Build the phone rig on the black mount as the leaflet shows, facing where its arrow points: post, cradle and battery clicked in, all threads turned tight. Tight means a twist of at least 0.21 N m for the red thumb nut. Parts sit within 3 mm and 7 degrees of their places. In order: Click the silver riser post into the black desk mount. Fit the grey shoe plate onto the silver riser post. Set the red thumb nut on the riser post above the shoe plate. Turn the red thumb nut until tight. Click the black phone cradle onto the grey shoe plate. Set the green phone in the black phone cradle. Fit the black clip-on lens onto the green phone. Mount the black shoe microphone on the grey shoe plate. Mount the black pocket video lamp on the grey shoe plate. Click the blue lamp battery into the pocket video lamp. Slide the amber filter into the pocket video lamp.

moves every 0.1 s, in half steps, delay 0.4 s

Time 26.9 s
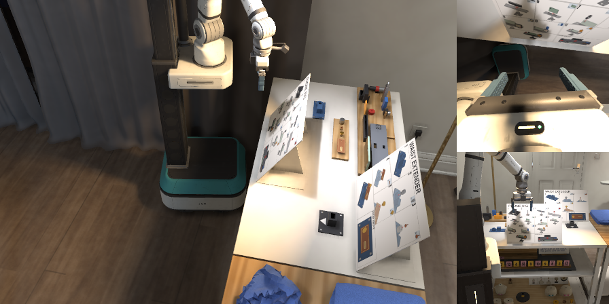C546 R530752598500600501498501400110e488639660

hold
B500500498
B500500494
B500500487
B500500477
R498500499 B500500468
B500500459
B500500451
B500500442
B501499433
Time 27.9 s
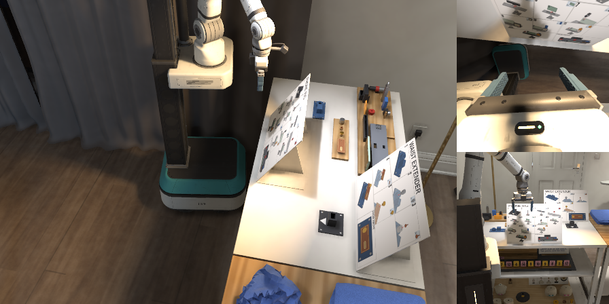C546 R528752597500600501497501400110e487639660

R500500497 B500499427
B500500418
B500499411
B501498405
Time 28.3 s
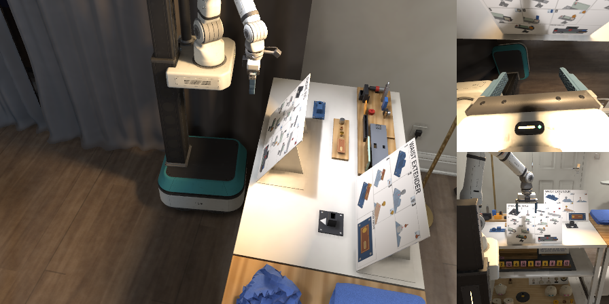C546 R521752591500600501488501401110e486639657

B500499398
R498498503 B500499391
B502497387
B501498383
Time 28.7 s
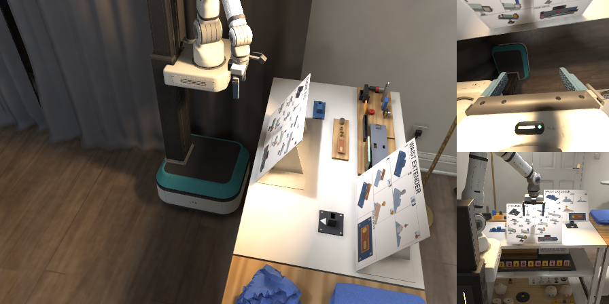C546 R504752582500600501471501404110e481639653

R500502500500502500500 B499500381
B500497381
B501495380
B498499381
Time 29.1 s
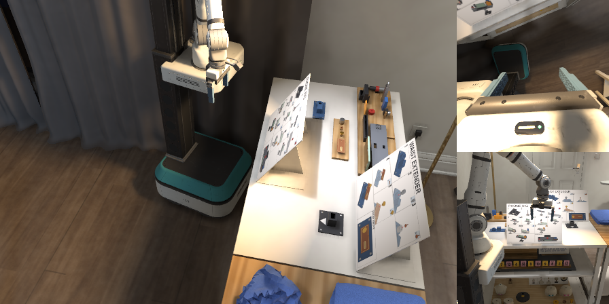C546 R485752575500600501453501412110e476639649

B497499378
B500493385
B499494389
B496499391
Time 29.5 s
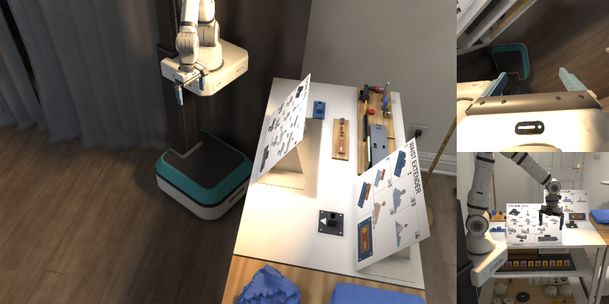C546 R456753571500600502429501429110e467639647

B501494392
B503491398
B499498407
B499498405
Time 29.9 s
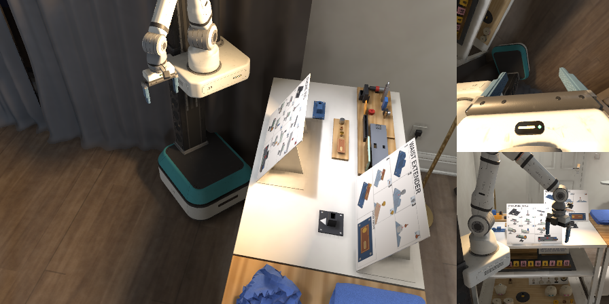C546 R427753578501600501413501452110e458639647

B501492413
B499494415
R503500500 B498498418
B500494421
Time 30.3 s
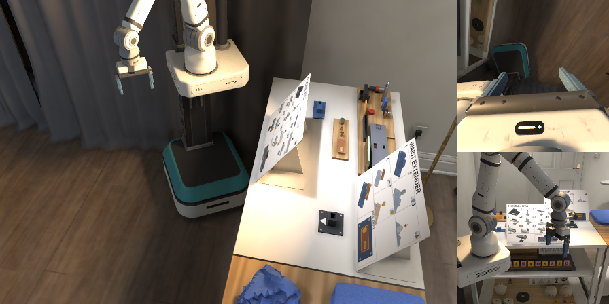C546 R404751592501600500403501475110e450639648

R493504492 B499492427
B496496434
B497494435
B498491443
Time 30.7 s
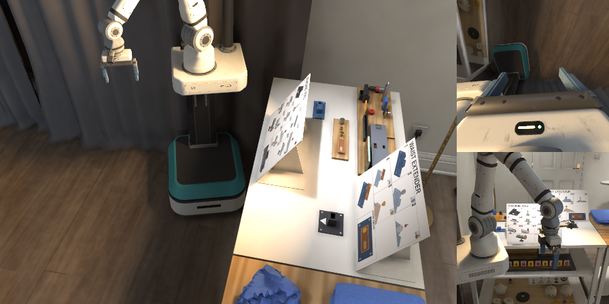C546 R390751603501600500400501492110e446639649

R490508490501498498500 B497493449
R504498501 B496494454
B498492462
B498492469
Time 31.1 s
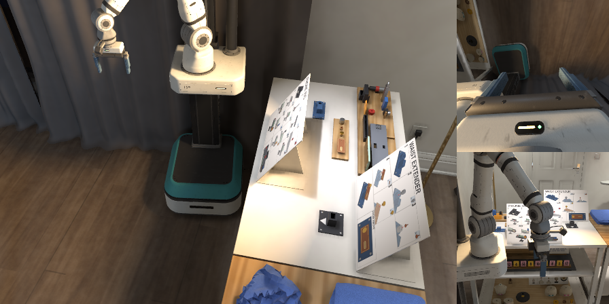C546 R379751614500600500400500508110e442639651

B499493477
hold
R501500498 B504492491
B511492494
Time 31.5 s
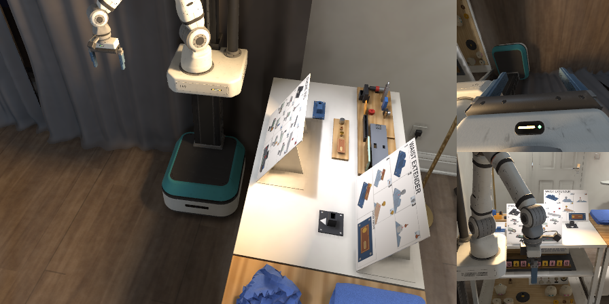C546 R372752622501600500401501517110e439639654

B520493499
B529494506
B537495512
R500500497 B543496514
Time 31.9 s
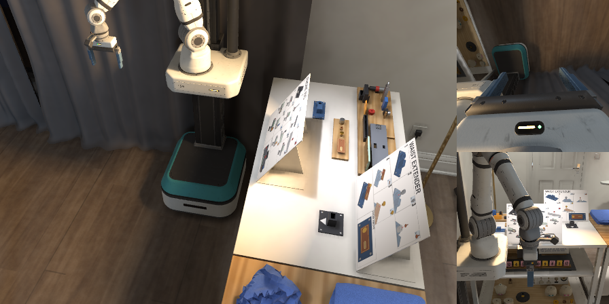C546 R369752625501600500402501521110e438639654

B547496514
B551497514
B554497514
B554498514
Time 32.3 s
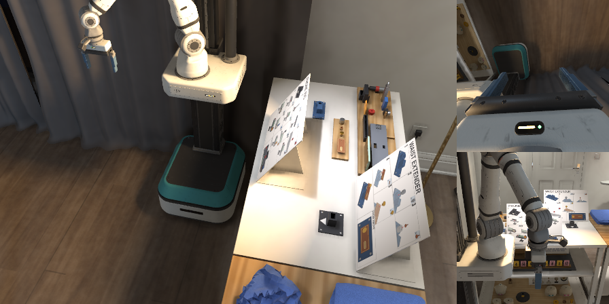C546 R365752616501600500403501523110e435639643

B552498514
B550499514
B545499514
B539500514
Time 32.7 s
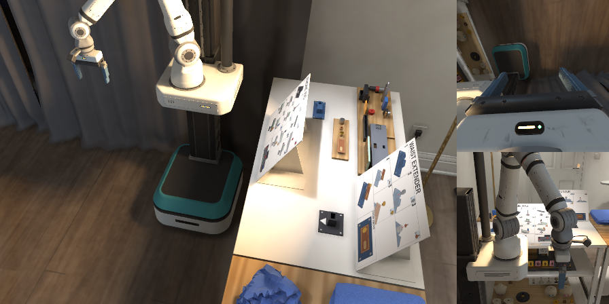C546 R361752596501600500403501523110e430639623

B532500514
B524500514
B514500514
hold
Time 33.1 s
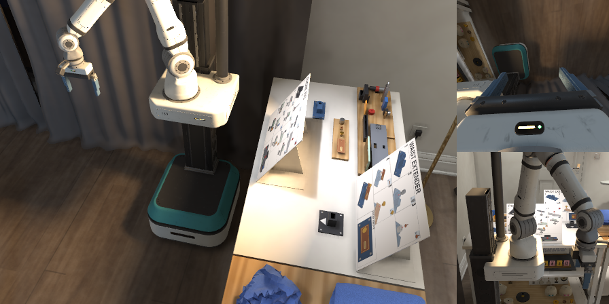C546 R355752574501600500403501523110e425639600

B501501514
B500501517
B500501524
B499501533
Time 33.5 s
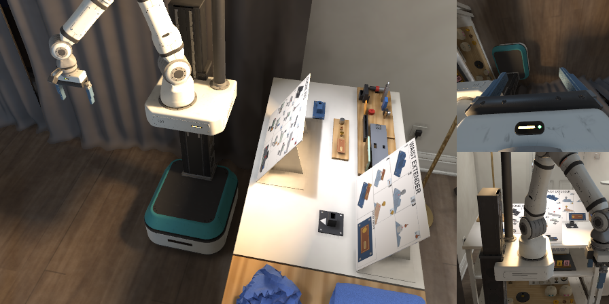C546 R354752565501600500403501523110e423639594

R500500500 B499501542
B500502552
R502500497 B500502560
B500501569
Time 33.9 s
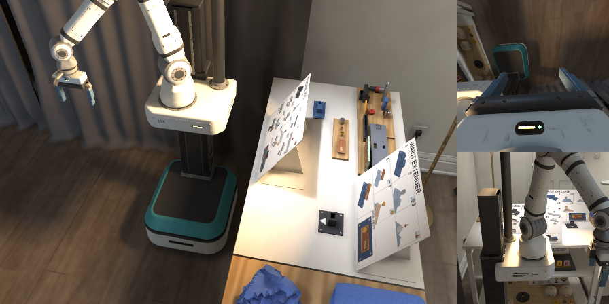C546 R355752562501600500402501520110e424639592

R500500500 B500501578
B500502586
B500502594
R500500500 B500501603
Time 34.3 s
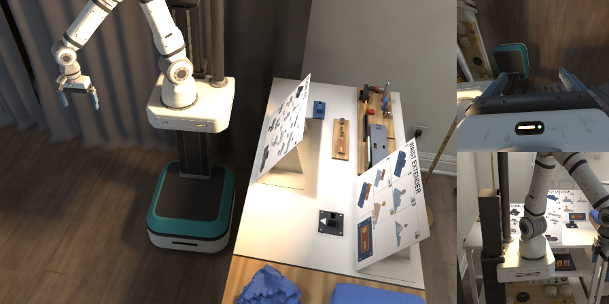C546 R360752554501600500401501511110e426639591

B501503609
R504500498 B501503616
B499501618
R495500504500498500500 B498502621
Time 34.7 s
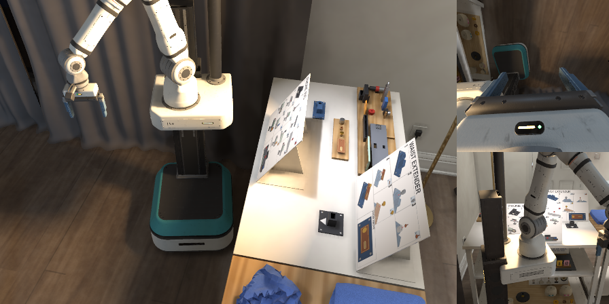C546 R371752541501600500400501495110e430639588

B501506618
B500503620
B499501623
B502506621
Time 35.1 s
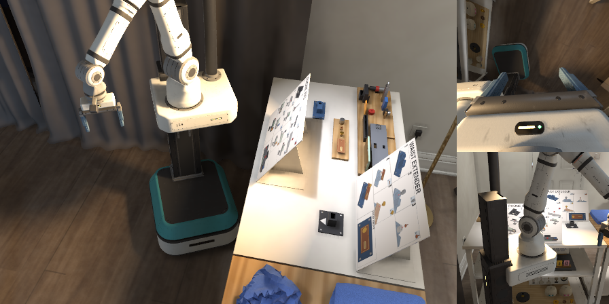C546 R390752526501600501404501472110e436639584

B503506616
B498499606
B500503604
B502508596
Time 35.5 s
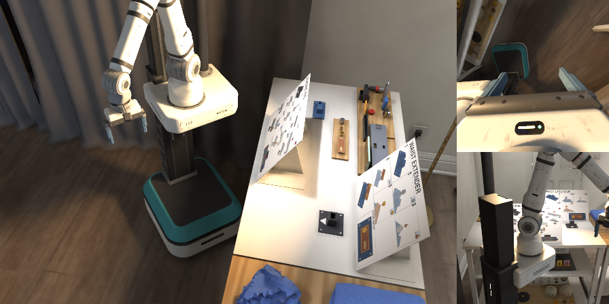C546 R413752515501600501415501448110e444639583

B499503593
B498502595
B499507586
B497506584
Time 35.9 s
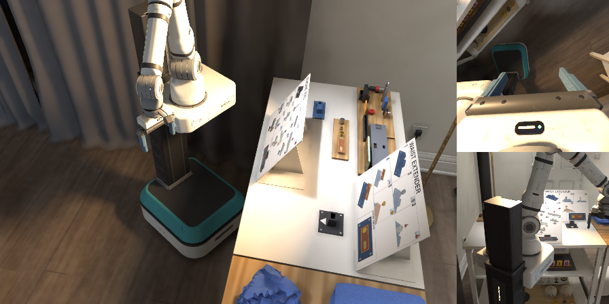C546 R442752509501600501432501427110e455639583

B495503582
B498507576
B498509570
R509500504 B497506560
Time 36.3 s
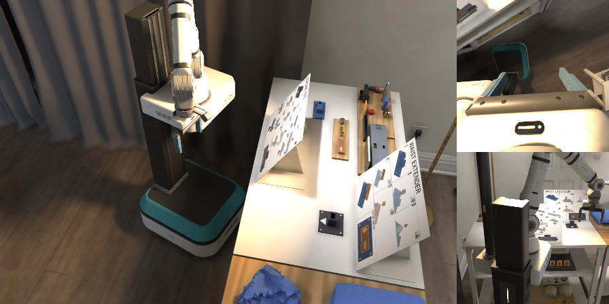C546 R468752511500600501449501414110e462639585

R486502492501502498500 B498507556
B499509547
B498507538
B498507530
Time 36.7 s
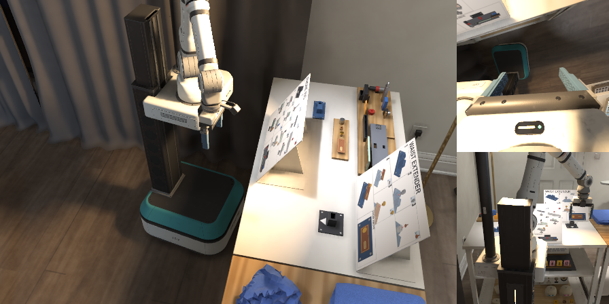C546 R486752516499600500465500406110e467639588

B499508522
hold
R500500500
hold
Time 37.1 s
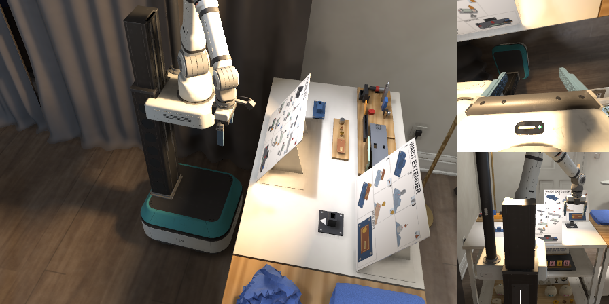C546 R496752520499600501474501403110e469639589

hold
hold
hold
hold
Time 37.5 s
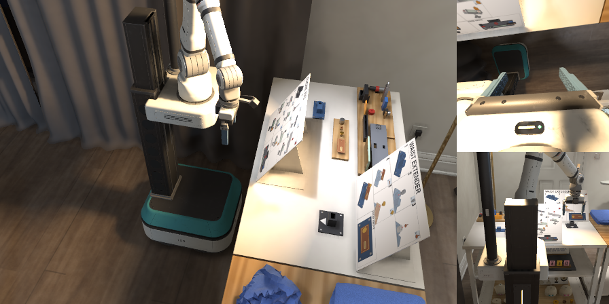C546 R498752521500600501477501403110e470639590

hold
hold
hold
B502500500
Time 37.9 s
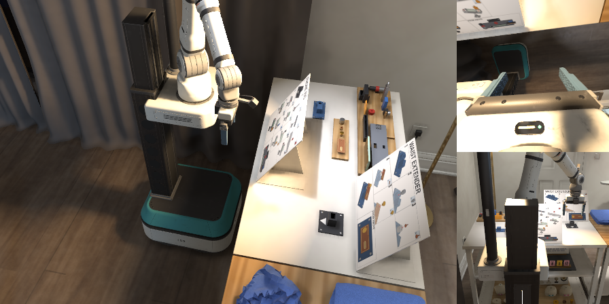C546 R498752521500600501477501403110e470639590

B510500501
B522500501
B533500500
B539499497
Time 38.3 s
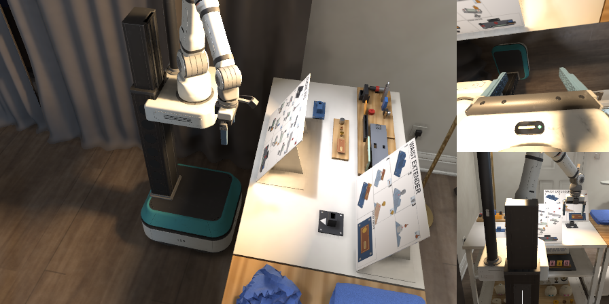C546 R498752521500600501477501403110e470639590

B538498497
B532498498
B521498498
hold
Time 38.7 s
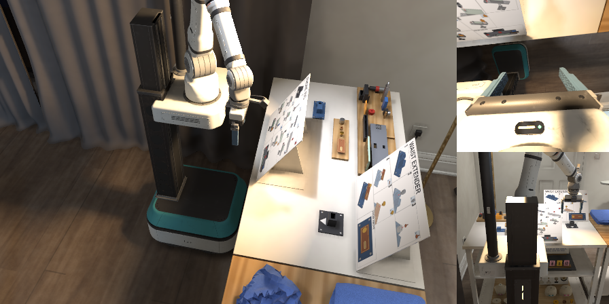C546 R509752520500600501478501402110e478639589

hold
hold
hold
hold
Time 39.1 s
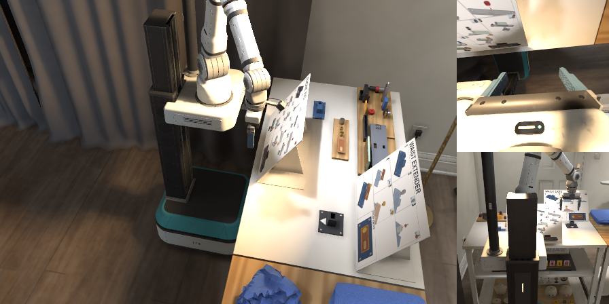C546 R520752517499600501478501402110e491639586

hold
hold
hold
R524492518500500497460 B500500500
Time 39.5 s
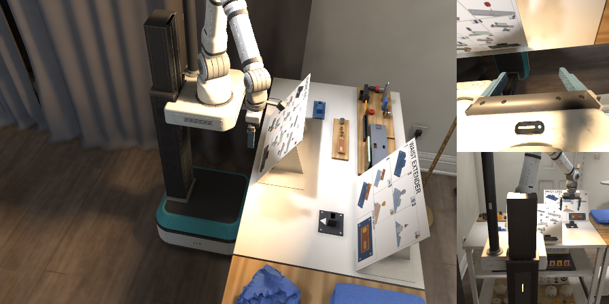C546 R520752517500600501478501402110e491639586

R550484540498500496460
R578476563499500494460
R592474574499500492500
R600472577499500492460
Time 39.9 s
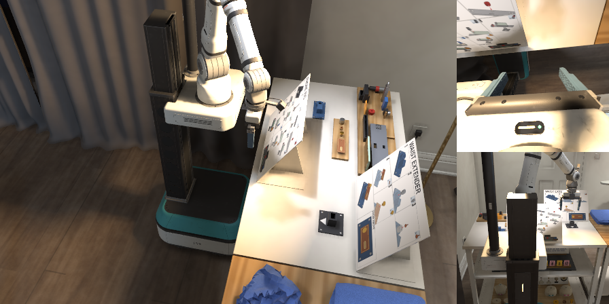C546 R520752517500600501478501402110e491639586

R602474581499500492460
R603484582500500490460
R605492584500500490500
R606498582500500490500
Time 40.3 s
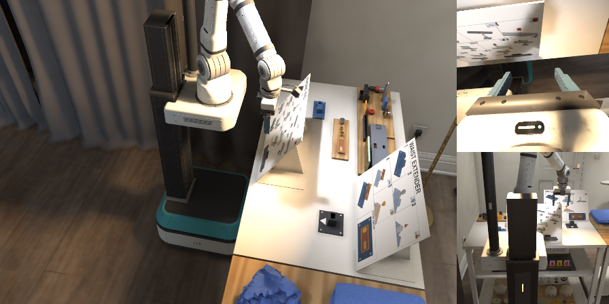C546 R536747530504600499478500402087e491637594

R606500582500500490500
R606500582500500490500
R605500584500498490500
R605506584498498489500
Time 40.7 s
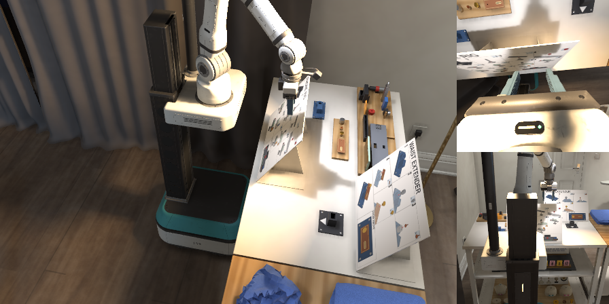C546 R557744547509600498478500402051e491637599

R603514582500500490500
R602520581500500490500
R602526581500500490500
R602528581500500490500
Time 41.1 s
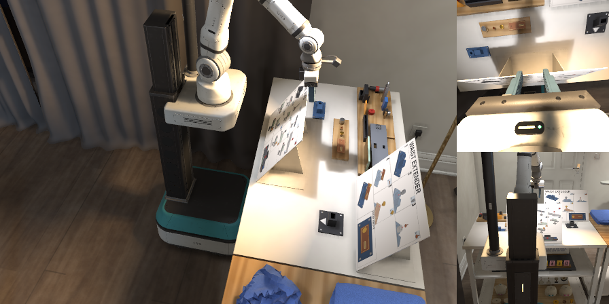C546 R579744563515599496478500402042e498638599

R604526581500500490500
R604526581500500490500
R602528581499500492500
R602528581497500490500
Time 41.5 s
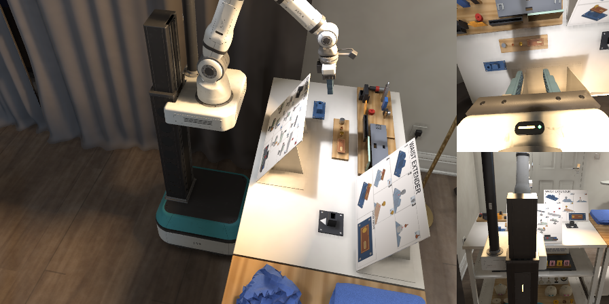C546 R600749580521598495478500402042e510640600

R602526581498500489500
R602526581500500490500
R603526580500498490500
R603528580499498492500
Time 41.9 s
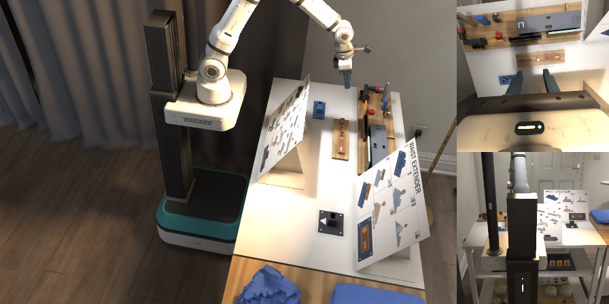C546 R621754596526596494478500402042e526646603

R603528580499500492500
R601526578497500490500
R601526578498500489500
R600528580500500490500
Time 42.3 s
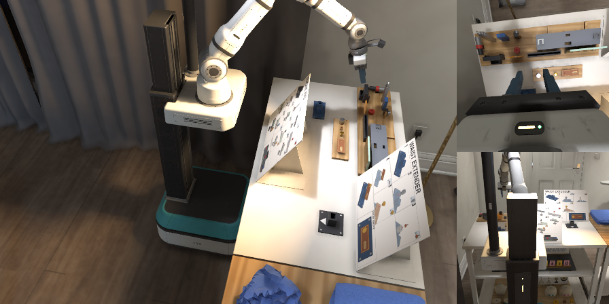C546 R644760614533594493478500402042e545658612

R602528581500500490500
R601528578497500490500
R596528575497500490500
R572532557
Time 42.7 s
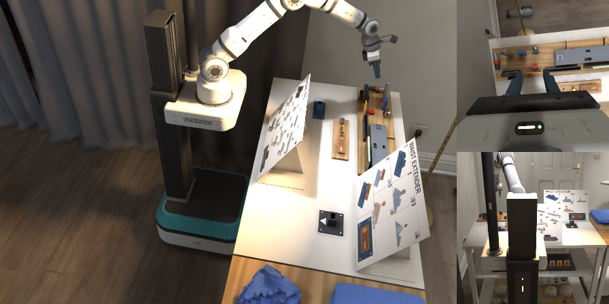C546 R663765628538592491478500402042e556669619

R546536535499500494500
R522530514
R508520503
R501508498
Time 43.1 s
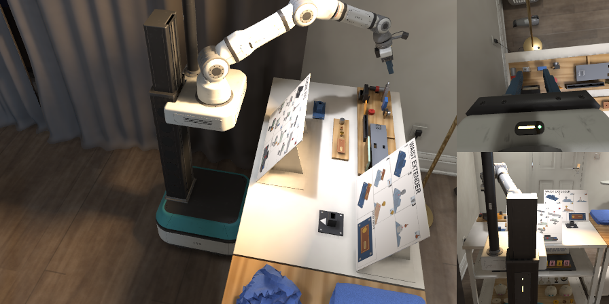C546 R683771644542590490478500402042e569690628

R500504497
R500502500
hold
hold
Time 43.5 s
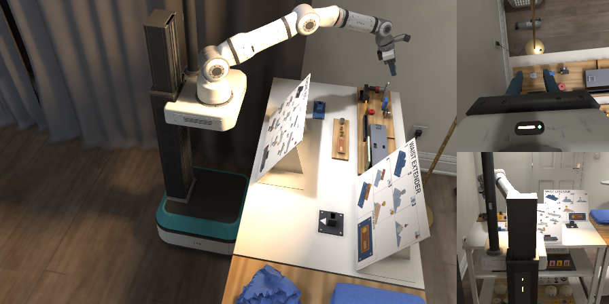C546 R687776647544589490478500402042e573701631

hold
R504530501500498500500
R508562503502496501500
R508588503502498501500
R505588504
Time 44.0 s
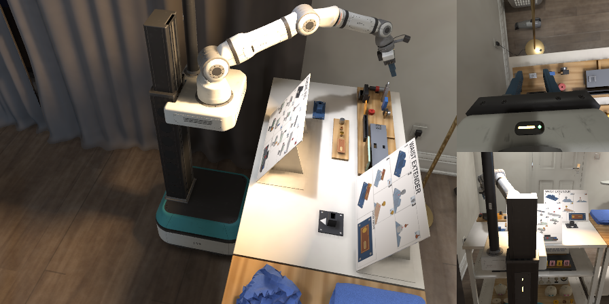C546 R687776647544589490478500402042e574701631

R500590503
R499584502
R500566500
R500542500
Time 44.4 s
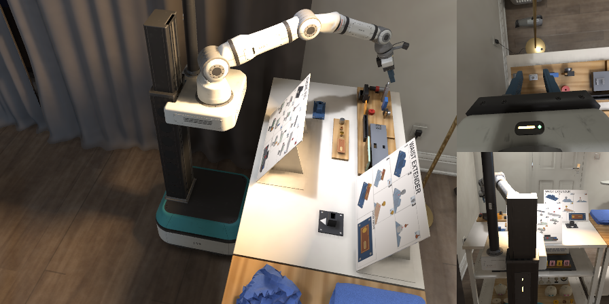C546 R688787648544590491480500402042e576708631

R500520500
hold
hold
R499498502500500500460
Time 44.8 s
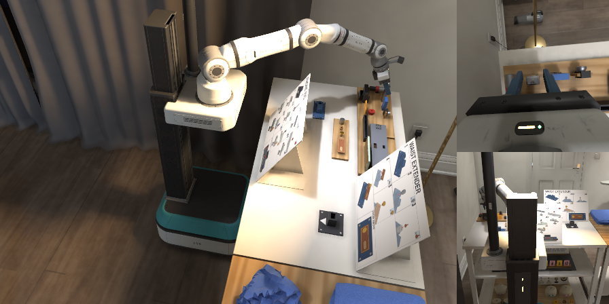C546 R688805648544589491479500402042e578719632

R499500502500500500460
R500500500500500500460
R498500499500500500460
hold
hold
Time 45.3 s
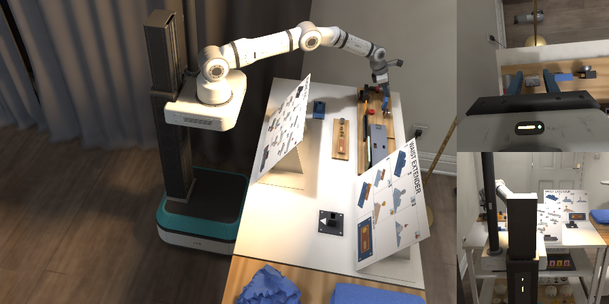C546 R688807648544589491479500402042e578720632

hold
hold
hold
R500498500
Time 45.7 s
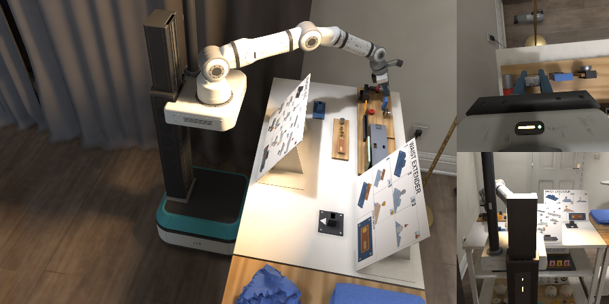C546 R688807648544589491479500402024e578720632

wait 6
R499464502
R497428498
R490398480
R476398455
R460420423
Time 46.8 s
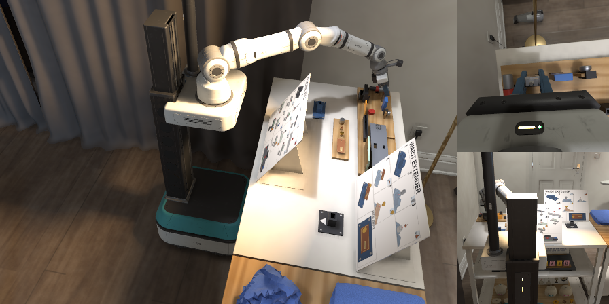C546 R688807648544589491479500402023e578720632

R448452396
R440476383
R440484380
R437486380
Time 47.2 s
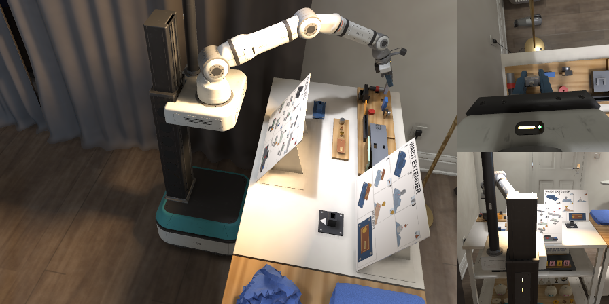C546 R685787642544589491479501402023e575705629

R438486379
R438488379
R440488380
R439486382
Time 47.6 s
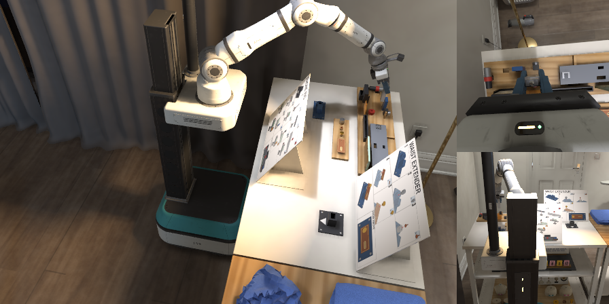C546 R673782618544589491479501402023e568684617

R438486379
R438486379
R438486379
R439486382
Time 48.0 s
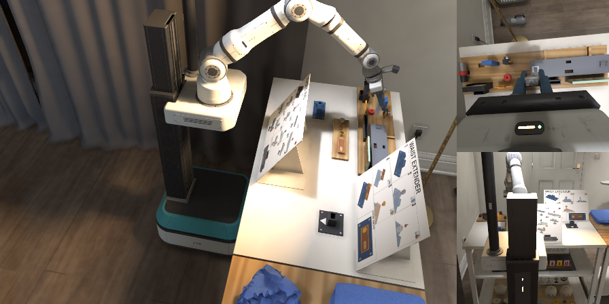C546 R660780594544589491479501402023e560673604

R437486380
R438486379
R438486379
R439486382499498502500
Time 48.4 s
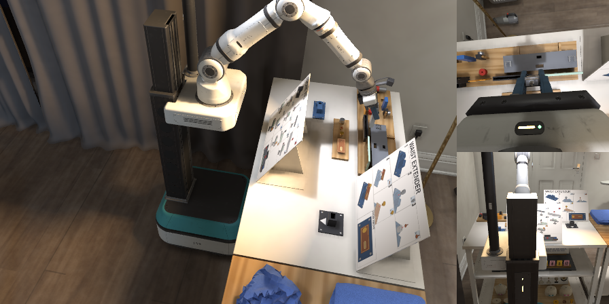C546 R647777569544589491479501402023e552666592

R437488380
R437488380
R438486379
R440486380
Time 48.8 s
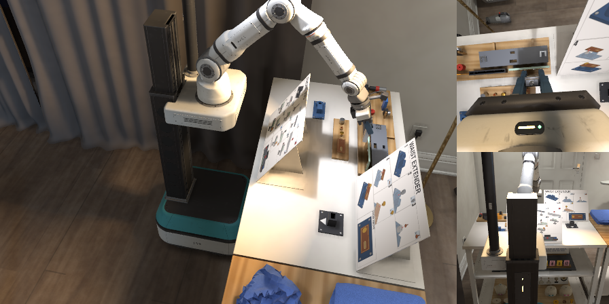C546 R634774544544589492479501402023e544662580

R439486382
R437492380
R437500380
R441524386
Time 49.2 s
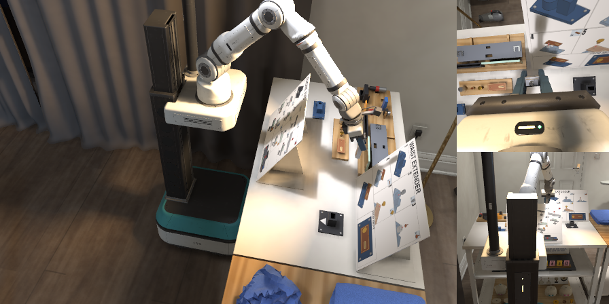C546 R621772520544589492480501402023e537661569

R444546391
R447568398
R451574406
R463568430
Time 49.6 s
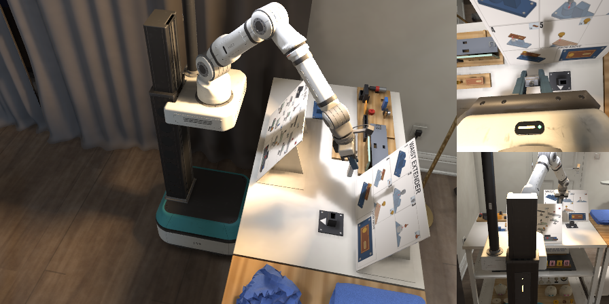C546 R607772492544589492480501402023e530666554

R476554455
R490536480
R496520495
R500508500
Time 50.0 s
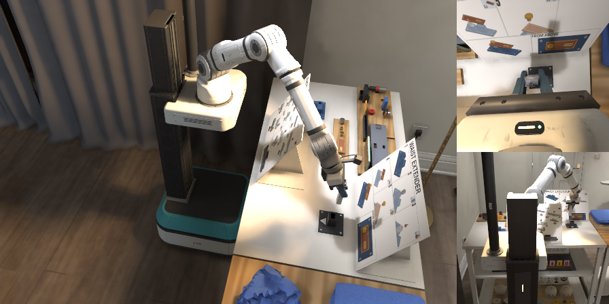C546 R597785475544589492480501402023e529675542

hold
hold
hold
R498508503
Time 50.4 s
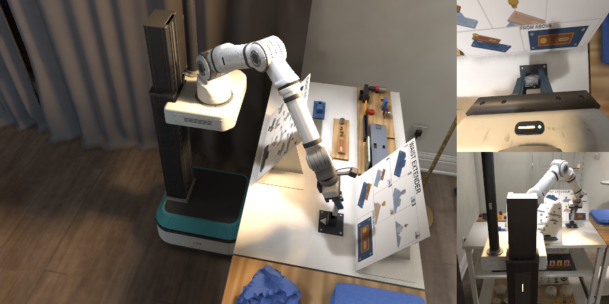C546 R595792471544589492480501402023e529682537

R498518503500502500500
R498522503
R499518502
R499516502
R499514502
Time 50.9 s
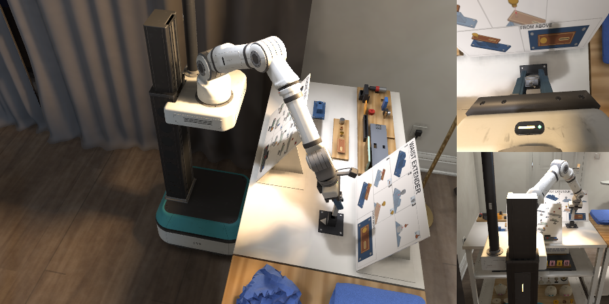C546 R595793471544589492480501402023e529682537

hold
R499502502
hold
hold
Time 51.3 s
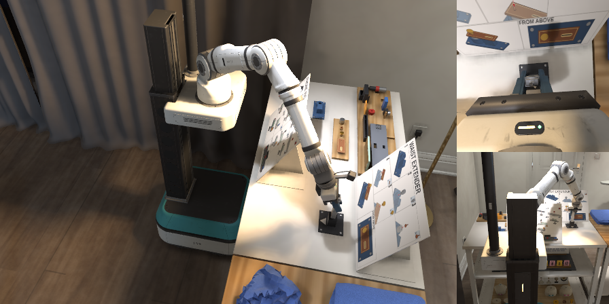C546 R595797471544589491479501402023e530684535

hold
R500518500
R500536500
R500544500
R502538501
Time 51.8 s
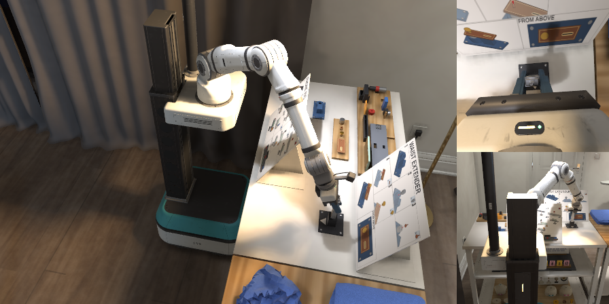C546 R595798471544589491479501402023e530685535

R502532501
R504530501
R504526501500500500500
hold
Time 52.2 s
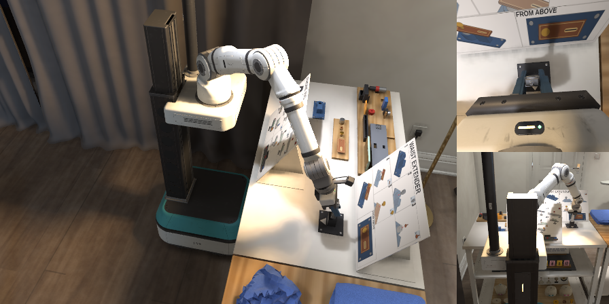C546 R595804471544590491479501402023e532688534

hold
R502510501
R499496502
R499492502
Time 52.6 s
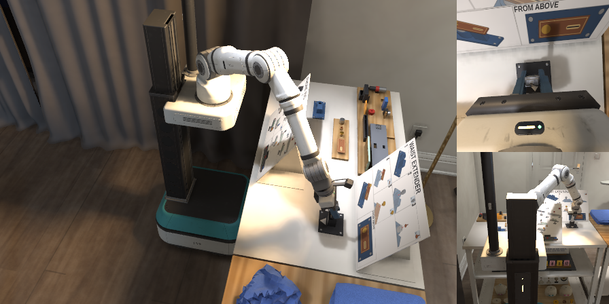C546 R595806471544589491479501402023e532690533

hold
hold
R499494502
R499498502500500500511
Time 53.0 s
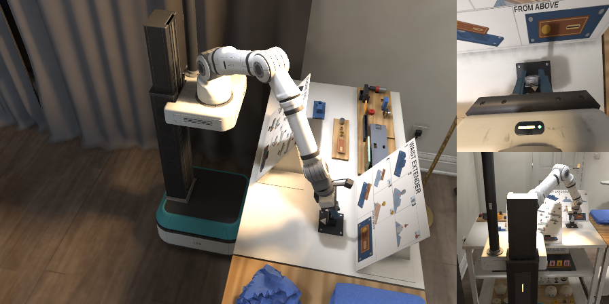C546 R595806471544589491479501402023e532689533

hold
hold
hold
hold
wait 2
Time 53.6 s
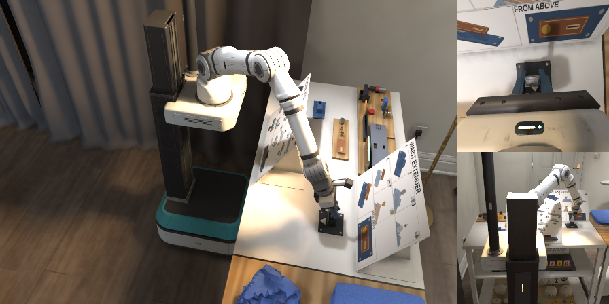C546 R595806472544589491479501402029e532689533

R502468501
R504434505500498500540
R505400516498494503540
R510394533495488506540
R526418565490476510540
R538454596486466515534
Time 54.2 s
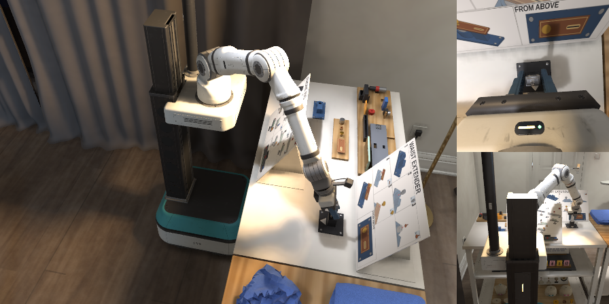C546 R595802472544589491479501402034e531685535

R549482614487458518500
R553492617487454518500
R555498616487454518500
R558498616487454518500
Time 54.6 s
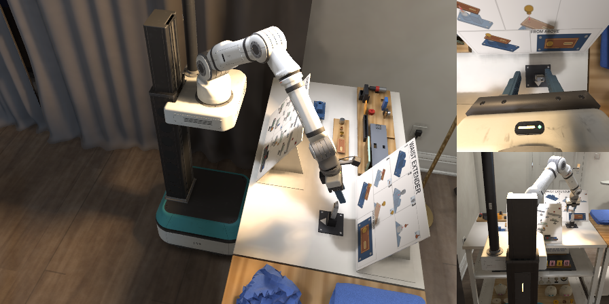C546 R598785479542590491488496401055e530675543

R562498614488454519500
R563496612490452517500
R567496610492452517500
R570498607492452517500
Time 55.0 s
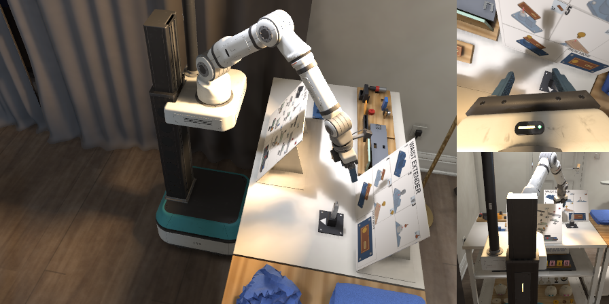C546 R608782502532594494520487403080e537669556

R572510604495454516500
R574522601496454515500
R575534596496454515500
R578542593498454513500
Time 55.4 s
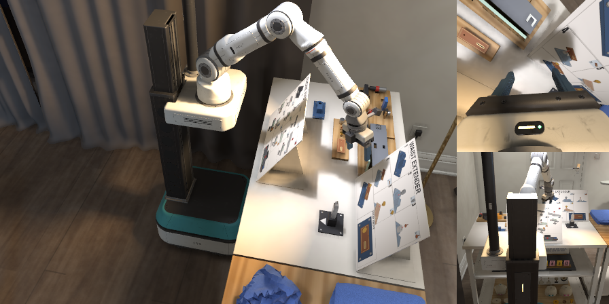C546 R622781525522597495553484417080e546669568

R579544592499454514500
R580546587500454513500
R576552582500458513500
R569560572502464511500
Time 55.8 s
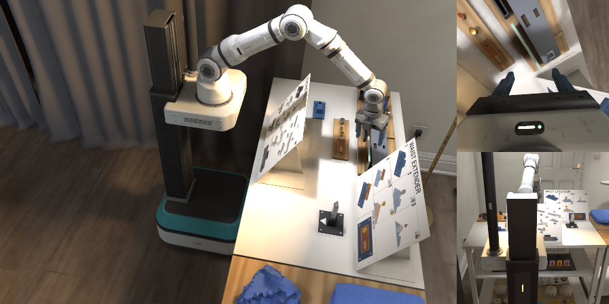C546 R637785546512599498579489440080e558677577

R544564545501476506500
R518560519
R503540502501498498500
R500522500
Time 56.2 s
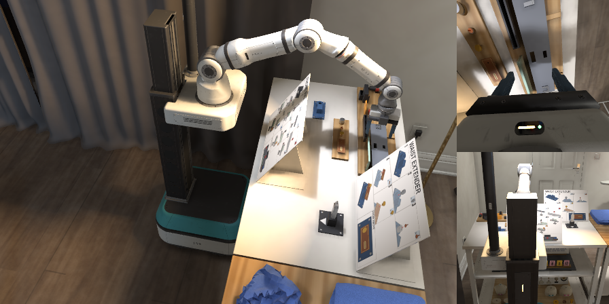C546 R654795564502600500595498469080e572696585

R500510497
R498504499
hold
hold
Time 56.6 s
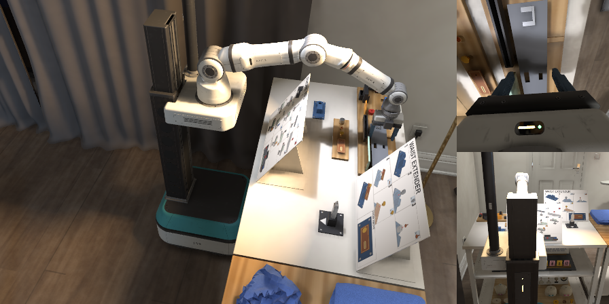C546 R660807570499600500598501480080e578711587

hold
hold
R498518499
R500534497
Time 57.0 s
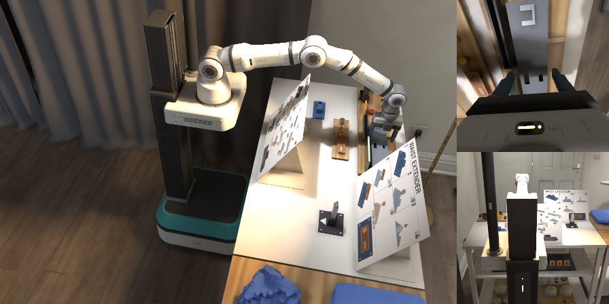C546 R660808570499600500598501479080e578711587

R501540498
R500530500
R499516502
hold
hold
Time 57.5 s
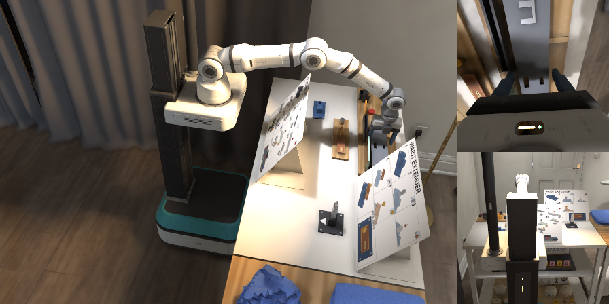C546 R660813570499600501598501479080e578713587

R500500500501500498460
R500500500501500498460
R498500499500500500460
R500498500500500500460
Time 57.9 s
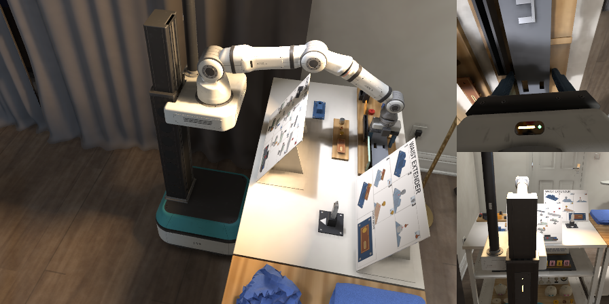C546 R660816570499600500598501479080e579716587

R500498500498500499490
R500498500498500499490
R500500500500500500490
hold
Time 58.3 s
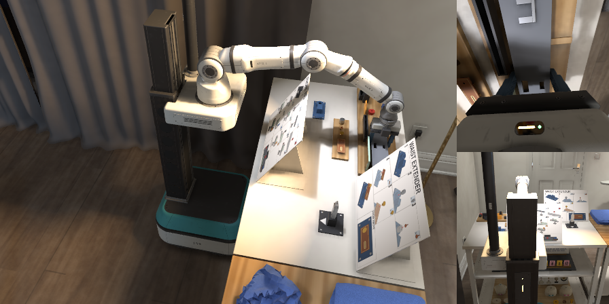C546 R660816570499600501598501479068e579715587

hold
hold
hold
hold
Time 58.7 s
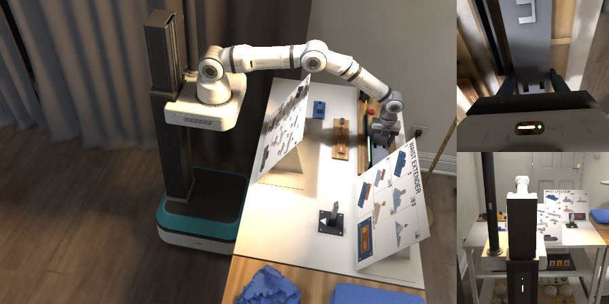C546 R660816570500600501598501479068e579715587

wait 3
R500468500
R497434500
R489394502
R469380502
R444380501499500502500
R417398500
R397426490
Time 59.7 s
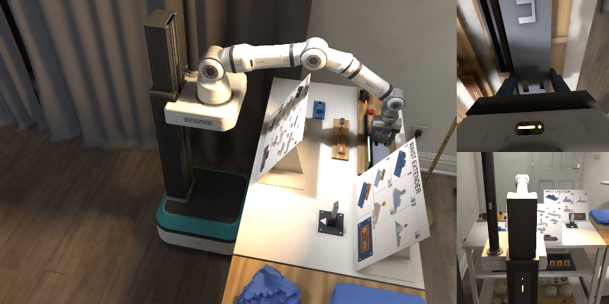C546 R660810570500600501598500479068e578711587

R386452472
R386476445
R393492422
R404500408
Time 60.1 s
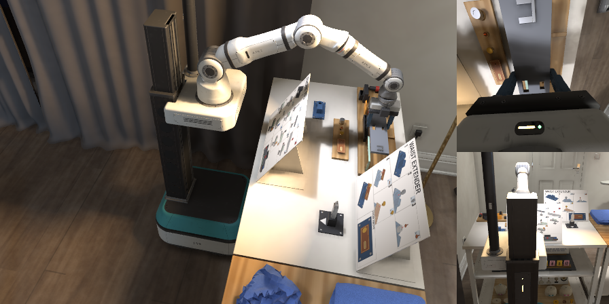C546 R649788570500600500598500479068e568687588

R414502398
R423500390
R430500383500500500500
R437502380
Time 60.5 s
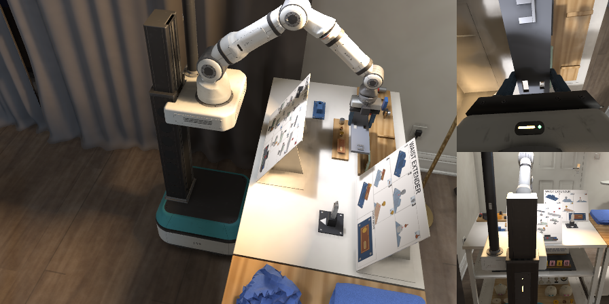C546 R627781560500600501598500479068e554670584

R444502378
R451502376
R455502374
R457500373
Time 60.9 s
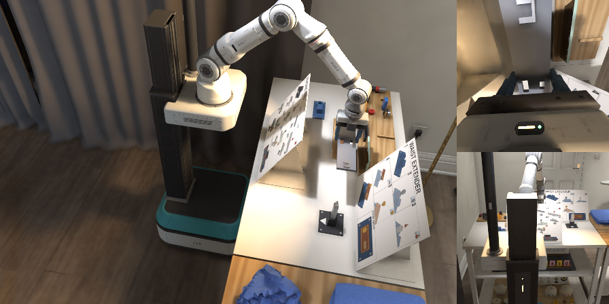C546 R610782539500600501598500479068e546666573

R460500373
R463498372
R468498376
R474504401
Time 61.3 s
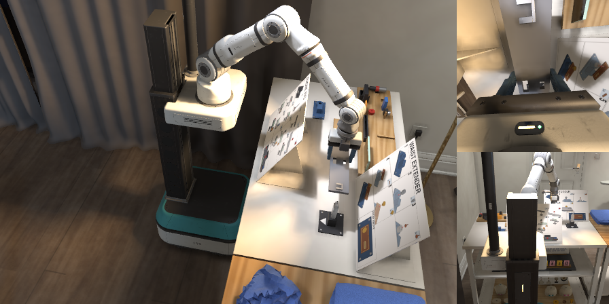C546 R600783513500600502598500479068e541670560

R482512434
R491516468
R497512490
R500506500
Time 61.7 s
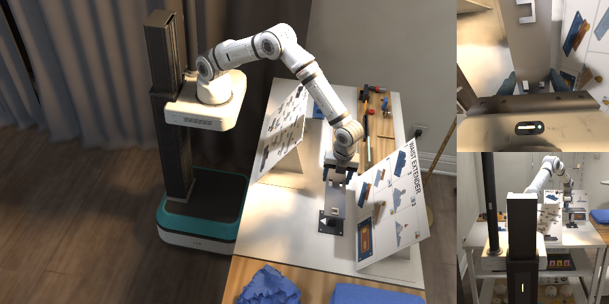C546 R592783487500600502598500479068e538678546

R502502501
hold
hold
hold
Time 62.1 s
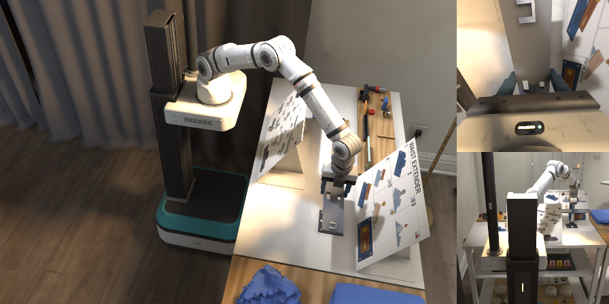C546 R589786478500600501598500479068e537684541

R498508503
R496518505
R496526505
R499526502
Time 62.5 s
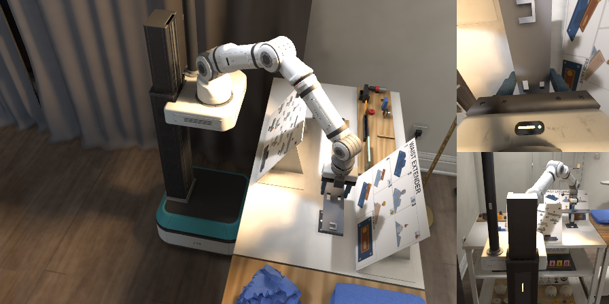C546 R590787478500600501598500479068e537684541

R499522502
R500516500
R500512500
R499514502
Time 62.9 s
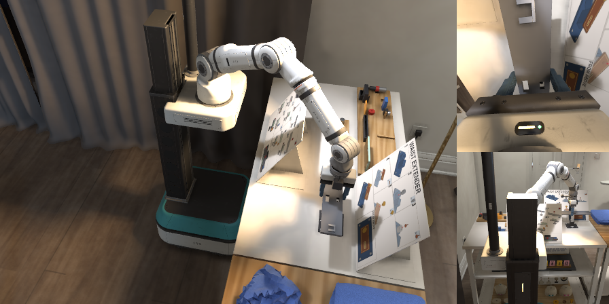C546 R589791479500600501598500479068e538685540

hold
hold
hold
R499500502502500501510
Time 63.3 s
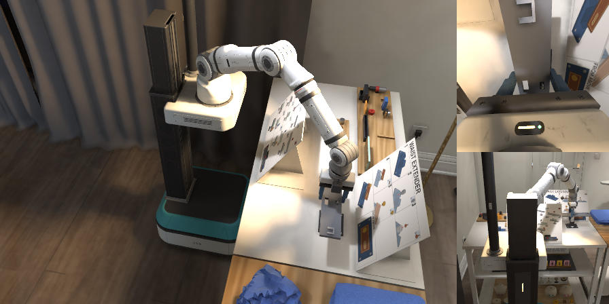C546 R589795479500600501598500479068e539687539

hold
hold
hold
hold
hold
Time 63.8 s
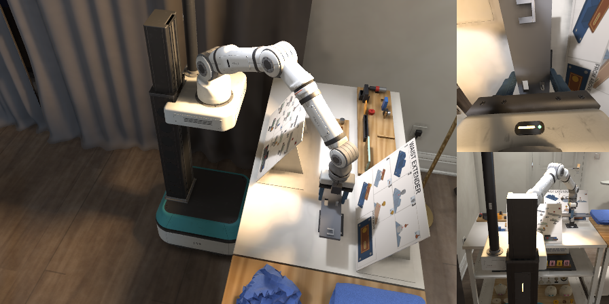C546 R589795479500600502598501479071e539688539

R504470505500498500500
R510444517500494500463
R529444554498484499500
R546470592500474500500
R558488613500468500500
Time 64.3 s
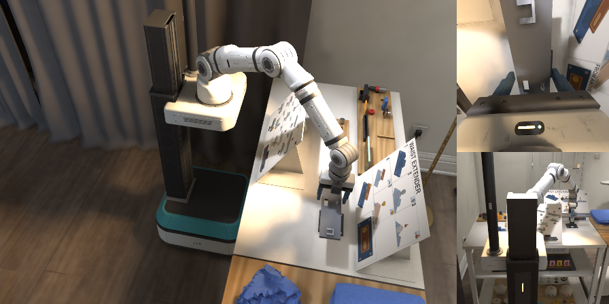C546 R589795479499600502598501479078e539688539

R560496617500466500500
R559500619500466500500
R560502617500466500500
R560506617500466500500
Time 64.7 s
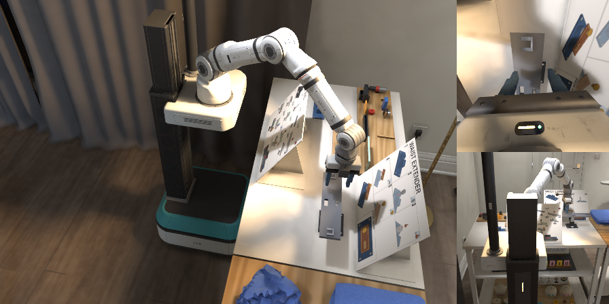C546 R596786492500600501600501493057e540680546

R558508616500466500500
R558512616503466500500
R560514617501466498500
R560516617500466500500
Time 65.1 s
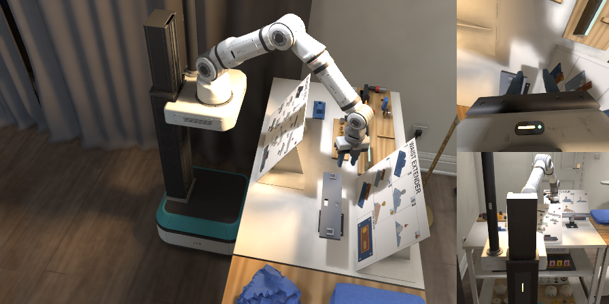C546 R609786516499600501598501517041e546675559

R558514616500466500500
R558512616501466498500
R558512616501466498500
R560512617500466500500
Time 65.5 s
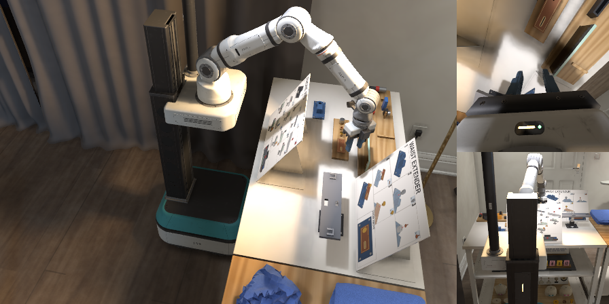C546 R621789540499600500591501541041e553675571

R560514617500466500500
R558514616501466498500
R558514616503466500500
R558514616502466501500
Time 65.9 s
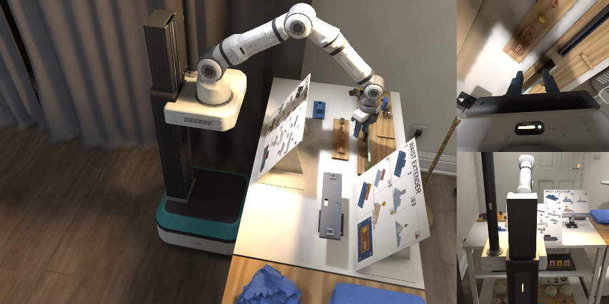C546 R633792564499600500579501562041e560678583

R558514616500466500500
R558514616501466498500
R557516615501466498500
R554530611500468500500
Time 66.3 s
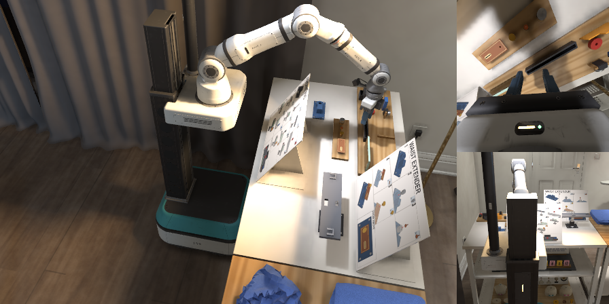C546 R646795588499600500561500579041e568685595

R550544600500472500500
R536554572501480498500
R520552540501488498500
R508538513
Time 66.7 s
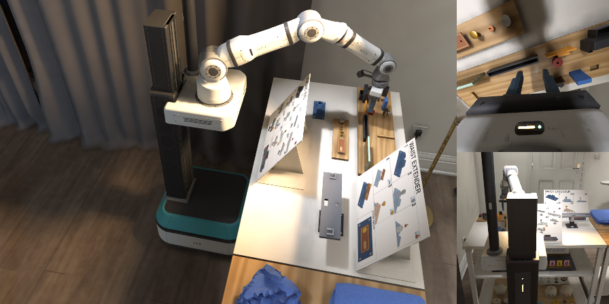C546 R659799614498600500537501593041e576701611

R502522504
R500508500
R500502500
hold
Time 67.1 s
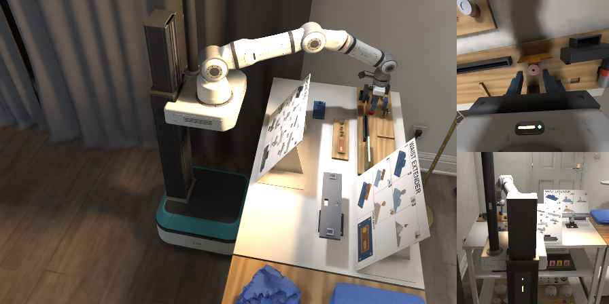C546 R665809624498600500528501596041e580713616

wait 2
R500514497
R501528496
R502532497
R501526498
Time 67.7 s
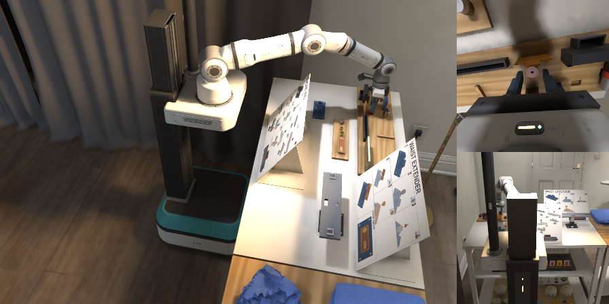C546 R665811625499600500528500596041e580715617

hold
R497506500
hold
R500500500501500498460
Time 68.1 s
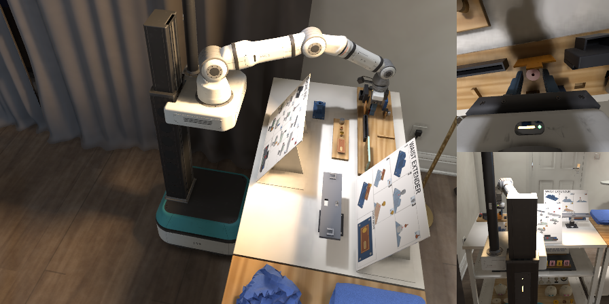C546 R665815624499600500528500596041e581719616

hold
R500498500
hold
hold
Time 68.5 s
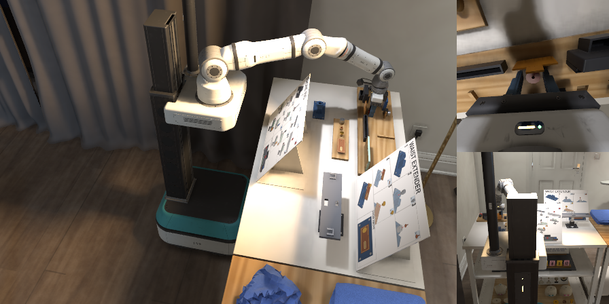C546 R665817624499600500528500596041e581720616

hold
hold
hold
R498466499
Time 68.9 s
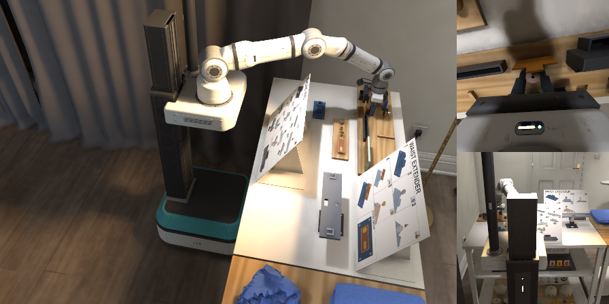C546 R665817624499600501528500596028e581719616

R496434492500502500500
R484410465498506499500
R468414433499512502500
R455434404499518502500
R448460386502522501500
R444478378500522500500
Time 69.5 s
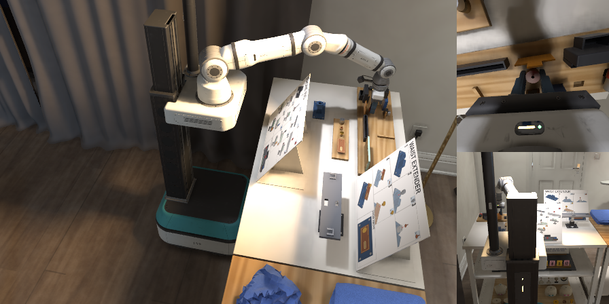C546 R664808623500600500529500596027e579710615

R442482377499522502500
R442484377499522502500
R444484378499522502500
R444484378500522500500
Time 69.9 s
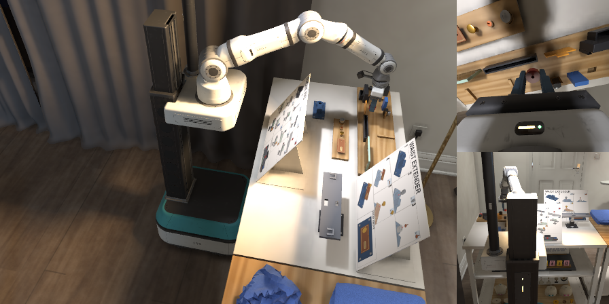C546 R656797606500600500539500592027e574695607

R442484377500522500500
R442484377500522500500
R442486377499522502500
R444486378499522502500
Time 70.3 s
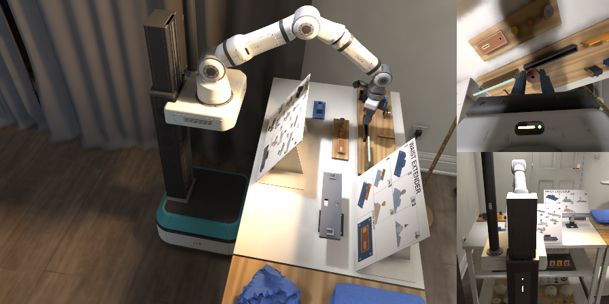C546 R644794581500600500553500585027e568685593

R444484378499522502500
R442484377500522500500
R442484377500522500500
R441484378499522502500
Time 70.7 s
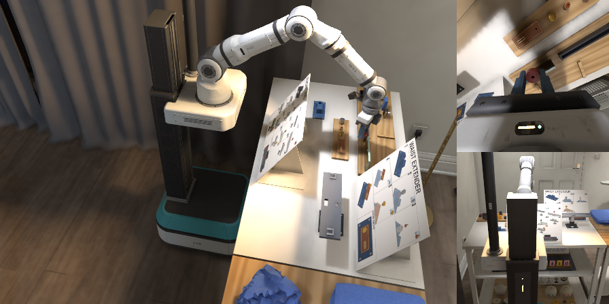C546 R632791556500600501566500575027e560679580

R444484378499522502500
R444486378498522499500
R442486377498522499500
R442484377499522502500
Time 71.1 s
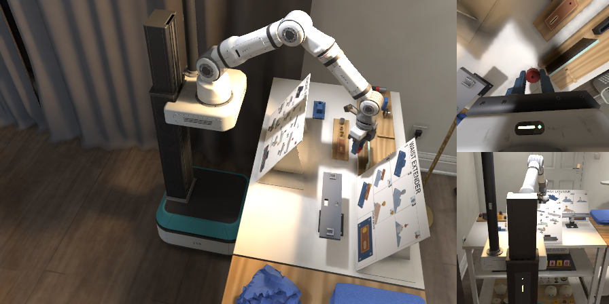C546 R620788530500600501577499564027e553677567

R443484380499522502500
R443486380500522500500
R445488384500522500500
R457498408500518500500
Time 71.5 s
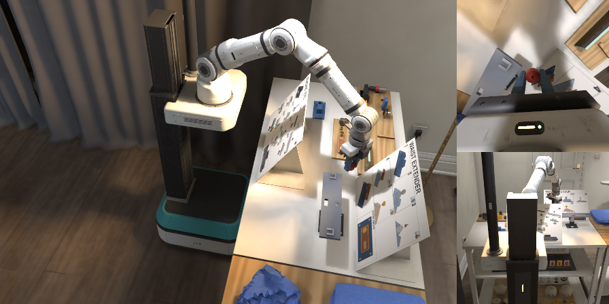C546 R608785505500600501586500551027e546679555

R470510437499512502500
R486514469497506500500
R496512489
R500508500
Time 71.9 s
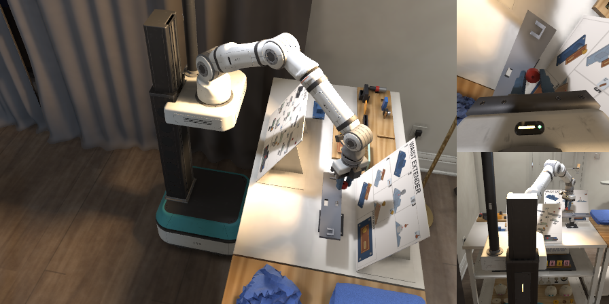C546 R597782480500600501593500536027e540685543

hold
hold
hold
R499508502
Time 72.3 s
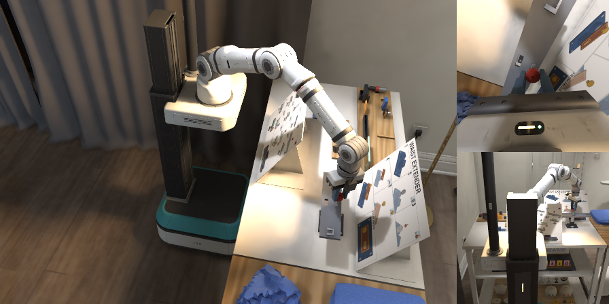C546 R593784472500600501595500531027e539689538

R499518502
R499520502
R500516500501500498500
R500512500
R500510500
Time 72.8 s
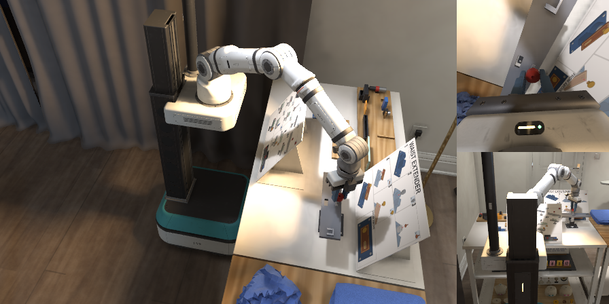C546 R593785472500600500595500531027e539690538

R500506500
hold
hold
R500504500
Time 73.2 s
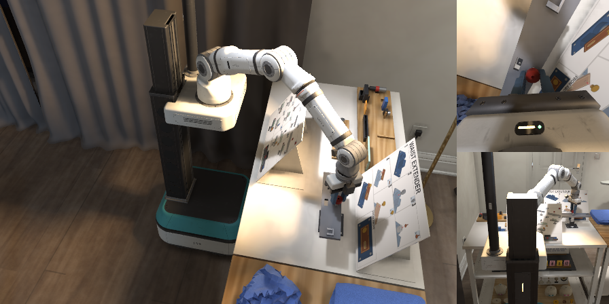C546 R592789472500600501595500531027e539691537

R500506500
R500506500
R500502503500504500500
R500504503500524500500
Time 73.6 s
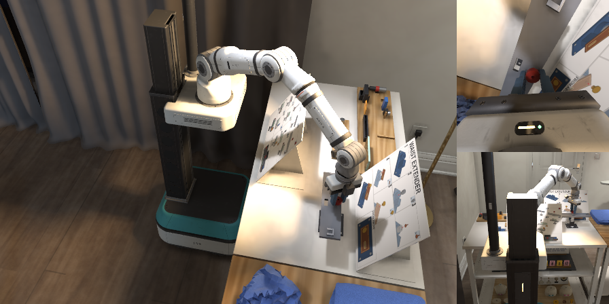C546 R592790472500600501595500531027e539692537

R502504501500550500500
R500504500500582500500
R500504500500608500500
R499504502500620500500
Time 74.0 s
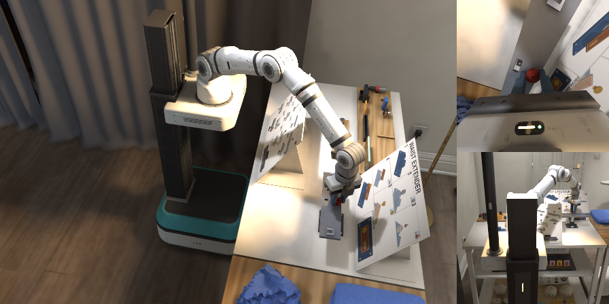C546 R592790472500600501596500528027e540692537

R499504502500622500500
R499504502500624500500
R499504502500624500500
R499504502500624500500
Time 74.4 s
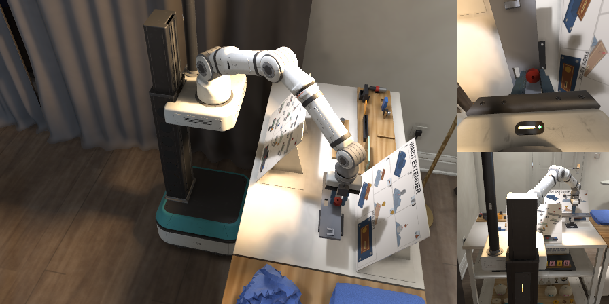C546 R592791472500600500594500467027e540692537

R500504503500624500500
R500504503500622500500
R500504503500622500500
R500504503500624500500
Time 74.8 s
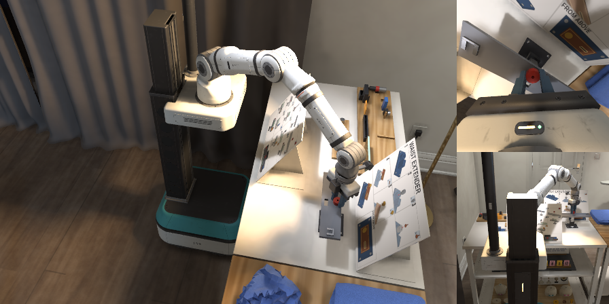C546 R592791472500600500536500407027e540692537

R500504503500624500500
R500504503500624500500
R500504503500624500500
R500504503500622500500
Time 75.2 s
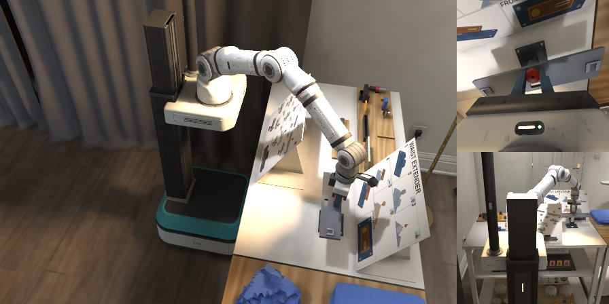C546 R592791472499600500452500412027e540692537

R500504503500622500500
R500504503500624500500
R500504503500624500500
R500504503500624500500
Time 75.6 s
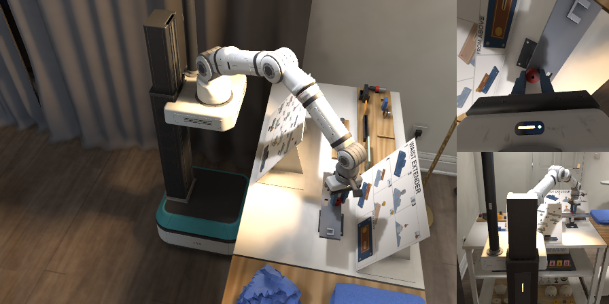C546 R592791472499600501402499481027e540693537

R500504503500624500500
R500504503500624500500
R502504501500618500500
R502504501500598500500
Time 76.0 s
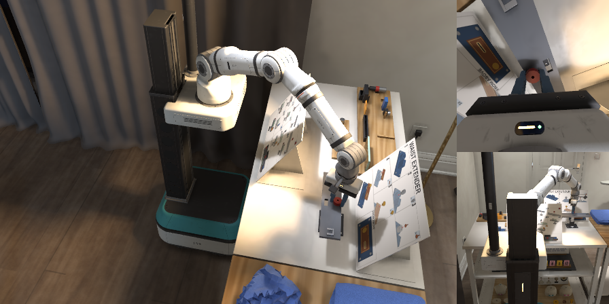C546 R592791472499600501430499571027e540693537

R502504501500574500510
R502504501500542500500
hold
hold
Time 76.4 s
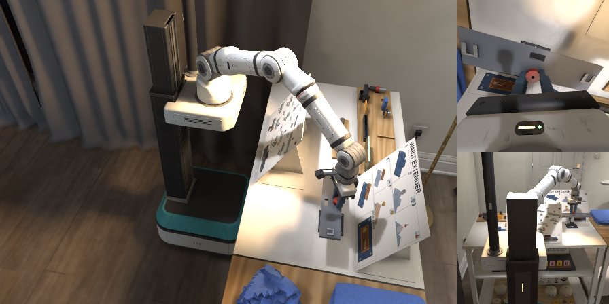C546 R592791472500600501495499600027e540693537

R499498502500492500500
R499496502500452500500
R500496500500406500500
R498498499500382500500
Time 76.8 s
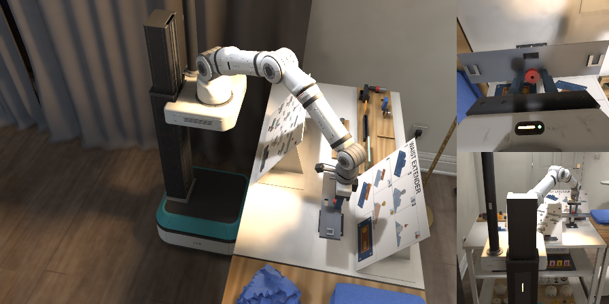C546 R593791472500600501521499598037e540693537

R498498499500378500500
R500500500500376500500
R500500500500376500500
R500500500500376500500
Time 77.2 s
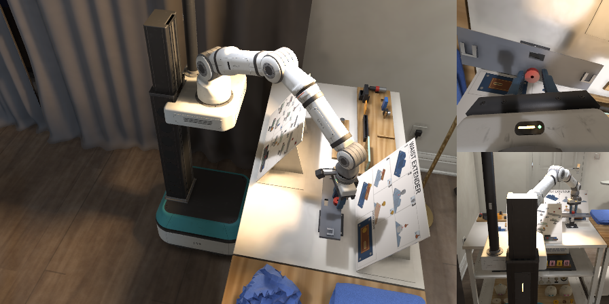C546 R593791472500600501477499597037e540692537

R499498502500378500500
R499498502500378500500
R500500500500376500500
R500500500502376501500
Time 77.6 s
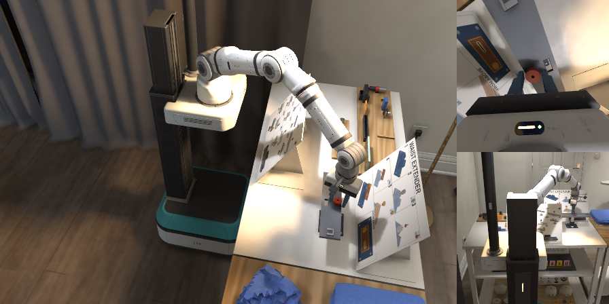C546 R592791472500600501410499544037e540692537

R500500500502376501500
R500500500500376500500
R500500500500378500500
R500500500500378500500
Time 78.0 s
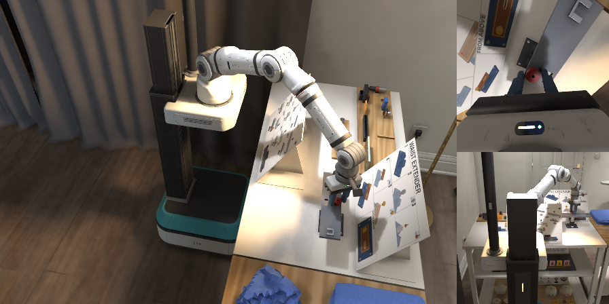C546 R592791472500600501409500459037e540692537

R500500500500376500500
R500500500500376500500
R498498499500378500500
R500498500500378500500
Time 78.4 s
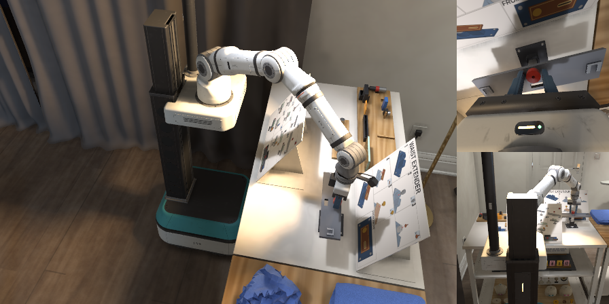C546 R592791472499600501473501404037e540692537

R500500500500376500500
R499500502500376500500
R499500502500376500500
R500498500500376500500
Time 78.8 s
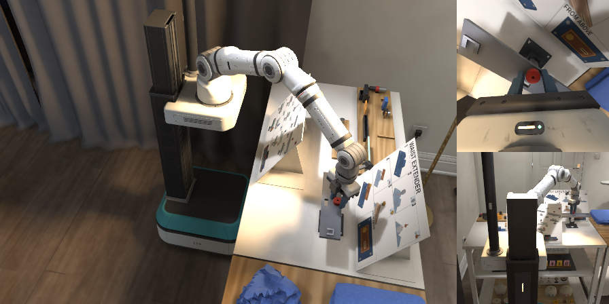C546 R592791472499600501557501418037e540692537

R500500500500386500500
R500500500500426500500
hold
hold
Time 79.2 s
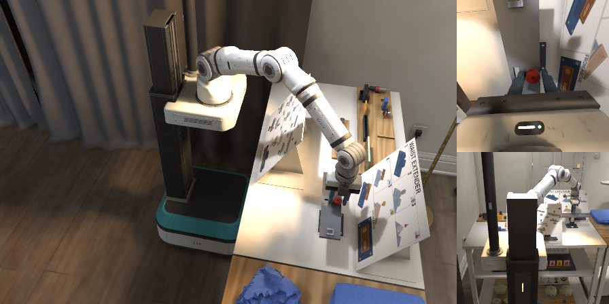C546 R592791472499600501600501493037e540692537

R500500500500500500500
hold
R500500500500500500463
hold
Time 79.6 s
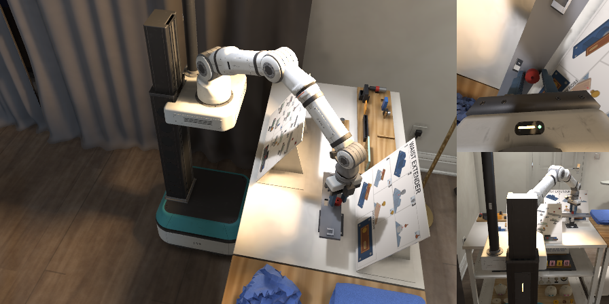C546 R592791472499600501593500536037e540692537

hold
hold
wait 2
R500498500500504500500
R500498500500524500500
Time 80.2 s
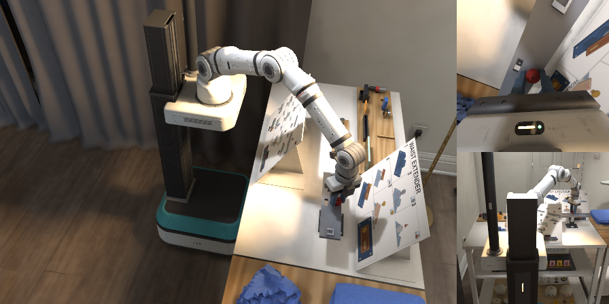C546 R592791472499600501593500536028e540692537

R500498500500552500500
R500498500500584500500
R500500500500608500500
R500500500500620500500
R500500500500624500500
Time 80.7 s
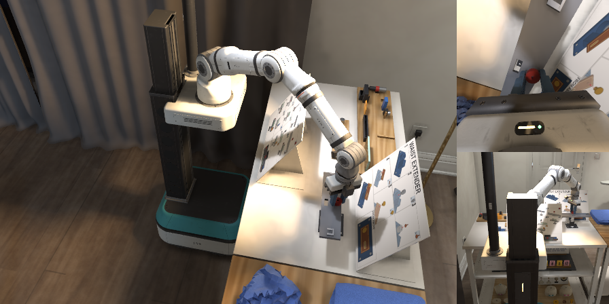C546 R592791472499600501597500525028e540692537

R500500500500624500500
R500500500500624500500
R499500502500624500500
R499500502500624500500
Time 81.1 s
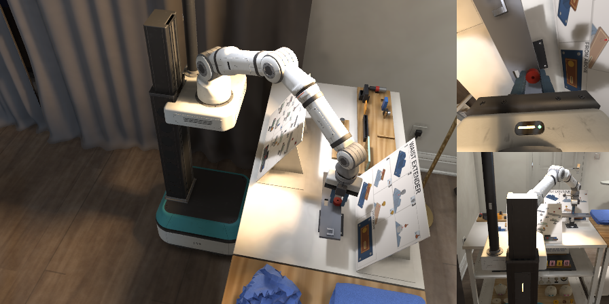C546 R592791472499600501587501451028e540692537

R499500502500624500500
R499500502500624500500
R499500502500624500500
R499500502500624500500
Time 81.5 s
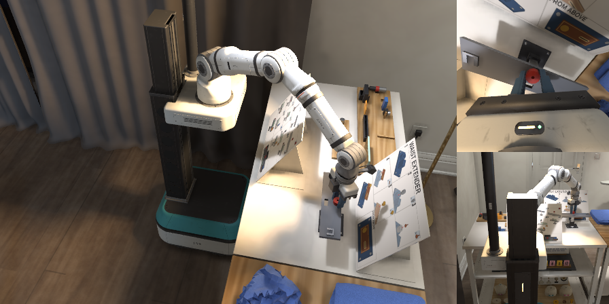C546 R593791472500600501517501401028e540692537

R499500502500624500500
R499500504500624500500
R499500504500624500500
R499500504502624501500
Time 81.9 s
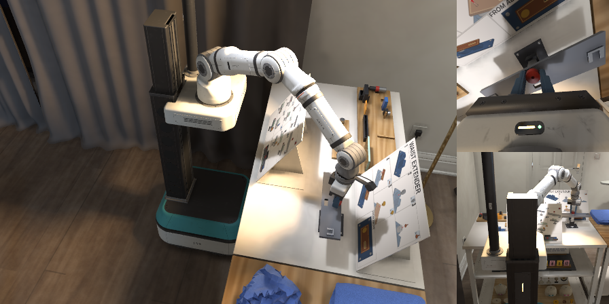C546 R593791472500600501434501424028e540692537

R500500503502624501500
R500500503500624500500
R500500503500622500500
R500500503500622500500
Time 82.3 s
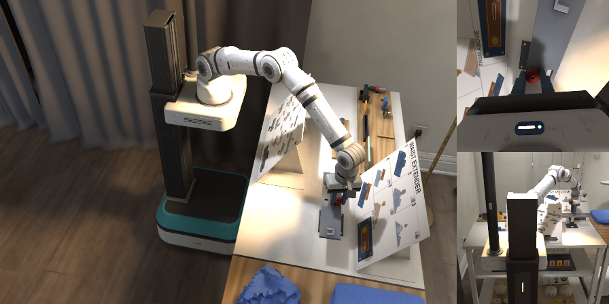C546 R592791472500600500400500503028e540692537

R500500503500624500500
R500500503500620500500
R500500503500600500500
R502500501500574500510
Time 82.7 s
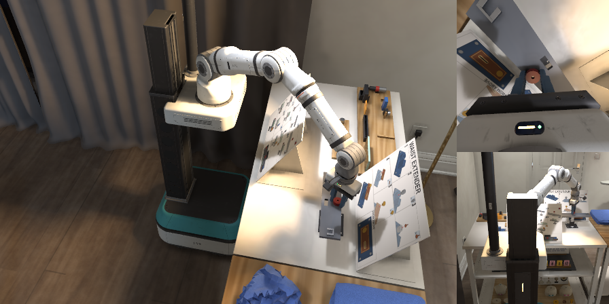C546 R592791472500600500438499579028e540692537

R502500501500540500509
hold
hold
R500498500500492500500
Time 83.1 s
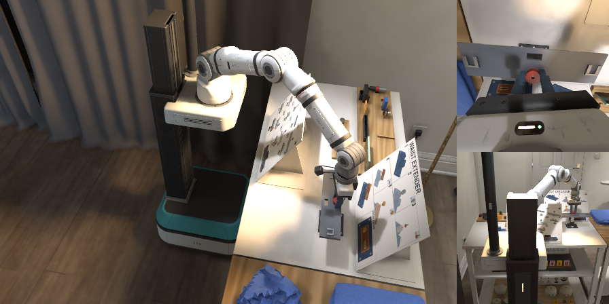C546 R592791472500600500511500599028e540692537

R500498500500450500500
R500500500500406500500
R499500502502382501500
R499500502502376501500
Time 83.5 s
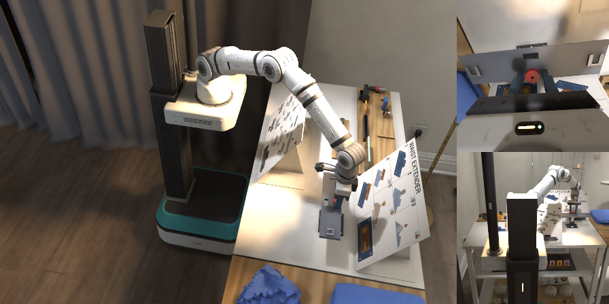C546 R592791472499600500522500598038e540692537

R500500500500376500500
R500500500501376498500
R500498500500376500500
R500498500500376500500
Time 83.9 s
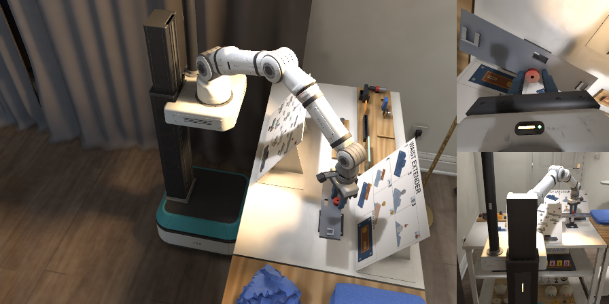C546 R592791472499600501458499591037e540692537

R500500500500376500500
R498500499502376501500
R498500499502376501500
R500500500500376500500
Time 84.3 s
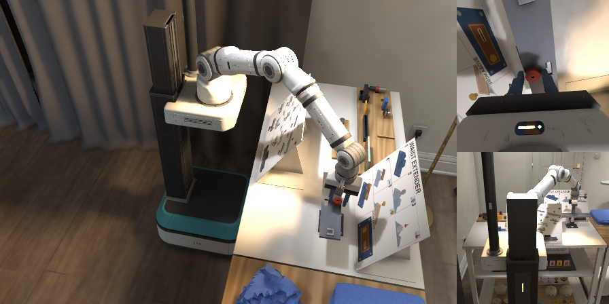C546 R592791472500600500403500525037e540692537

R500500500500376500500
R500498500500376500500
R500500500500376500500
R499500502500376500500
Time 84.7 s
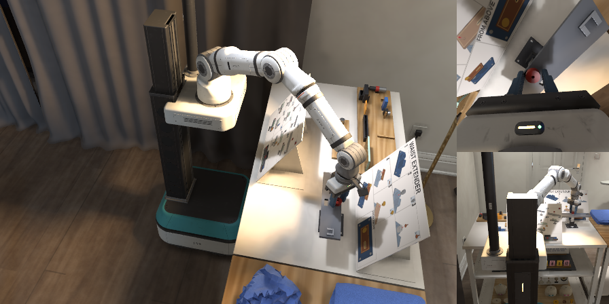C546 R592791472499600501420500440037e540693537

R499500502500376500500
R500498500500376500500
R500498500500378500500
R500500500500378500500
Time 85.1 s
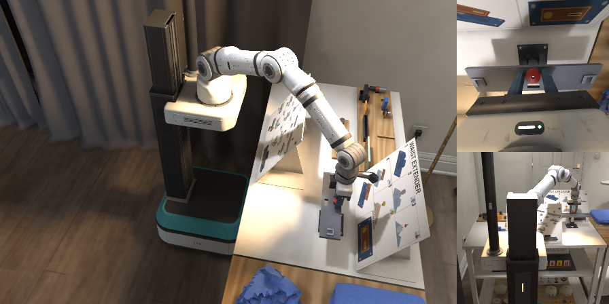C546 R592791472500600501496501400037e540693537

R500500500500376500500
R500500500500376500500
R500500500500376500500
R500500500500384500500
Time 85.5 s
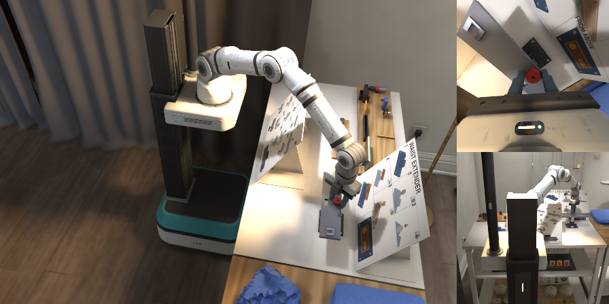C546 R592791472500600501574501433037e540692537

R500498500500424500500
hold
hold
hold
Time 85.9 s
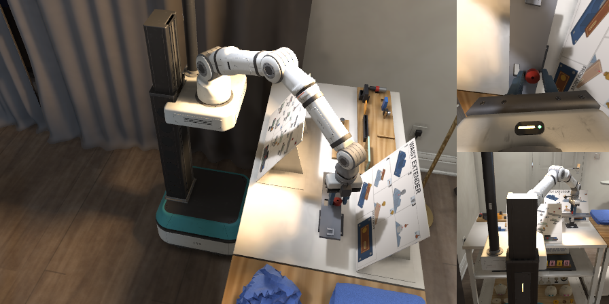C546 R592791472499600501599500515037e540692537

R500500500500500500463
hold
hold
hold
hold
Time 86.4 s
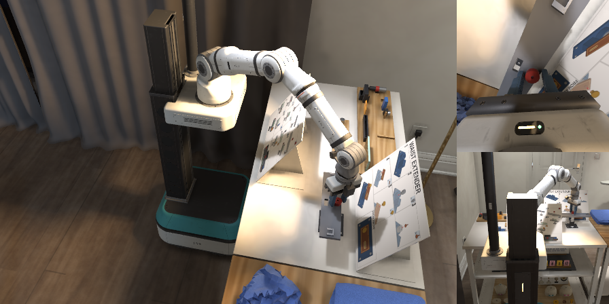C546 R592791472499600501593500537037e540692537

hold
R500500500500504500500
R500500500500524500500
R500500500500552500500
R500500500500584500500
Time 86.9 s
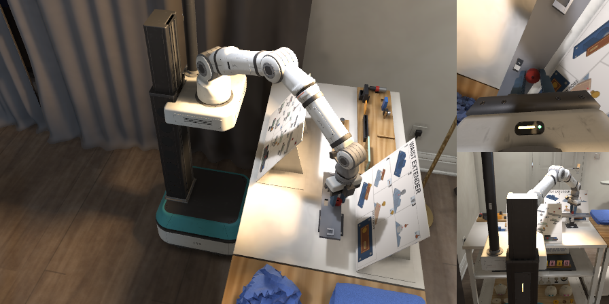C546 R592791472499600501593500537029e540692537

R500500500500608500500
R500500500500620500500
R500500500500624500500
R500500500500624500500
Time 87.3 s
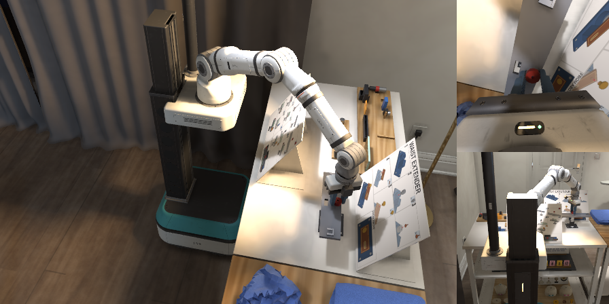C546 R592791472499600501599500513029e540692537

R499500502500622500500
R499500502500622500500
R499500502500624500500
R499500502500624500500
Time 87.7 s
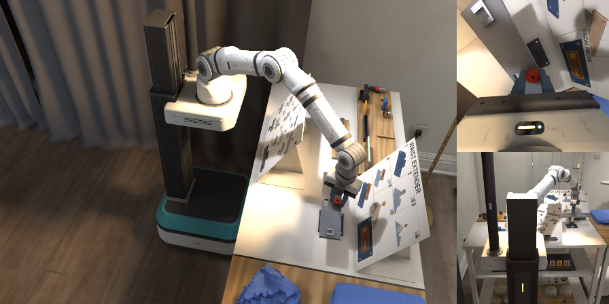C546 R592791472500600501575501434029e540693537

R499500502500624500500
R499500502500624500500
R499500502500624500500
R499500502500624500500
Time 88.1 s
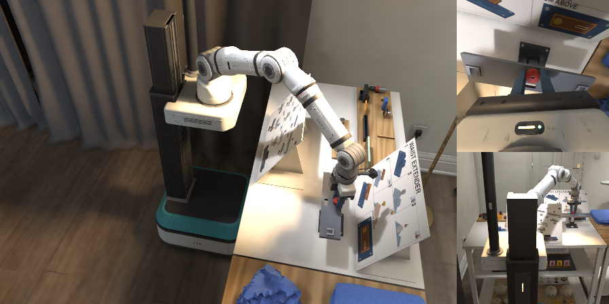C546 R593791472500600501497501400029e540692537

R500500503500622500500
R500500503500622500500
R500500503500624500500
R500500503500624500500
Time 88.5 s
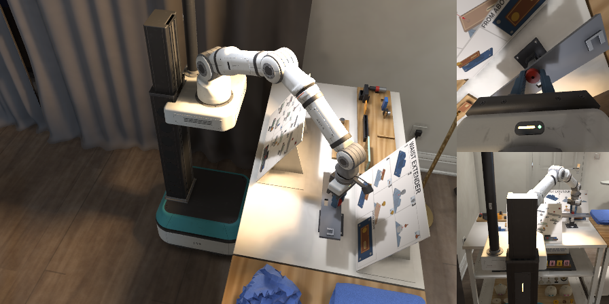C546 R592791472500600501421500439029e540692537

R500500503500624500500
R500500503500624500500
R500500503500622500500
R500500503500622500500
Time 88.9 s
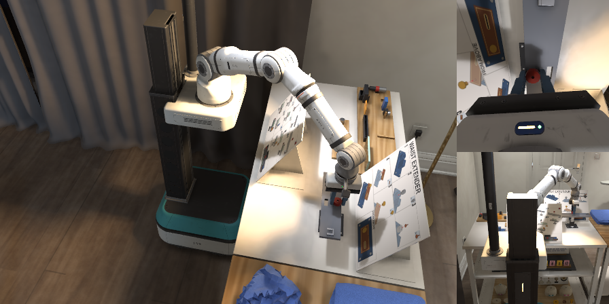C546 R592791472500600501403500523029e540692537

R500500503500620500500
R500500503500600500500
R502500501500572500510
R502500501500540500508
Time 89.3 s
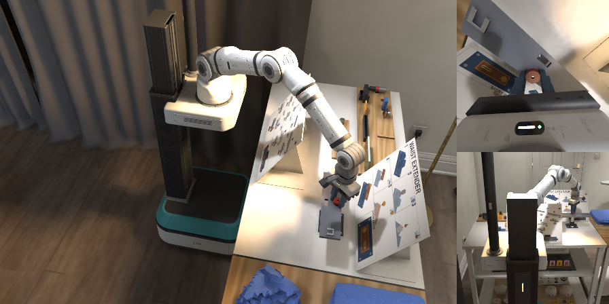C546 R592791472500600500455500589029e540692537

hold
hold
R500500500500490500500
R500500500500450500500
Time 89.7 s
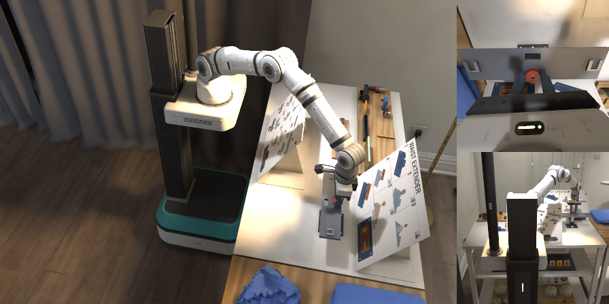C546 R592791472500600500517500598035e540692537

R499500502502406501500
R499500502502382501500
R500500500500378500500
R500500500501376498500
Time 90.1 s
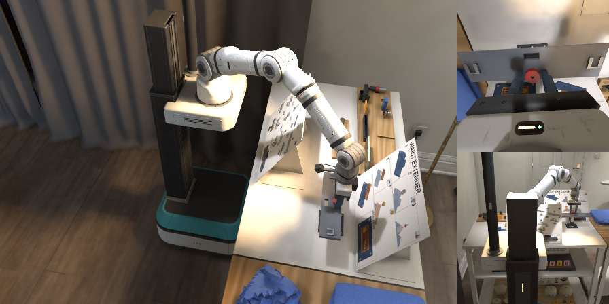C546 R592791472500600500515500599037e540692537

R500498500500376500500
R500498500500376500500
R500500500500376500500
R500500500500376500500
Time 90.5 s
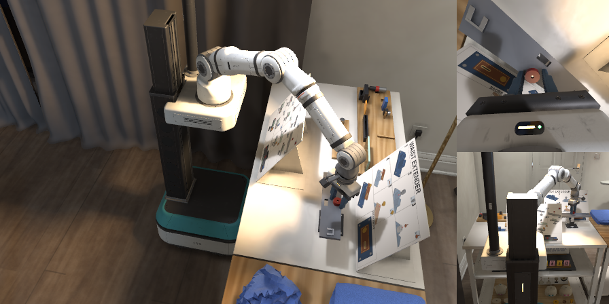C546 R592791472499600501437499578037e540693537

R498500499500378500500
R500498500502378501500
R500500500502376501500
R500500500500376500500
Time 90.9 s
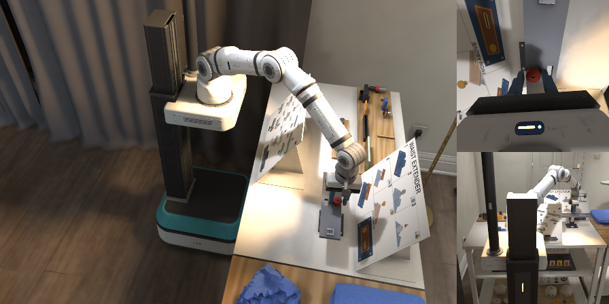C546 R592791472500600501400500500037e540692537

R499500502500376500500
R499498502500376500500
R500500500500376500500
R500500500500378500500
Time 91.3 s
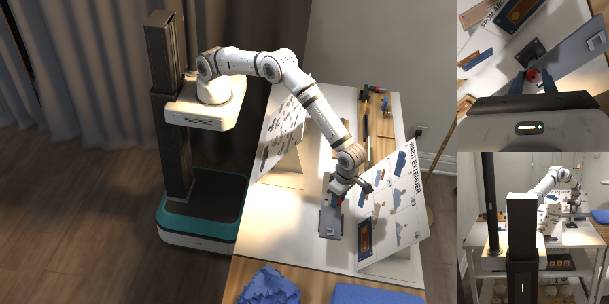C546 R593791472499600501436500423037e540693537

R500500500500378500500
R500498500500376500500
R500500500500376500500
R500500500500376500500
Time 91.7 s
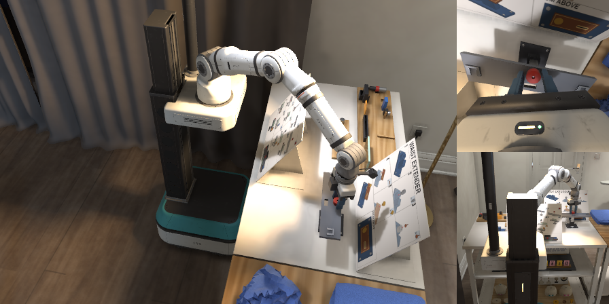C546 R592791472500600501519501402037e540693537

R500500500500376500500
R500498500500376500500
R500498500500386500500
R500500500500426500500
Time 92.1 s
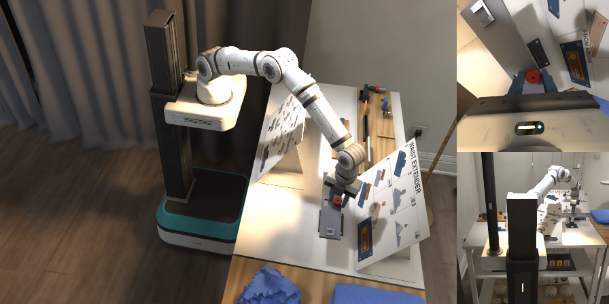C546 R592791472499600501588501452037e540693537

hold
hold
R497498500500500500500
hold
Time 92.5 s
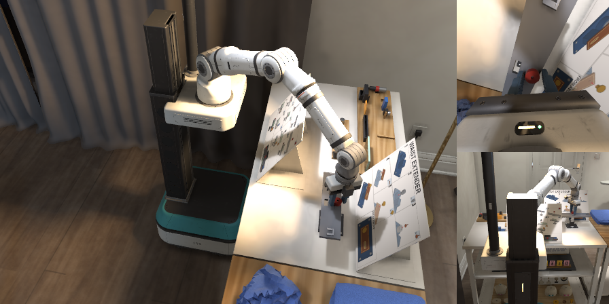C546 R593791472499600501595500533037e540693537

hold
R500500500500500500463
hold
hold
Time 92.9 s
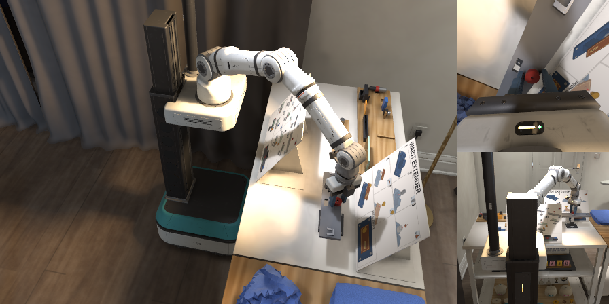C546 R592791472499600501593500538037e540693537

hold
hold
hold
R500500500500504500500
R500500500500526500500
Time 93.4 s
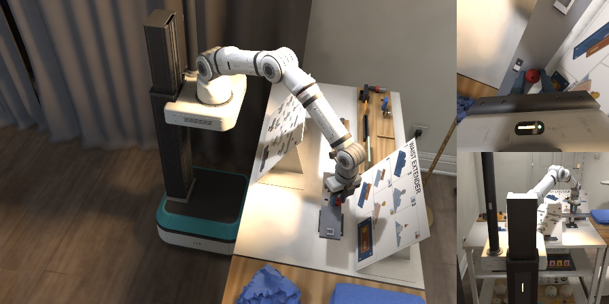C546 R592791472499600501593500538028e540692537

R500500500500552500500
R500500500500584500500
R500500500500608500500
R500500500500620500500
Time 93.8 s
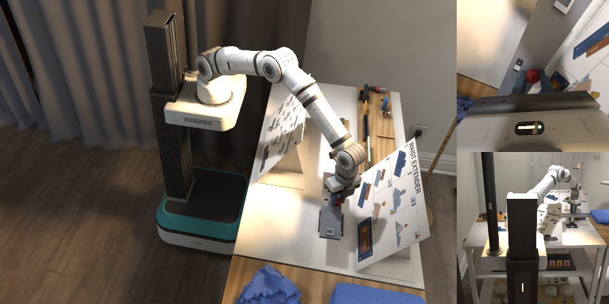C546 R592791472499600501593500537027e540692537

R500500500500622500500
R500500500500624500500
R500500500500624500500
R499500502500624500500
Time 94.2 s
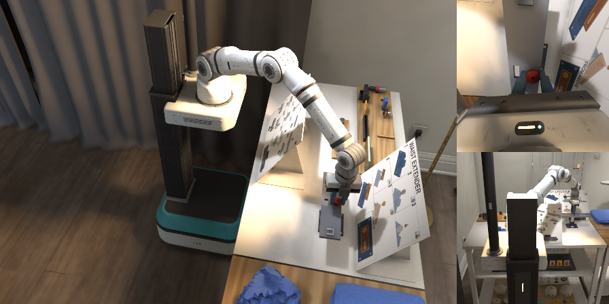C546 R592791472499600501599501483027e540693537

R499500502500624500500
R499500502500624500500
R499500502500624500500
R499500502500624500500
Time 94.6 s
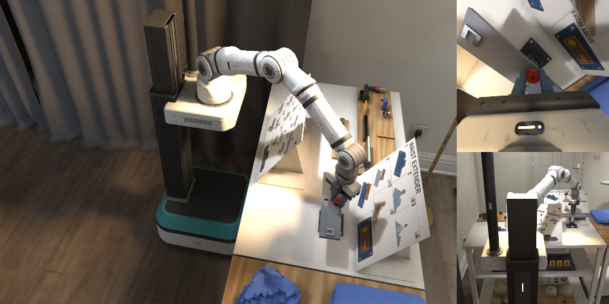C546 R593791472500600501550501413027e540693537

R498500503500624500500
R498500503500624500500
R499500504500622500500
R499500504500622500500
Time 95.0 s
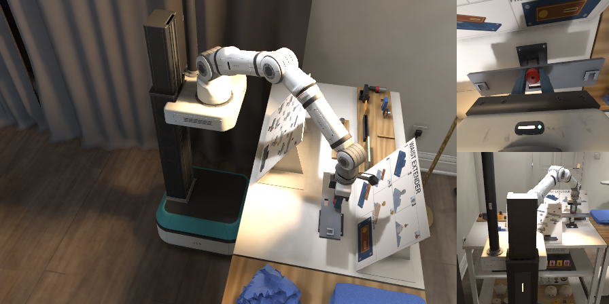C546 R593791472500600501465501406027e540693537

R499500504500624500500
R499500504500624500500
R500500503500624500500
R500500503502624501500
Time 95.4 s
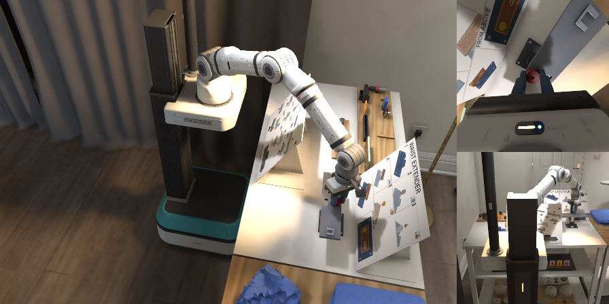C546 R592791472500600501405500468027e540693537

R502500504500624500500
R502500504500624500500
R502500504500620500500
R502500504500598500500
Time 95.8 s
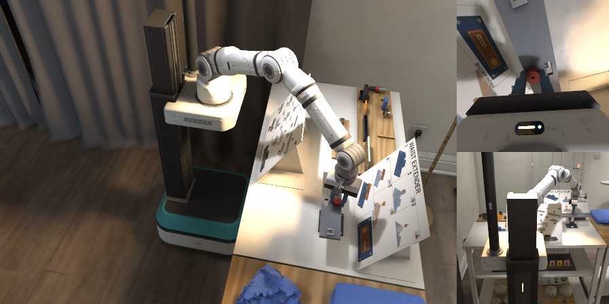C546 R592791472500600501415500553027e540693537

R502500501500572500510
R502500501500540500500
hold
R502500501
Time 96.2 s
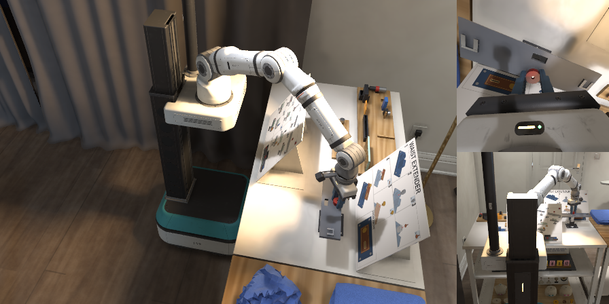C546 R592791472500600500486500599027e540692537

R500500500500492500500
R500500500500450500500
R500500500500406500500
R500498500500382500500
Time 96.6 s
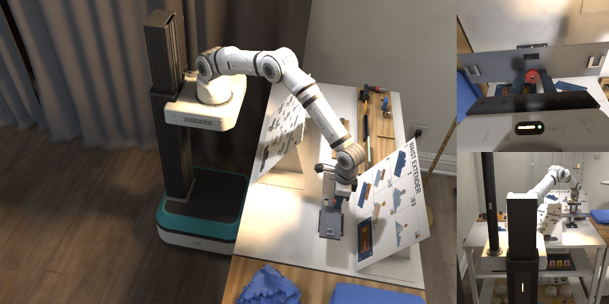C546 R592792472500600501520500598037e540693537

R499498502502376501500
R499500502502376501500
R500500500500376500500
R500500500500376500500
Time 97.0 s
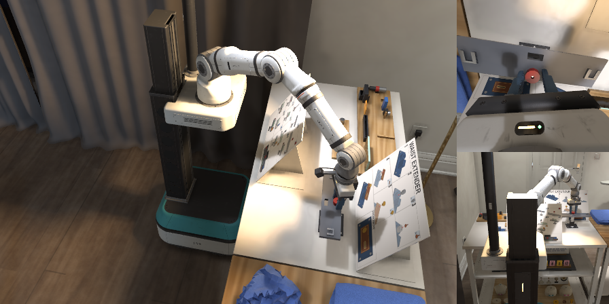C546 R592792472500600500487499599037e540693537

R500498500500376500500
R500500500500376500500
R500500500500376500500
R500500500502376501500
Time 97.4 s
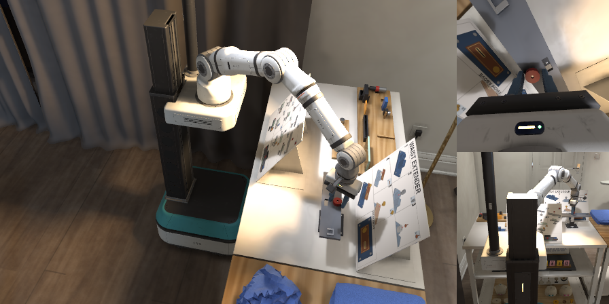C546 R592792472499600501415499553037e540693537

R500498500502378501500
R500500500500378500500
R499500502500376500500
R499500502500376500500
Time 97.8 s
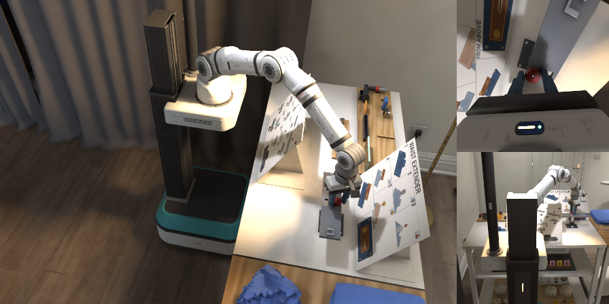C546 R592792472500600500410500457037e540693537

R500500500500376500500
R498498499500376500500
R498498499500376500500
R500498500500376500500
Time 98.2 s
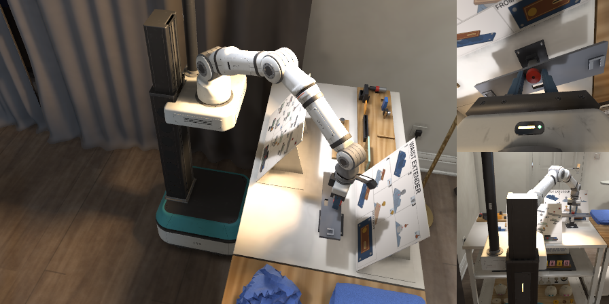C546 R592792472500600501465500406037e540693537

R500500500500376500500
R500500500500376500500
R500500500500378500500
R500500500500378500500
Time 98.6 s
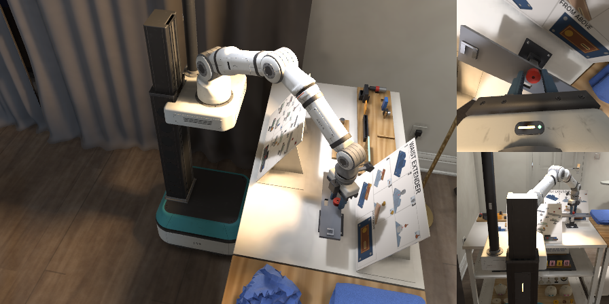C546 R592791472500600501550501414037e540692537

R500500500500384500500
R500500500500424500500
R500500500500470500500
hold
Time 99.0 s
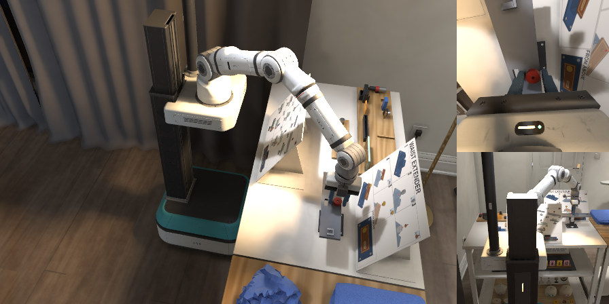C546 R592792472500600501599501484037e540693537

hold
R500498500500500500463
hold
hold
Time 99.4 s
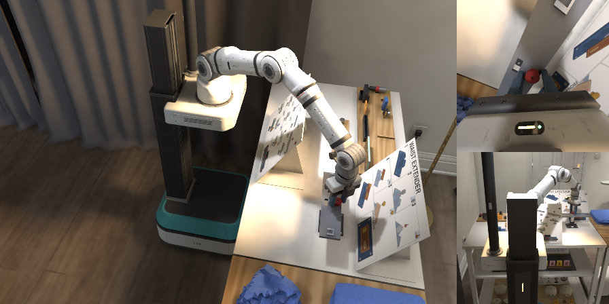C546 R592792472499600501592500539037e540693537

hold
hold
hold
R502500501500504500500
R502500501500524500500
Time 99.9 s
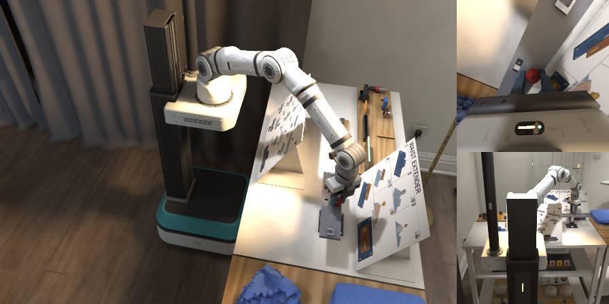C546 R592792472499600501592500539029e540693537

R502500501500550500500
R500500500500580500500
R500500500500604500500
R500500500500616500500
R500500500500618500500
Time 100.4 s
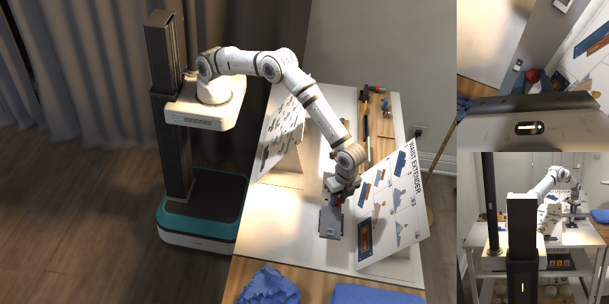C546 R592792472499600501594500533028e540693537

R499500502500618500500
R499500502500618500500
R499500502500618500500
R499500502500618500500
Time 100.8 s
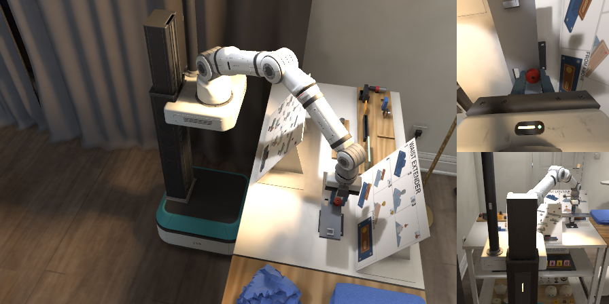C546 R592792472499600501594501467028e540693537

R499500502500618500500
R499500502500618500500
R499500502500618500500
R499500502499616502500
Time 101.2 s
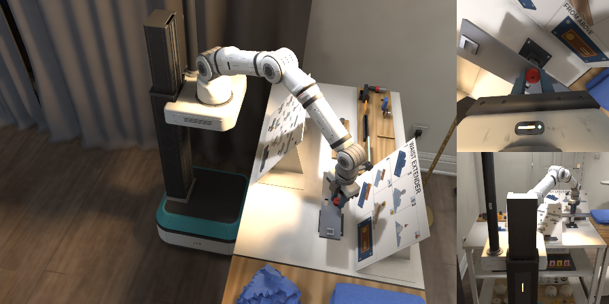C546 R592792472500600501538501407028e540693537

R499500502499616502500
R499500502500618500500
R500500503500618500500
R500500503500618500500
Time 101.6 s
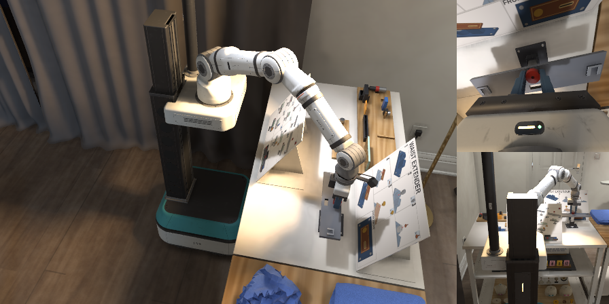C546 R592792472500600501456501410028e540693537

R500500503500618500500
R500500503500618500500
R500500503500618500500
R500500503500618500500
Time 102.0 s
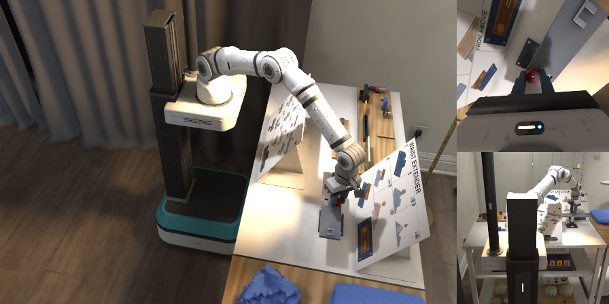C546 R592792472500600501404500472028e540693537

R500500503500618500500
R500500503500614500500
R500500503500594500500
R500500503500570500500
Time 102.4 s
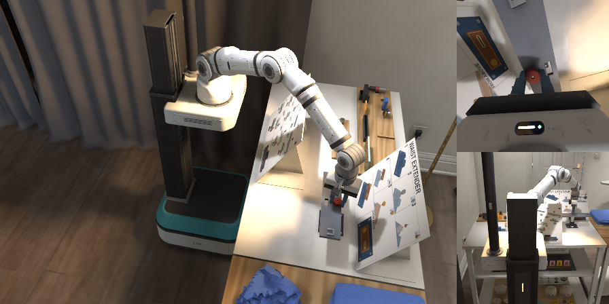C546 R592792472500600500415499553028e540693537

R500500503500542500500
hold
R499500502
hold
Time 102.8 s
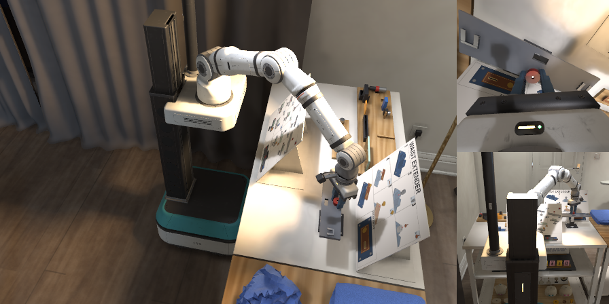C546 R592792472500600501476499597028e540693537

R499500502500502500510
hold
hold
hold
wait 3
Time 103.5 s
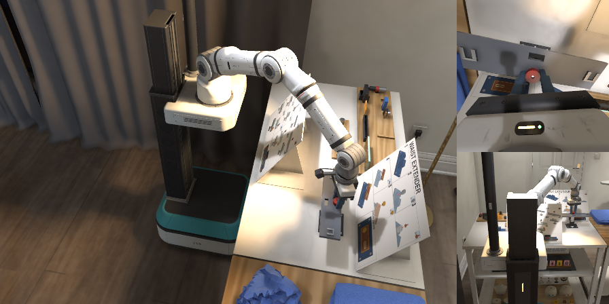C546 R593792472500600500493500600028e540693537

hold
R500470503
R504444511500496500495
R522450547500486500500
R541480588500474500500
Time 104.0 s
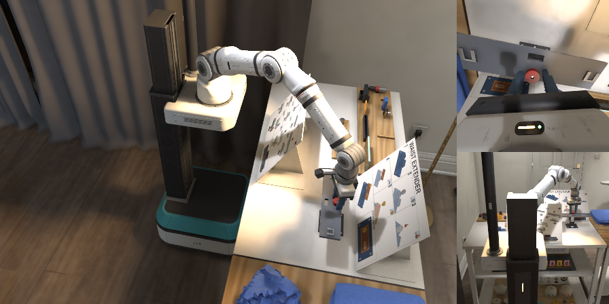C546 R592792472500600500494500600038e540693537

R553504612502466501500
R554512618502464501500
R554516615500464500500
R554518615501466498500
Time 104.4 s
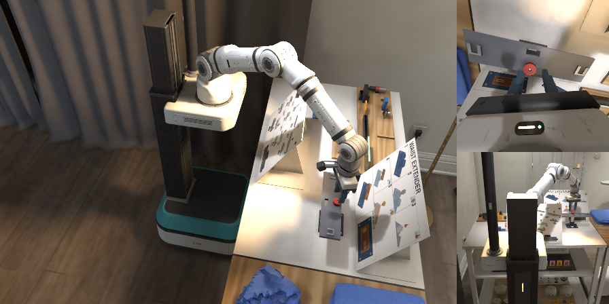C546 R594784476500600500490500599034e540687540

R554518615501466498500
R554518615500466500500
R554516618500464500500
R554518618500464500500
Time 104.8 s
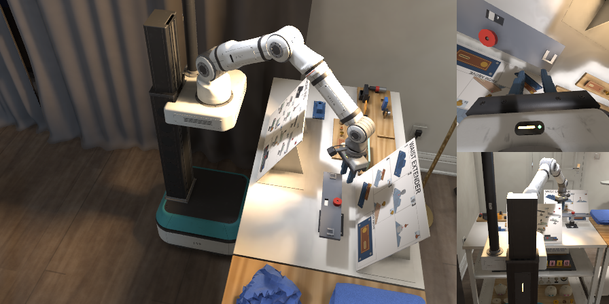C546 R605786499499600500466499594033e545680552

R554518615503466500500
R554518615503466500500
R554518615500464500500
R553518617500464500500
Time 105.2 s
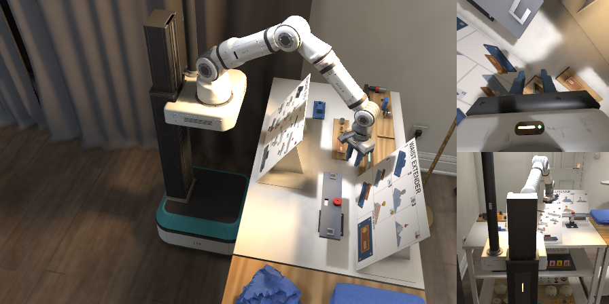C546 R617790523499600500443500582033e552678564

R553518617501466498500
R554516615501466498500
R553518617500466500500
R553522617500466500500
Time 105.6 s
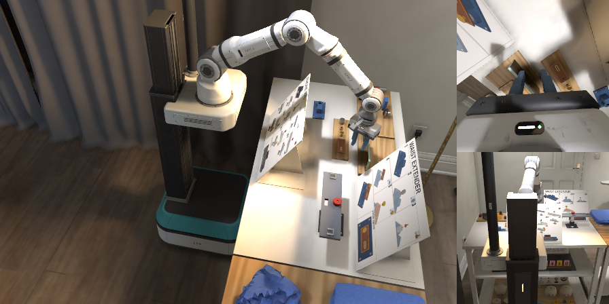C546 R628794547499600500424499565033e559680576

R552526614501466498500
R550528607501466498500
R537534580500474500500
R524538551500484500500
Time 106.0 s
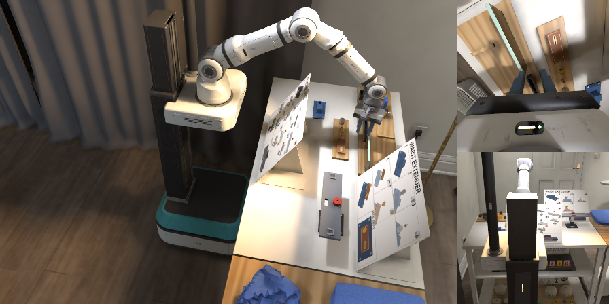C546 R639797571499600500411499545033e566684588

R510530523
R502518507
R500508500
R498504499
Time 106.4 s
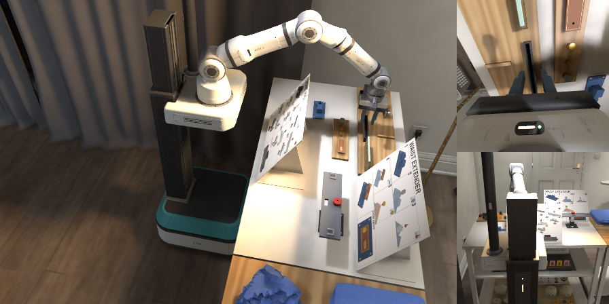C546 R650805593499600500402499522033e574695600

hold
hold
hold
hold
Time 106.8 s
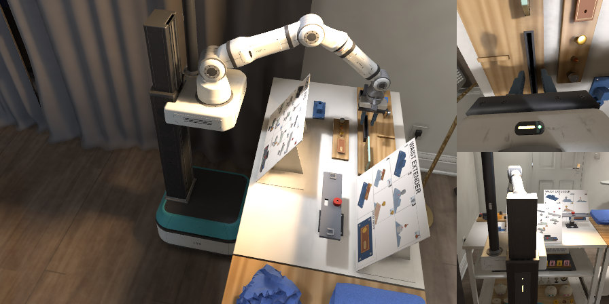C546 R651808595499600500402499521033e575697601

R501514498
R501526498503500500500
R500532497
R500526497
R500514500
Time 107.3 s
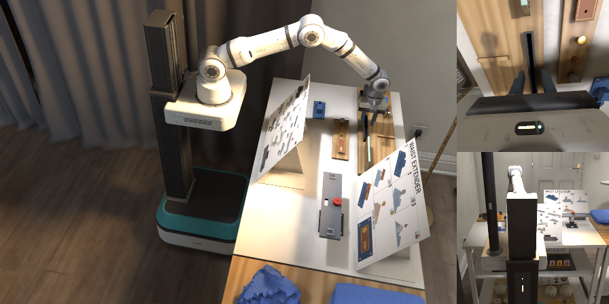C546 R650808595500600500402500521033e575697600

hold
R500500500
R498500499500500500466
hold
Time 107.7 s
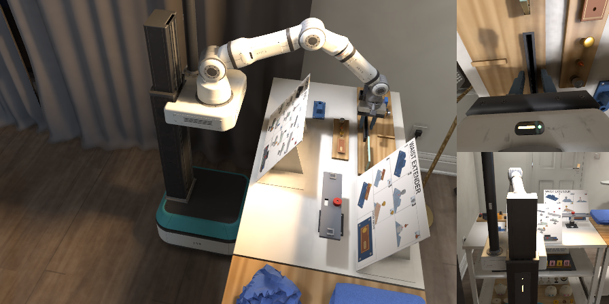C546 R651814594500600501402499521033e576700600

hold
hold
hold
hold
hold
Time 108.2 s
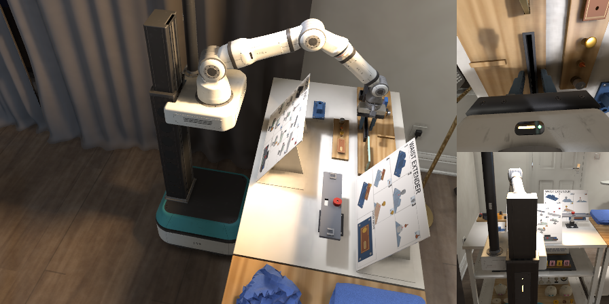C546 R651815594500600501402499521031e576701600

hold
R500470500
R498438496
R488410479
R475408456
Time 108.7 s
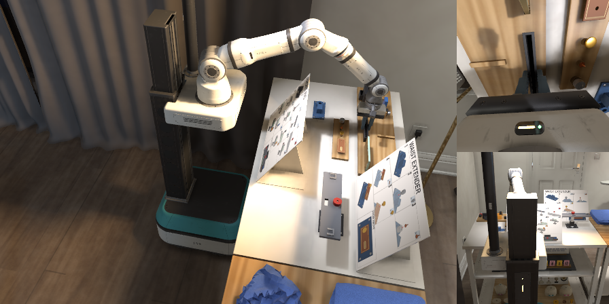C546 R651815594500600501402499521017e576701600

R460426427499500502500
R448454406
R442472394
R441478388500500500500
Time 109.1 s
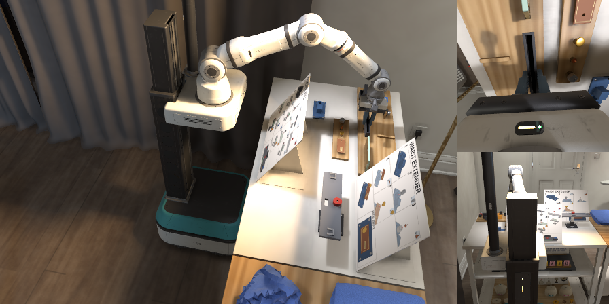C546 R650804593500600501402500521017e573693599

R440478390
R440480390
R440480390
R440480390
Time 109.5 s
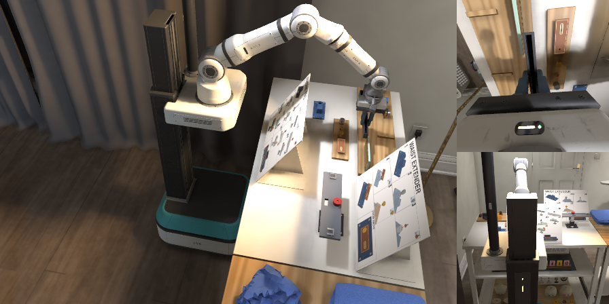C546 R640793575500600501402499521017e565682590

R440480390
R440480390
R442480391
R442478391
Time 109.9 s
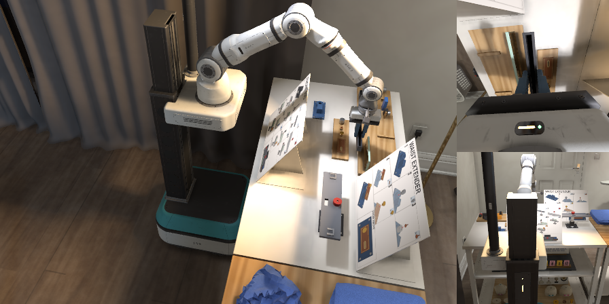C546 R627789553500600501402500521017e557675579

R440480390
R440482390
R440484390
R440484390
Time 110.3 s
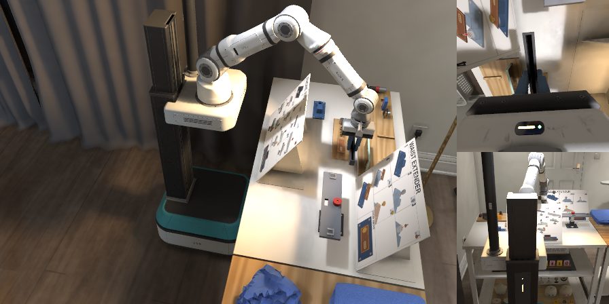C546 R615785530500600501402500521017e550673568

R440486390
R440488390
R442492391500500500500
R442498397
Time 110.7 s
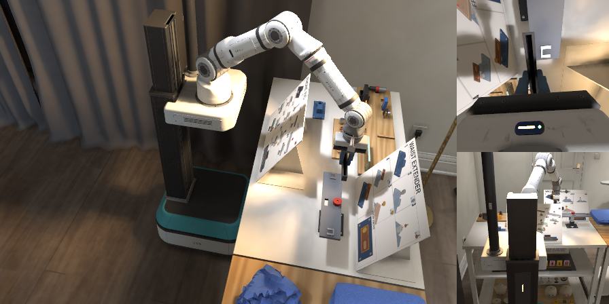C546 R603781508500600501402500521017e542673557

R456514422
R475528454
R492528481
R496518495
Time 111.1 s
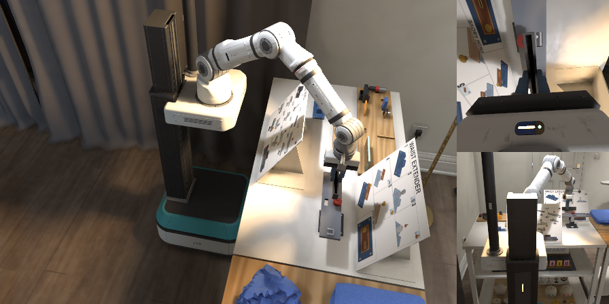C546 R589778482500600502402500521017e535679543

R498508499
hold
hold
hold
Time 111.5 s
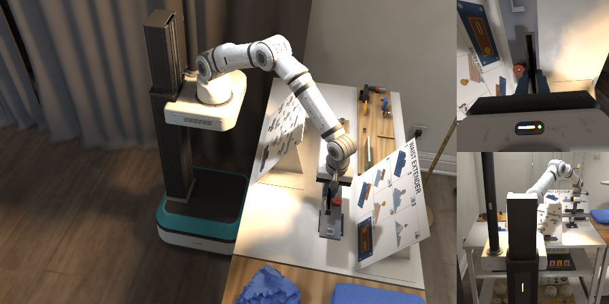C546 R584783474500600502402500521017e534683539

hold
R499510502
R500520503502502501500
R499522502
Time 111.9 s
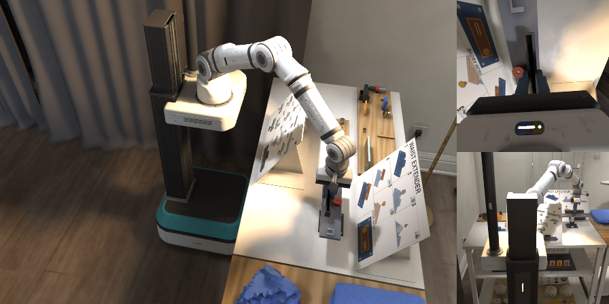C546 R584784473500600502402500521017e534683539

R499518502
hold
R500504500
hold
hold
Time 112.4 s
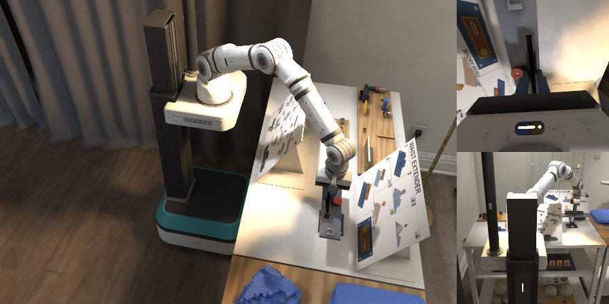C546 R584787474500600502402499521017e535685538

R500508500
R500518500
R500524500
R500532500
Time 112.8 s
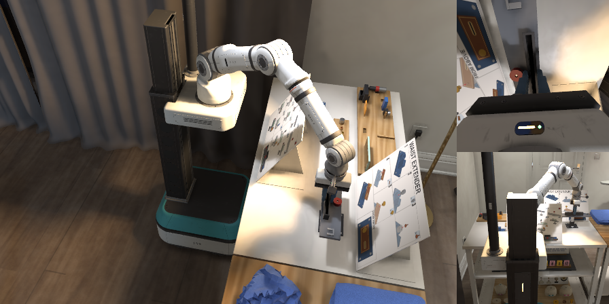C546 R584789474500600502402499521017e535686538

R500534500
hold
hold
R502522501
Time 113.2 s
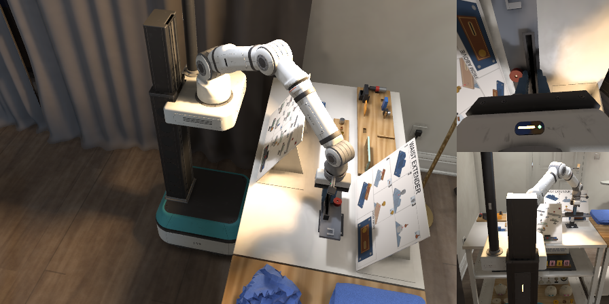C546 R584789474500600502402500521017e535686538

R502510501
R500500500
R500492500
R500490500
hold
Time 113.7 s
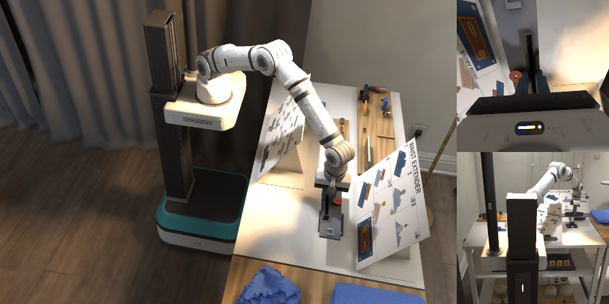C546 R584789474500600502402500521017e535686537

hold
R500494500
R500496500500500500510
R500498500500500500505
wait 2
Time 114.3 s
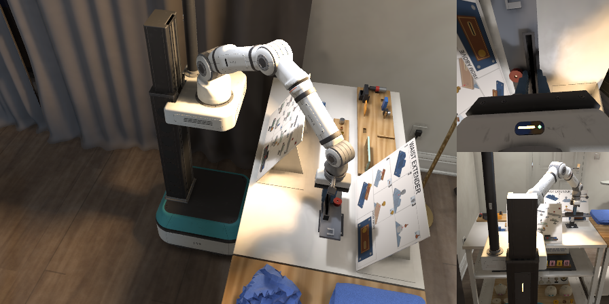C546 R584789474500600502402499521017e535686538

hold
hold
hold
hold
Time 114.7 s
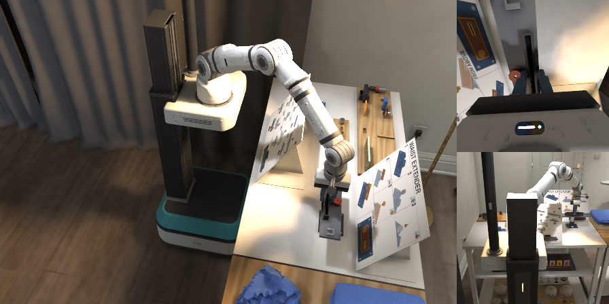C546 R583789474500600502402499521021e535686538

R505472506
R512446517500500500506
R537444550
R561470586
R576492605
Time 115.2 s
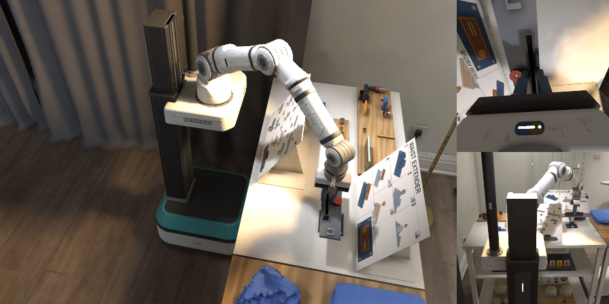C546 R584789474500600502402499522021e535686538

R578498606
R578500606
R578500606
R577504608
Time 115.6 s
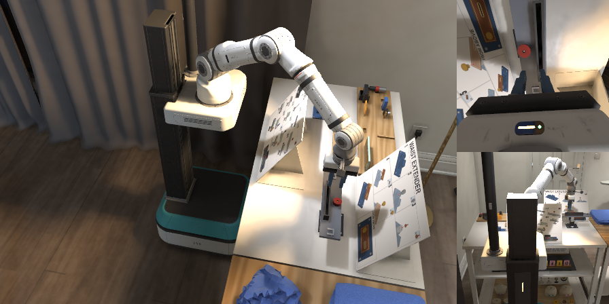C546 R593780486500600501402499521027e537679545

R578502606
R578502606
R578504606
R576514605
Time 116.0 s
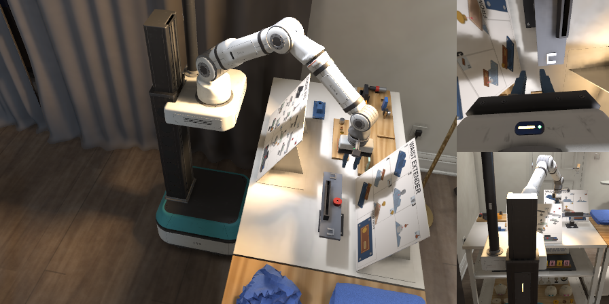C546 R609780508499600501402499522027e545676556

R574528601498498499500
R569550594
R561566586
R543568562
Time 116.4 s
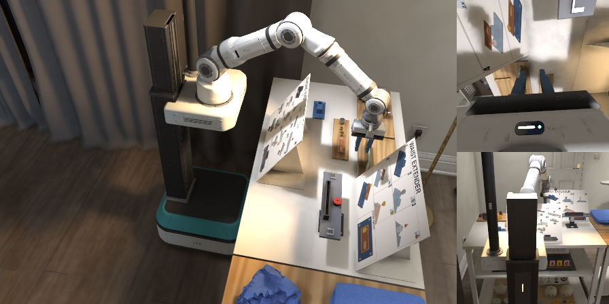C546 R625781529499600501402499522027e553677567

R525556536
R510538513
R504520505
R500508500
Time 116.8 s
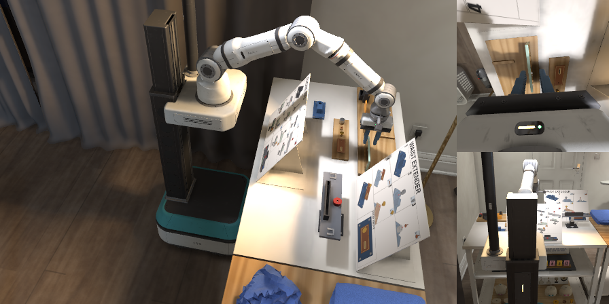C546 R639792548499600500402499521027e563685576

R500502500
hold
R500500500
hold
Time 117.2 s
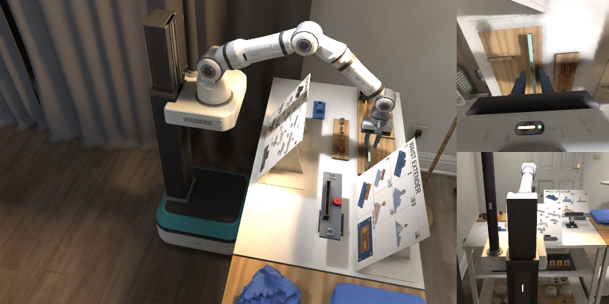C546 R641799551499600500402499521027e567691577

hold
R500528500
R500554500
R499560502
R500542500
R499522502
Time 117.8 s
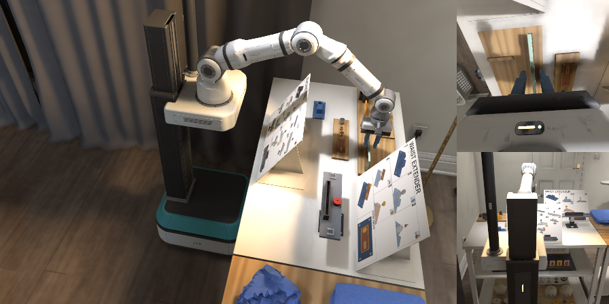C546 R641799551499600500402499521027e567691577

hold
R500500500
R498498499500500500472
hold
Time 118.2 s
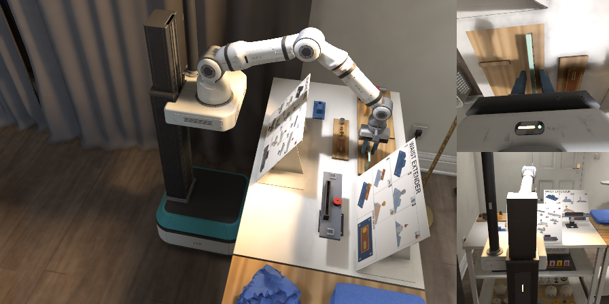C546 R641810551499600501402499521027e570697576

R500500500
hold
hold
hold
hold
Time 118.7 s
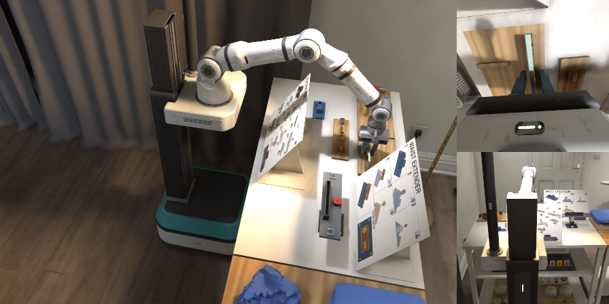C546 R641810551499600500402499521025e570698576

hold
R500470500
R496438499500498500500
R480412497501482498500
R458410493500464500500
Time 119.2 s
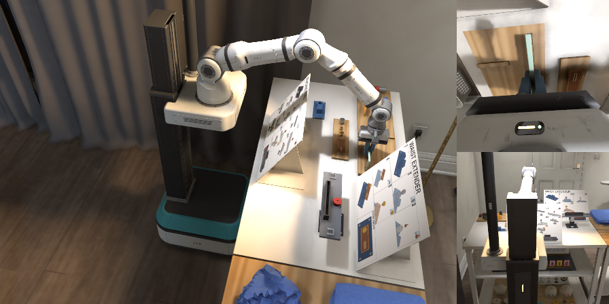C546 R641811551499600500402499521007e570698576

R440424490500448500500
R431444486500438500500
R428460479500434500500
R433466470499434502500
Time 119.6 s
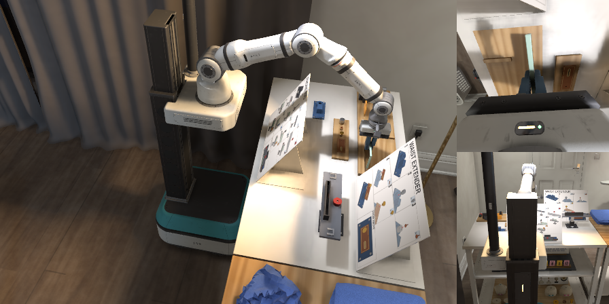C546 R640801551500600501401500516007e567691577

R437472460499434502500
R442476451500434503500
R446478445502434501500
R450476443500432500500
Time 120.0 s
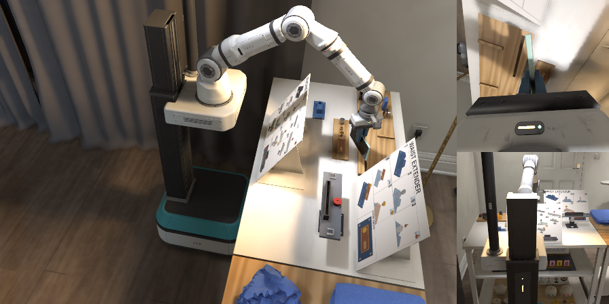C546 R627788548501600501403501475007e556675577

R453476440500432500500
R455476436499434502500
R459478434499434502500
R462478434498434499500
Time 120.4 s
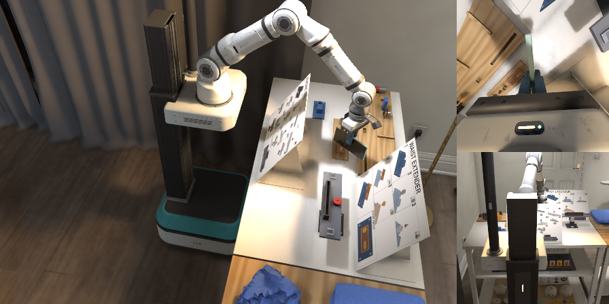C546 R614783539500600501425501433007e548669573

R465478434500432500500
R466478432500432500500
R467478430500434500500
R467478430500434500500
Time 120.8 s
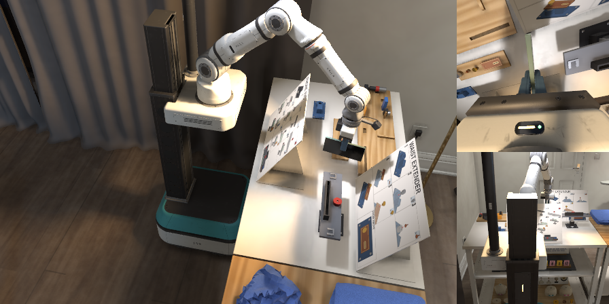C546 R605778526499600501465501406007e542666567

R470478430498434499500
R470482430498434499500
R473488430500432500500
R474492428499432502500
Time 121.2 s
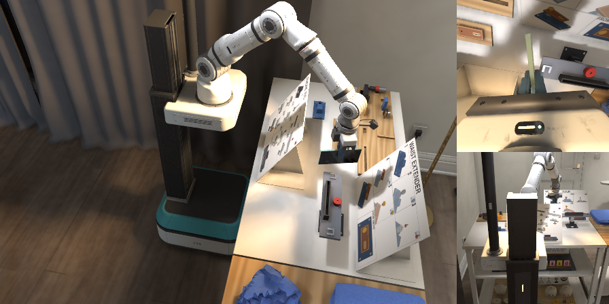C546 R597774510500600502518502402007e537666560

R475494426498434499500
R474494428498434499500
R476492429500434500500
R479494432500436500500
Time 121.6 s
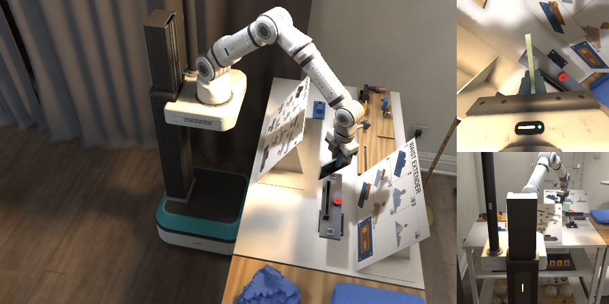C546 R592771498500600502557502418007e534668555

R484502445500450500500
R488510463498466499500
R493514482498482499500
R498512493
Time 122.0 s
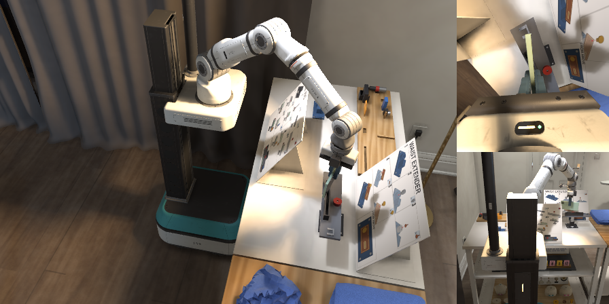C546 R587770483500600501588501453007e533673547

R500508500
hold
R499500502
hold
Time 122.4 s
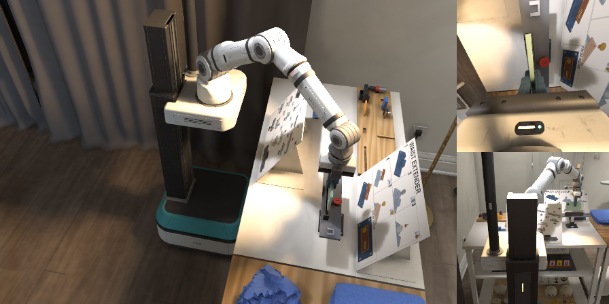C546 R584771474500600501598500479007e532678542

hold
hold
R498506499
R498514499499500502500
R498516499
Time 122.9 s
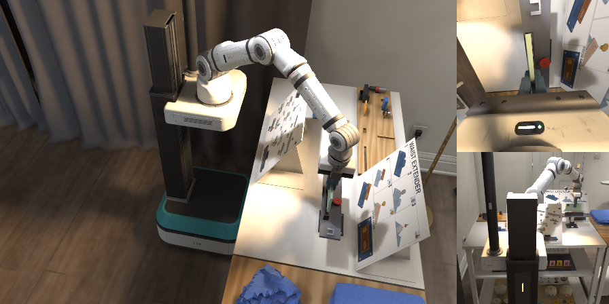C546 R584773474500600501598500479007e532678542

R500512500
R499510502
R499508502
R500504500
hold
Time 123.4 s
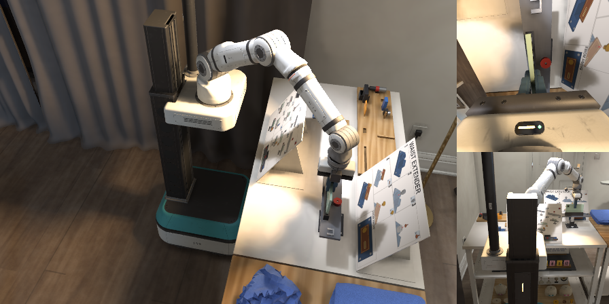C546 R584775474499600501598501479007e533679541

hold
hold
R500508500
R499518502
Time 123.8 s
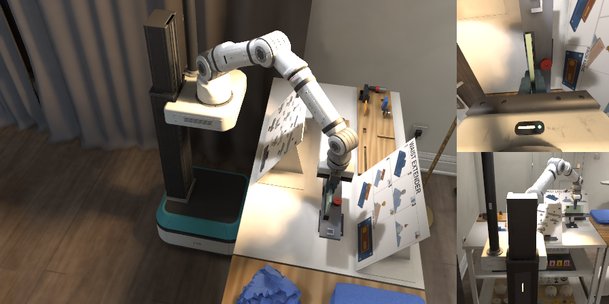C546 R584777474499600501598501479007e533680541

R499520502
R500512500
hold
hold
hold
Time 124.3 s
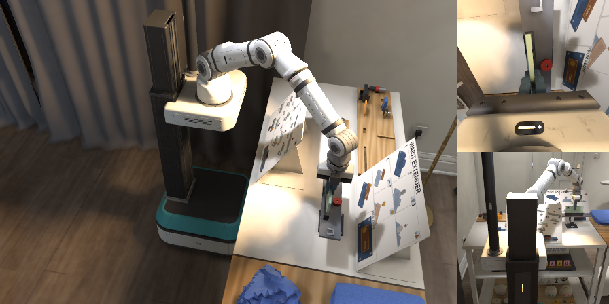C546 R584779474499600501598501479007e533681540

R499500502500500500510
hold
hold
R498500499
hold
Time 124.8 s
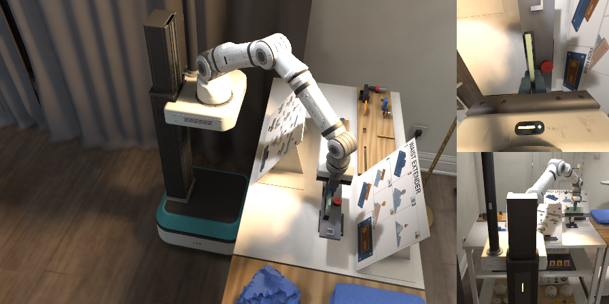C546 R584781474499600501598501479007e534682540

hold
hold
hold
R500468500
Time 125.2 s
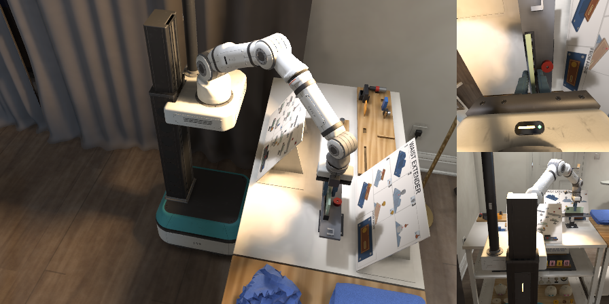C546 R584781474499600501598501479017e534681540

R504438505500498500522
R522428531500490497500
R542444564500480497500
R563468590498472496500
R572490604498468493500
R574508608498466493500
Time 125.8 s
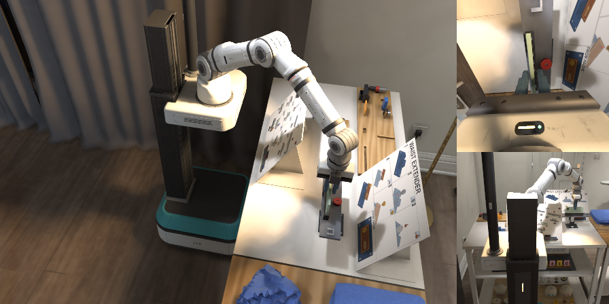C546 R584775474499600501598501479017e533679541

R574516608498466493500
R576522609499466494500
R574526608498468493500
R574526608496468495500
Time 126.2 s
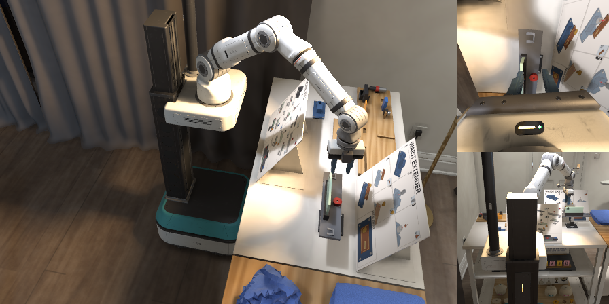C546 R595768490503600499600497497039e535671552

R574526608496468495500
R574526608496466495500
R574528608496466492500
R574526608496466492500
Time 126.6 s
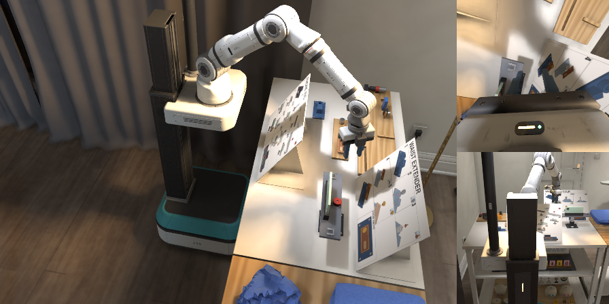C546 R611772512507600499598493521039e542669562

R574526608495468494500
R572526607494468495500
R574528608495468494500
R574526608495468494500
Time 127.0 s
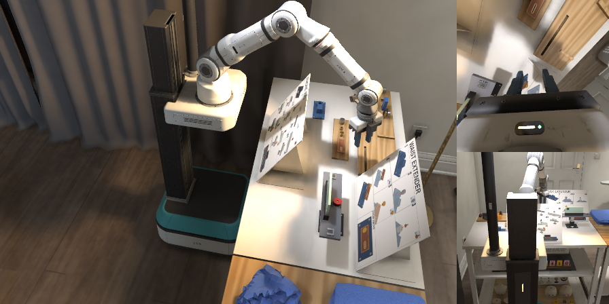C546 R626778535511599497589491544039e550670572

R572526607492468494500
R572526607492466494500
R574526608492466494500
R575526606492468494500
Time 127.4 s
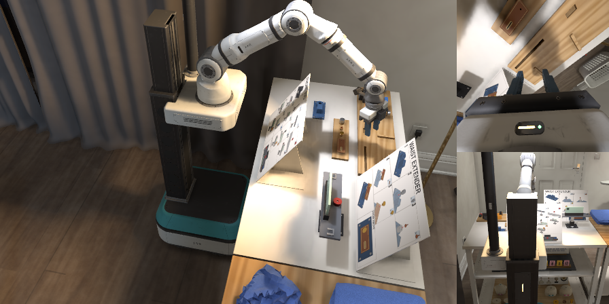C546 R642783557516599497576490564039e558675583

R574526608492468494500
R572526607492468494500
R572524607492468494500
R572526607492468494500
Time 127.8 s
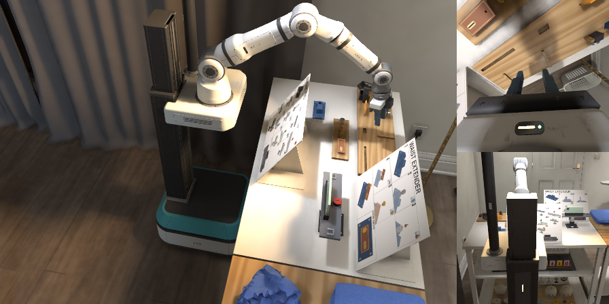C546 R659789581521598495556492583039e569686597

R569528602491470496500
R551532578491478496500
R533534550495486496500
R514528521
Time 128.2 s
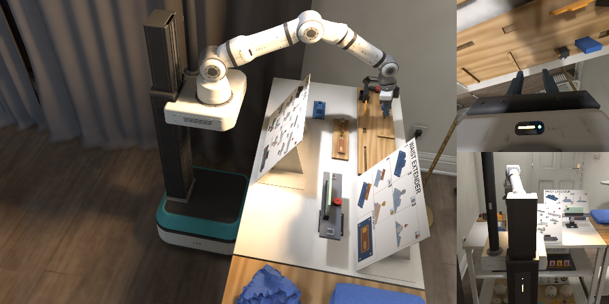C546 R673794601525597495538495592039e575697605

R505518504501498498500
R501508498
R498504499
hold
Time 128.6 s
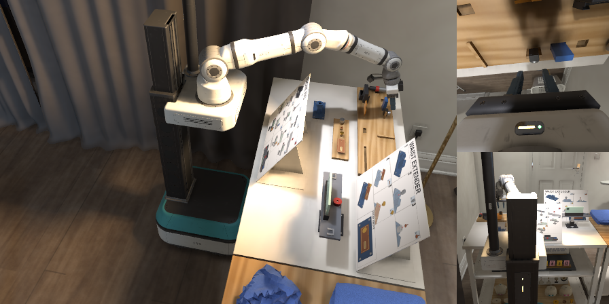C546 R684801617528596493522500598039e580714615

R500500500
hold
hold
R500526497
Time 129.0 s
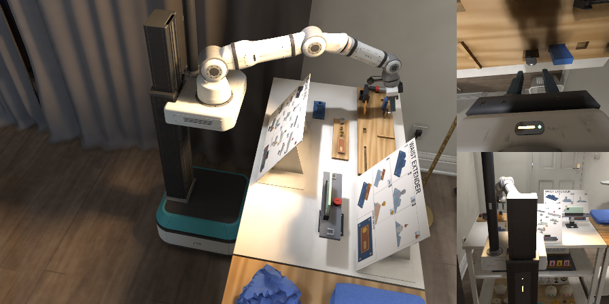C546 R685804618528596494521500598039e581716615

R500552497
R500558497
R503540500498500499500
R500520500
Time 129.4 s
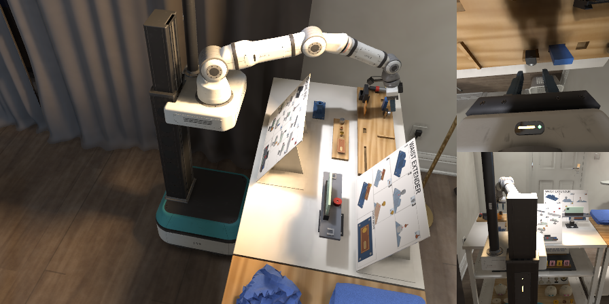C546 R685804618529596494521500598039e581716615

hold
hold
R500498500500500500460
hold
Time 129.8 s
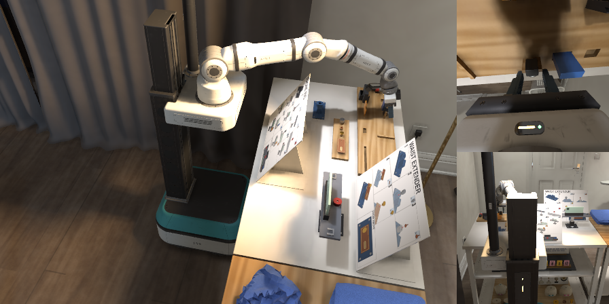C546 R685813617529596494521500598039e582723615

hold
hold
hold
hold
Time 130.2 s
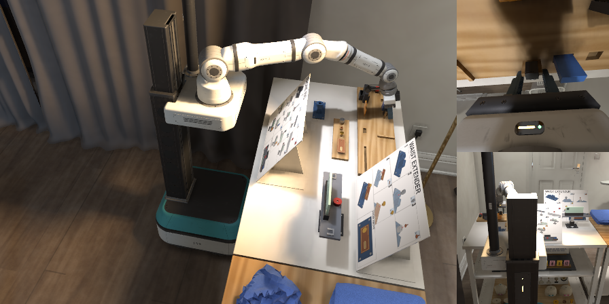C546 R685815617529596493521500598039e582724615

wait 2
R498468499
R495438494503504500500
R474422468508520503500
R451434438514540508500
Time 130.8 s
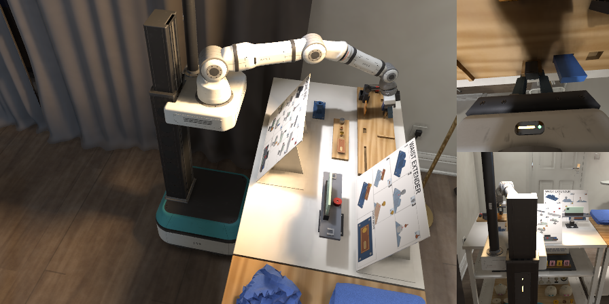C546 R685815617529596493521501598024e582724615

R435448416517554508500
R427464408517562510500
R424472405516564512500
R424474405516566512500
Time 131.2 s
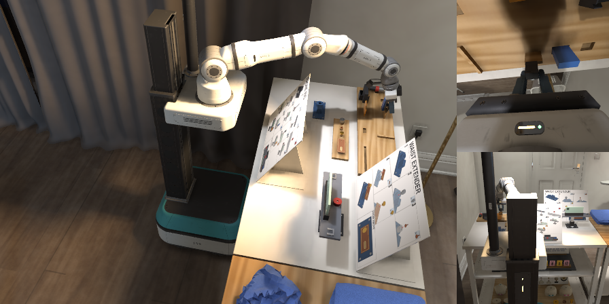C546 R683805615528596494527498596024e580715613

R424472405513566512500
R424470405513566512500
R425472404512566514500
R423472402509566514500
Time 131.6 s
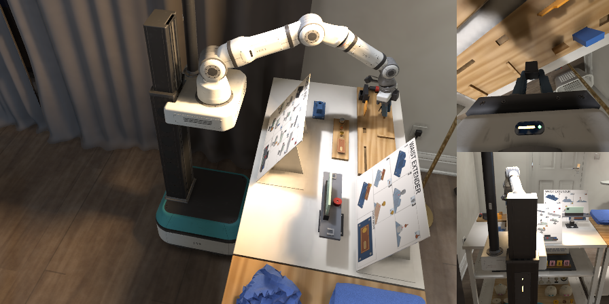C546 R669796597520598496564491577024e575696603

R425472404508566513500
R424472405505566514500
R424472405504566515500
R424472405502564514500
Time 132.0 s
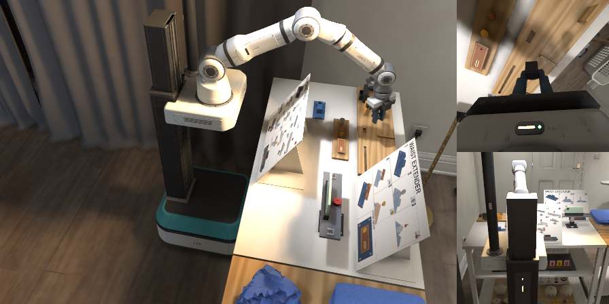C546 R653791578510599498592491538024e568685592

R425472404502564514500
R425470404499566514500
R424470405498566516500
R424470405495566516500
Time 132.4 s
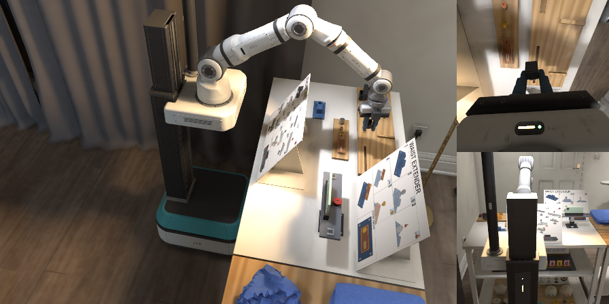C546 R637785558500600500600500491024e561679582

R424470405494564515500
R425472406492564517500
R425472406492564517500
R425472404490564517500
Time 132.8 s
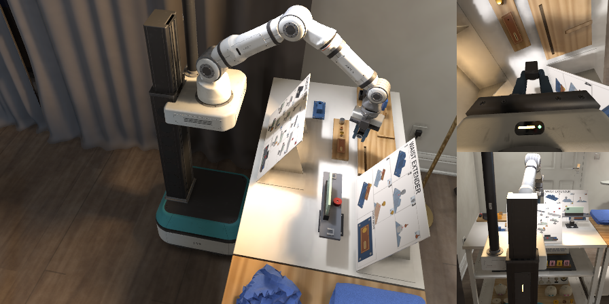C546 R619778536489599503581510442024e552674570

R424472405487564518500
R424472405487564518500
R425474406485564516500
R428478409485560516500
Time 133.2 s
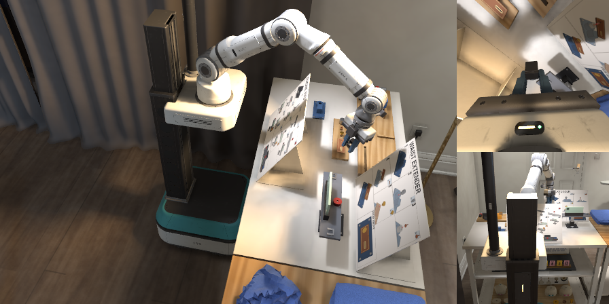C546 R606773520481598505550514414024e548674563

R443492430486546515500
R460506453490532510500
R480514477495516506500
R493514492
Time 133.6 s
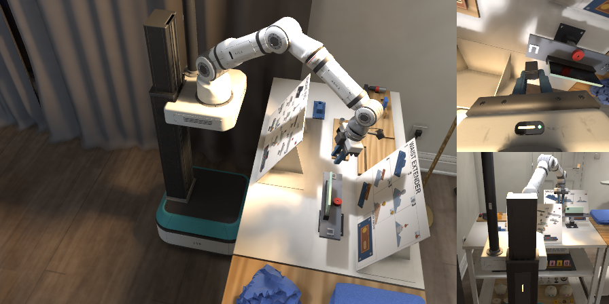C546 R590767500472596507504509400024e542676553

hold
R502504501
hold
hold
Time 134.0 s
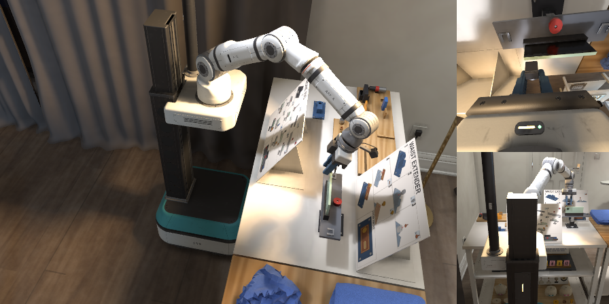C546 R581767489466594509479501402024e540680547

hold
R497508500500500497500
R496514502501500496500
R496516502
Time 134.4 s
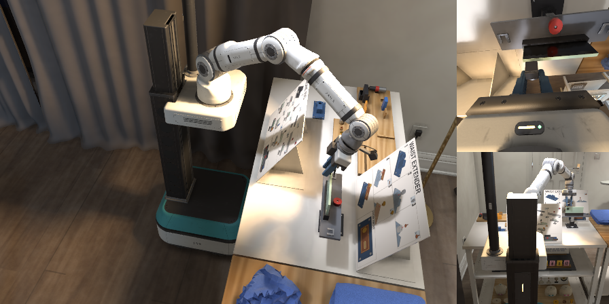C546 R581769489466594509479501402024e541681547

R500514500
R500514500
R500512500
hold
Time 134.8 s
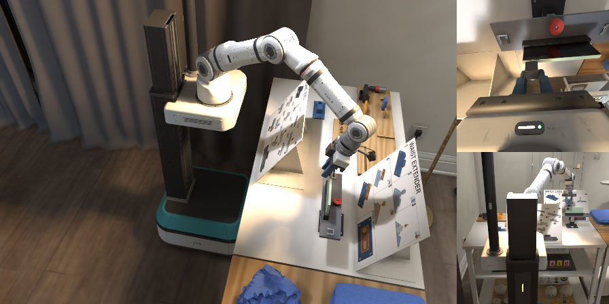C546 R580771489468594509479502402024e540680547

hold
hold
R500516500
R500530500
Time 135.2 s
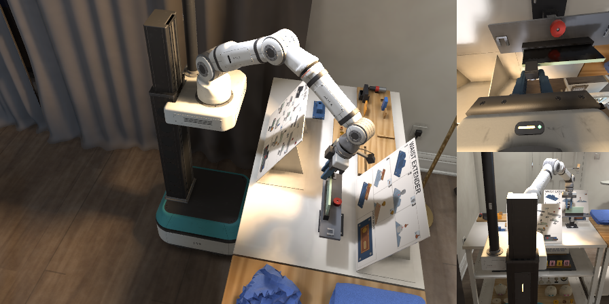C546 R580773489468594509479502402024e540681546

R500530500
R500518500
hold
R500504500
R500502500
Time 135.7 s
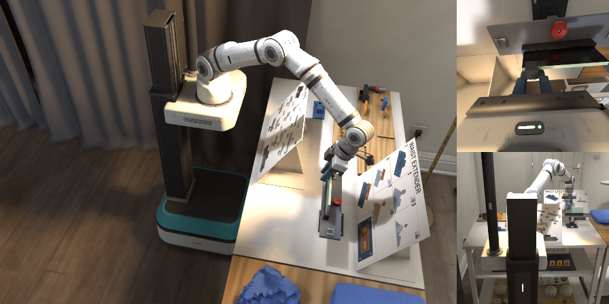C546 R580777489468594509479502402024e541683546

hold
R500502500500500500512
hold
hold
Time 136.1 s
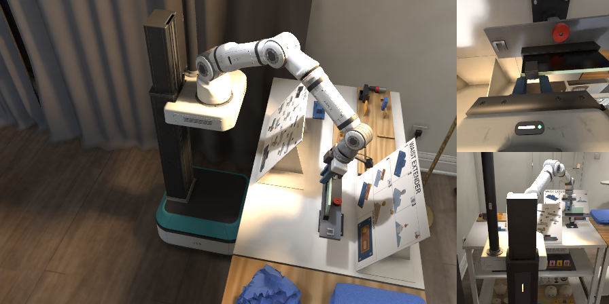C546 R580779489468594509479502402024e542684545

hold
hold
hold
R500466500
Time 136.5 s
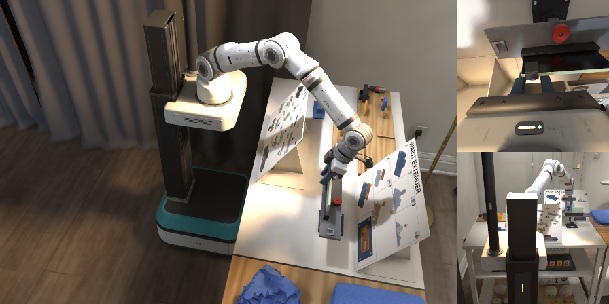C546 R580779489468594509479502402034e542684545

R502436507501498498505
R518428533503484492500
R535446566508468489500
R555478594511454486500
R561504608510448483500
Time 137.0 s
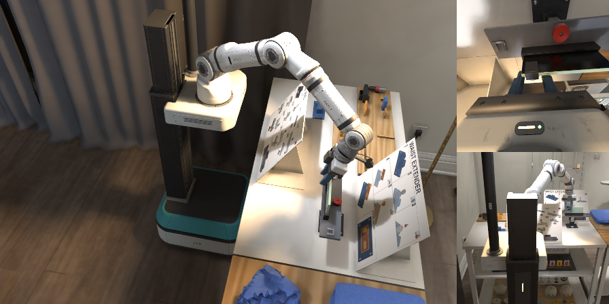C546 R580777489468594509479502402036e541683545

R564520615510444483500
R564522615509444482500
R567524615509442482500
R565524614506442482500
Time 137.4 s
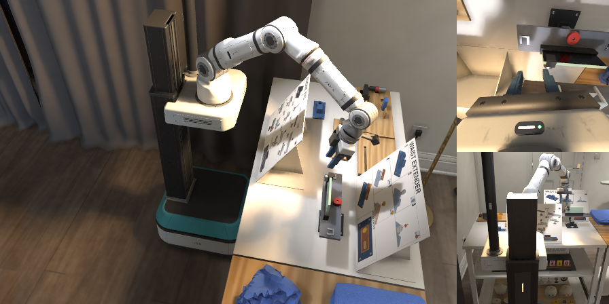C546 R589767504474596507504508400041e541671558

R565524614505444484500
R565524614503444482500
R567524615503442482500
R565522616500442483500
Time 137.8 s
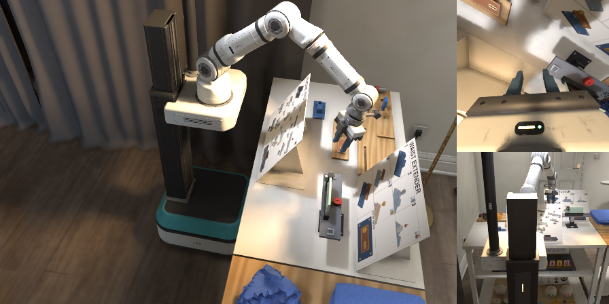C546 R601771524484599505540511409041e543667567

R564522615498442483500
R564522615496442485500
R565522614496444485500
R567524615494444485500
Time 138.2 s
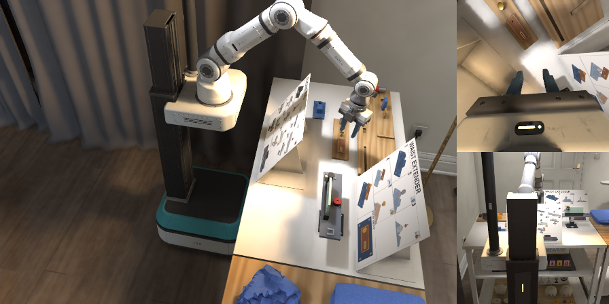C546 R614776548494600502574506433041e547665578

R565524614492442484500
R565522614491442486500
R565522614488444486500
R564522615488444486500
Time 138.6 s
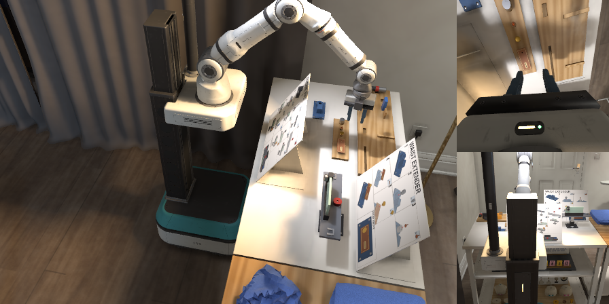C546 R628781571505600499595495469041e553667590

R564522615486444485500
R565520614485444486500
R565522614482444487500
R565522614481444488500
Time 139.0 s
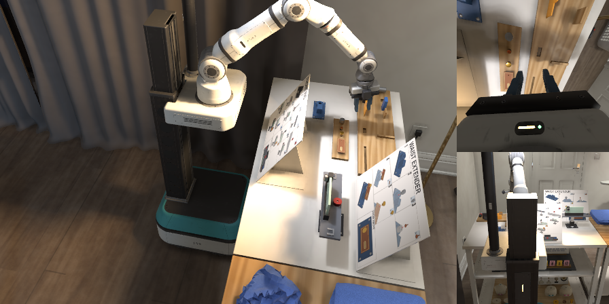C546 R641786595515599496598485510041e559671602

R564522615480446487500
R564522615478446489500
R564522615477446488500
R563524612476446489500
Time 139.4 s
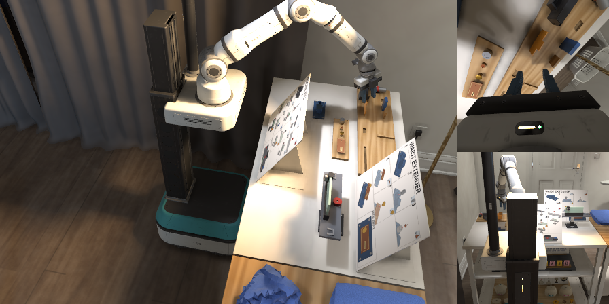C546 R655790618526596494584480550041e565679615

R564524611474448488500
R561526606474452488500
R544532581479464492500
R528536549486478495500
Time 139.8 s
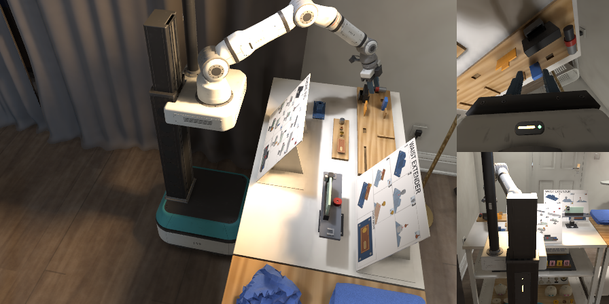C546 R669795642536593492557485581041e570692628

R514528521495490496500
R506518505500496497500
R501508498
R500504497500500500500
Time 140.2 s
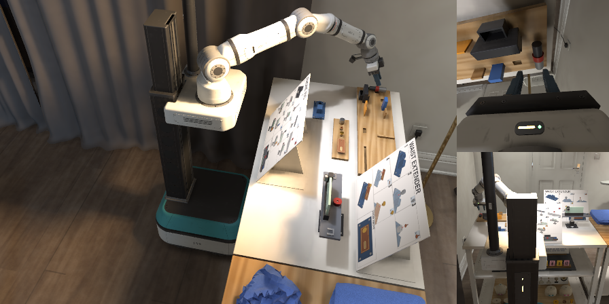C546 R681802664545588489524500597041e574715642

hold
hold
hold
hold
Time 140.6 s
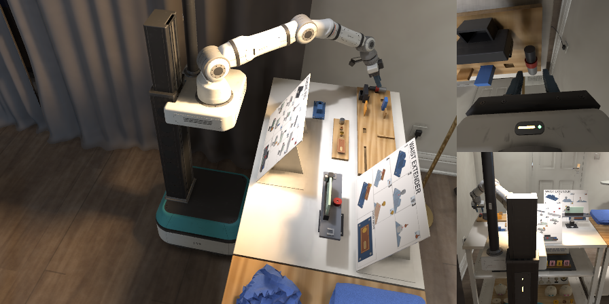C546 R682806666547588490521500598041e575718642

R501524498
R501546498
R500554497
R500538500
R500520500
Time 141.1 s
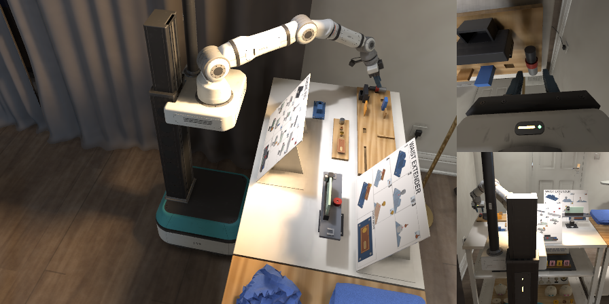C546 R683806666547588490521500598041e575718642

hold
hold
R498500499500500500460
hold
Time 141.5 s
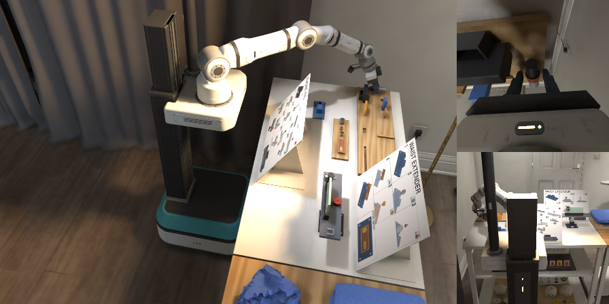C546 R683815665547588489521501598041e576725642

hold
hold
hold
hold
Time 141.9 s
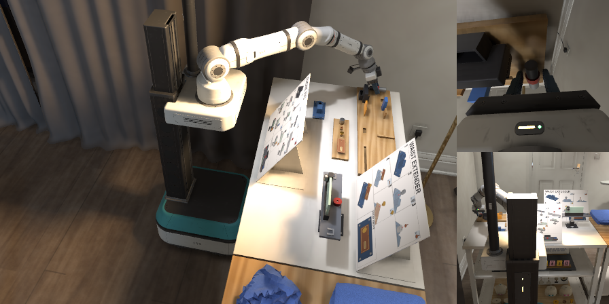C546 R683816665547588490521501598040e576725642

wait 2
R500468500
R498436496502502501500
R487410478508512503500
R470414453514524505500
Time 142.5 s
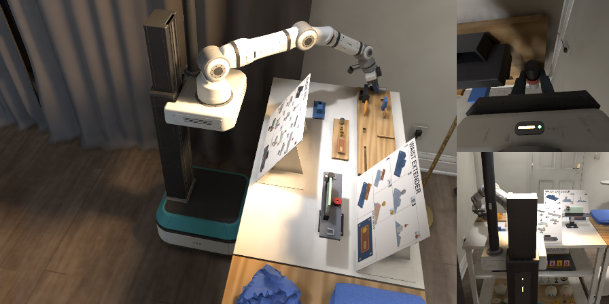C546 R683816665547588490521501598027e576725642

R455428424520538510500
R443450402526550515500
R438468389528556516500
R436480385525558516500
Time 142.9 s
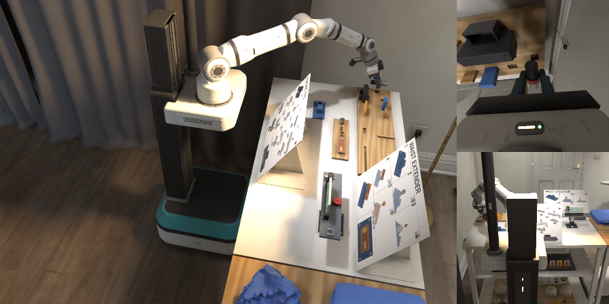C546 R681803662545589490526497596027e575716641

R433486385522560517500
R433490385522562517500
R433492385521562518500
R435492384518562519500
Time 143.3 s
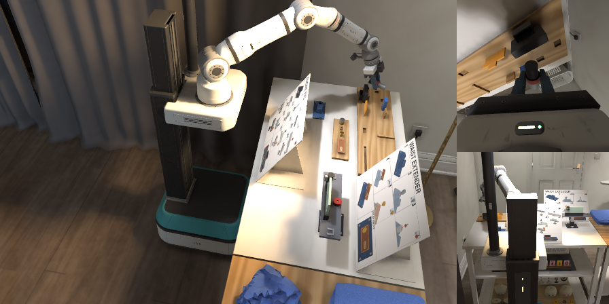C546 R669793643534594492558485580027e571695630

R433490385516562519500
R433490385513562520500
R433490385511564518500
R435492384508564519500
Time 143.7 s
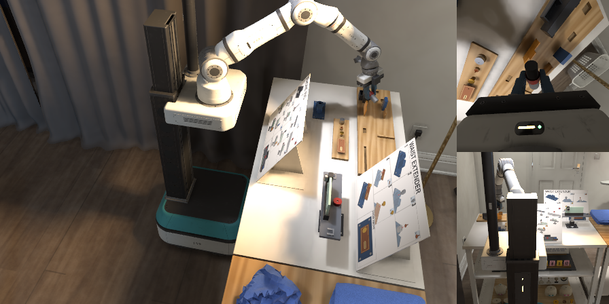C546 R656791620520598496588484545027e567683617

R436490385506564519500
R435490386504562521500
R435488386502562521500
R433488385499564522500
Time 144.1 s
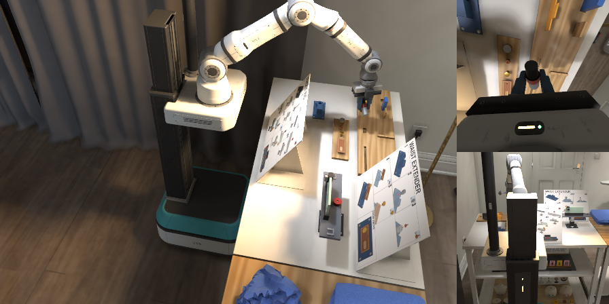C546 R642789596507600499600493500027e563677603

R433488385498564523500
R433488385495562524500
R435490386493560522500
R435488386490560523500
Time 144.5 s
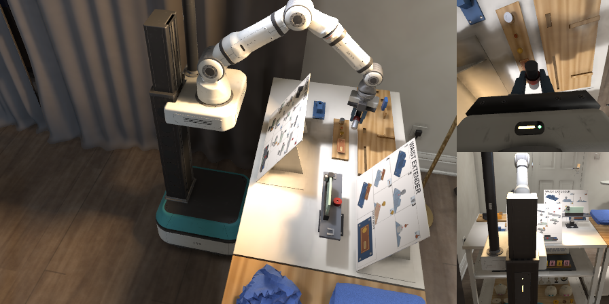C546 R628787573492600502590508457027e560674591

R435488386488562523500
R433488385486560525500
R435488386484560525500
R435488386481558526500
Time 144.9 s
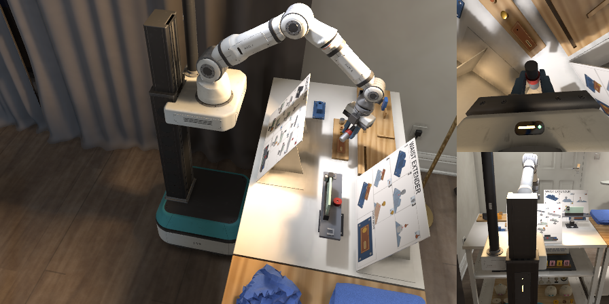C546 R615785550478597506560518422027e557675578

R435490386479556524500
R438492393479554524500
R451502416483542520500
R468512446488526513500
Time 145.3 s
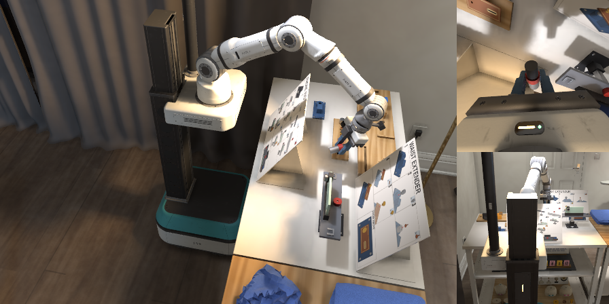C546 R601782526464593509517516403027e554680565

R486514475492512507500
R496512492
R498508499
R500504500
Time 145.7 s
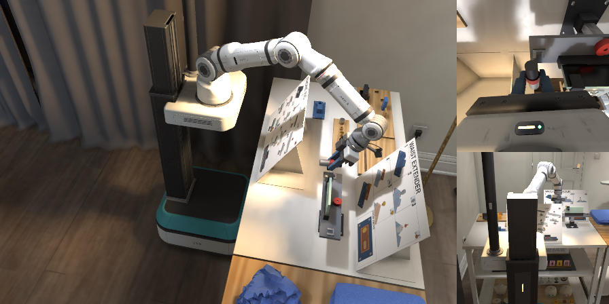C546 R589782507454588511482503402027e552688553

hold
hold
R499508502
R498518503
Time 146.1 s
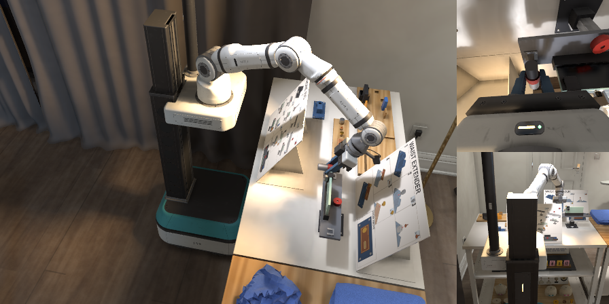C546 R588784504452587511479501402027e552691551

R500520503
R502512501
R506506499
R508502499
R511502498
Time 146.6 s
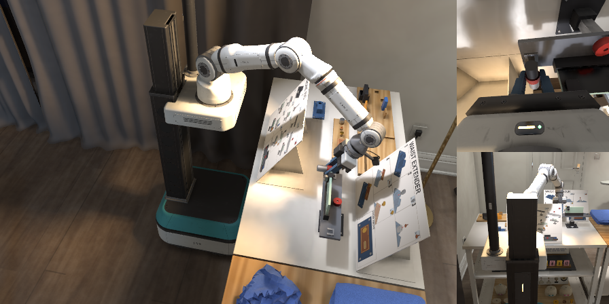C546 R588786505452587511479501402027e552691550

R510502497
R507502498
R503502500
hold
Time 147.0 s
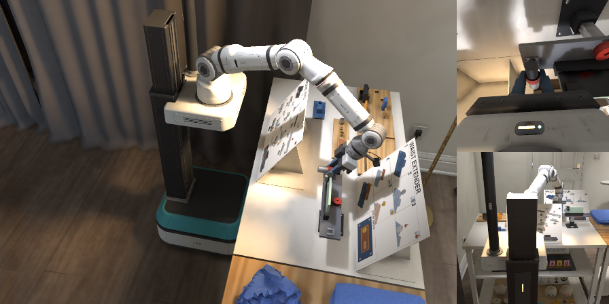C546 R590787505452587511479501402027e553693550

hold
R508502499
R515500496
R517500498
R511500498
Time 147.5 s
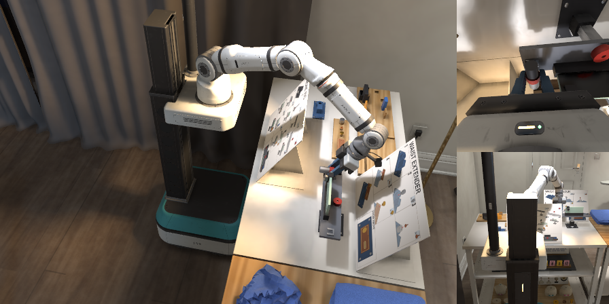C546 R591787504452587511479501402027e554694550

R506500499
hold
hold
hold
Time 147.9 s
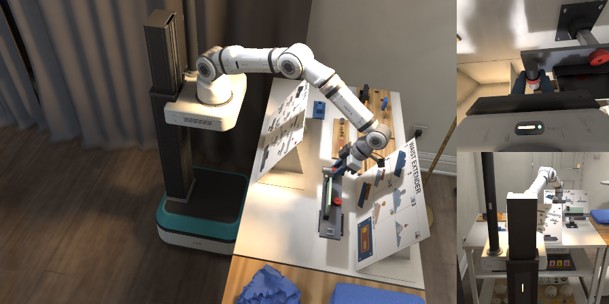C546 R593787504452587511479501402027e555697550

R500500500500500500512
hold
hold
R500500500
hold
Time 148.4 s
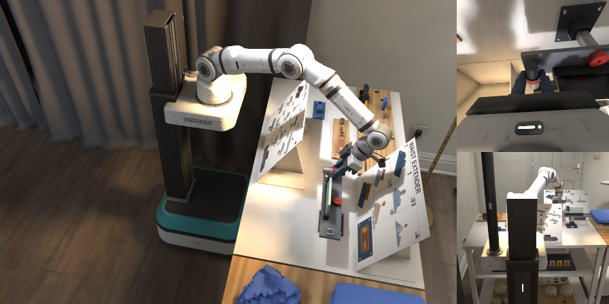C546 R594787504452587511479501402027e555697550

hold
R500468500
R502440507501500498497
R517432538505492494500
R532450574512482491500
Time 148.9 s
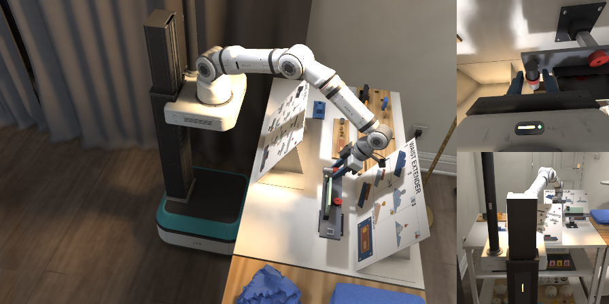C546 R594787504452587511479501402039e556698550

R548478603515474486500
R552502614516470485500
R553514620518468483500
R555516621518468483500
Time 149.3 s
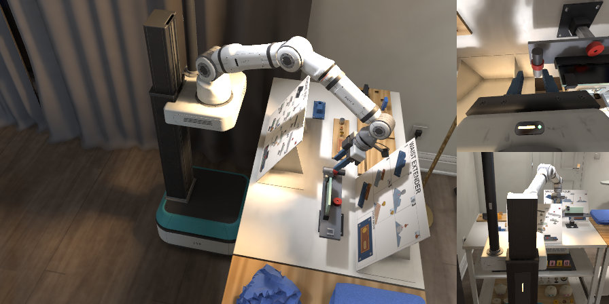C546 R596777508454588511483504402036e554692552

R555518621518468483500
R554516618515468484500
R554516618515468484500
R555516621513468482500
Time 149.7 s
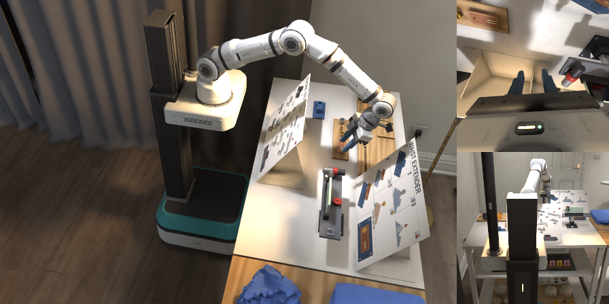C546 R607777532461591512506516401036e556683564

R555516621513468482500
R555516621513468482500
R556516619512466481500
R555516621512466481500
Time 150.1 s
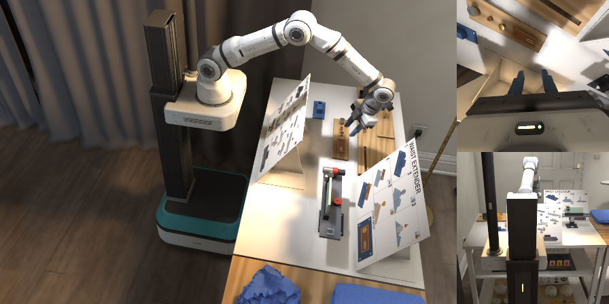C546 R618781556469594514530524408036e560681576

R553516620512468481500
R553516620509468482500
R554516618509466482500
R555516621507466480500
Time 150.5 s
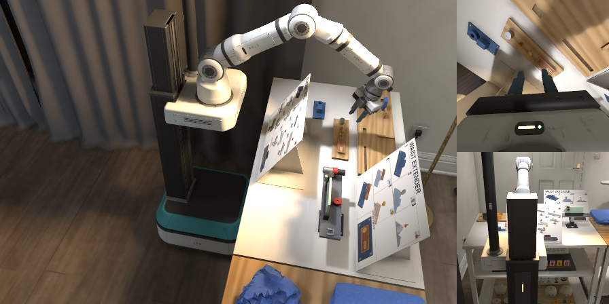C546 R630784581478596515554525420036e564681588

R553518620507466480500
R555516621507466480500
R555516621507466480500
R554514618506466479500
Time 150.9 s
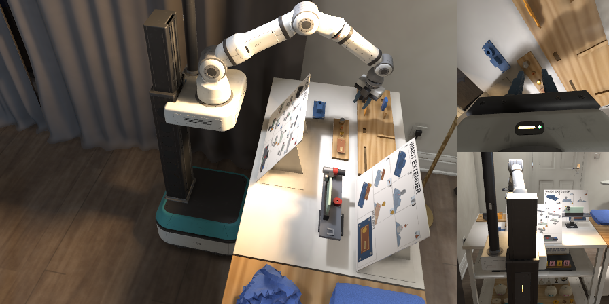C546 R641788606486598517575522437036e568684600

R553516617503468480500
R550516613502470481500
R540524587502476487500
R525530554503484490500
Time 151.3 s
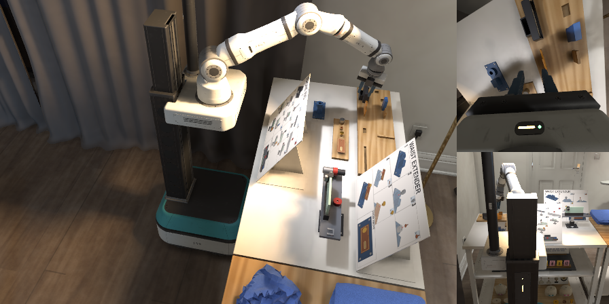C546 R653791631495598519590513459036e572691612

R512528521
R505518506
R502508501
R500504500
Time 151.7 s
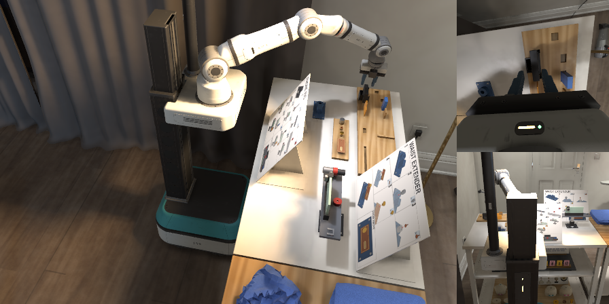C546 R662796651502598520597503477036e575702624

R498500499
hold
hold
hold
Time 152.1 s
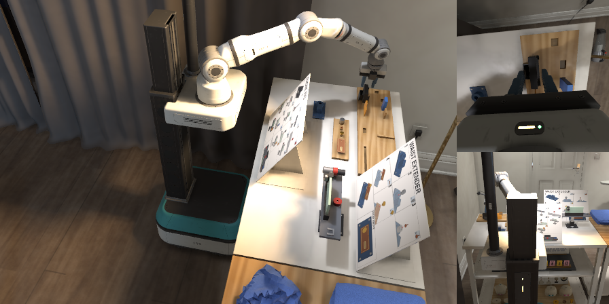C546 R663799653503598521598501479036e577706625

R501520498
R501540498500498500500
R500548497
R498534499
R498518499
hold
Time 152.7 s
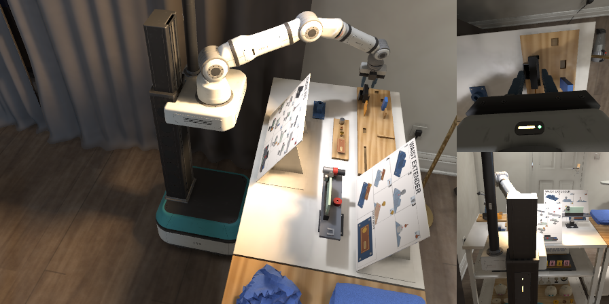C546 R663800653504598521598501479036e577707625

hold
R500498500498500499464
hold
hold
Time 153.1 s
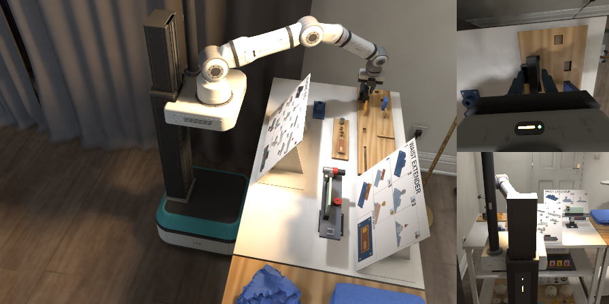C546 R663808652503598521598501480036e578711625

hold
hold
hold
hold
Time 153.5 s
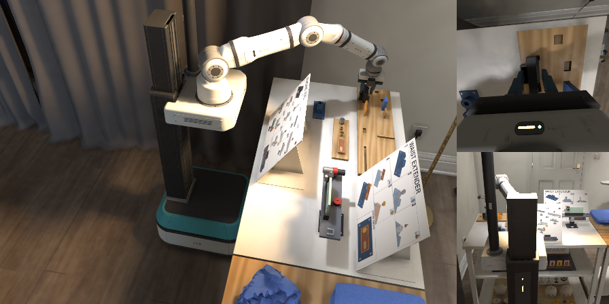C546 R663808652504598520598500480034e578711625

hold
R500466500
R498432496500502503500
R487408470499514504500
R474410438498526506500
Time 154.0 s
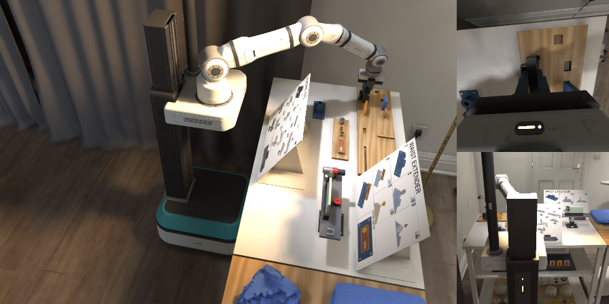C546 R663808652504598520598500480017e578711625

R462422407497538508500
R454442388496546509500
R451460378494552511500
R451468376494552511500
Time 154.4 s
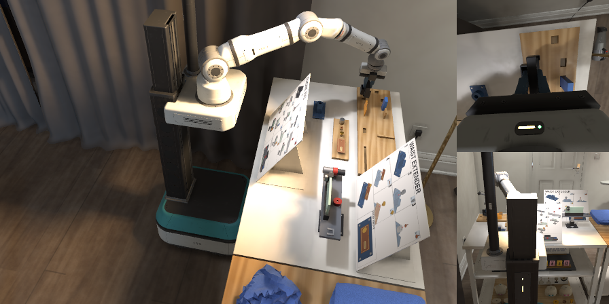C546 R662797650503598520597502476017e576703624

R449470374494552511500
R449472374494552511500
R449474374494554508500
R451474376494554508500
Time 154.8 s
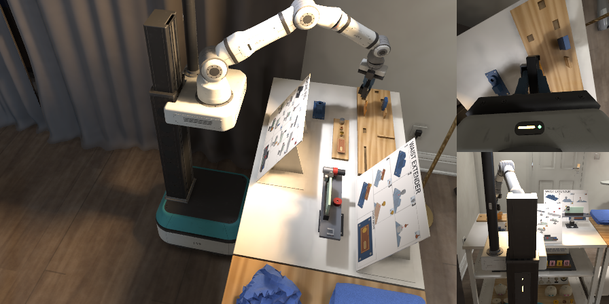C546 R653784629503599516585506447017e568685614

R449472374492552507500
R450474373492552507500
R449474374494554505500
R449474374494554505500
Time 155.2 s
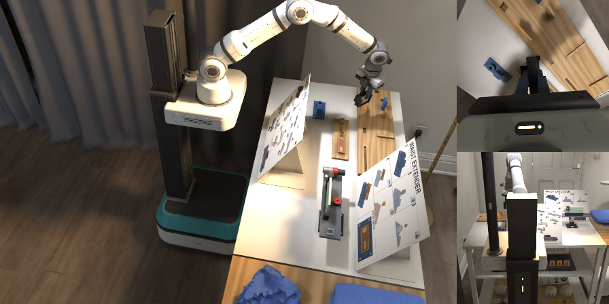C546 R643778604502599512559509420017e561674602

R449472374494552505500
R451472376492552504500
R451472376492552504500
R449474377493552502500
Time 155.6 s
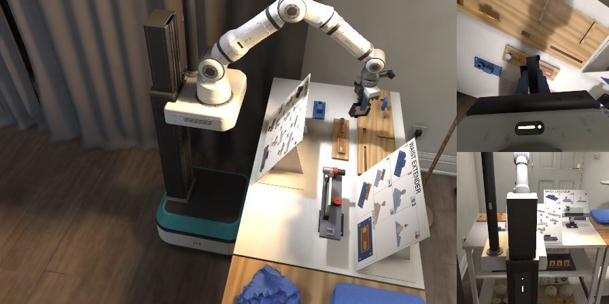C546 R632773578501600507524506403017e553667592

R449472374492552501500
R448472376492554501500
R449472377492554501500
R451474376493552500500
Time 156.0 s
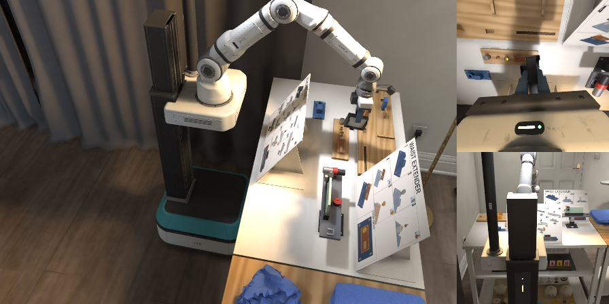C546 R622767553500600502487502401017e546663582

R451474376493552500500
R448474376491552498500
R449474377491552498500
R449474377491552496500
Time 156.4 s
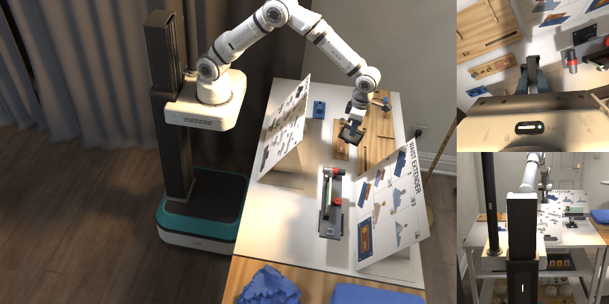C546 R611762527499600497450497413017e540662572

R451476376491552496500
R449480374491554496500
R449484374491554496500
R449486374490552493500
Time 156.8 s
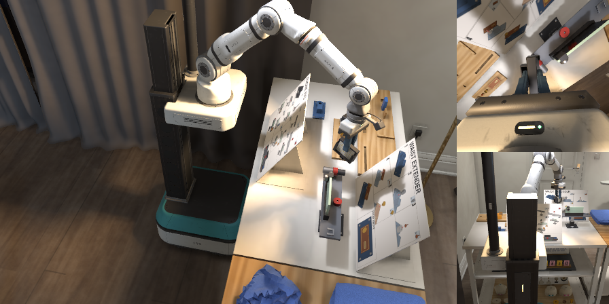C546 R600757502498600492422494438017e536664562

R448486376490552493500
R449490377490552493500
R453510385490548493500
R458534399492542494500
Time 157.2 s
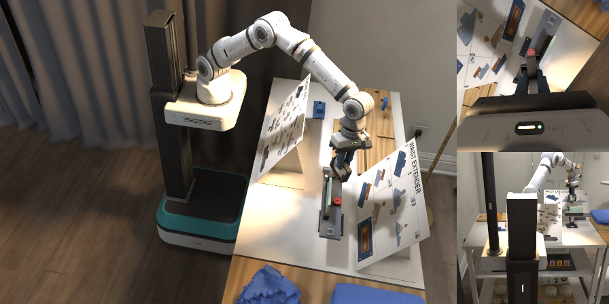C546 R590752476497599488404493472017e532670551

R474574438494526495500
R491606476497510498500
R501604498
R502580501
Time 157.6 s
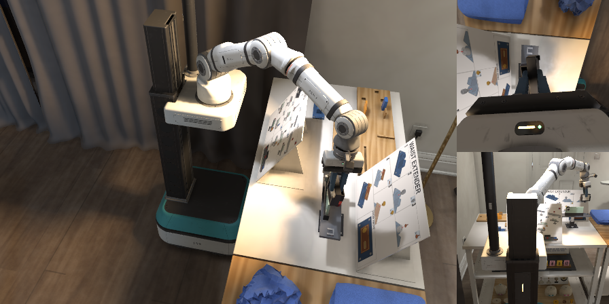C546 R580751451496598483400498509017e530682537

R502546501
R500524503
R500508503
hold
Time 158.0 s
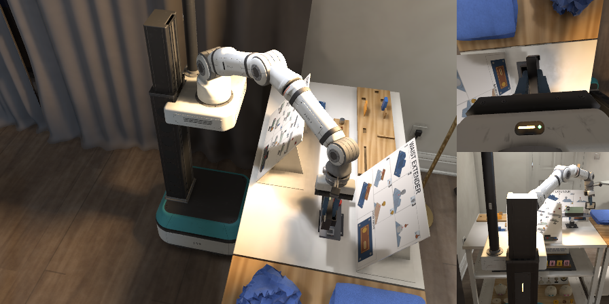C546 R576772442496598481402500521017e531693530

hold
hold
hold
R499508502
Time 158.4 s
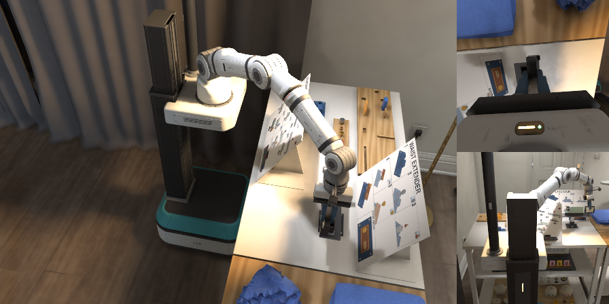C546 R576777443496598481402500521017e531694530

R497516500502500501500
R497518500
R501512498
R506506499
R510502500
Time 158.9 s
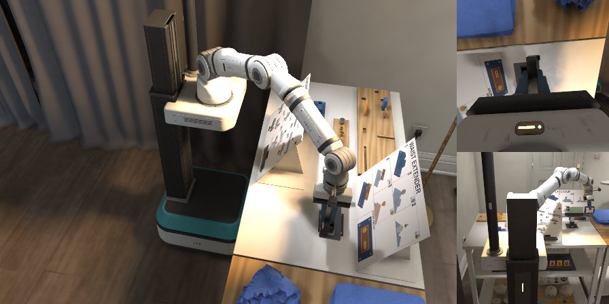C546 R576778443496598481402500521017e531694530

R510502500
R510500500
hold
R503502500500500500500
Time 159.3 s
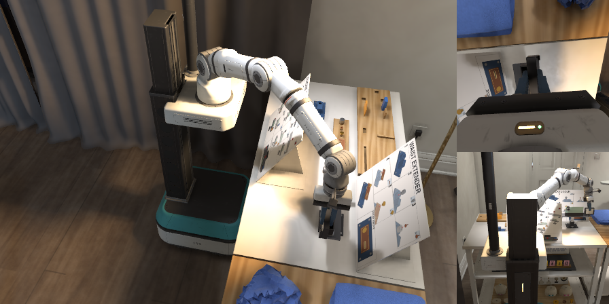C546 R576780443496598481402499521017e532696529

hold
hold
R508500499
R517500498
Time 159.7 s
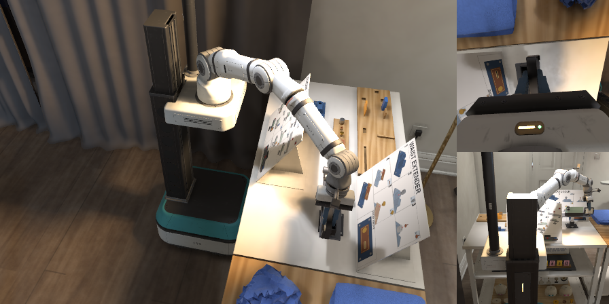C546 R578780442495598481402499521017e533697529

R518500496
R512500497
R506500499
R503500500
hold
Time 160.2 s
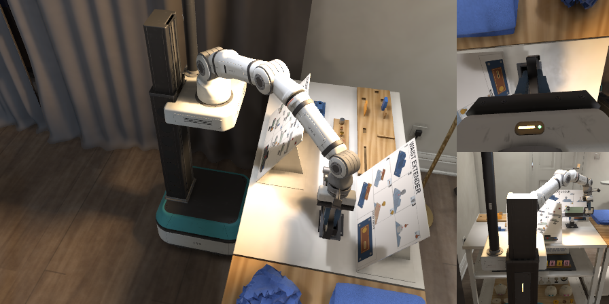C546 R580780442495598481402499521017e534699529

hold
R502500501500500500511
hold
hold
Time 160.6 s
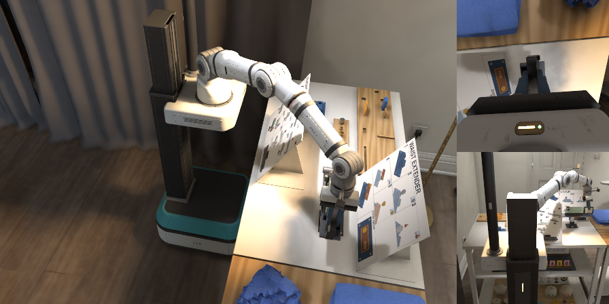C546 R581780442495598481402499521017e535701529

hold
hold
hold
hold
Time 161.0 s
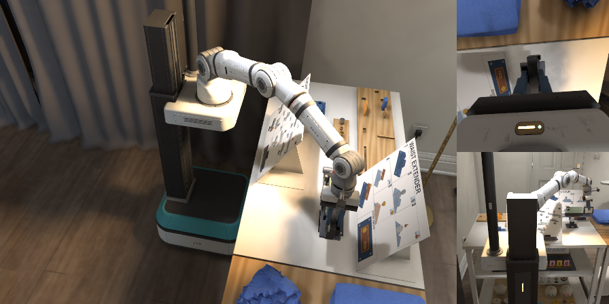C546 R582780442495598481402499521027e535701529

R498468499
R502438504501498498524
R518430536501492498500
R538446573501484498500
R556470602501476498500
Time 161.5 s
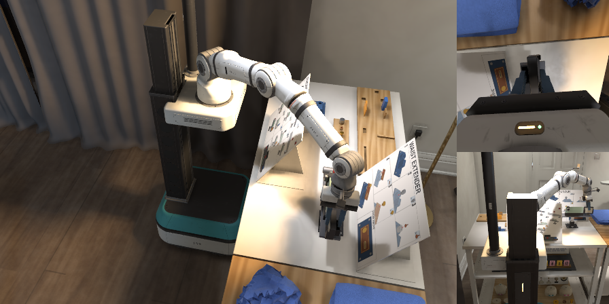C546 R581780442495598481402499521028e535701529

R560492613504474498500
R560506617504472498500
R560510617501472498500
R560512617501472498500
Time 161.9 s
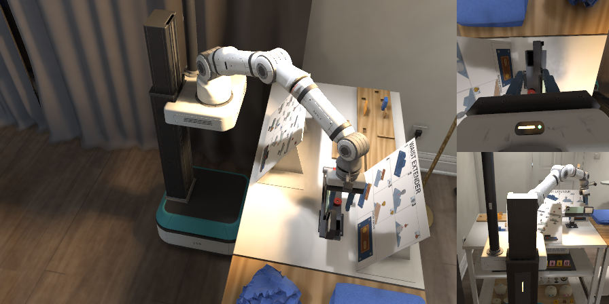C546 R587767451497598481401500513046e535691534

R561518616502472497500
R562520614502474497500
R561518616502474497500
R561518616502472497500
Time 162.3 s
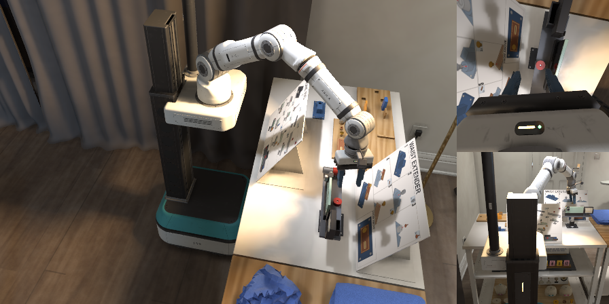C546 R599768475502598482400501493052e538678547

R561520616501472496500
R561520616500472497500
R561518616500474497500
R561518616498474496500
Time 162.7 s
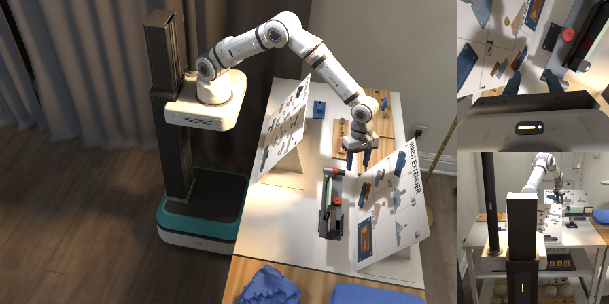C546 R612772499508598484404503474052e542672558

R561520616498472496500
R561518616498472496500
R561518616500474497500
R561520616498474496500
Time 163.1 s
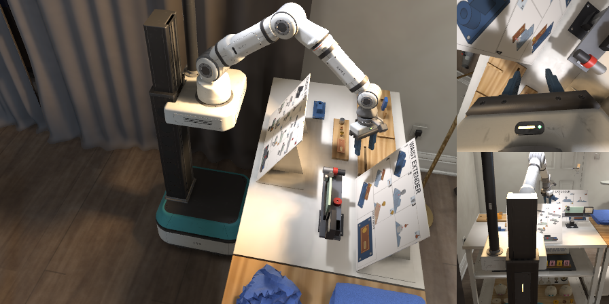C546 R625776523512598486411505456052e548670569

R561520616498472496500
R561518616496472495500
R561518616496474495500
R560520617496474495500
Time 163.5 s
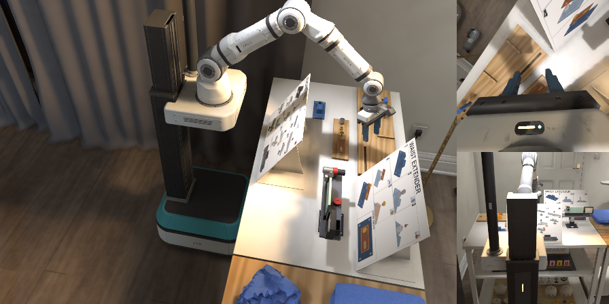C546 R639781550518598487422506437052e556672582

R560518617496472495500
R558518616496472495500
R559518614496474495500
R561520616496474495500
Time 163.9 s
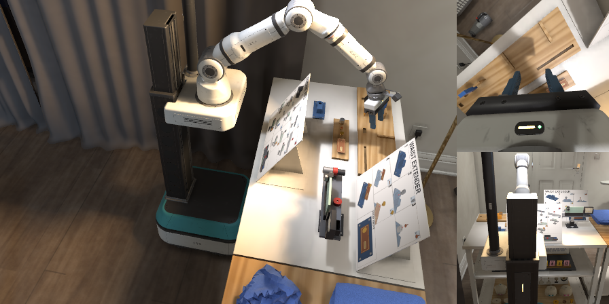C546 R651785570523597488434506425052e561675591

R561518616496474495500
R560518617494474495500
R558518616494474495500
R559520614493474492500
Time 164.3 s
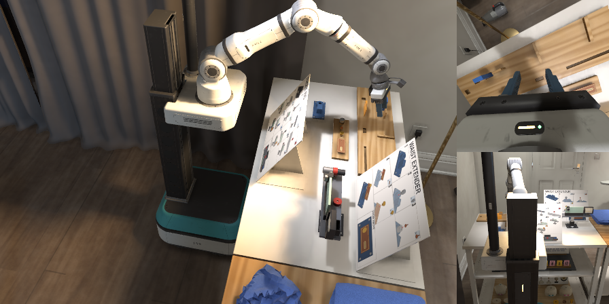C546 R663789594528596490450505413052e567682602

R555520606495476494500
R542526584495480496500
R528530553497488498500
R513526522
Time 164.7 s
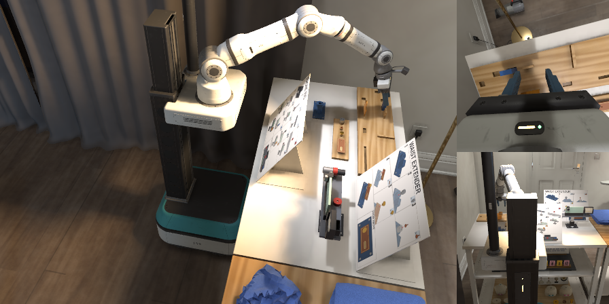C546 R676793618532594491468502405052e573694614

R504516505500498497500
R500508500
R498504499
R500502500
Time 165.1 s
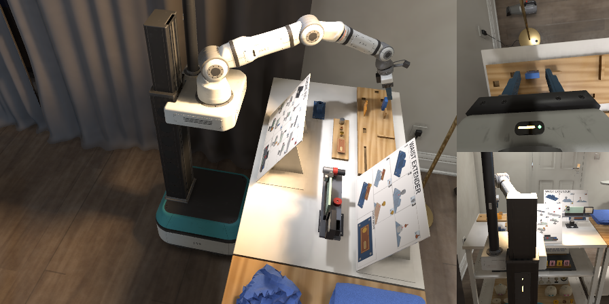C546 R684798633535593492479500402052e578709623

hold
hold
hold
R498522499
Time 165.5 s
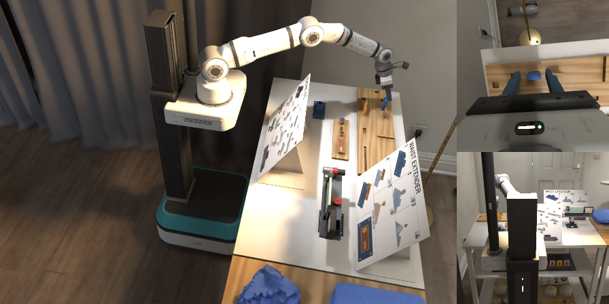C546 R684800634536593492480500402052e578710624

R500546497
R501552498502502501500
R503538500
R500518500
hold
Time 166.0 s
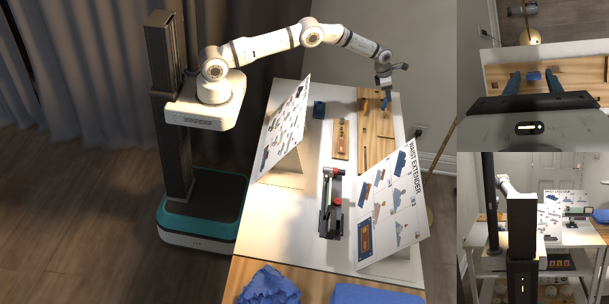C546 R684803633536593492480500402052e578711624

hold
R498500499500500500460
R500500500500500500460
R500500500500500500460
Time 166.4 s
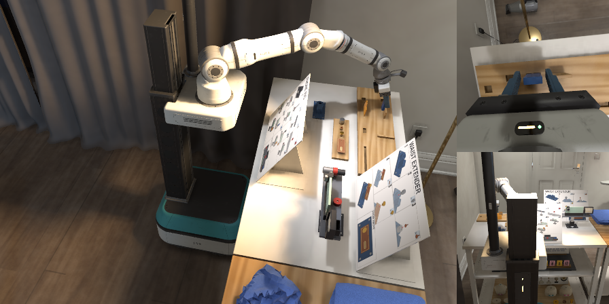C546 R685810633536593493479500402052e580717624

R499498502500500500460
hold
hold
hold
hold
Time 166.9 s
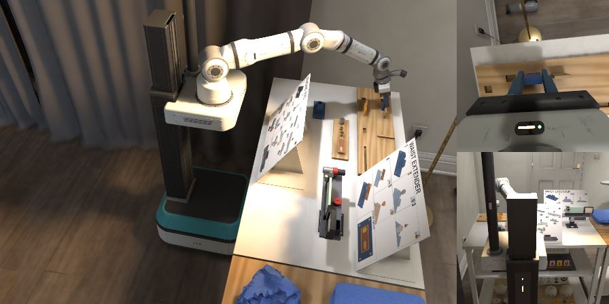C546 R685810633536593493479500402036e580717624

R500468500
R498436493
R484416468
R468422436
R454438408
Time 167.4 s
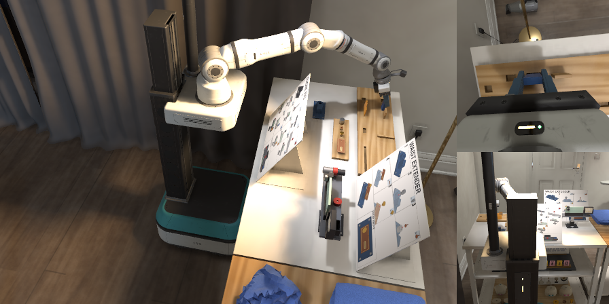C546 R684810633535593493479500402035e580717624

R446458392500500500500
R443470385
R443470385
R443470385
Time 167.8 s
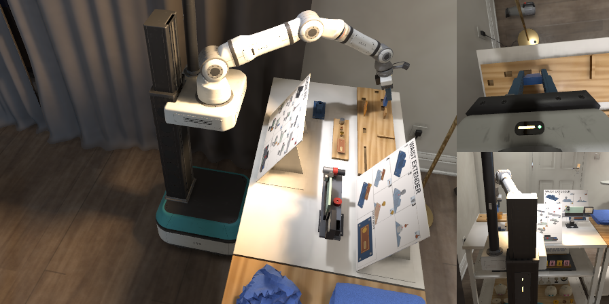C546 R680794625536593493479501402035e576703620

R442470384
R442470384
R443470385
R443470385
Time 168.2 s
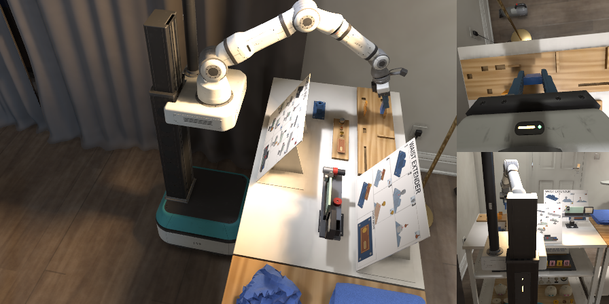C546 R668787601536593493479501402035e569685608

R443470385
R442470384
R442470384
R442470384
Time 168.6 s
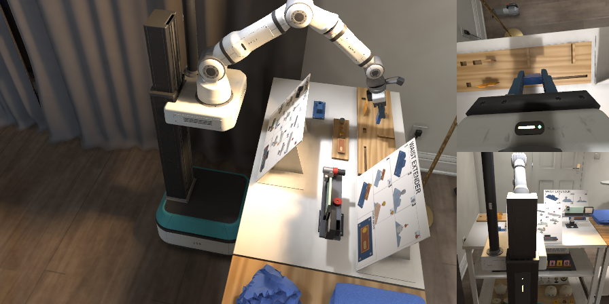C546 R655780575536593493479501402035e559672593

R442470384
R443472385
R443474385499500502500
R443476382
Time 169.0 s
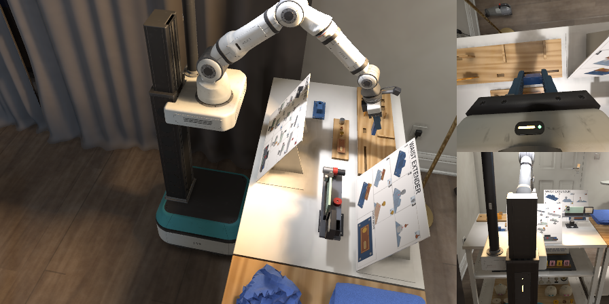C546 R644775554536593493479501402035e552668585

R441480381
R441482381
R443484382
R443484382
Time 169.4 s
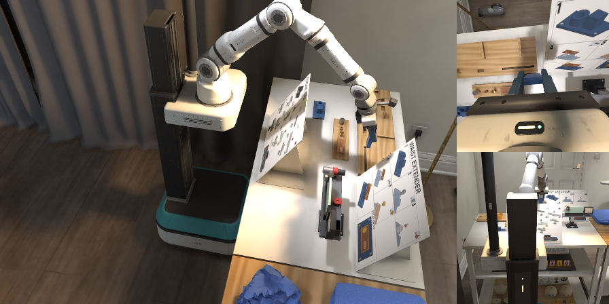C546 R632770530536593493479501402035e544664574

R442482384
R442482384
R442482384
R443484382
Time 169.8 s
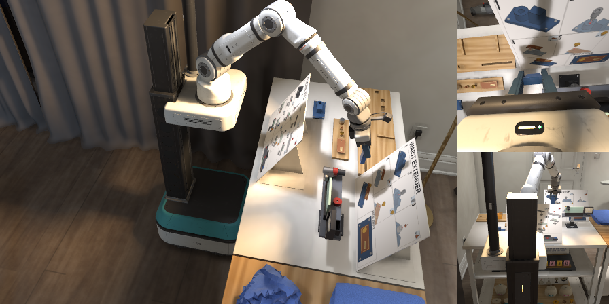C546 R620766506536593493479501402035e538665563

R441484381
R441484381
R442484384
R443482385
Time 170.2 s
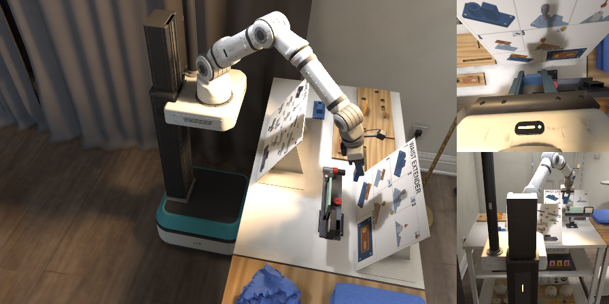C546 R608762482536593493479501402035e532669552

R446484389
R456496412
R470508440
R487512470
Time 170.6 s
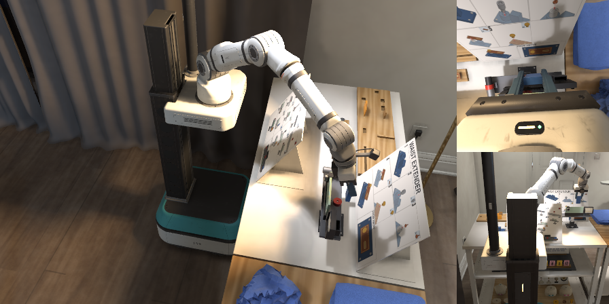C546 R596759458536593493479501402035e528678539

R496512489
R498508499
R500504500
R500500500
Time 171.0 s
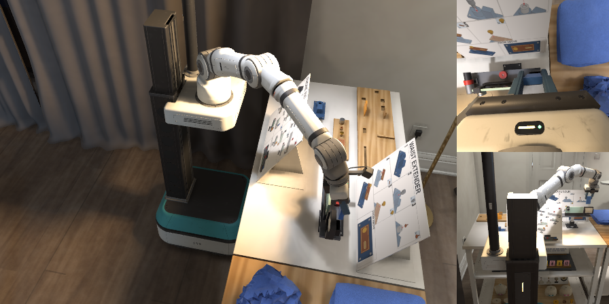C546 R588759441536593493479501402035e525691528

hold
hold
hold
R500512503
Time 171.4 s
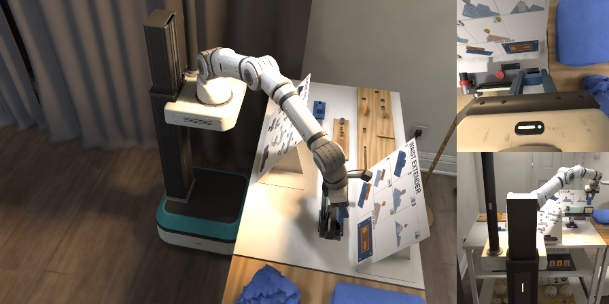C546 R588760440536593493479501402035e524693527

R500524503
R500534503
R500536500
R500532500
R499526502
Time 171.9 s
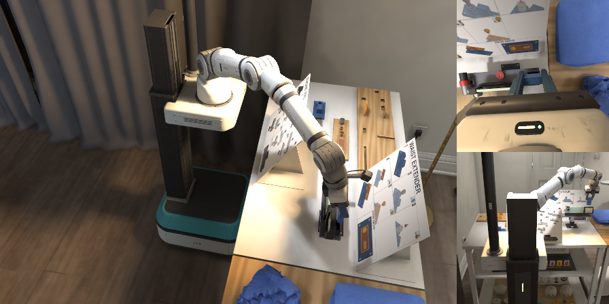C546 R588761441536593493479501402035e525693527

R499520502
R500516500
hold
hold
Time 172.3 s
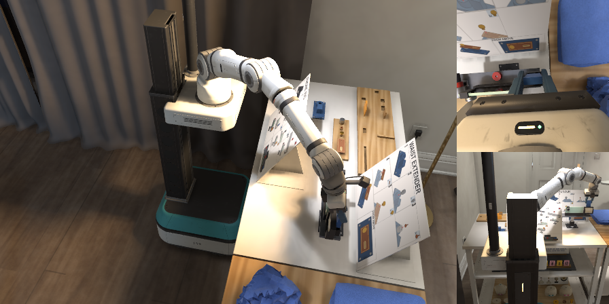C546 R588768441536593493479501402035e525695526

hold
hold
hold
R500518500
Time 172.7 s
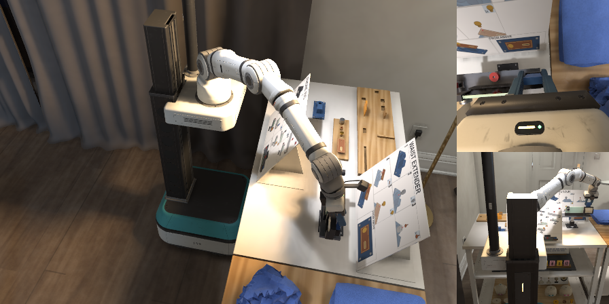C546 R588772441536593493479501402035e525696526

R502534501
R503540500
R504536501
R504534501
hold
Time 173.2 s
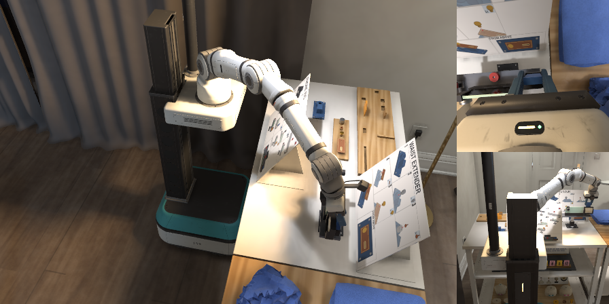C546 R588772441536593493479501402035e525696525

hold
R502508501
R499496502
R499494502
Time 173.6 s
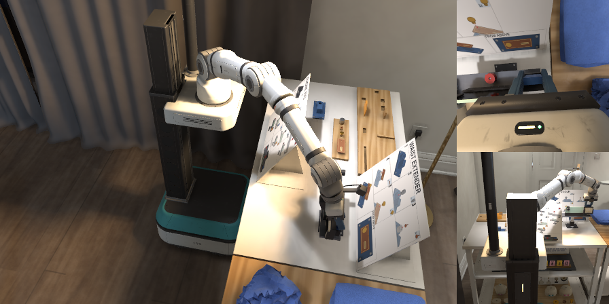C546 R588777441536593493479500402035e526698525

hold
hold
R502504501
R502510501
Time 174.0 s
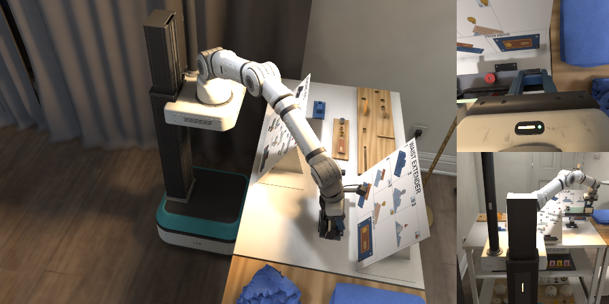C546 R588777441536593493479501402035e526698525

R502504501
R502500501500500500511
hold
hold
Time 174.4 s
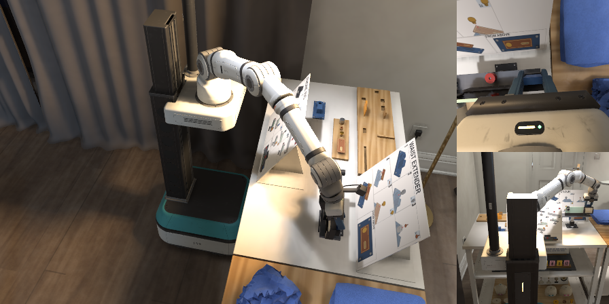C546 R588777441536593493479500402035e526697525

hold
R498498499
hold
hold
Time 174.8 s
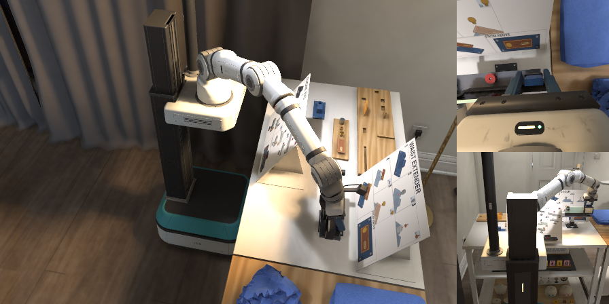C546 R589777441536593492479500402046e526697525

hold
R500468500
R502440507
R513434540498492503500
R527456578492484507500
R539484604488476509500
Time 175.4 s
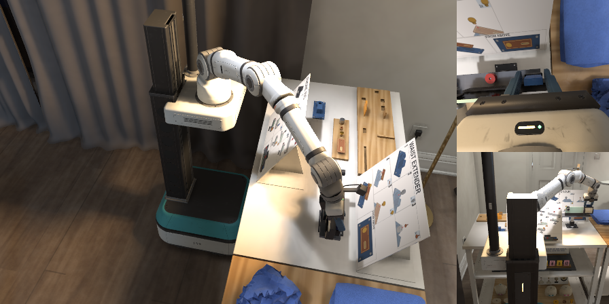C546 R588776441536593493479500402046e526697525

R544506615487474510500
R541520618489474512500
R543520620489474512475
R545520621489472512500
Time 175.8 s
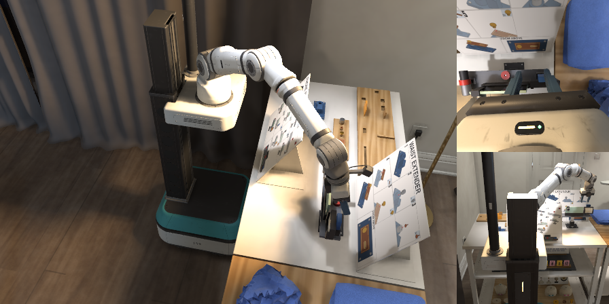C546 R592765451534594492486496401046e526687531

R546518619490472510500
R544520618492474511500
R543520620492474511500
R542520621492472511500
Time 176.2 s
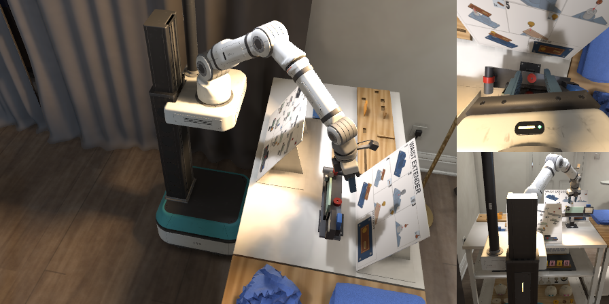C546 R602769479528595489509486401044e532672549

R543520620492472511500
R543520620490472513500
R545520621492474511500
R545518621493474512500
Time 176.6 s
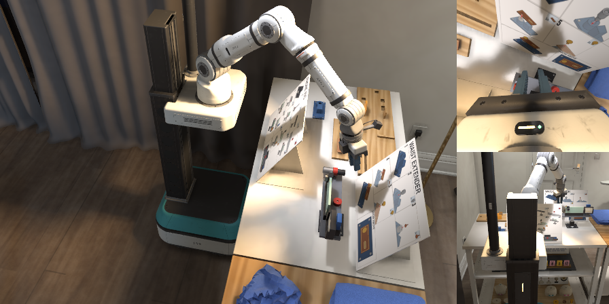C546 R610773501523597488526482405021e537668558

R543518620493472512500
R543520620493472512500
R543522620493472512500
R543520620493474512500
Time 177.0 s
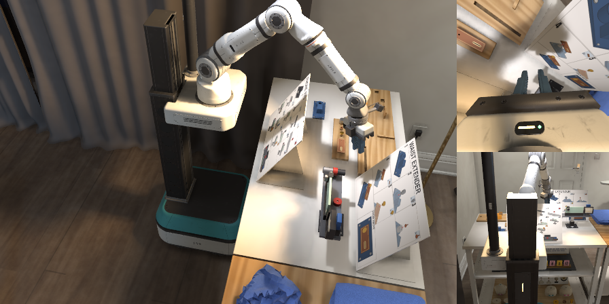C546 R620777525517597485546479414021e543665570

R543520620495474514500
R545518621496472512500
R543520620496472512500
R543520620496472512500
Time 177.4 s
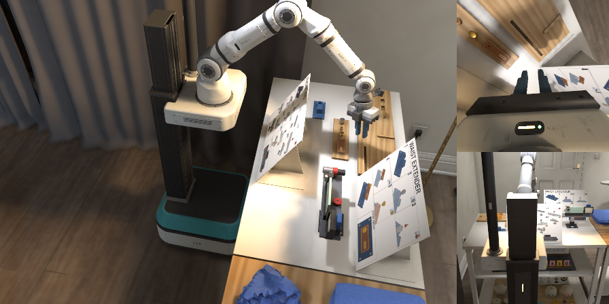C546 R629781550511598483564480426021e551667582

R542520621496472512500
R542520621496472512500
R541520618496474515500
R541520618496474515500
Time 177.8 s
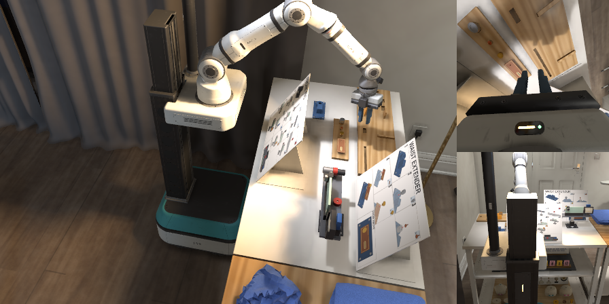C546 R639786578505598481580484443021e561674598

R543520620498472513500
R543520620498472513500
R539520612499474512500
R528528586500480510500
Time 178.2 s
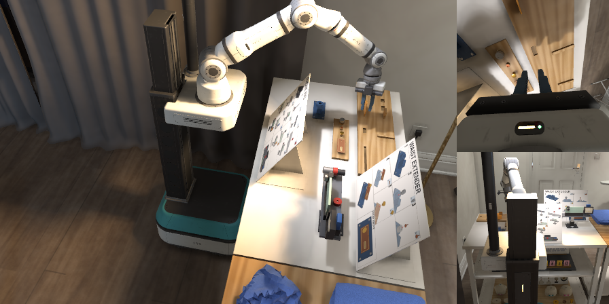C546 R647790599500598479590491458021e567682608

R518532553501488506500
R508528523500494503500
R504518508
R502508501
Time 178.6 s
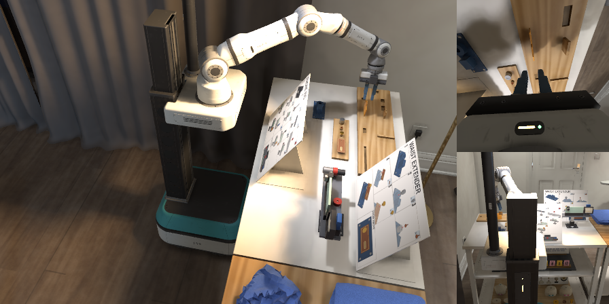C546 R656794623495597476597499476021e574697621

hold
R498502499
hold
hold
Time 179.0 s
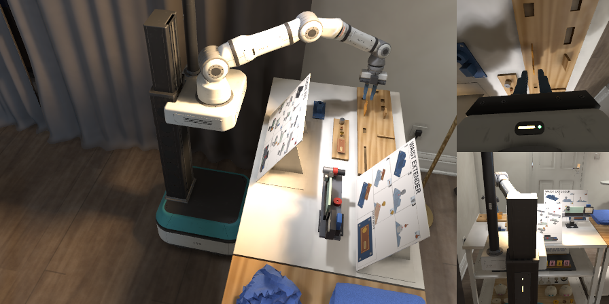C546 R657799628494597476598501480021e577706625

hold
R501514498
R501530498500502500500
R501536498
R500528500
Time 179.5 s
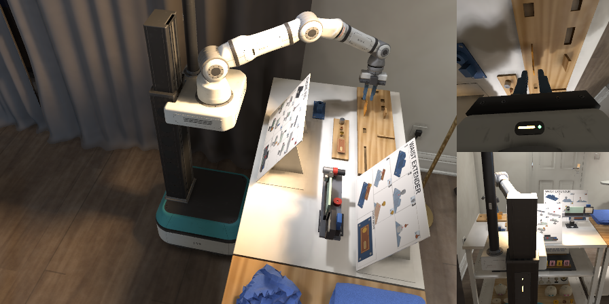C546 R657799627494597476598501480021e577706625

R500514500
R500506500
hold
R500498500500500500479
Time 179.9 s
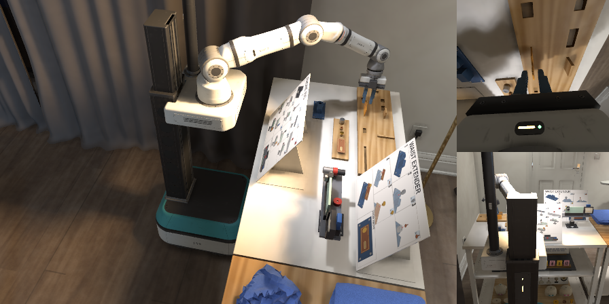C546 R658805627493597476598501479021e578710625

hold
hold
hold
hold
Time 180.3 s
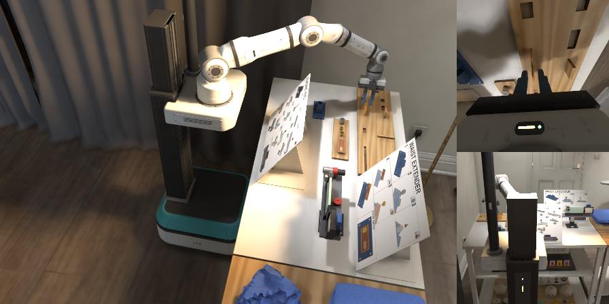C546 R658806627494597476598501479021e578711625

hold
hold
hold
R500468500
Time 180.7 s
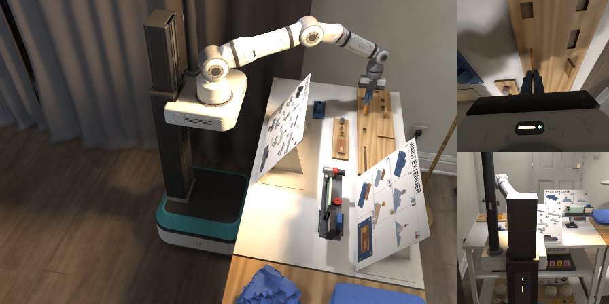C546 R658806627494597476598501479002e578711625

R496436495
R486416469
R471422436
R462438404
R454458388
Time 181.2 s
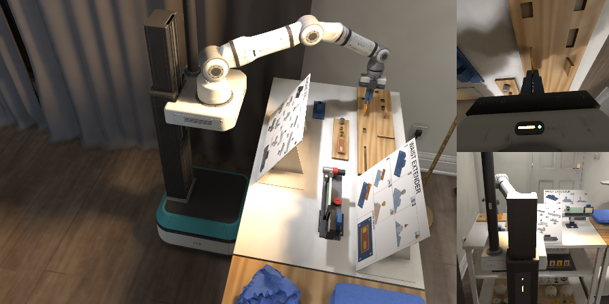C546 R658802627494597476598501479002e578710625

R451468381
R451470381500500500500
R450468380
R450470380
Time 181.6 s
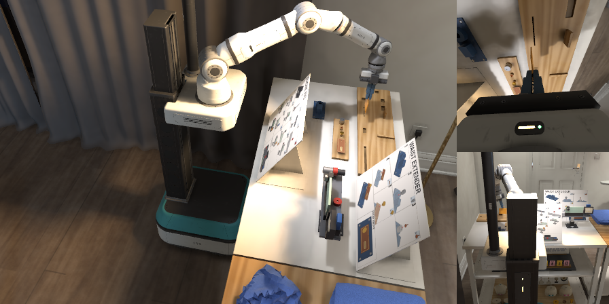C546 R651788613494597477598501479002e572693619

R451470381
R450470383
R449468382
R449468382
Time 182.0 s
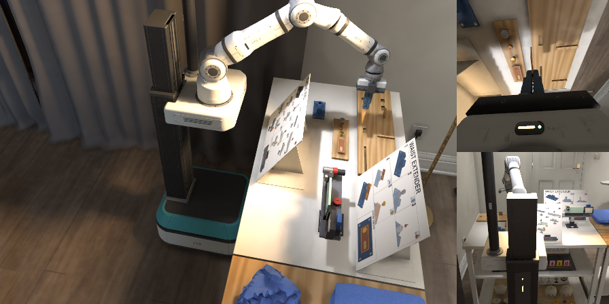C546 R641782588494597477598501479002e565679606

R451470381
R451470381
R450470380
R450468380
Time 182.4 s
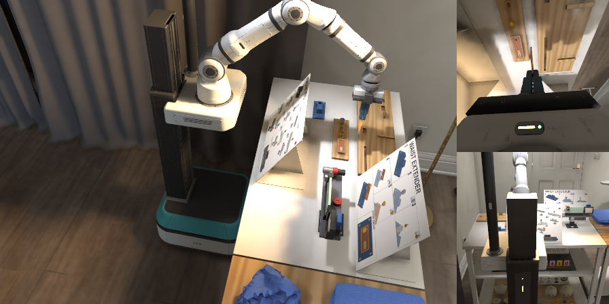C546 R630776564494597477598501479002e557671594

R449470382
R450470383
R449470382
R450470380
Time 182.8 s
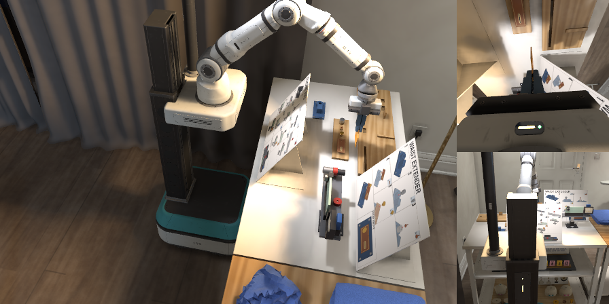C546 R620770539494597478598501479002e550666583

R450472380
R451474381
R451474381
R450474380
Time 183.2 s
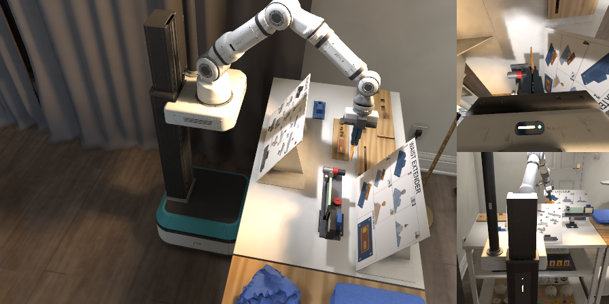C546 R610764515494597478598501479002e543664572

R450474380
R450476380
R451474381
R450476380
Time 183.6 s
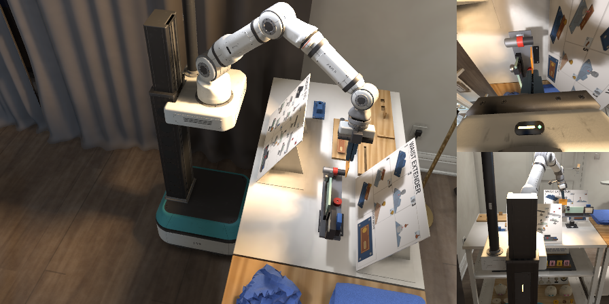C546 R599758490494597478598501479002e538666561

R450486380
R451498386
R463514410
R476524442
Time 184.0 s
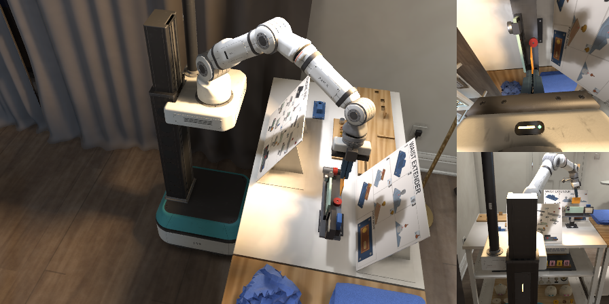C546 R589753466494597478598501479002e534673549

R489524472
R496516492
R500508500
hold
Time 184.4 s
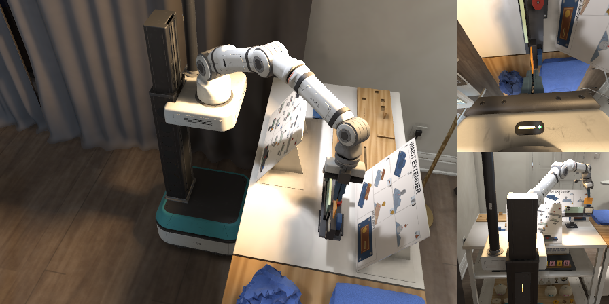C546 R580754444495597478598501479002e532686535

R500502500
hold
hold
hold
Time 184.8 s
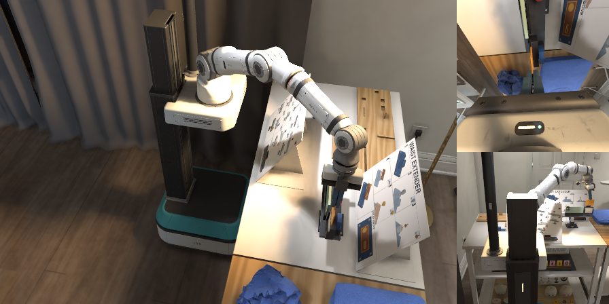C546 R579757442495597477598501479002e532689533

R499512502
R496526502
R496534502
R497532500
R499528502
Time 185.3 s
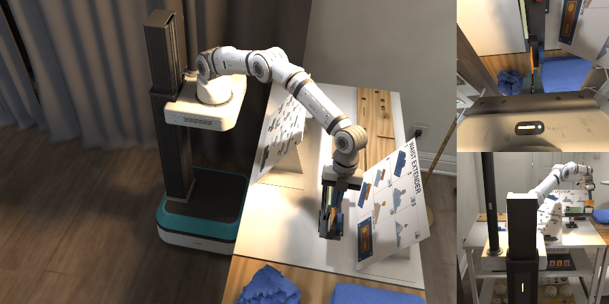C546 R579757442495597477598500479002e532689533

R500520500498500499500
hold
hold
hold
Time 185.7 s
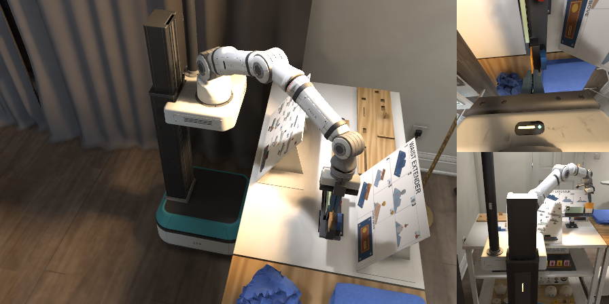C546 R579764443495597477598501479002e532690533

R500500500
R500504500
R500520500
R500538500
R497540500
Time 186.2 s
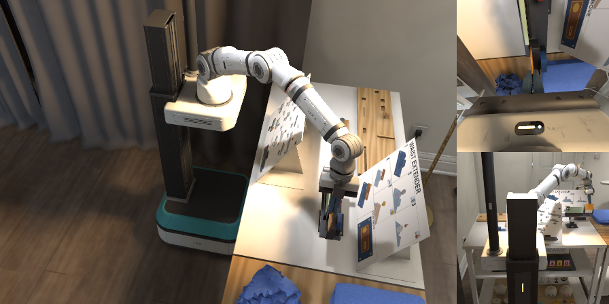C546 R579766443495597477598500479002e532690533

R499530502
R499514502
hold
hold
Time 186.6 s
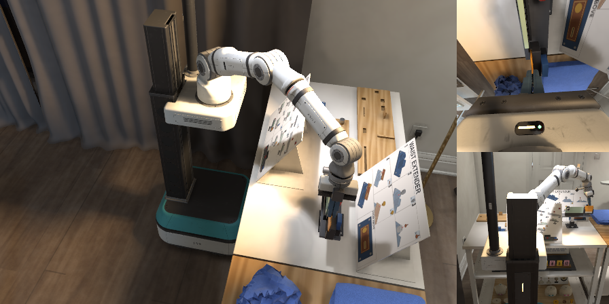C546 R579771443495597477598500479002e532691532

hold
R500502500500500500510
R500502500500500500508
hold
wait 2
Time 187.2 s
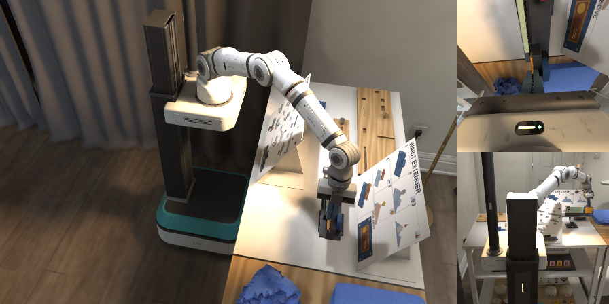C546 R578773443495597477598500479002e532692532

hold
hold
hold
R500472500
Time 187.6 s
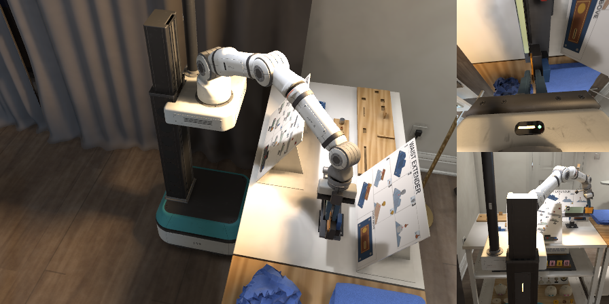C546 R579774443495597477598500479009e532692532

R495444506
R482426531
R463428560500500500540
R450438580500500500540
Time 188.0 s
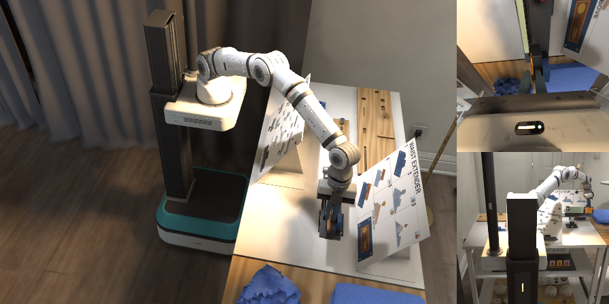C546 R579772443495597477598500479009e532692532

R444450591502500501540
R444458595502500501540
R446460592502500501540
R454468575500500500532
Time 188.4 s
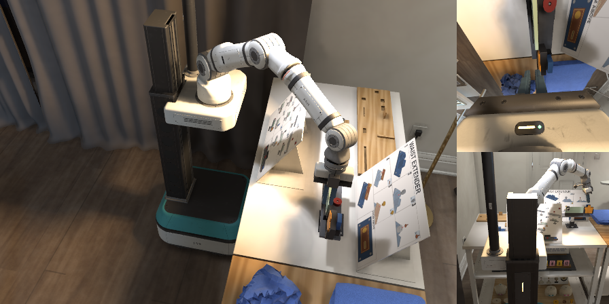C546 R574759451495597476598500479009e529680538

R468478553
R484490528
hold
R500500500502500501500
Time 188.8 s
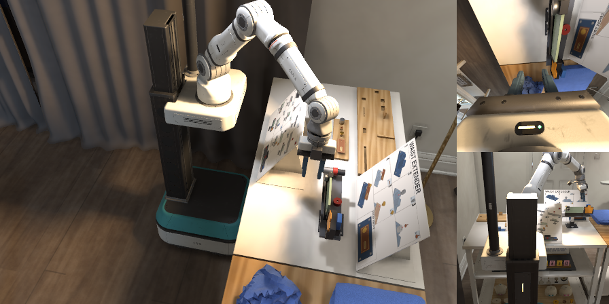C546 R562751470495597476598500479041e519660553

hold
hold
hold
hold
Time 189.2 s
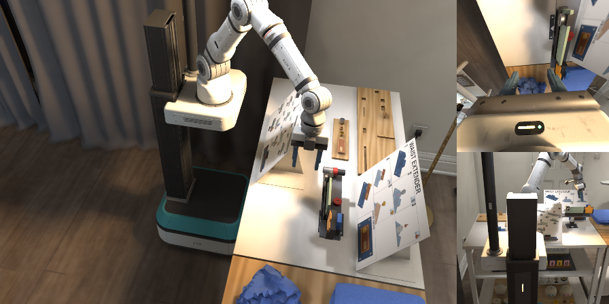C546 R559749475495597476598500479060e515654560

hold
hold
hold
hold
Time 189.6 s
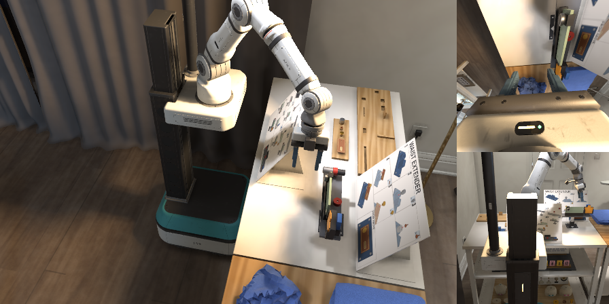C546 R559749475495597477598500479060e515654559

hold
hold
hold
hold
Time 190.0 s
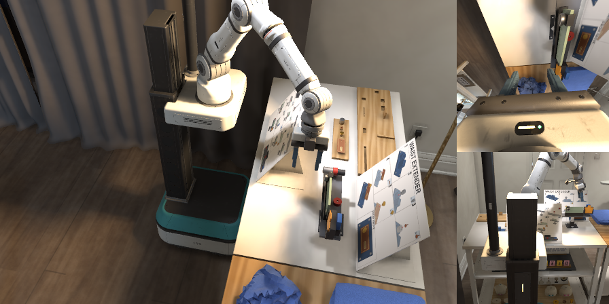C546 R559749475495597477598500479060e515654559

done
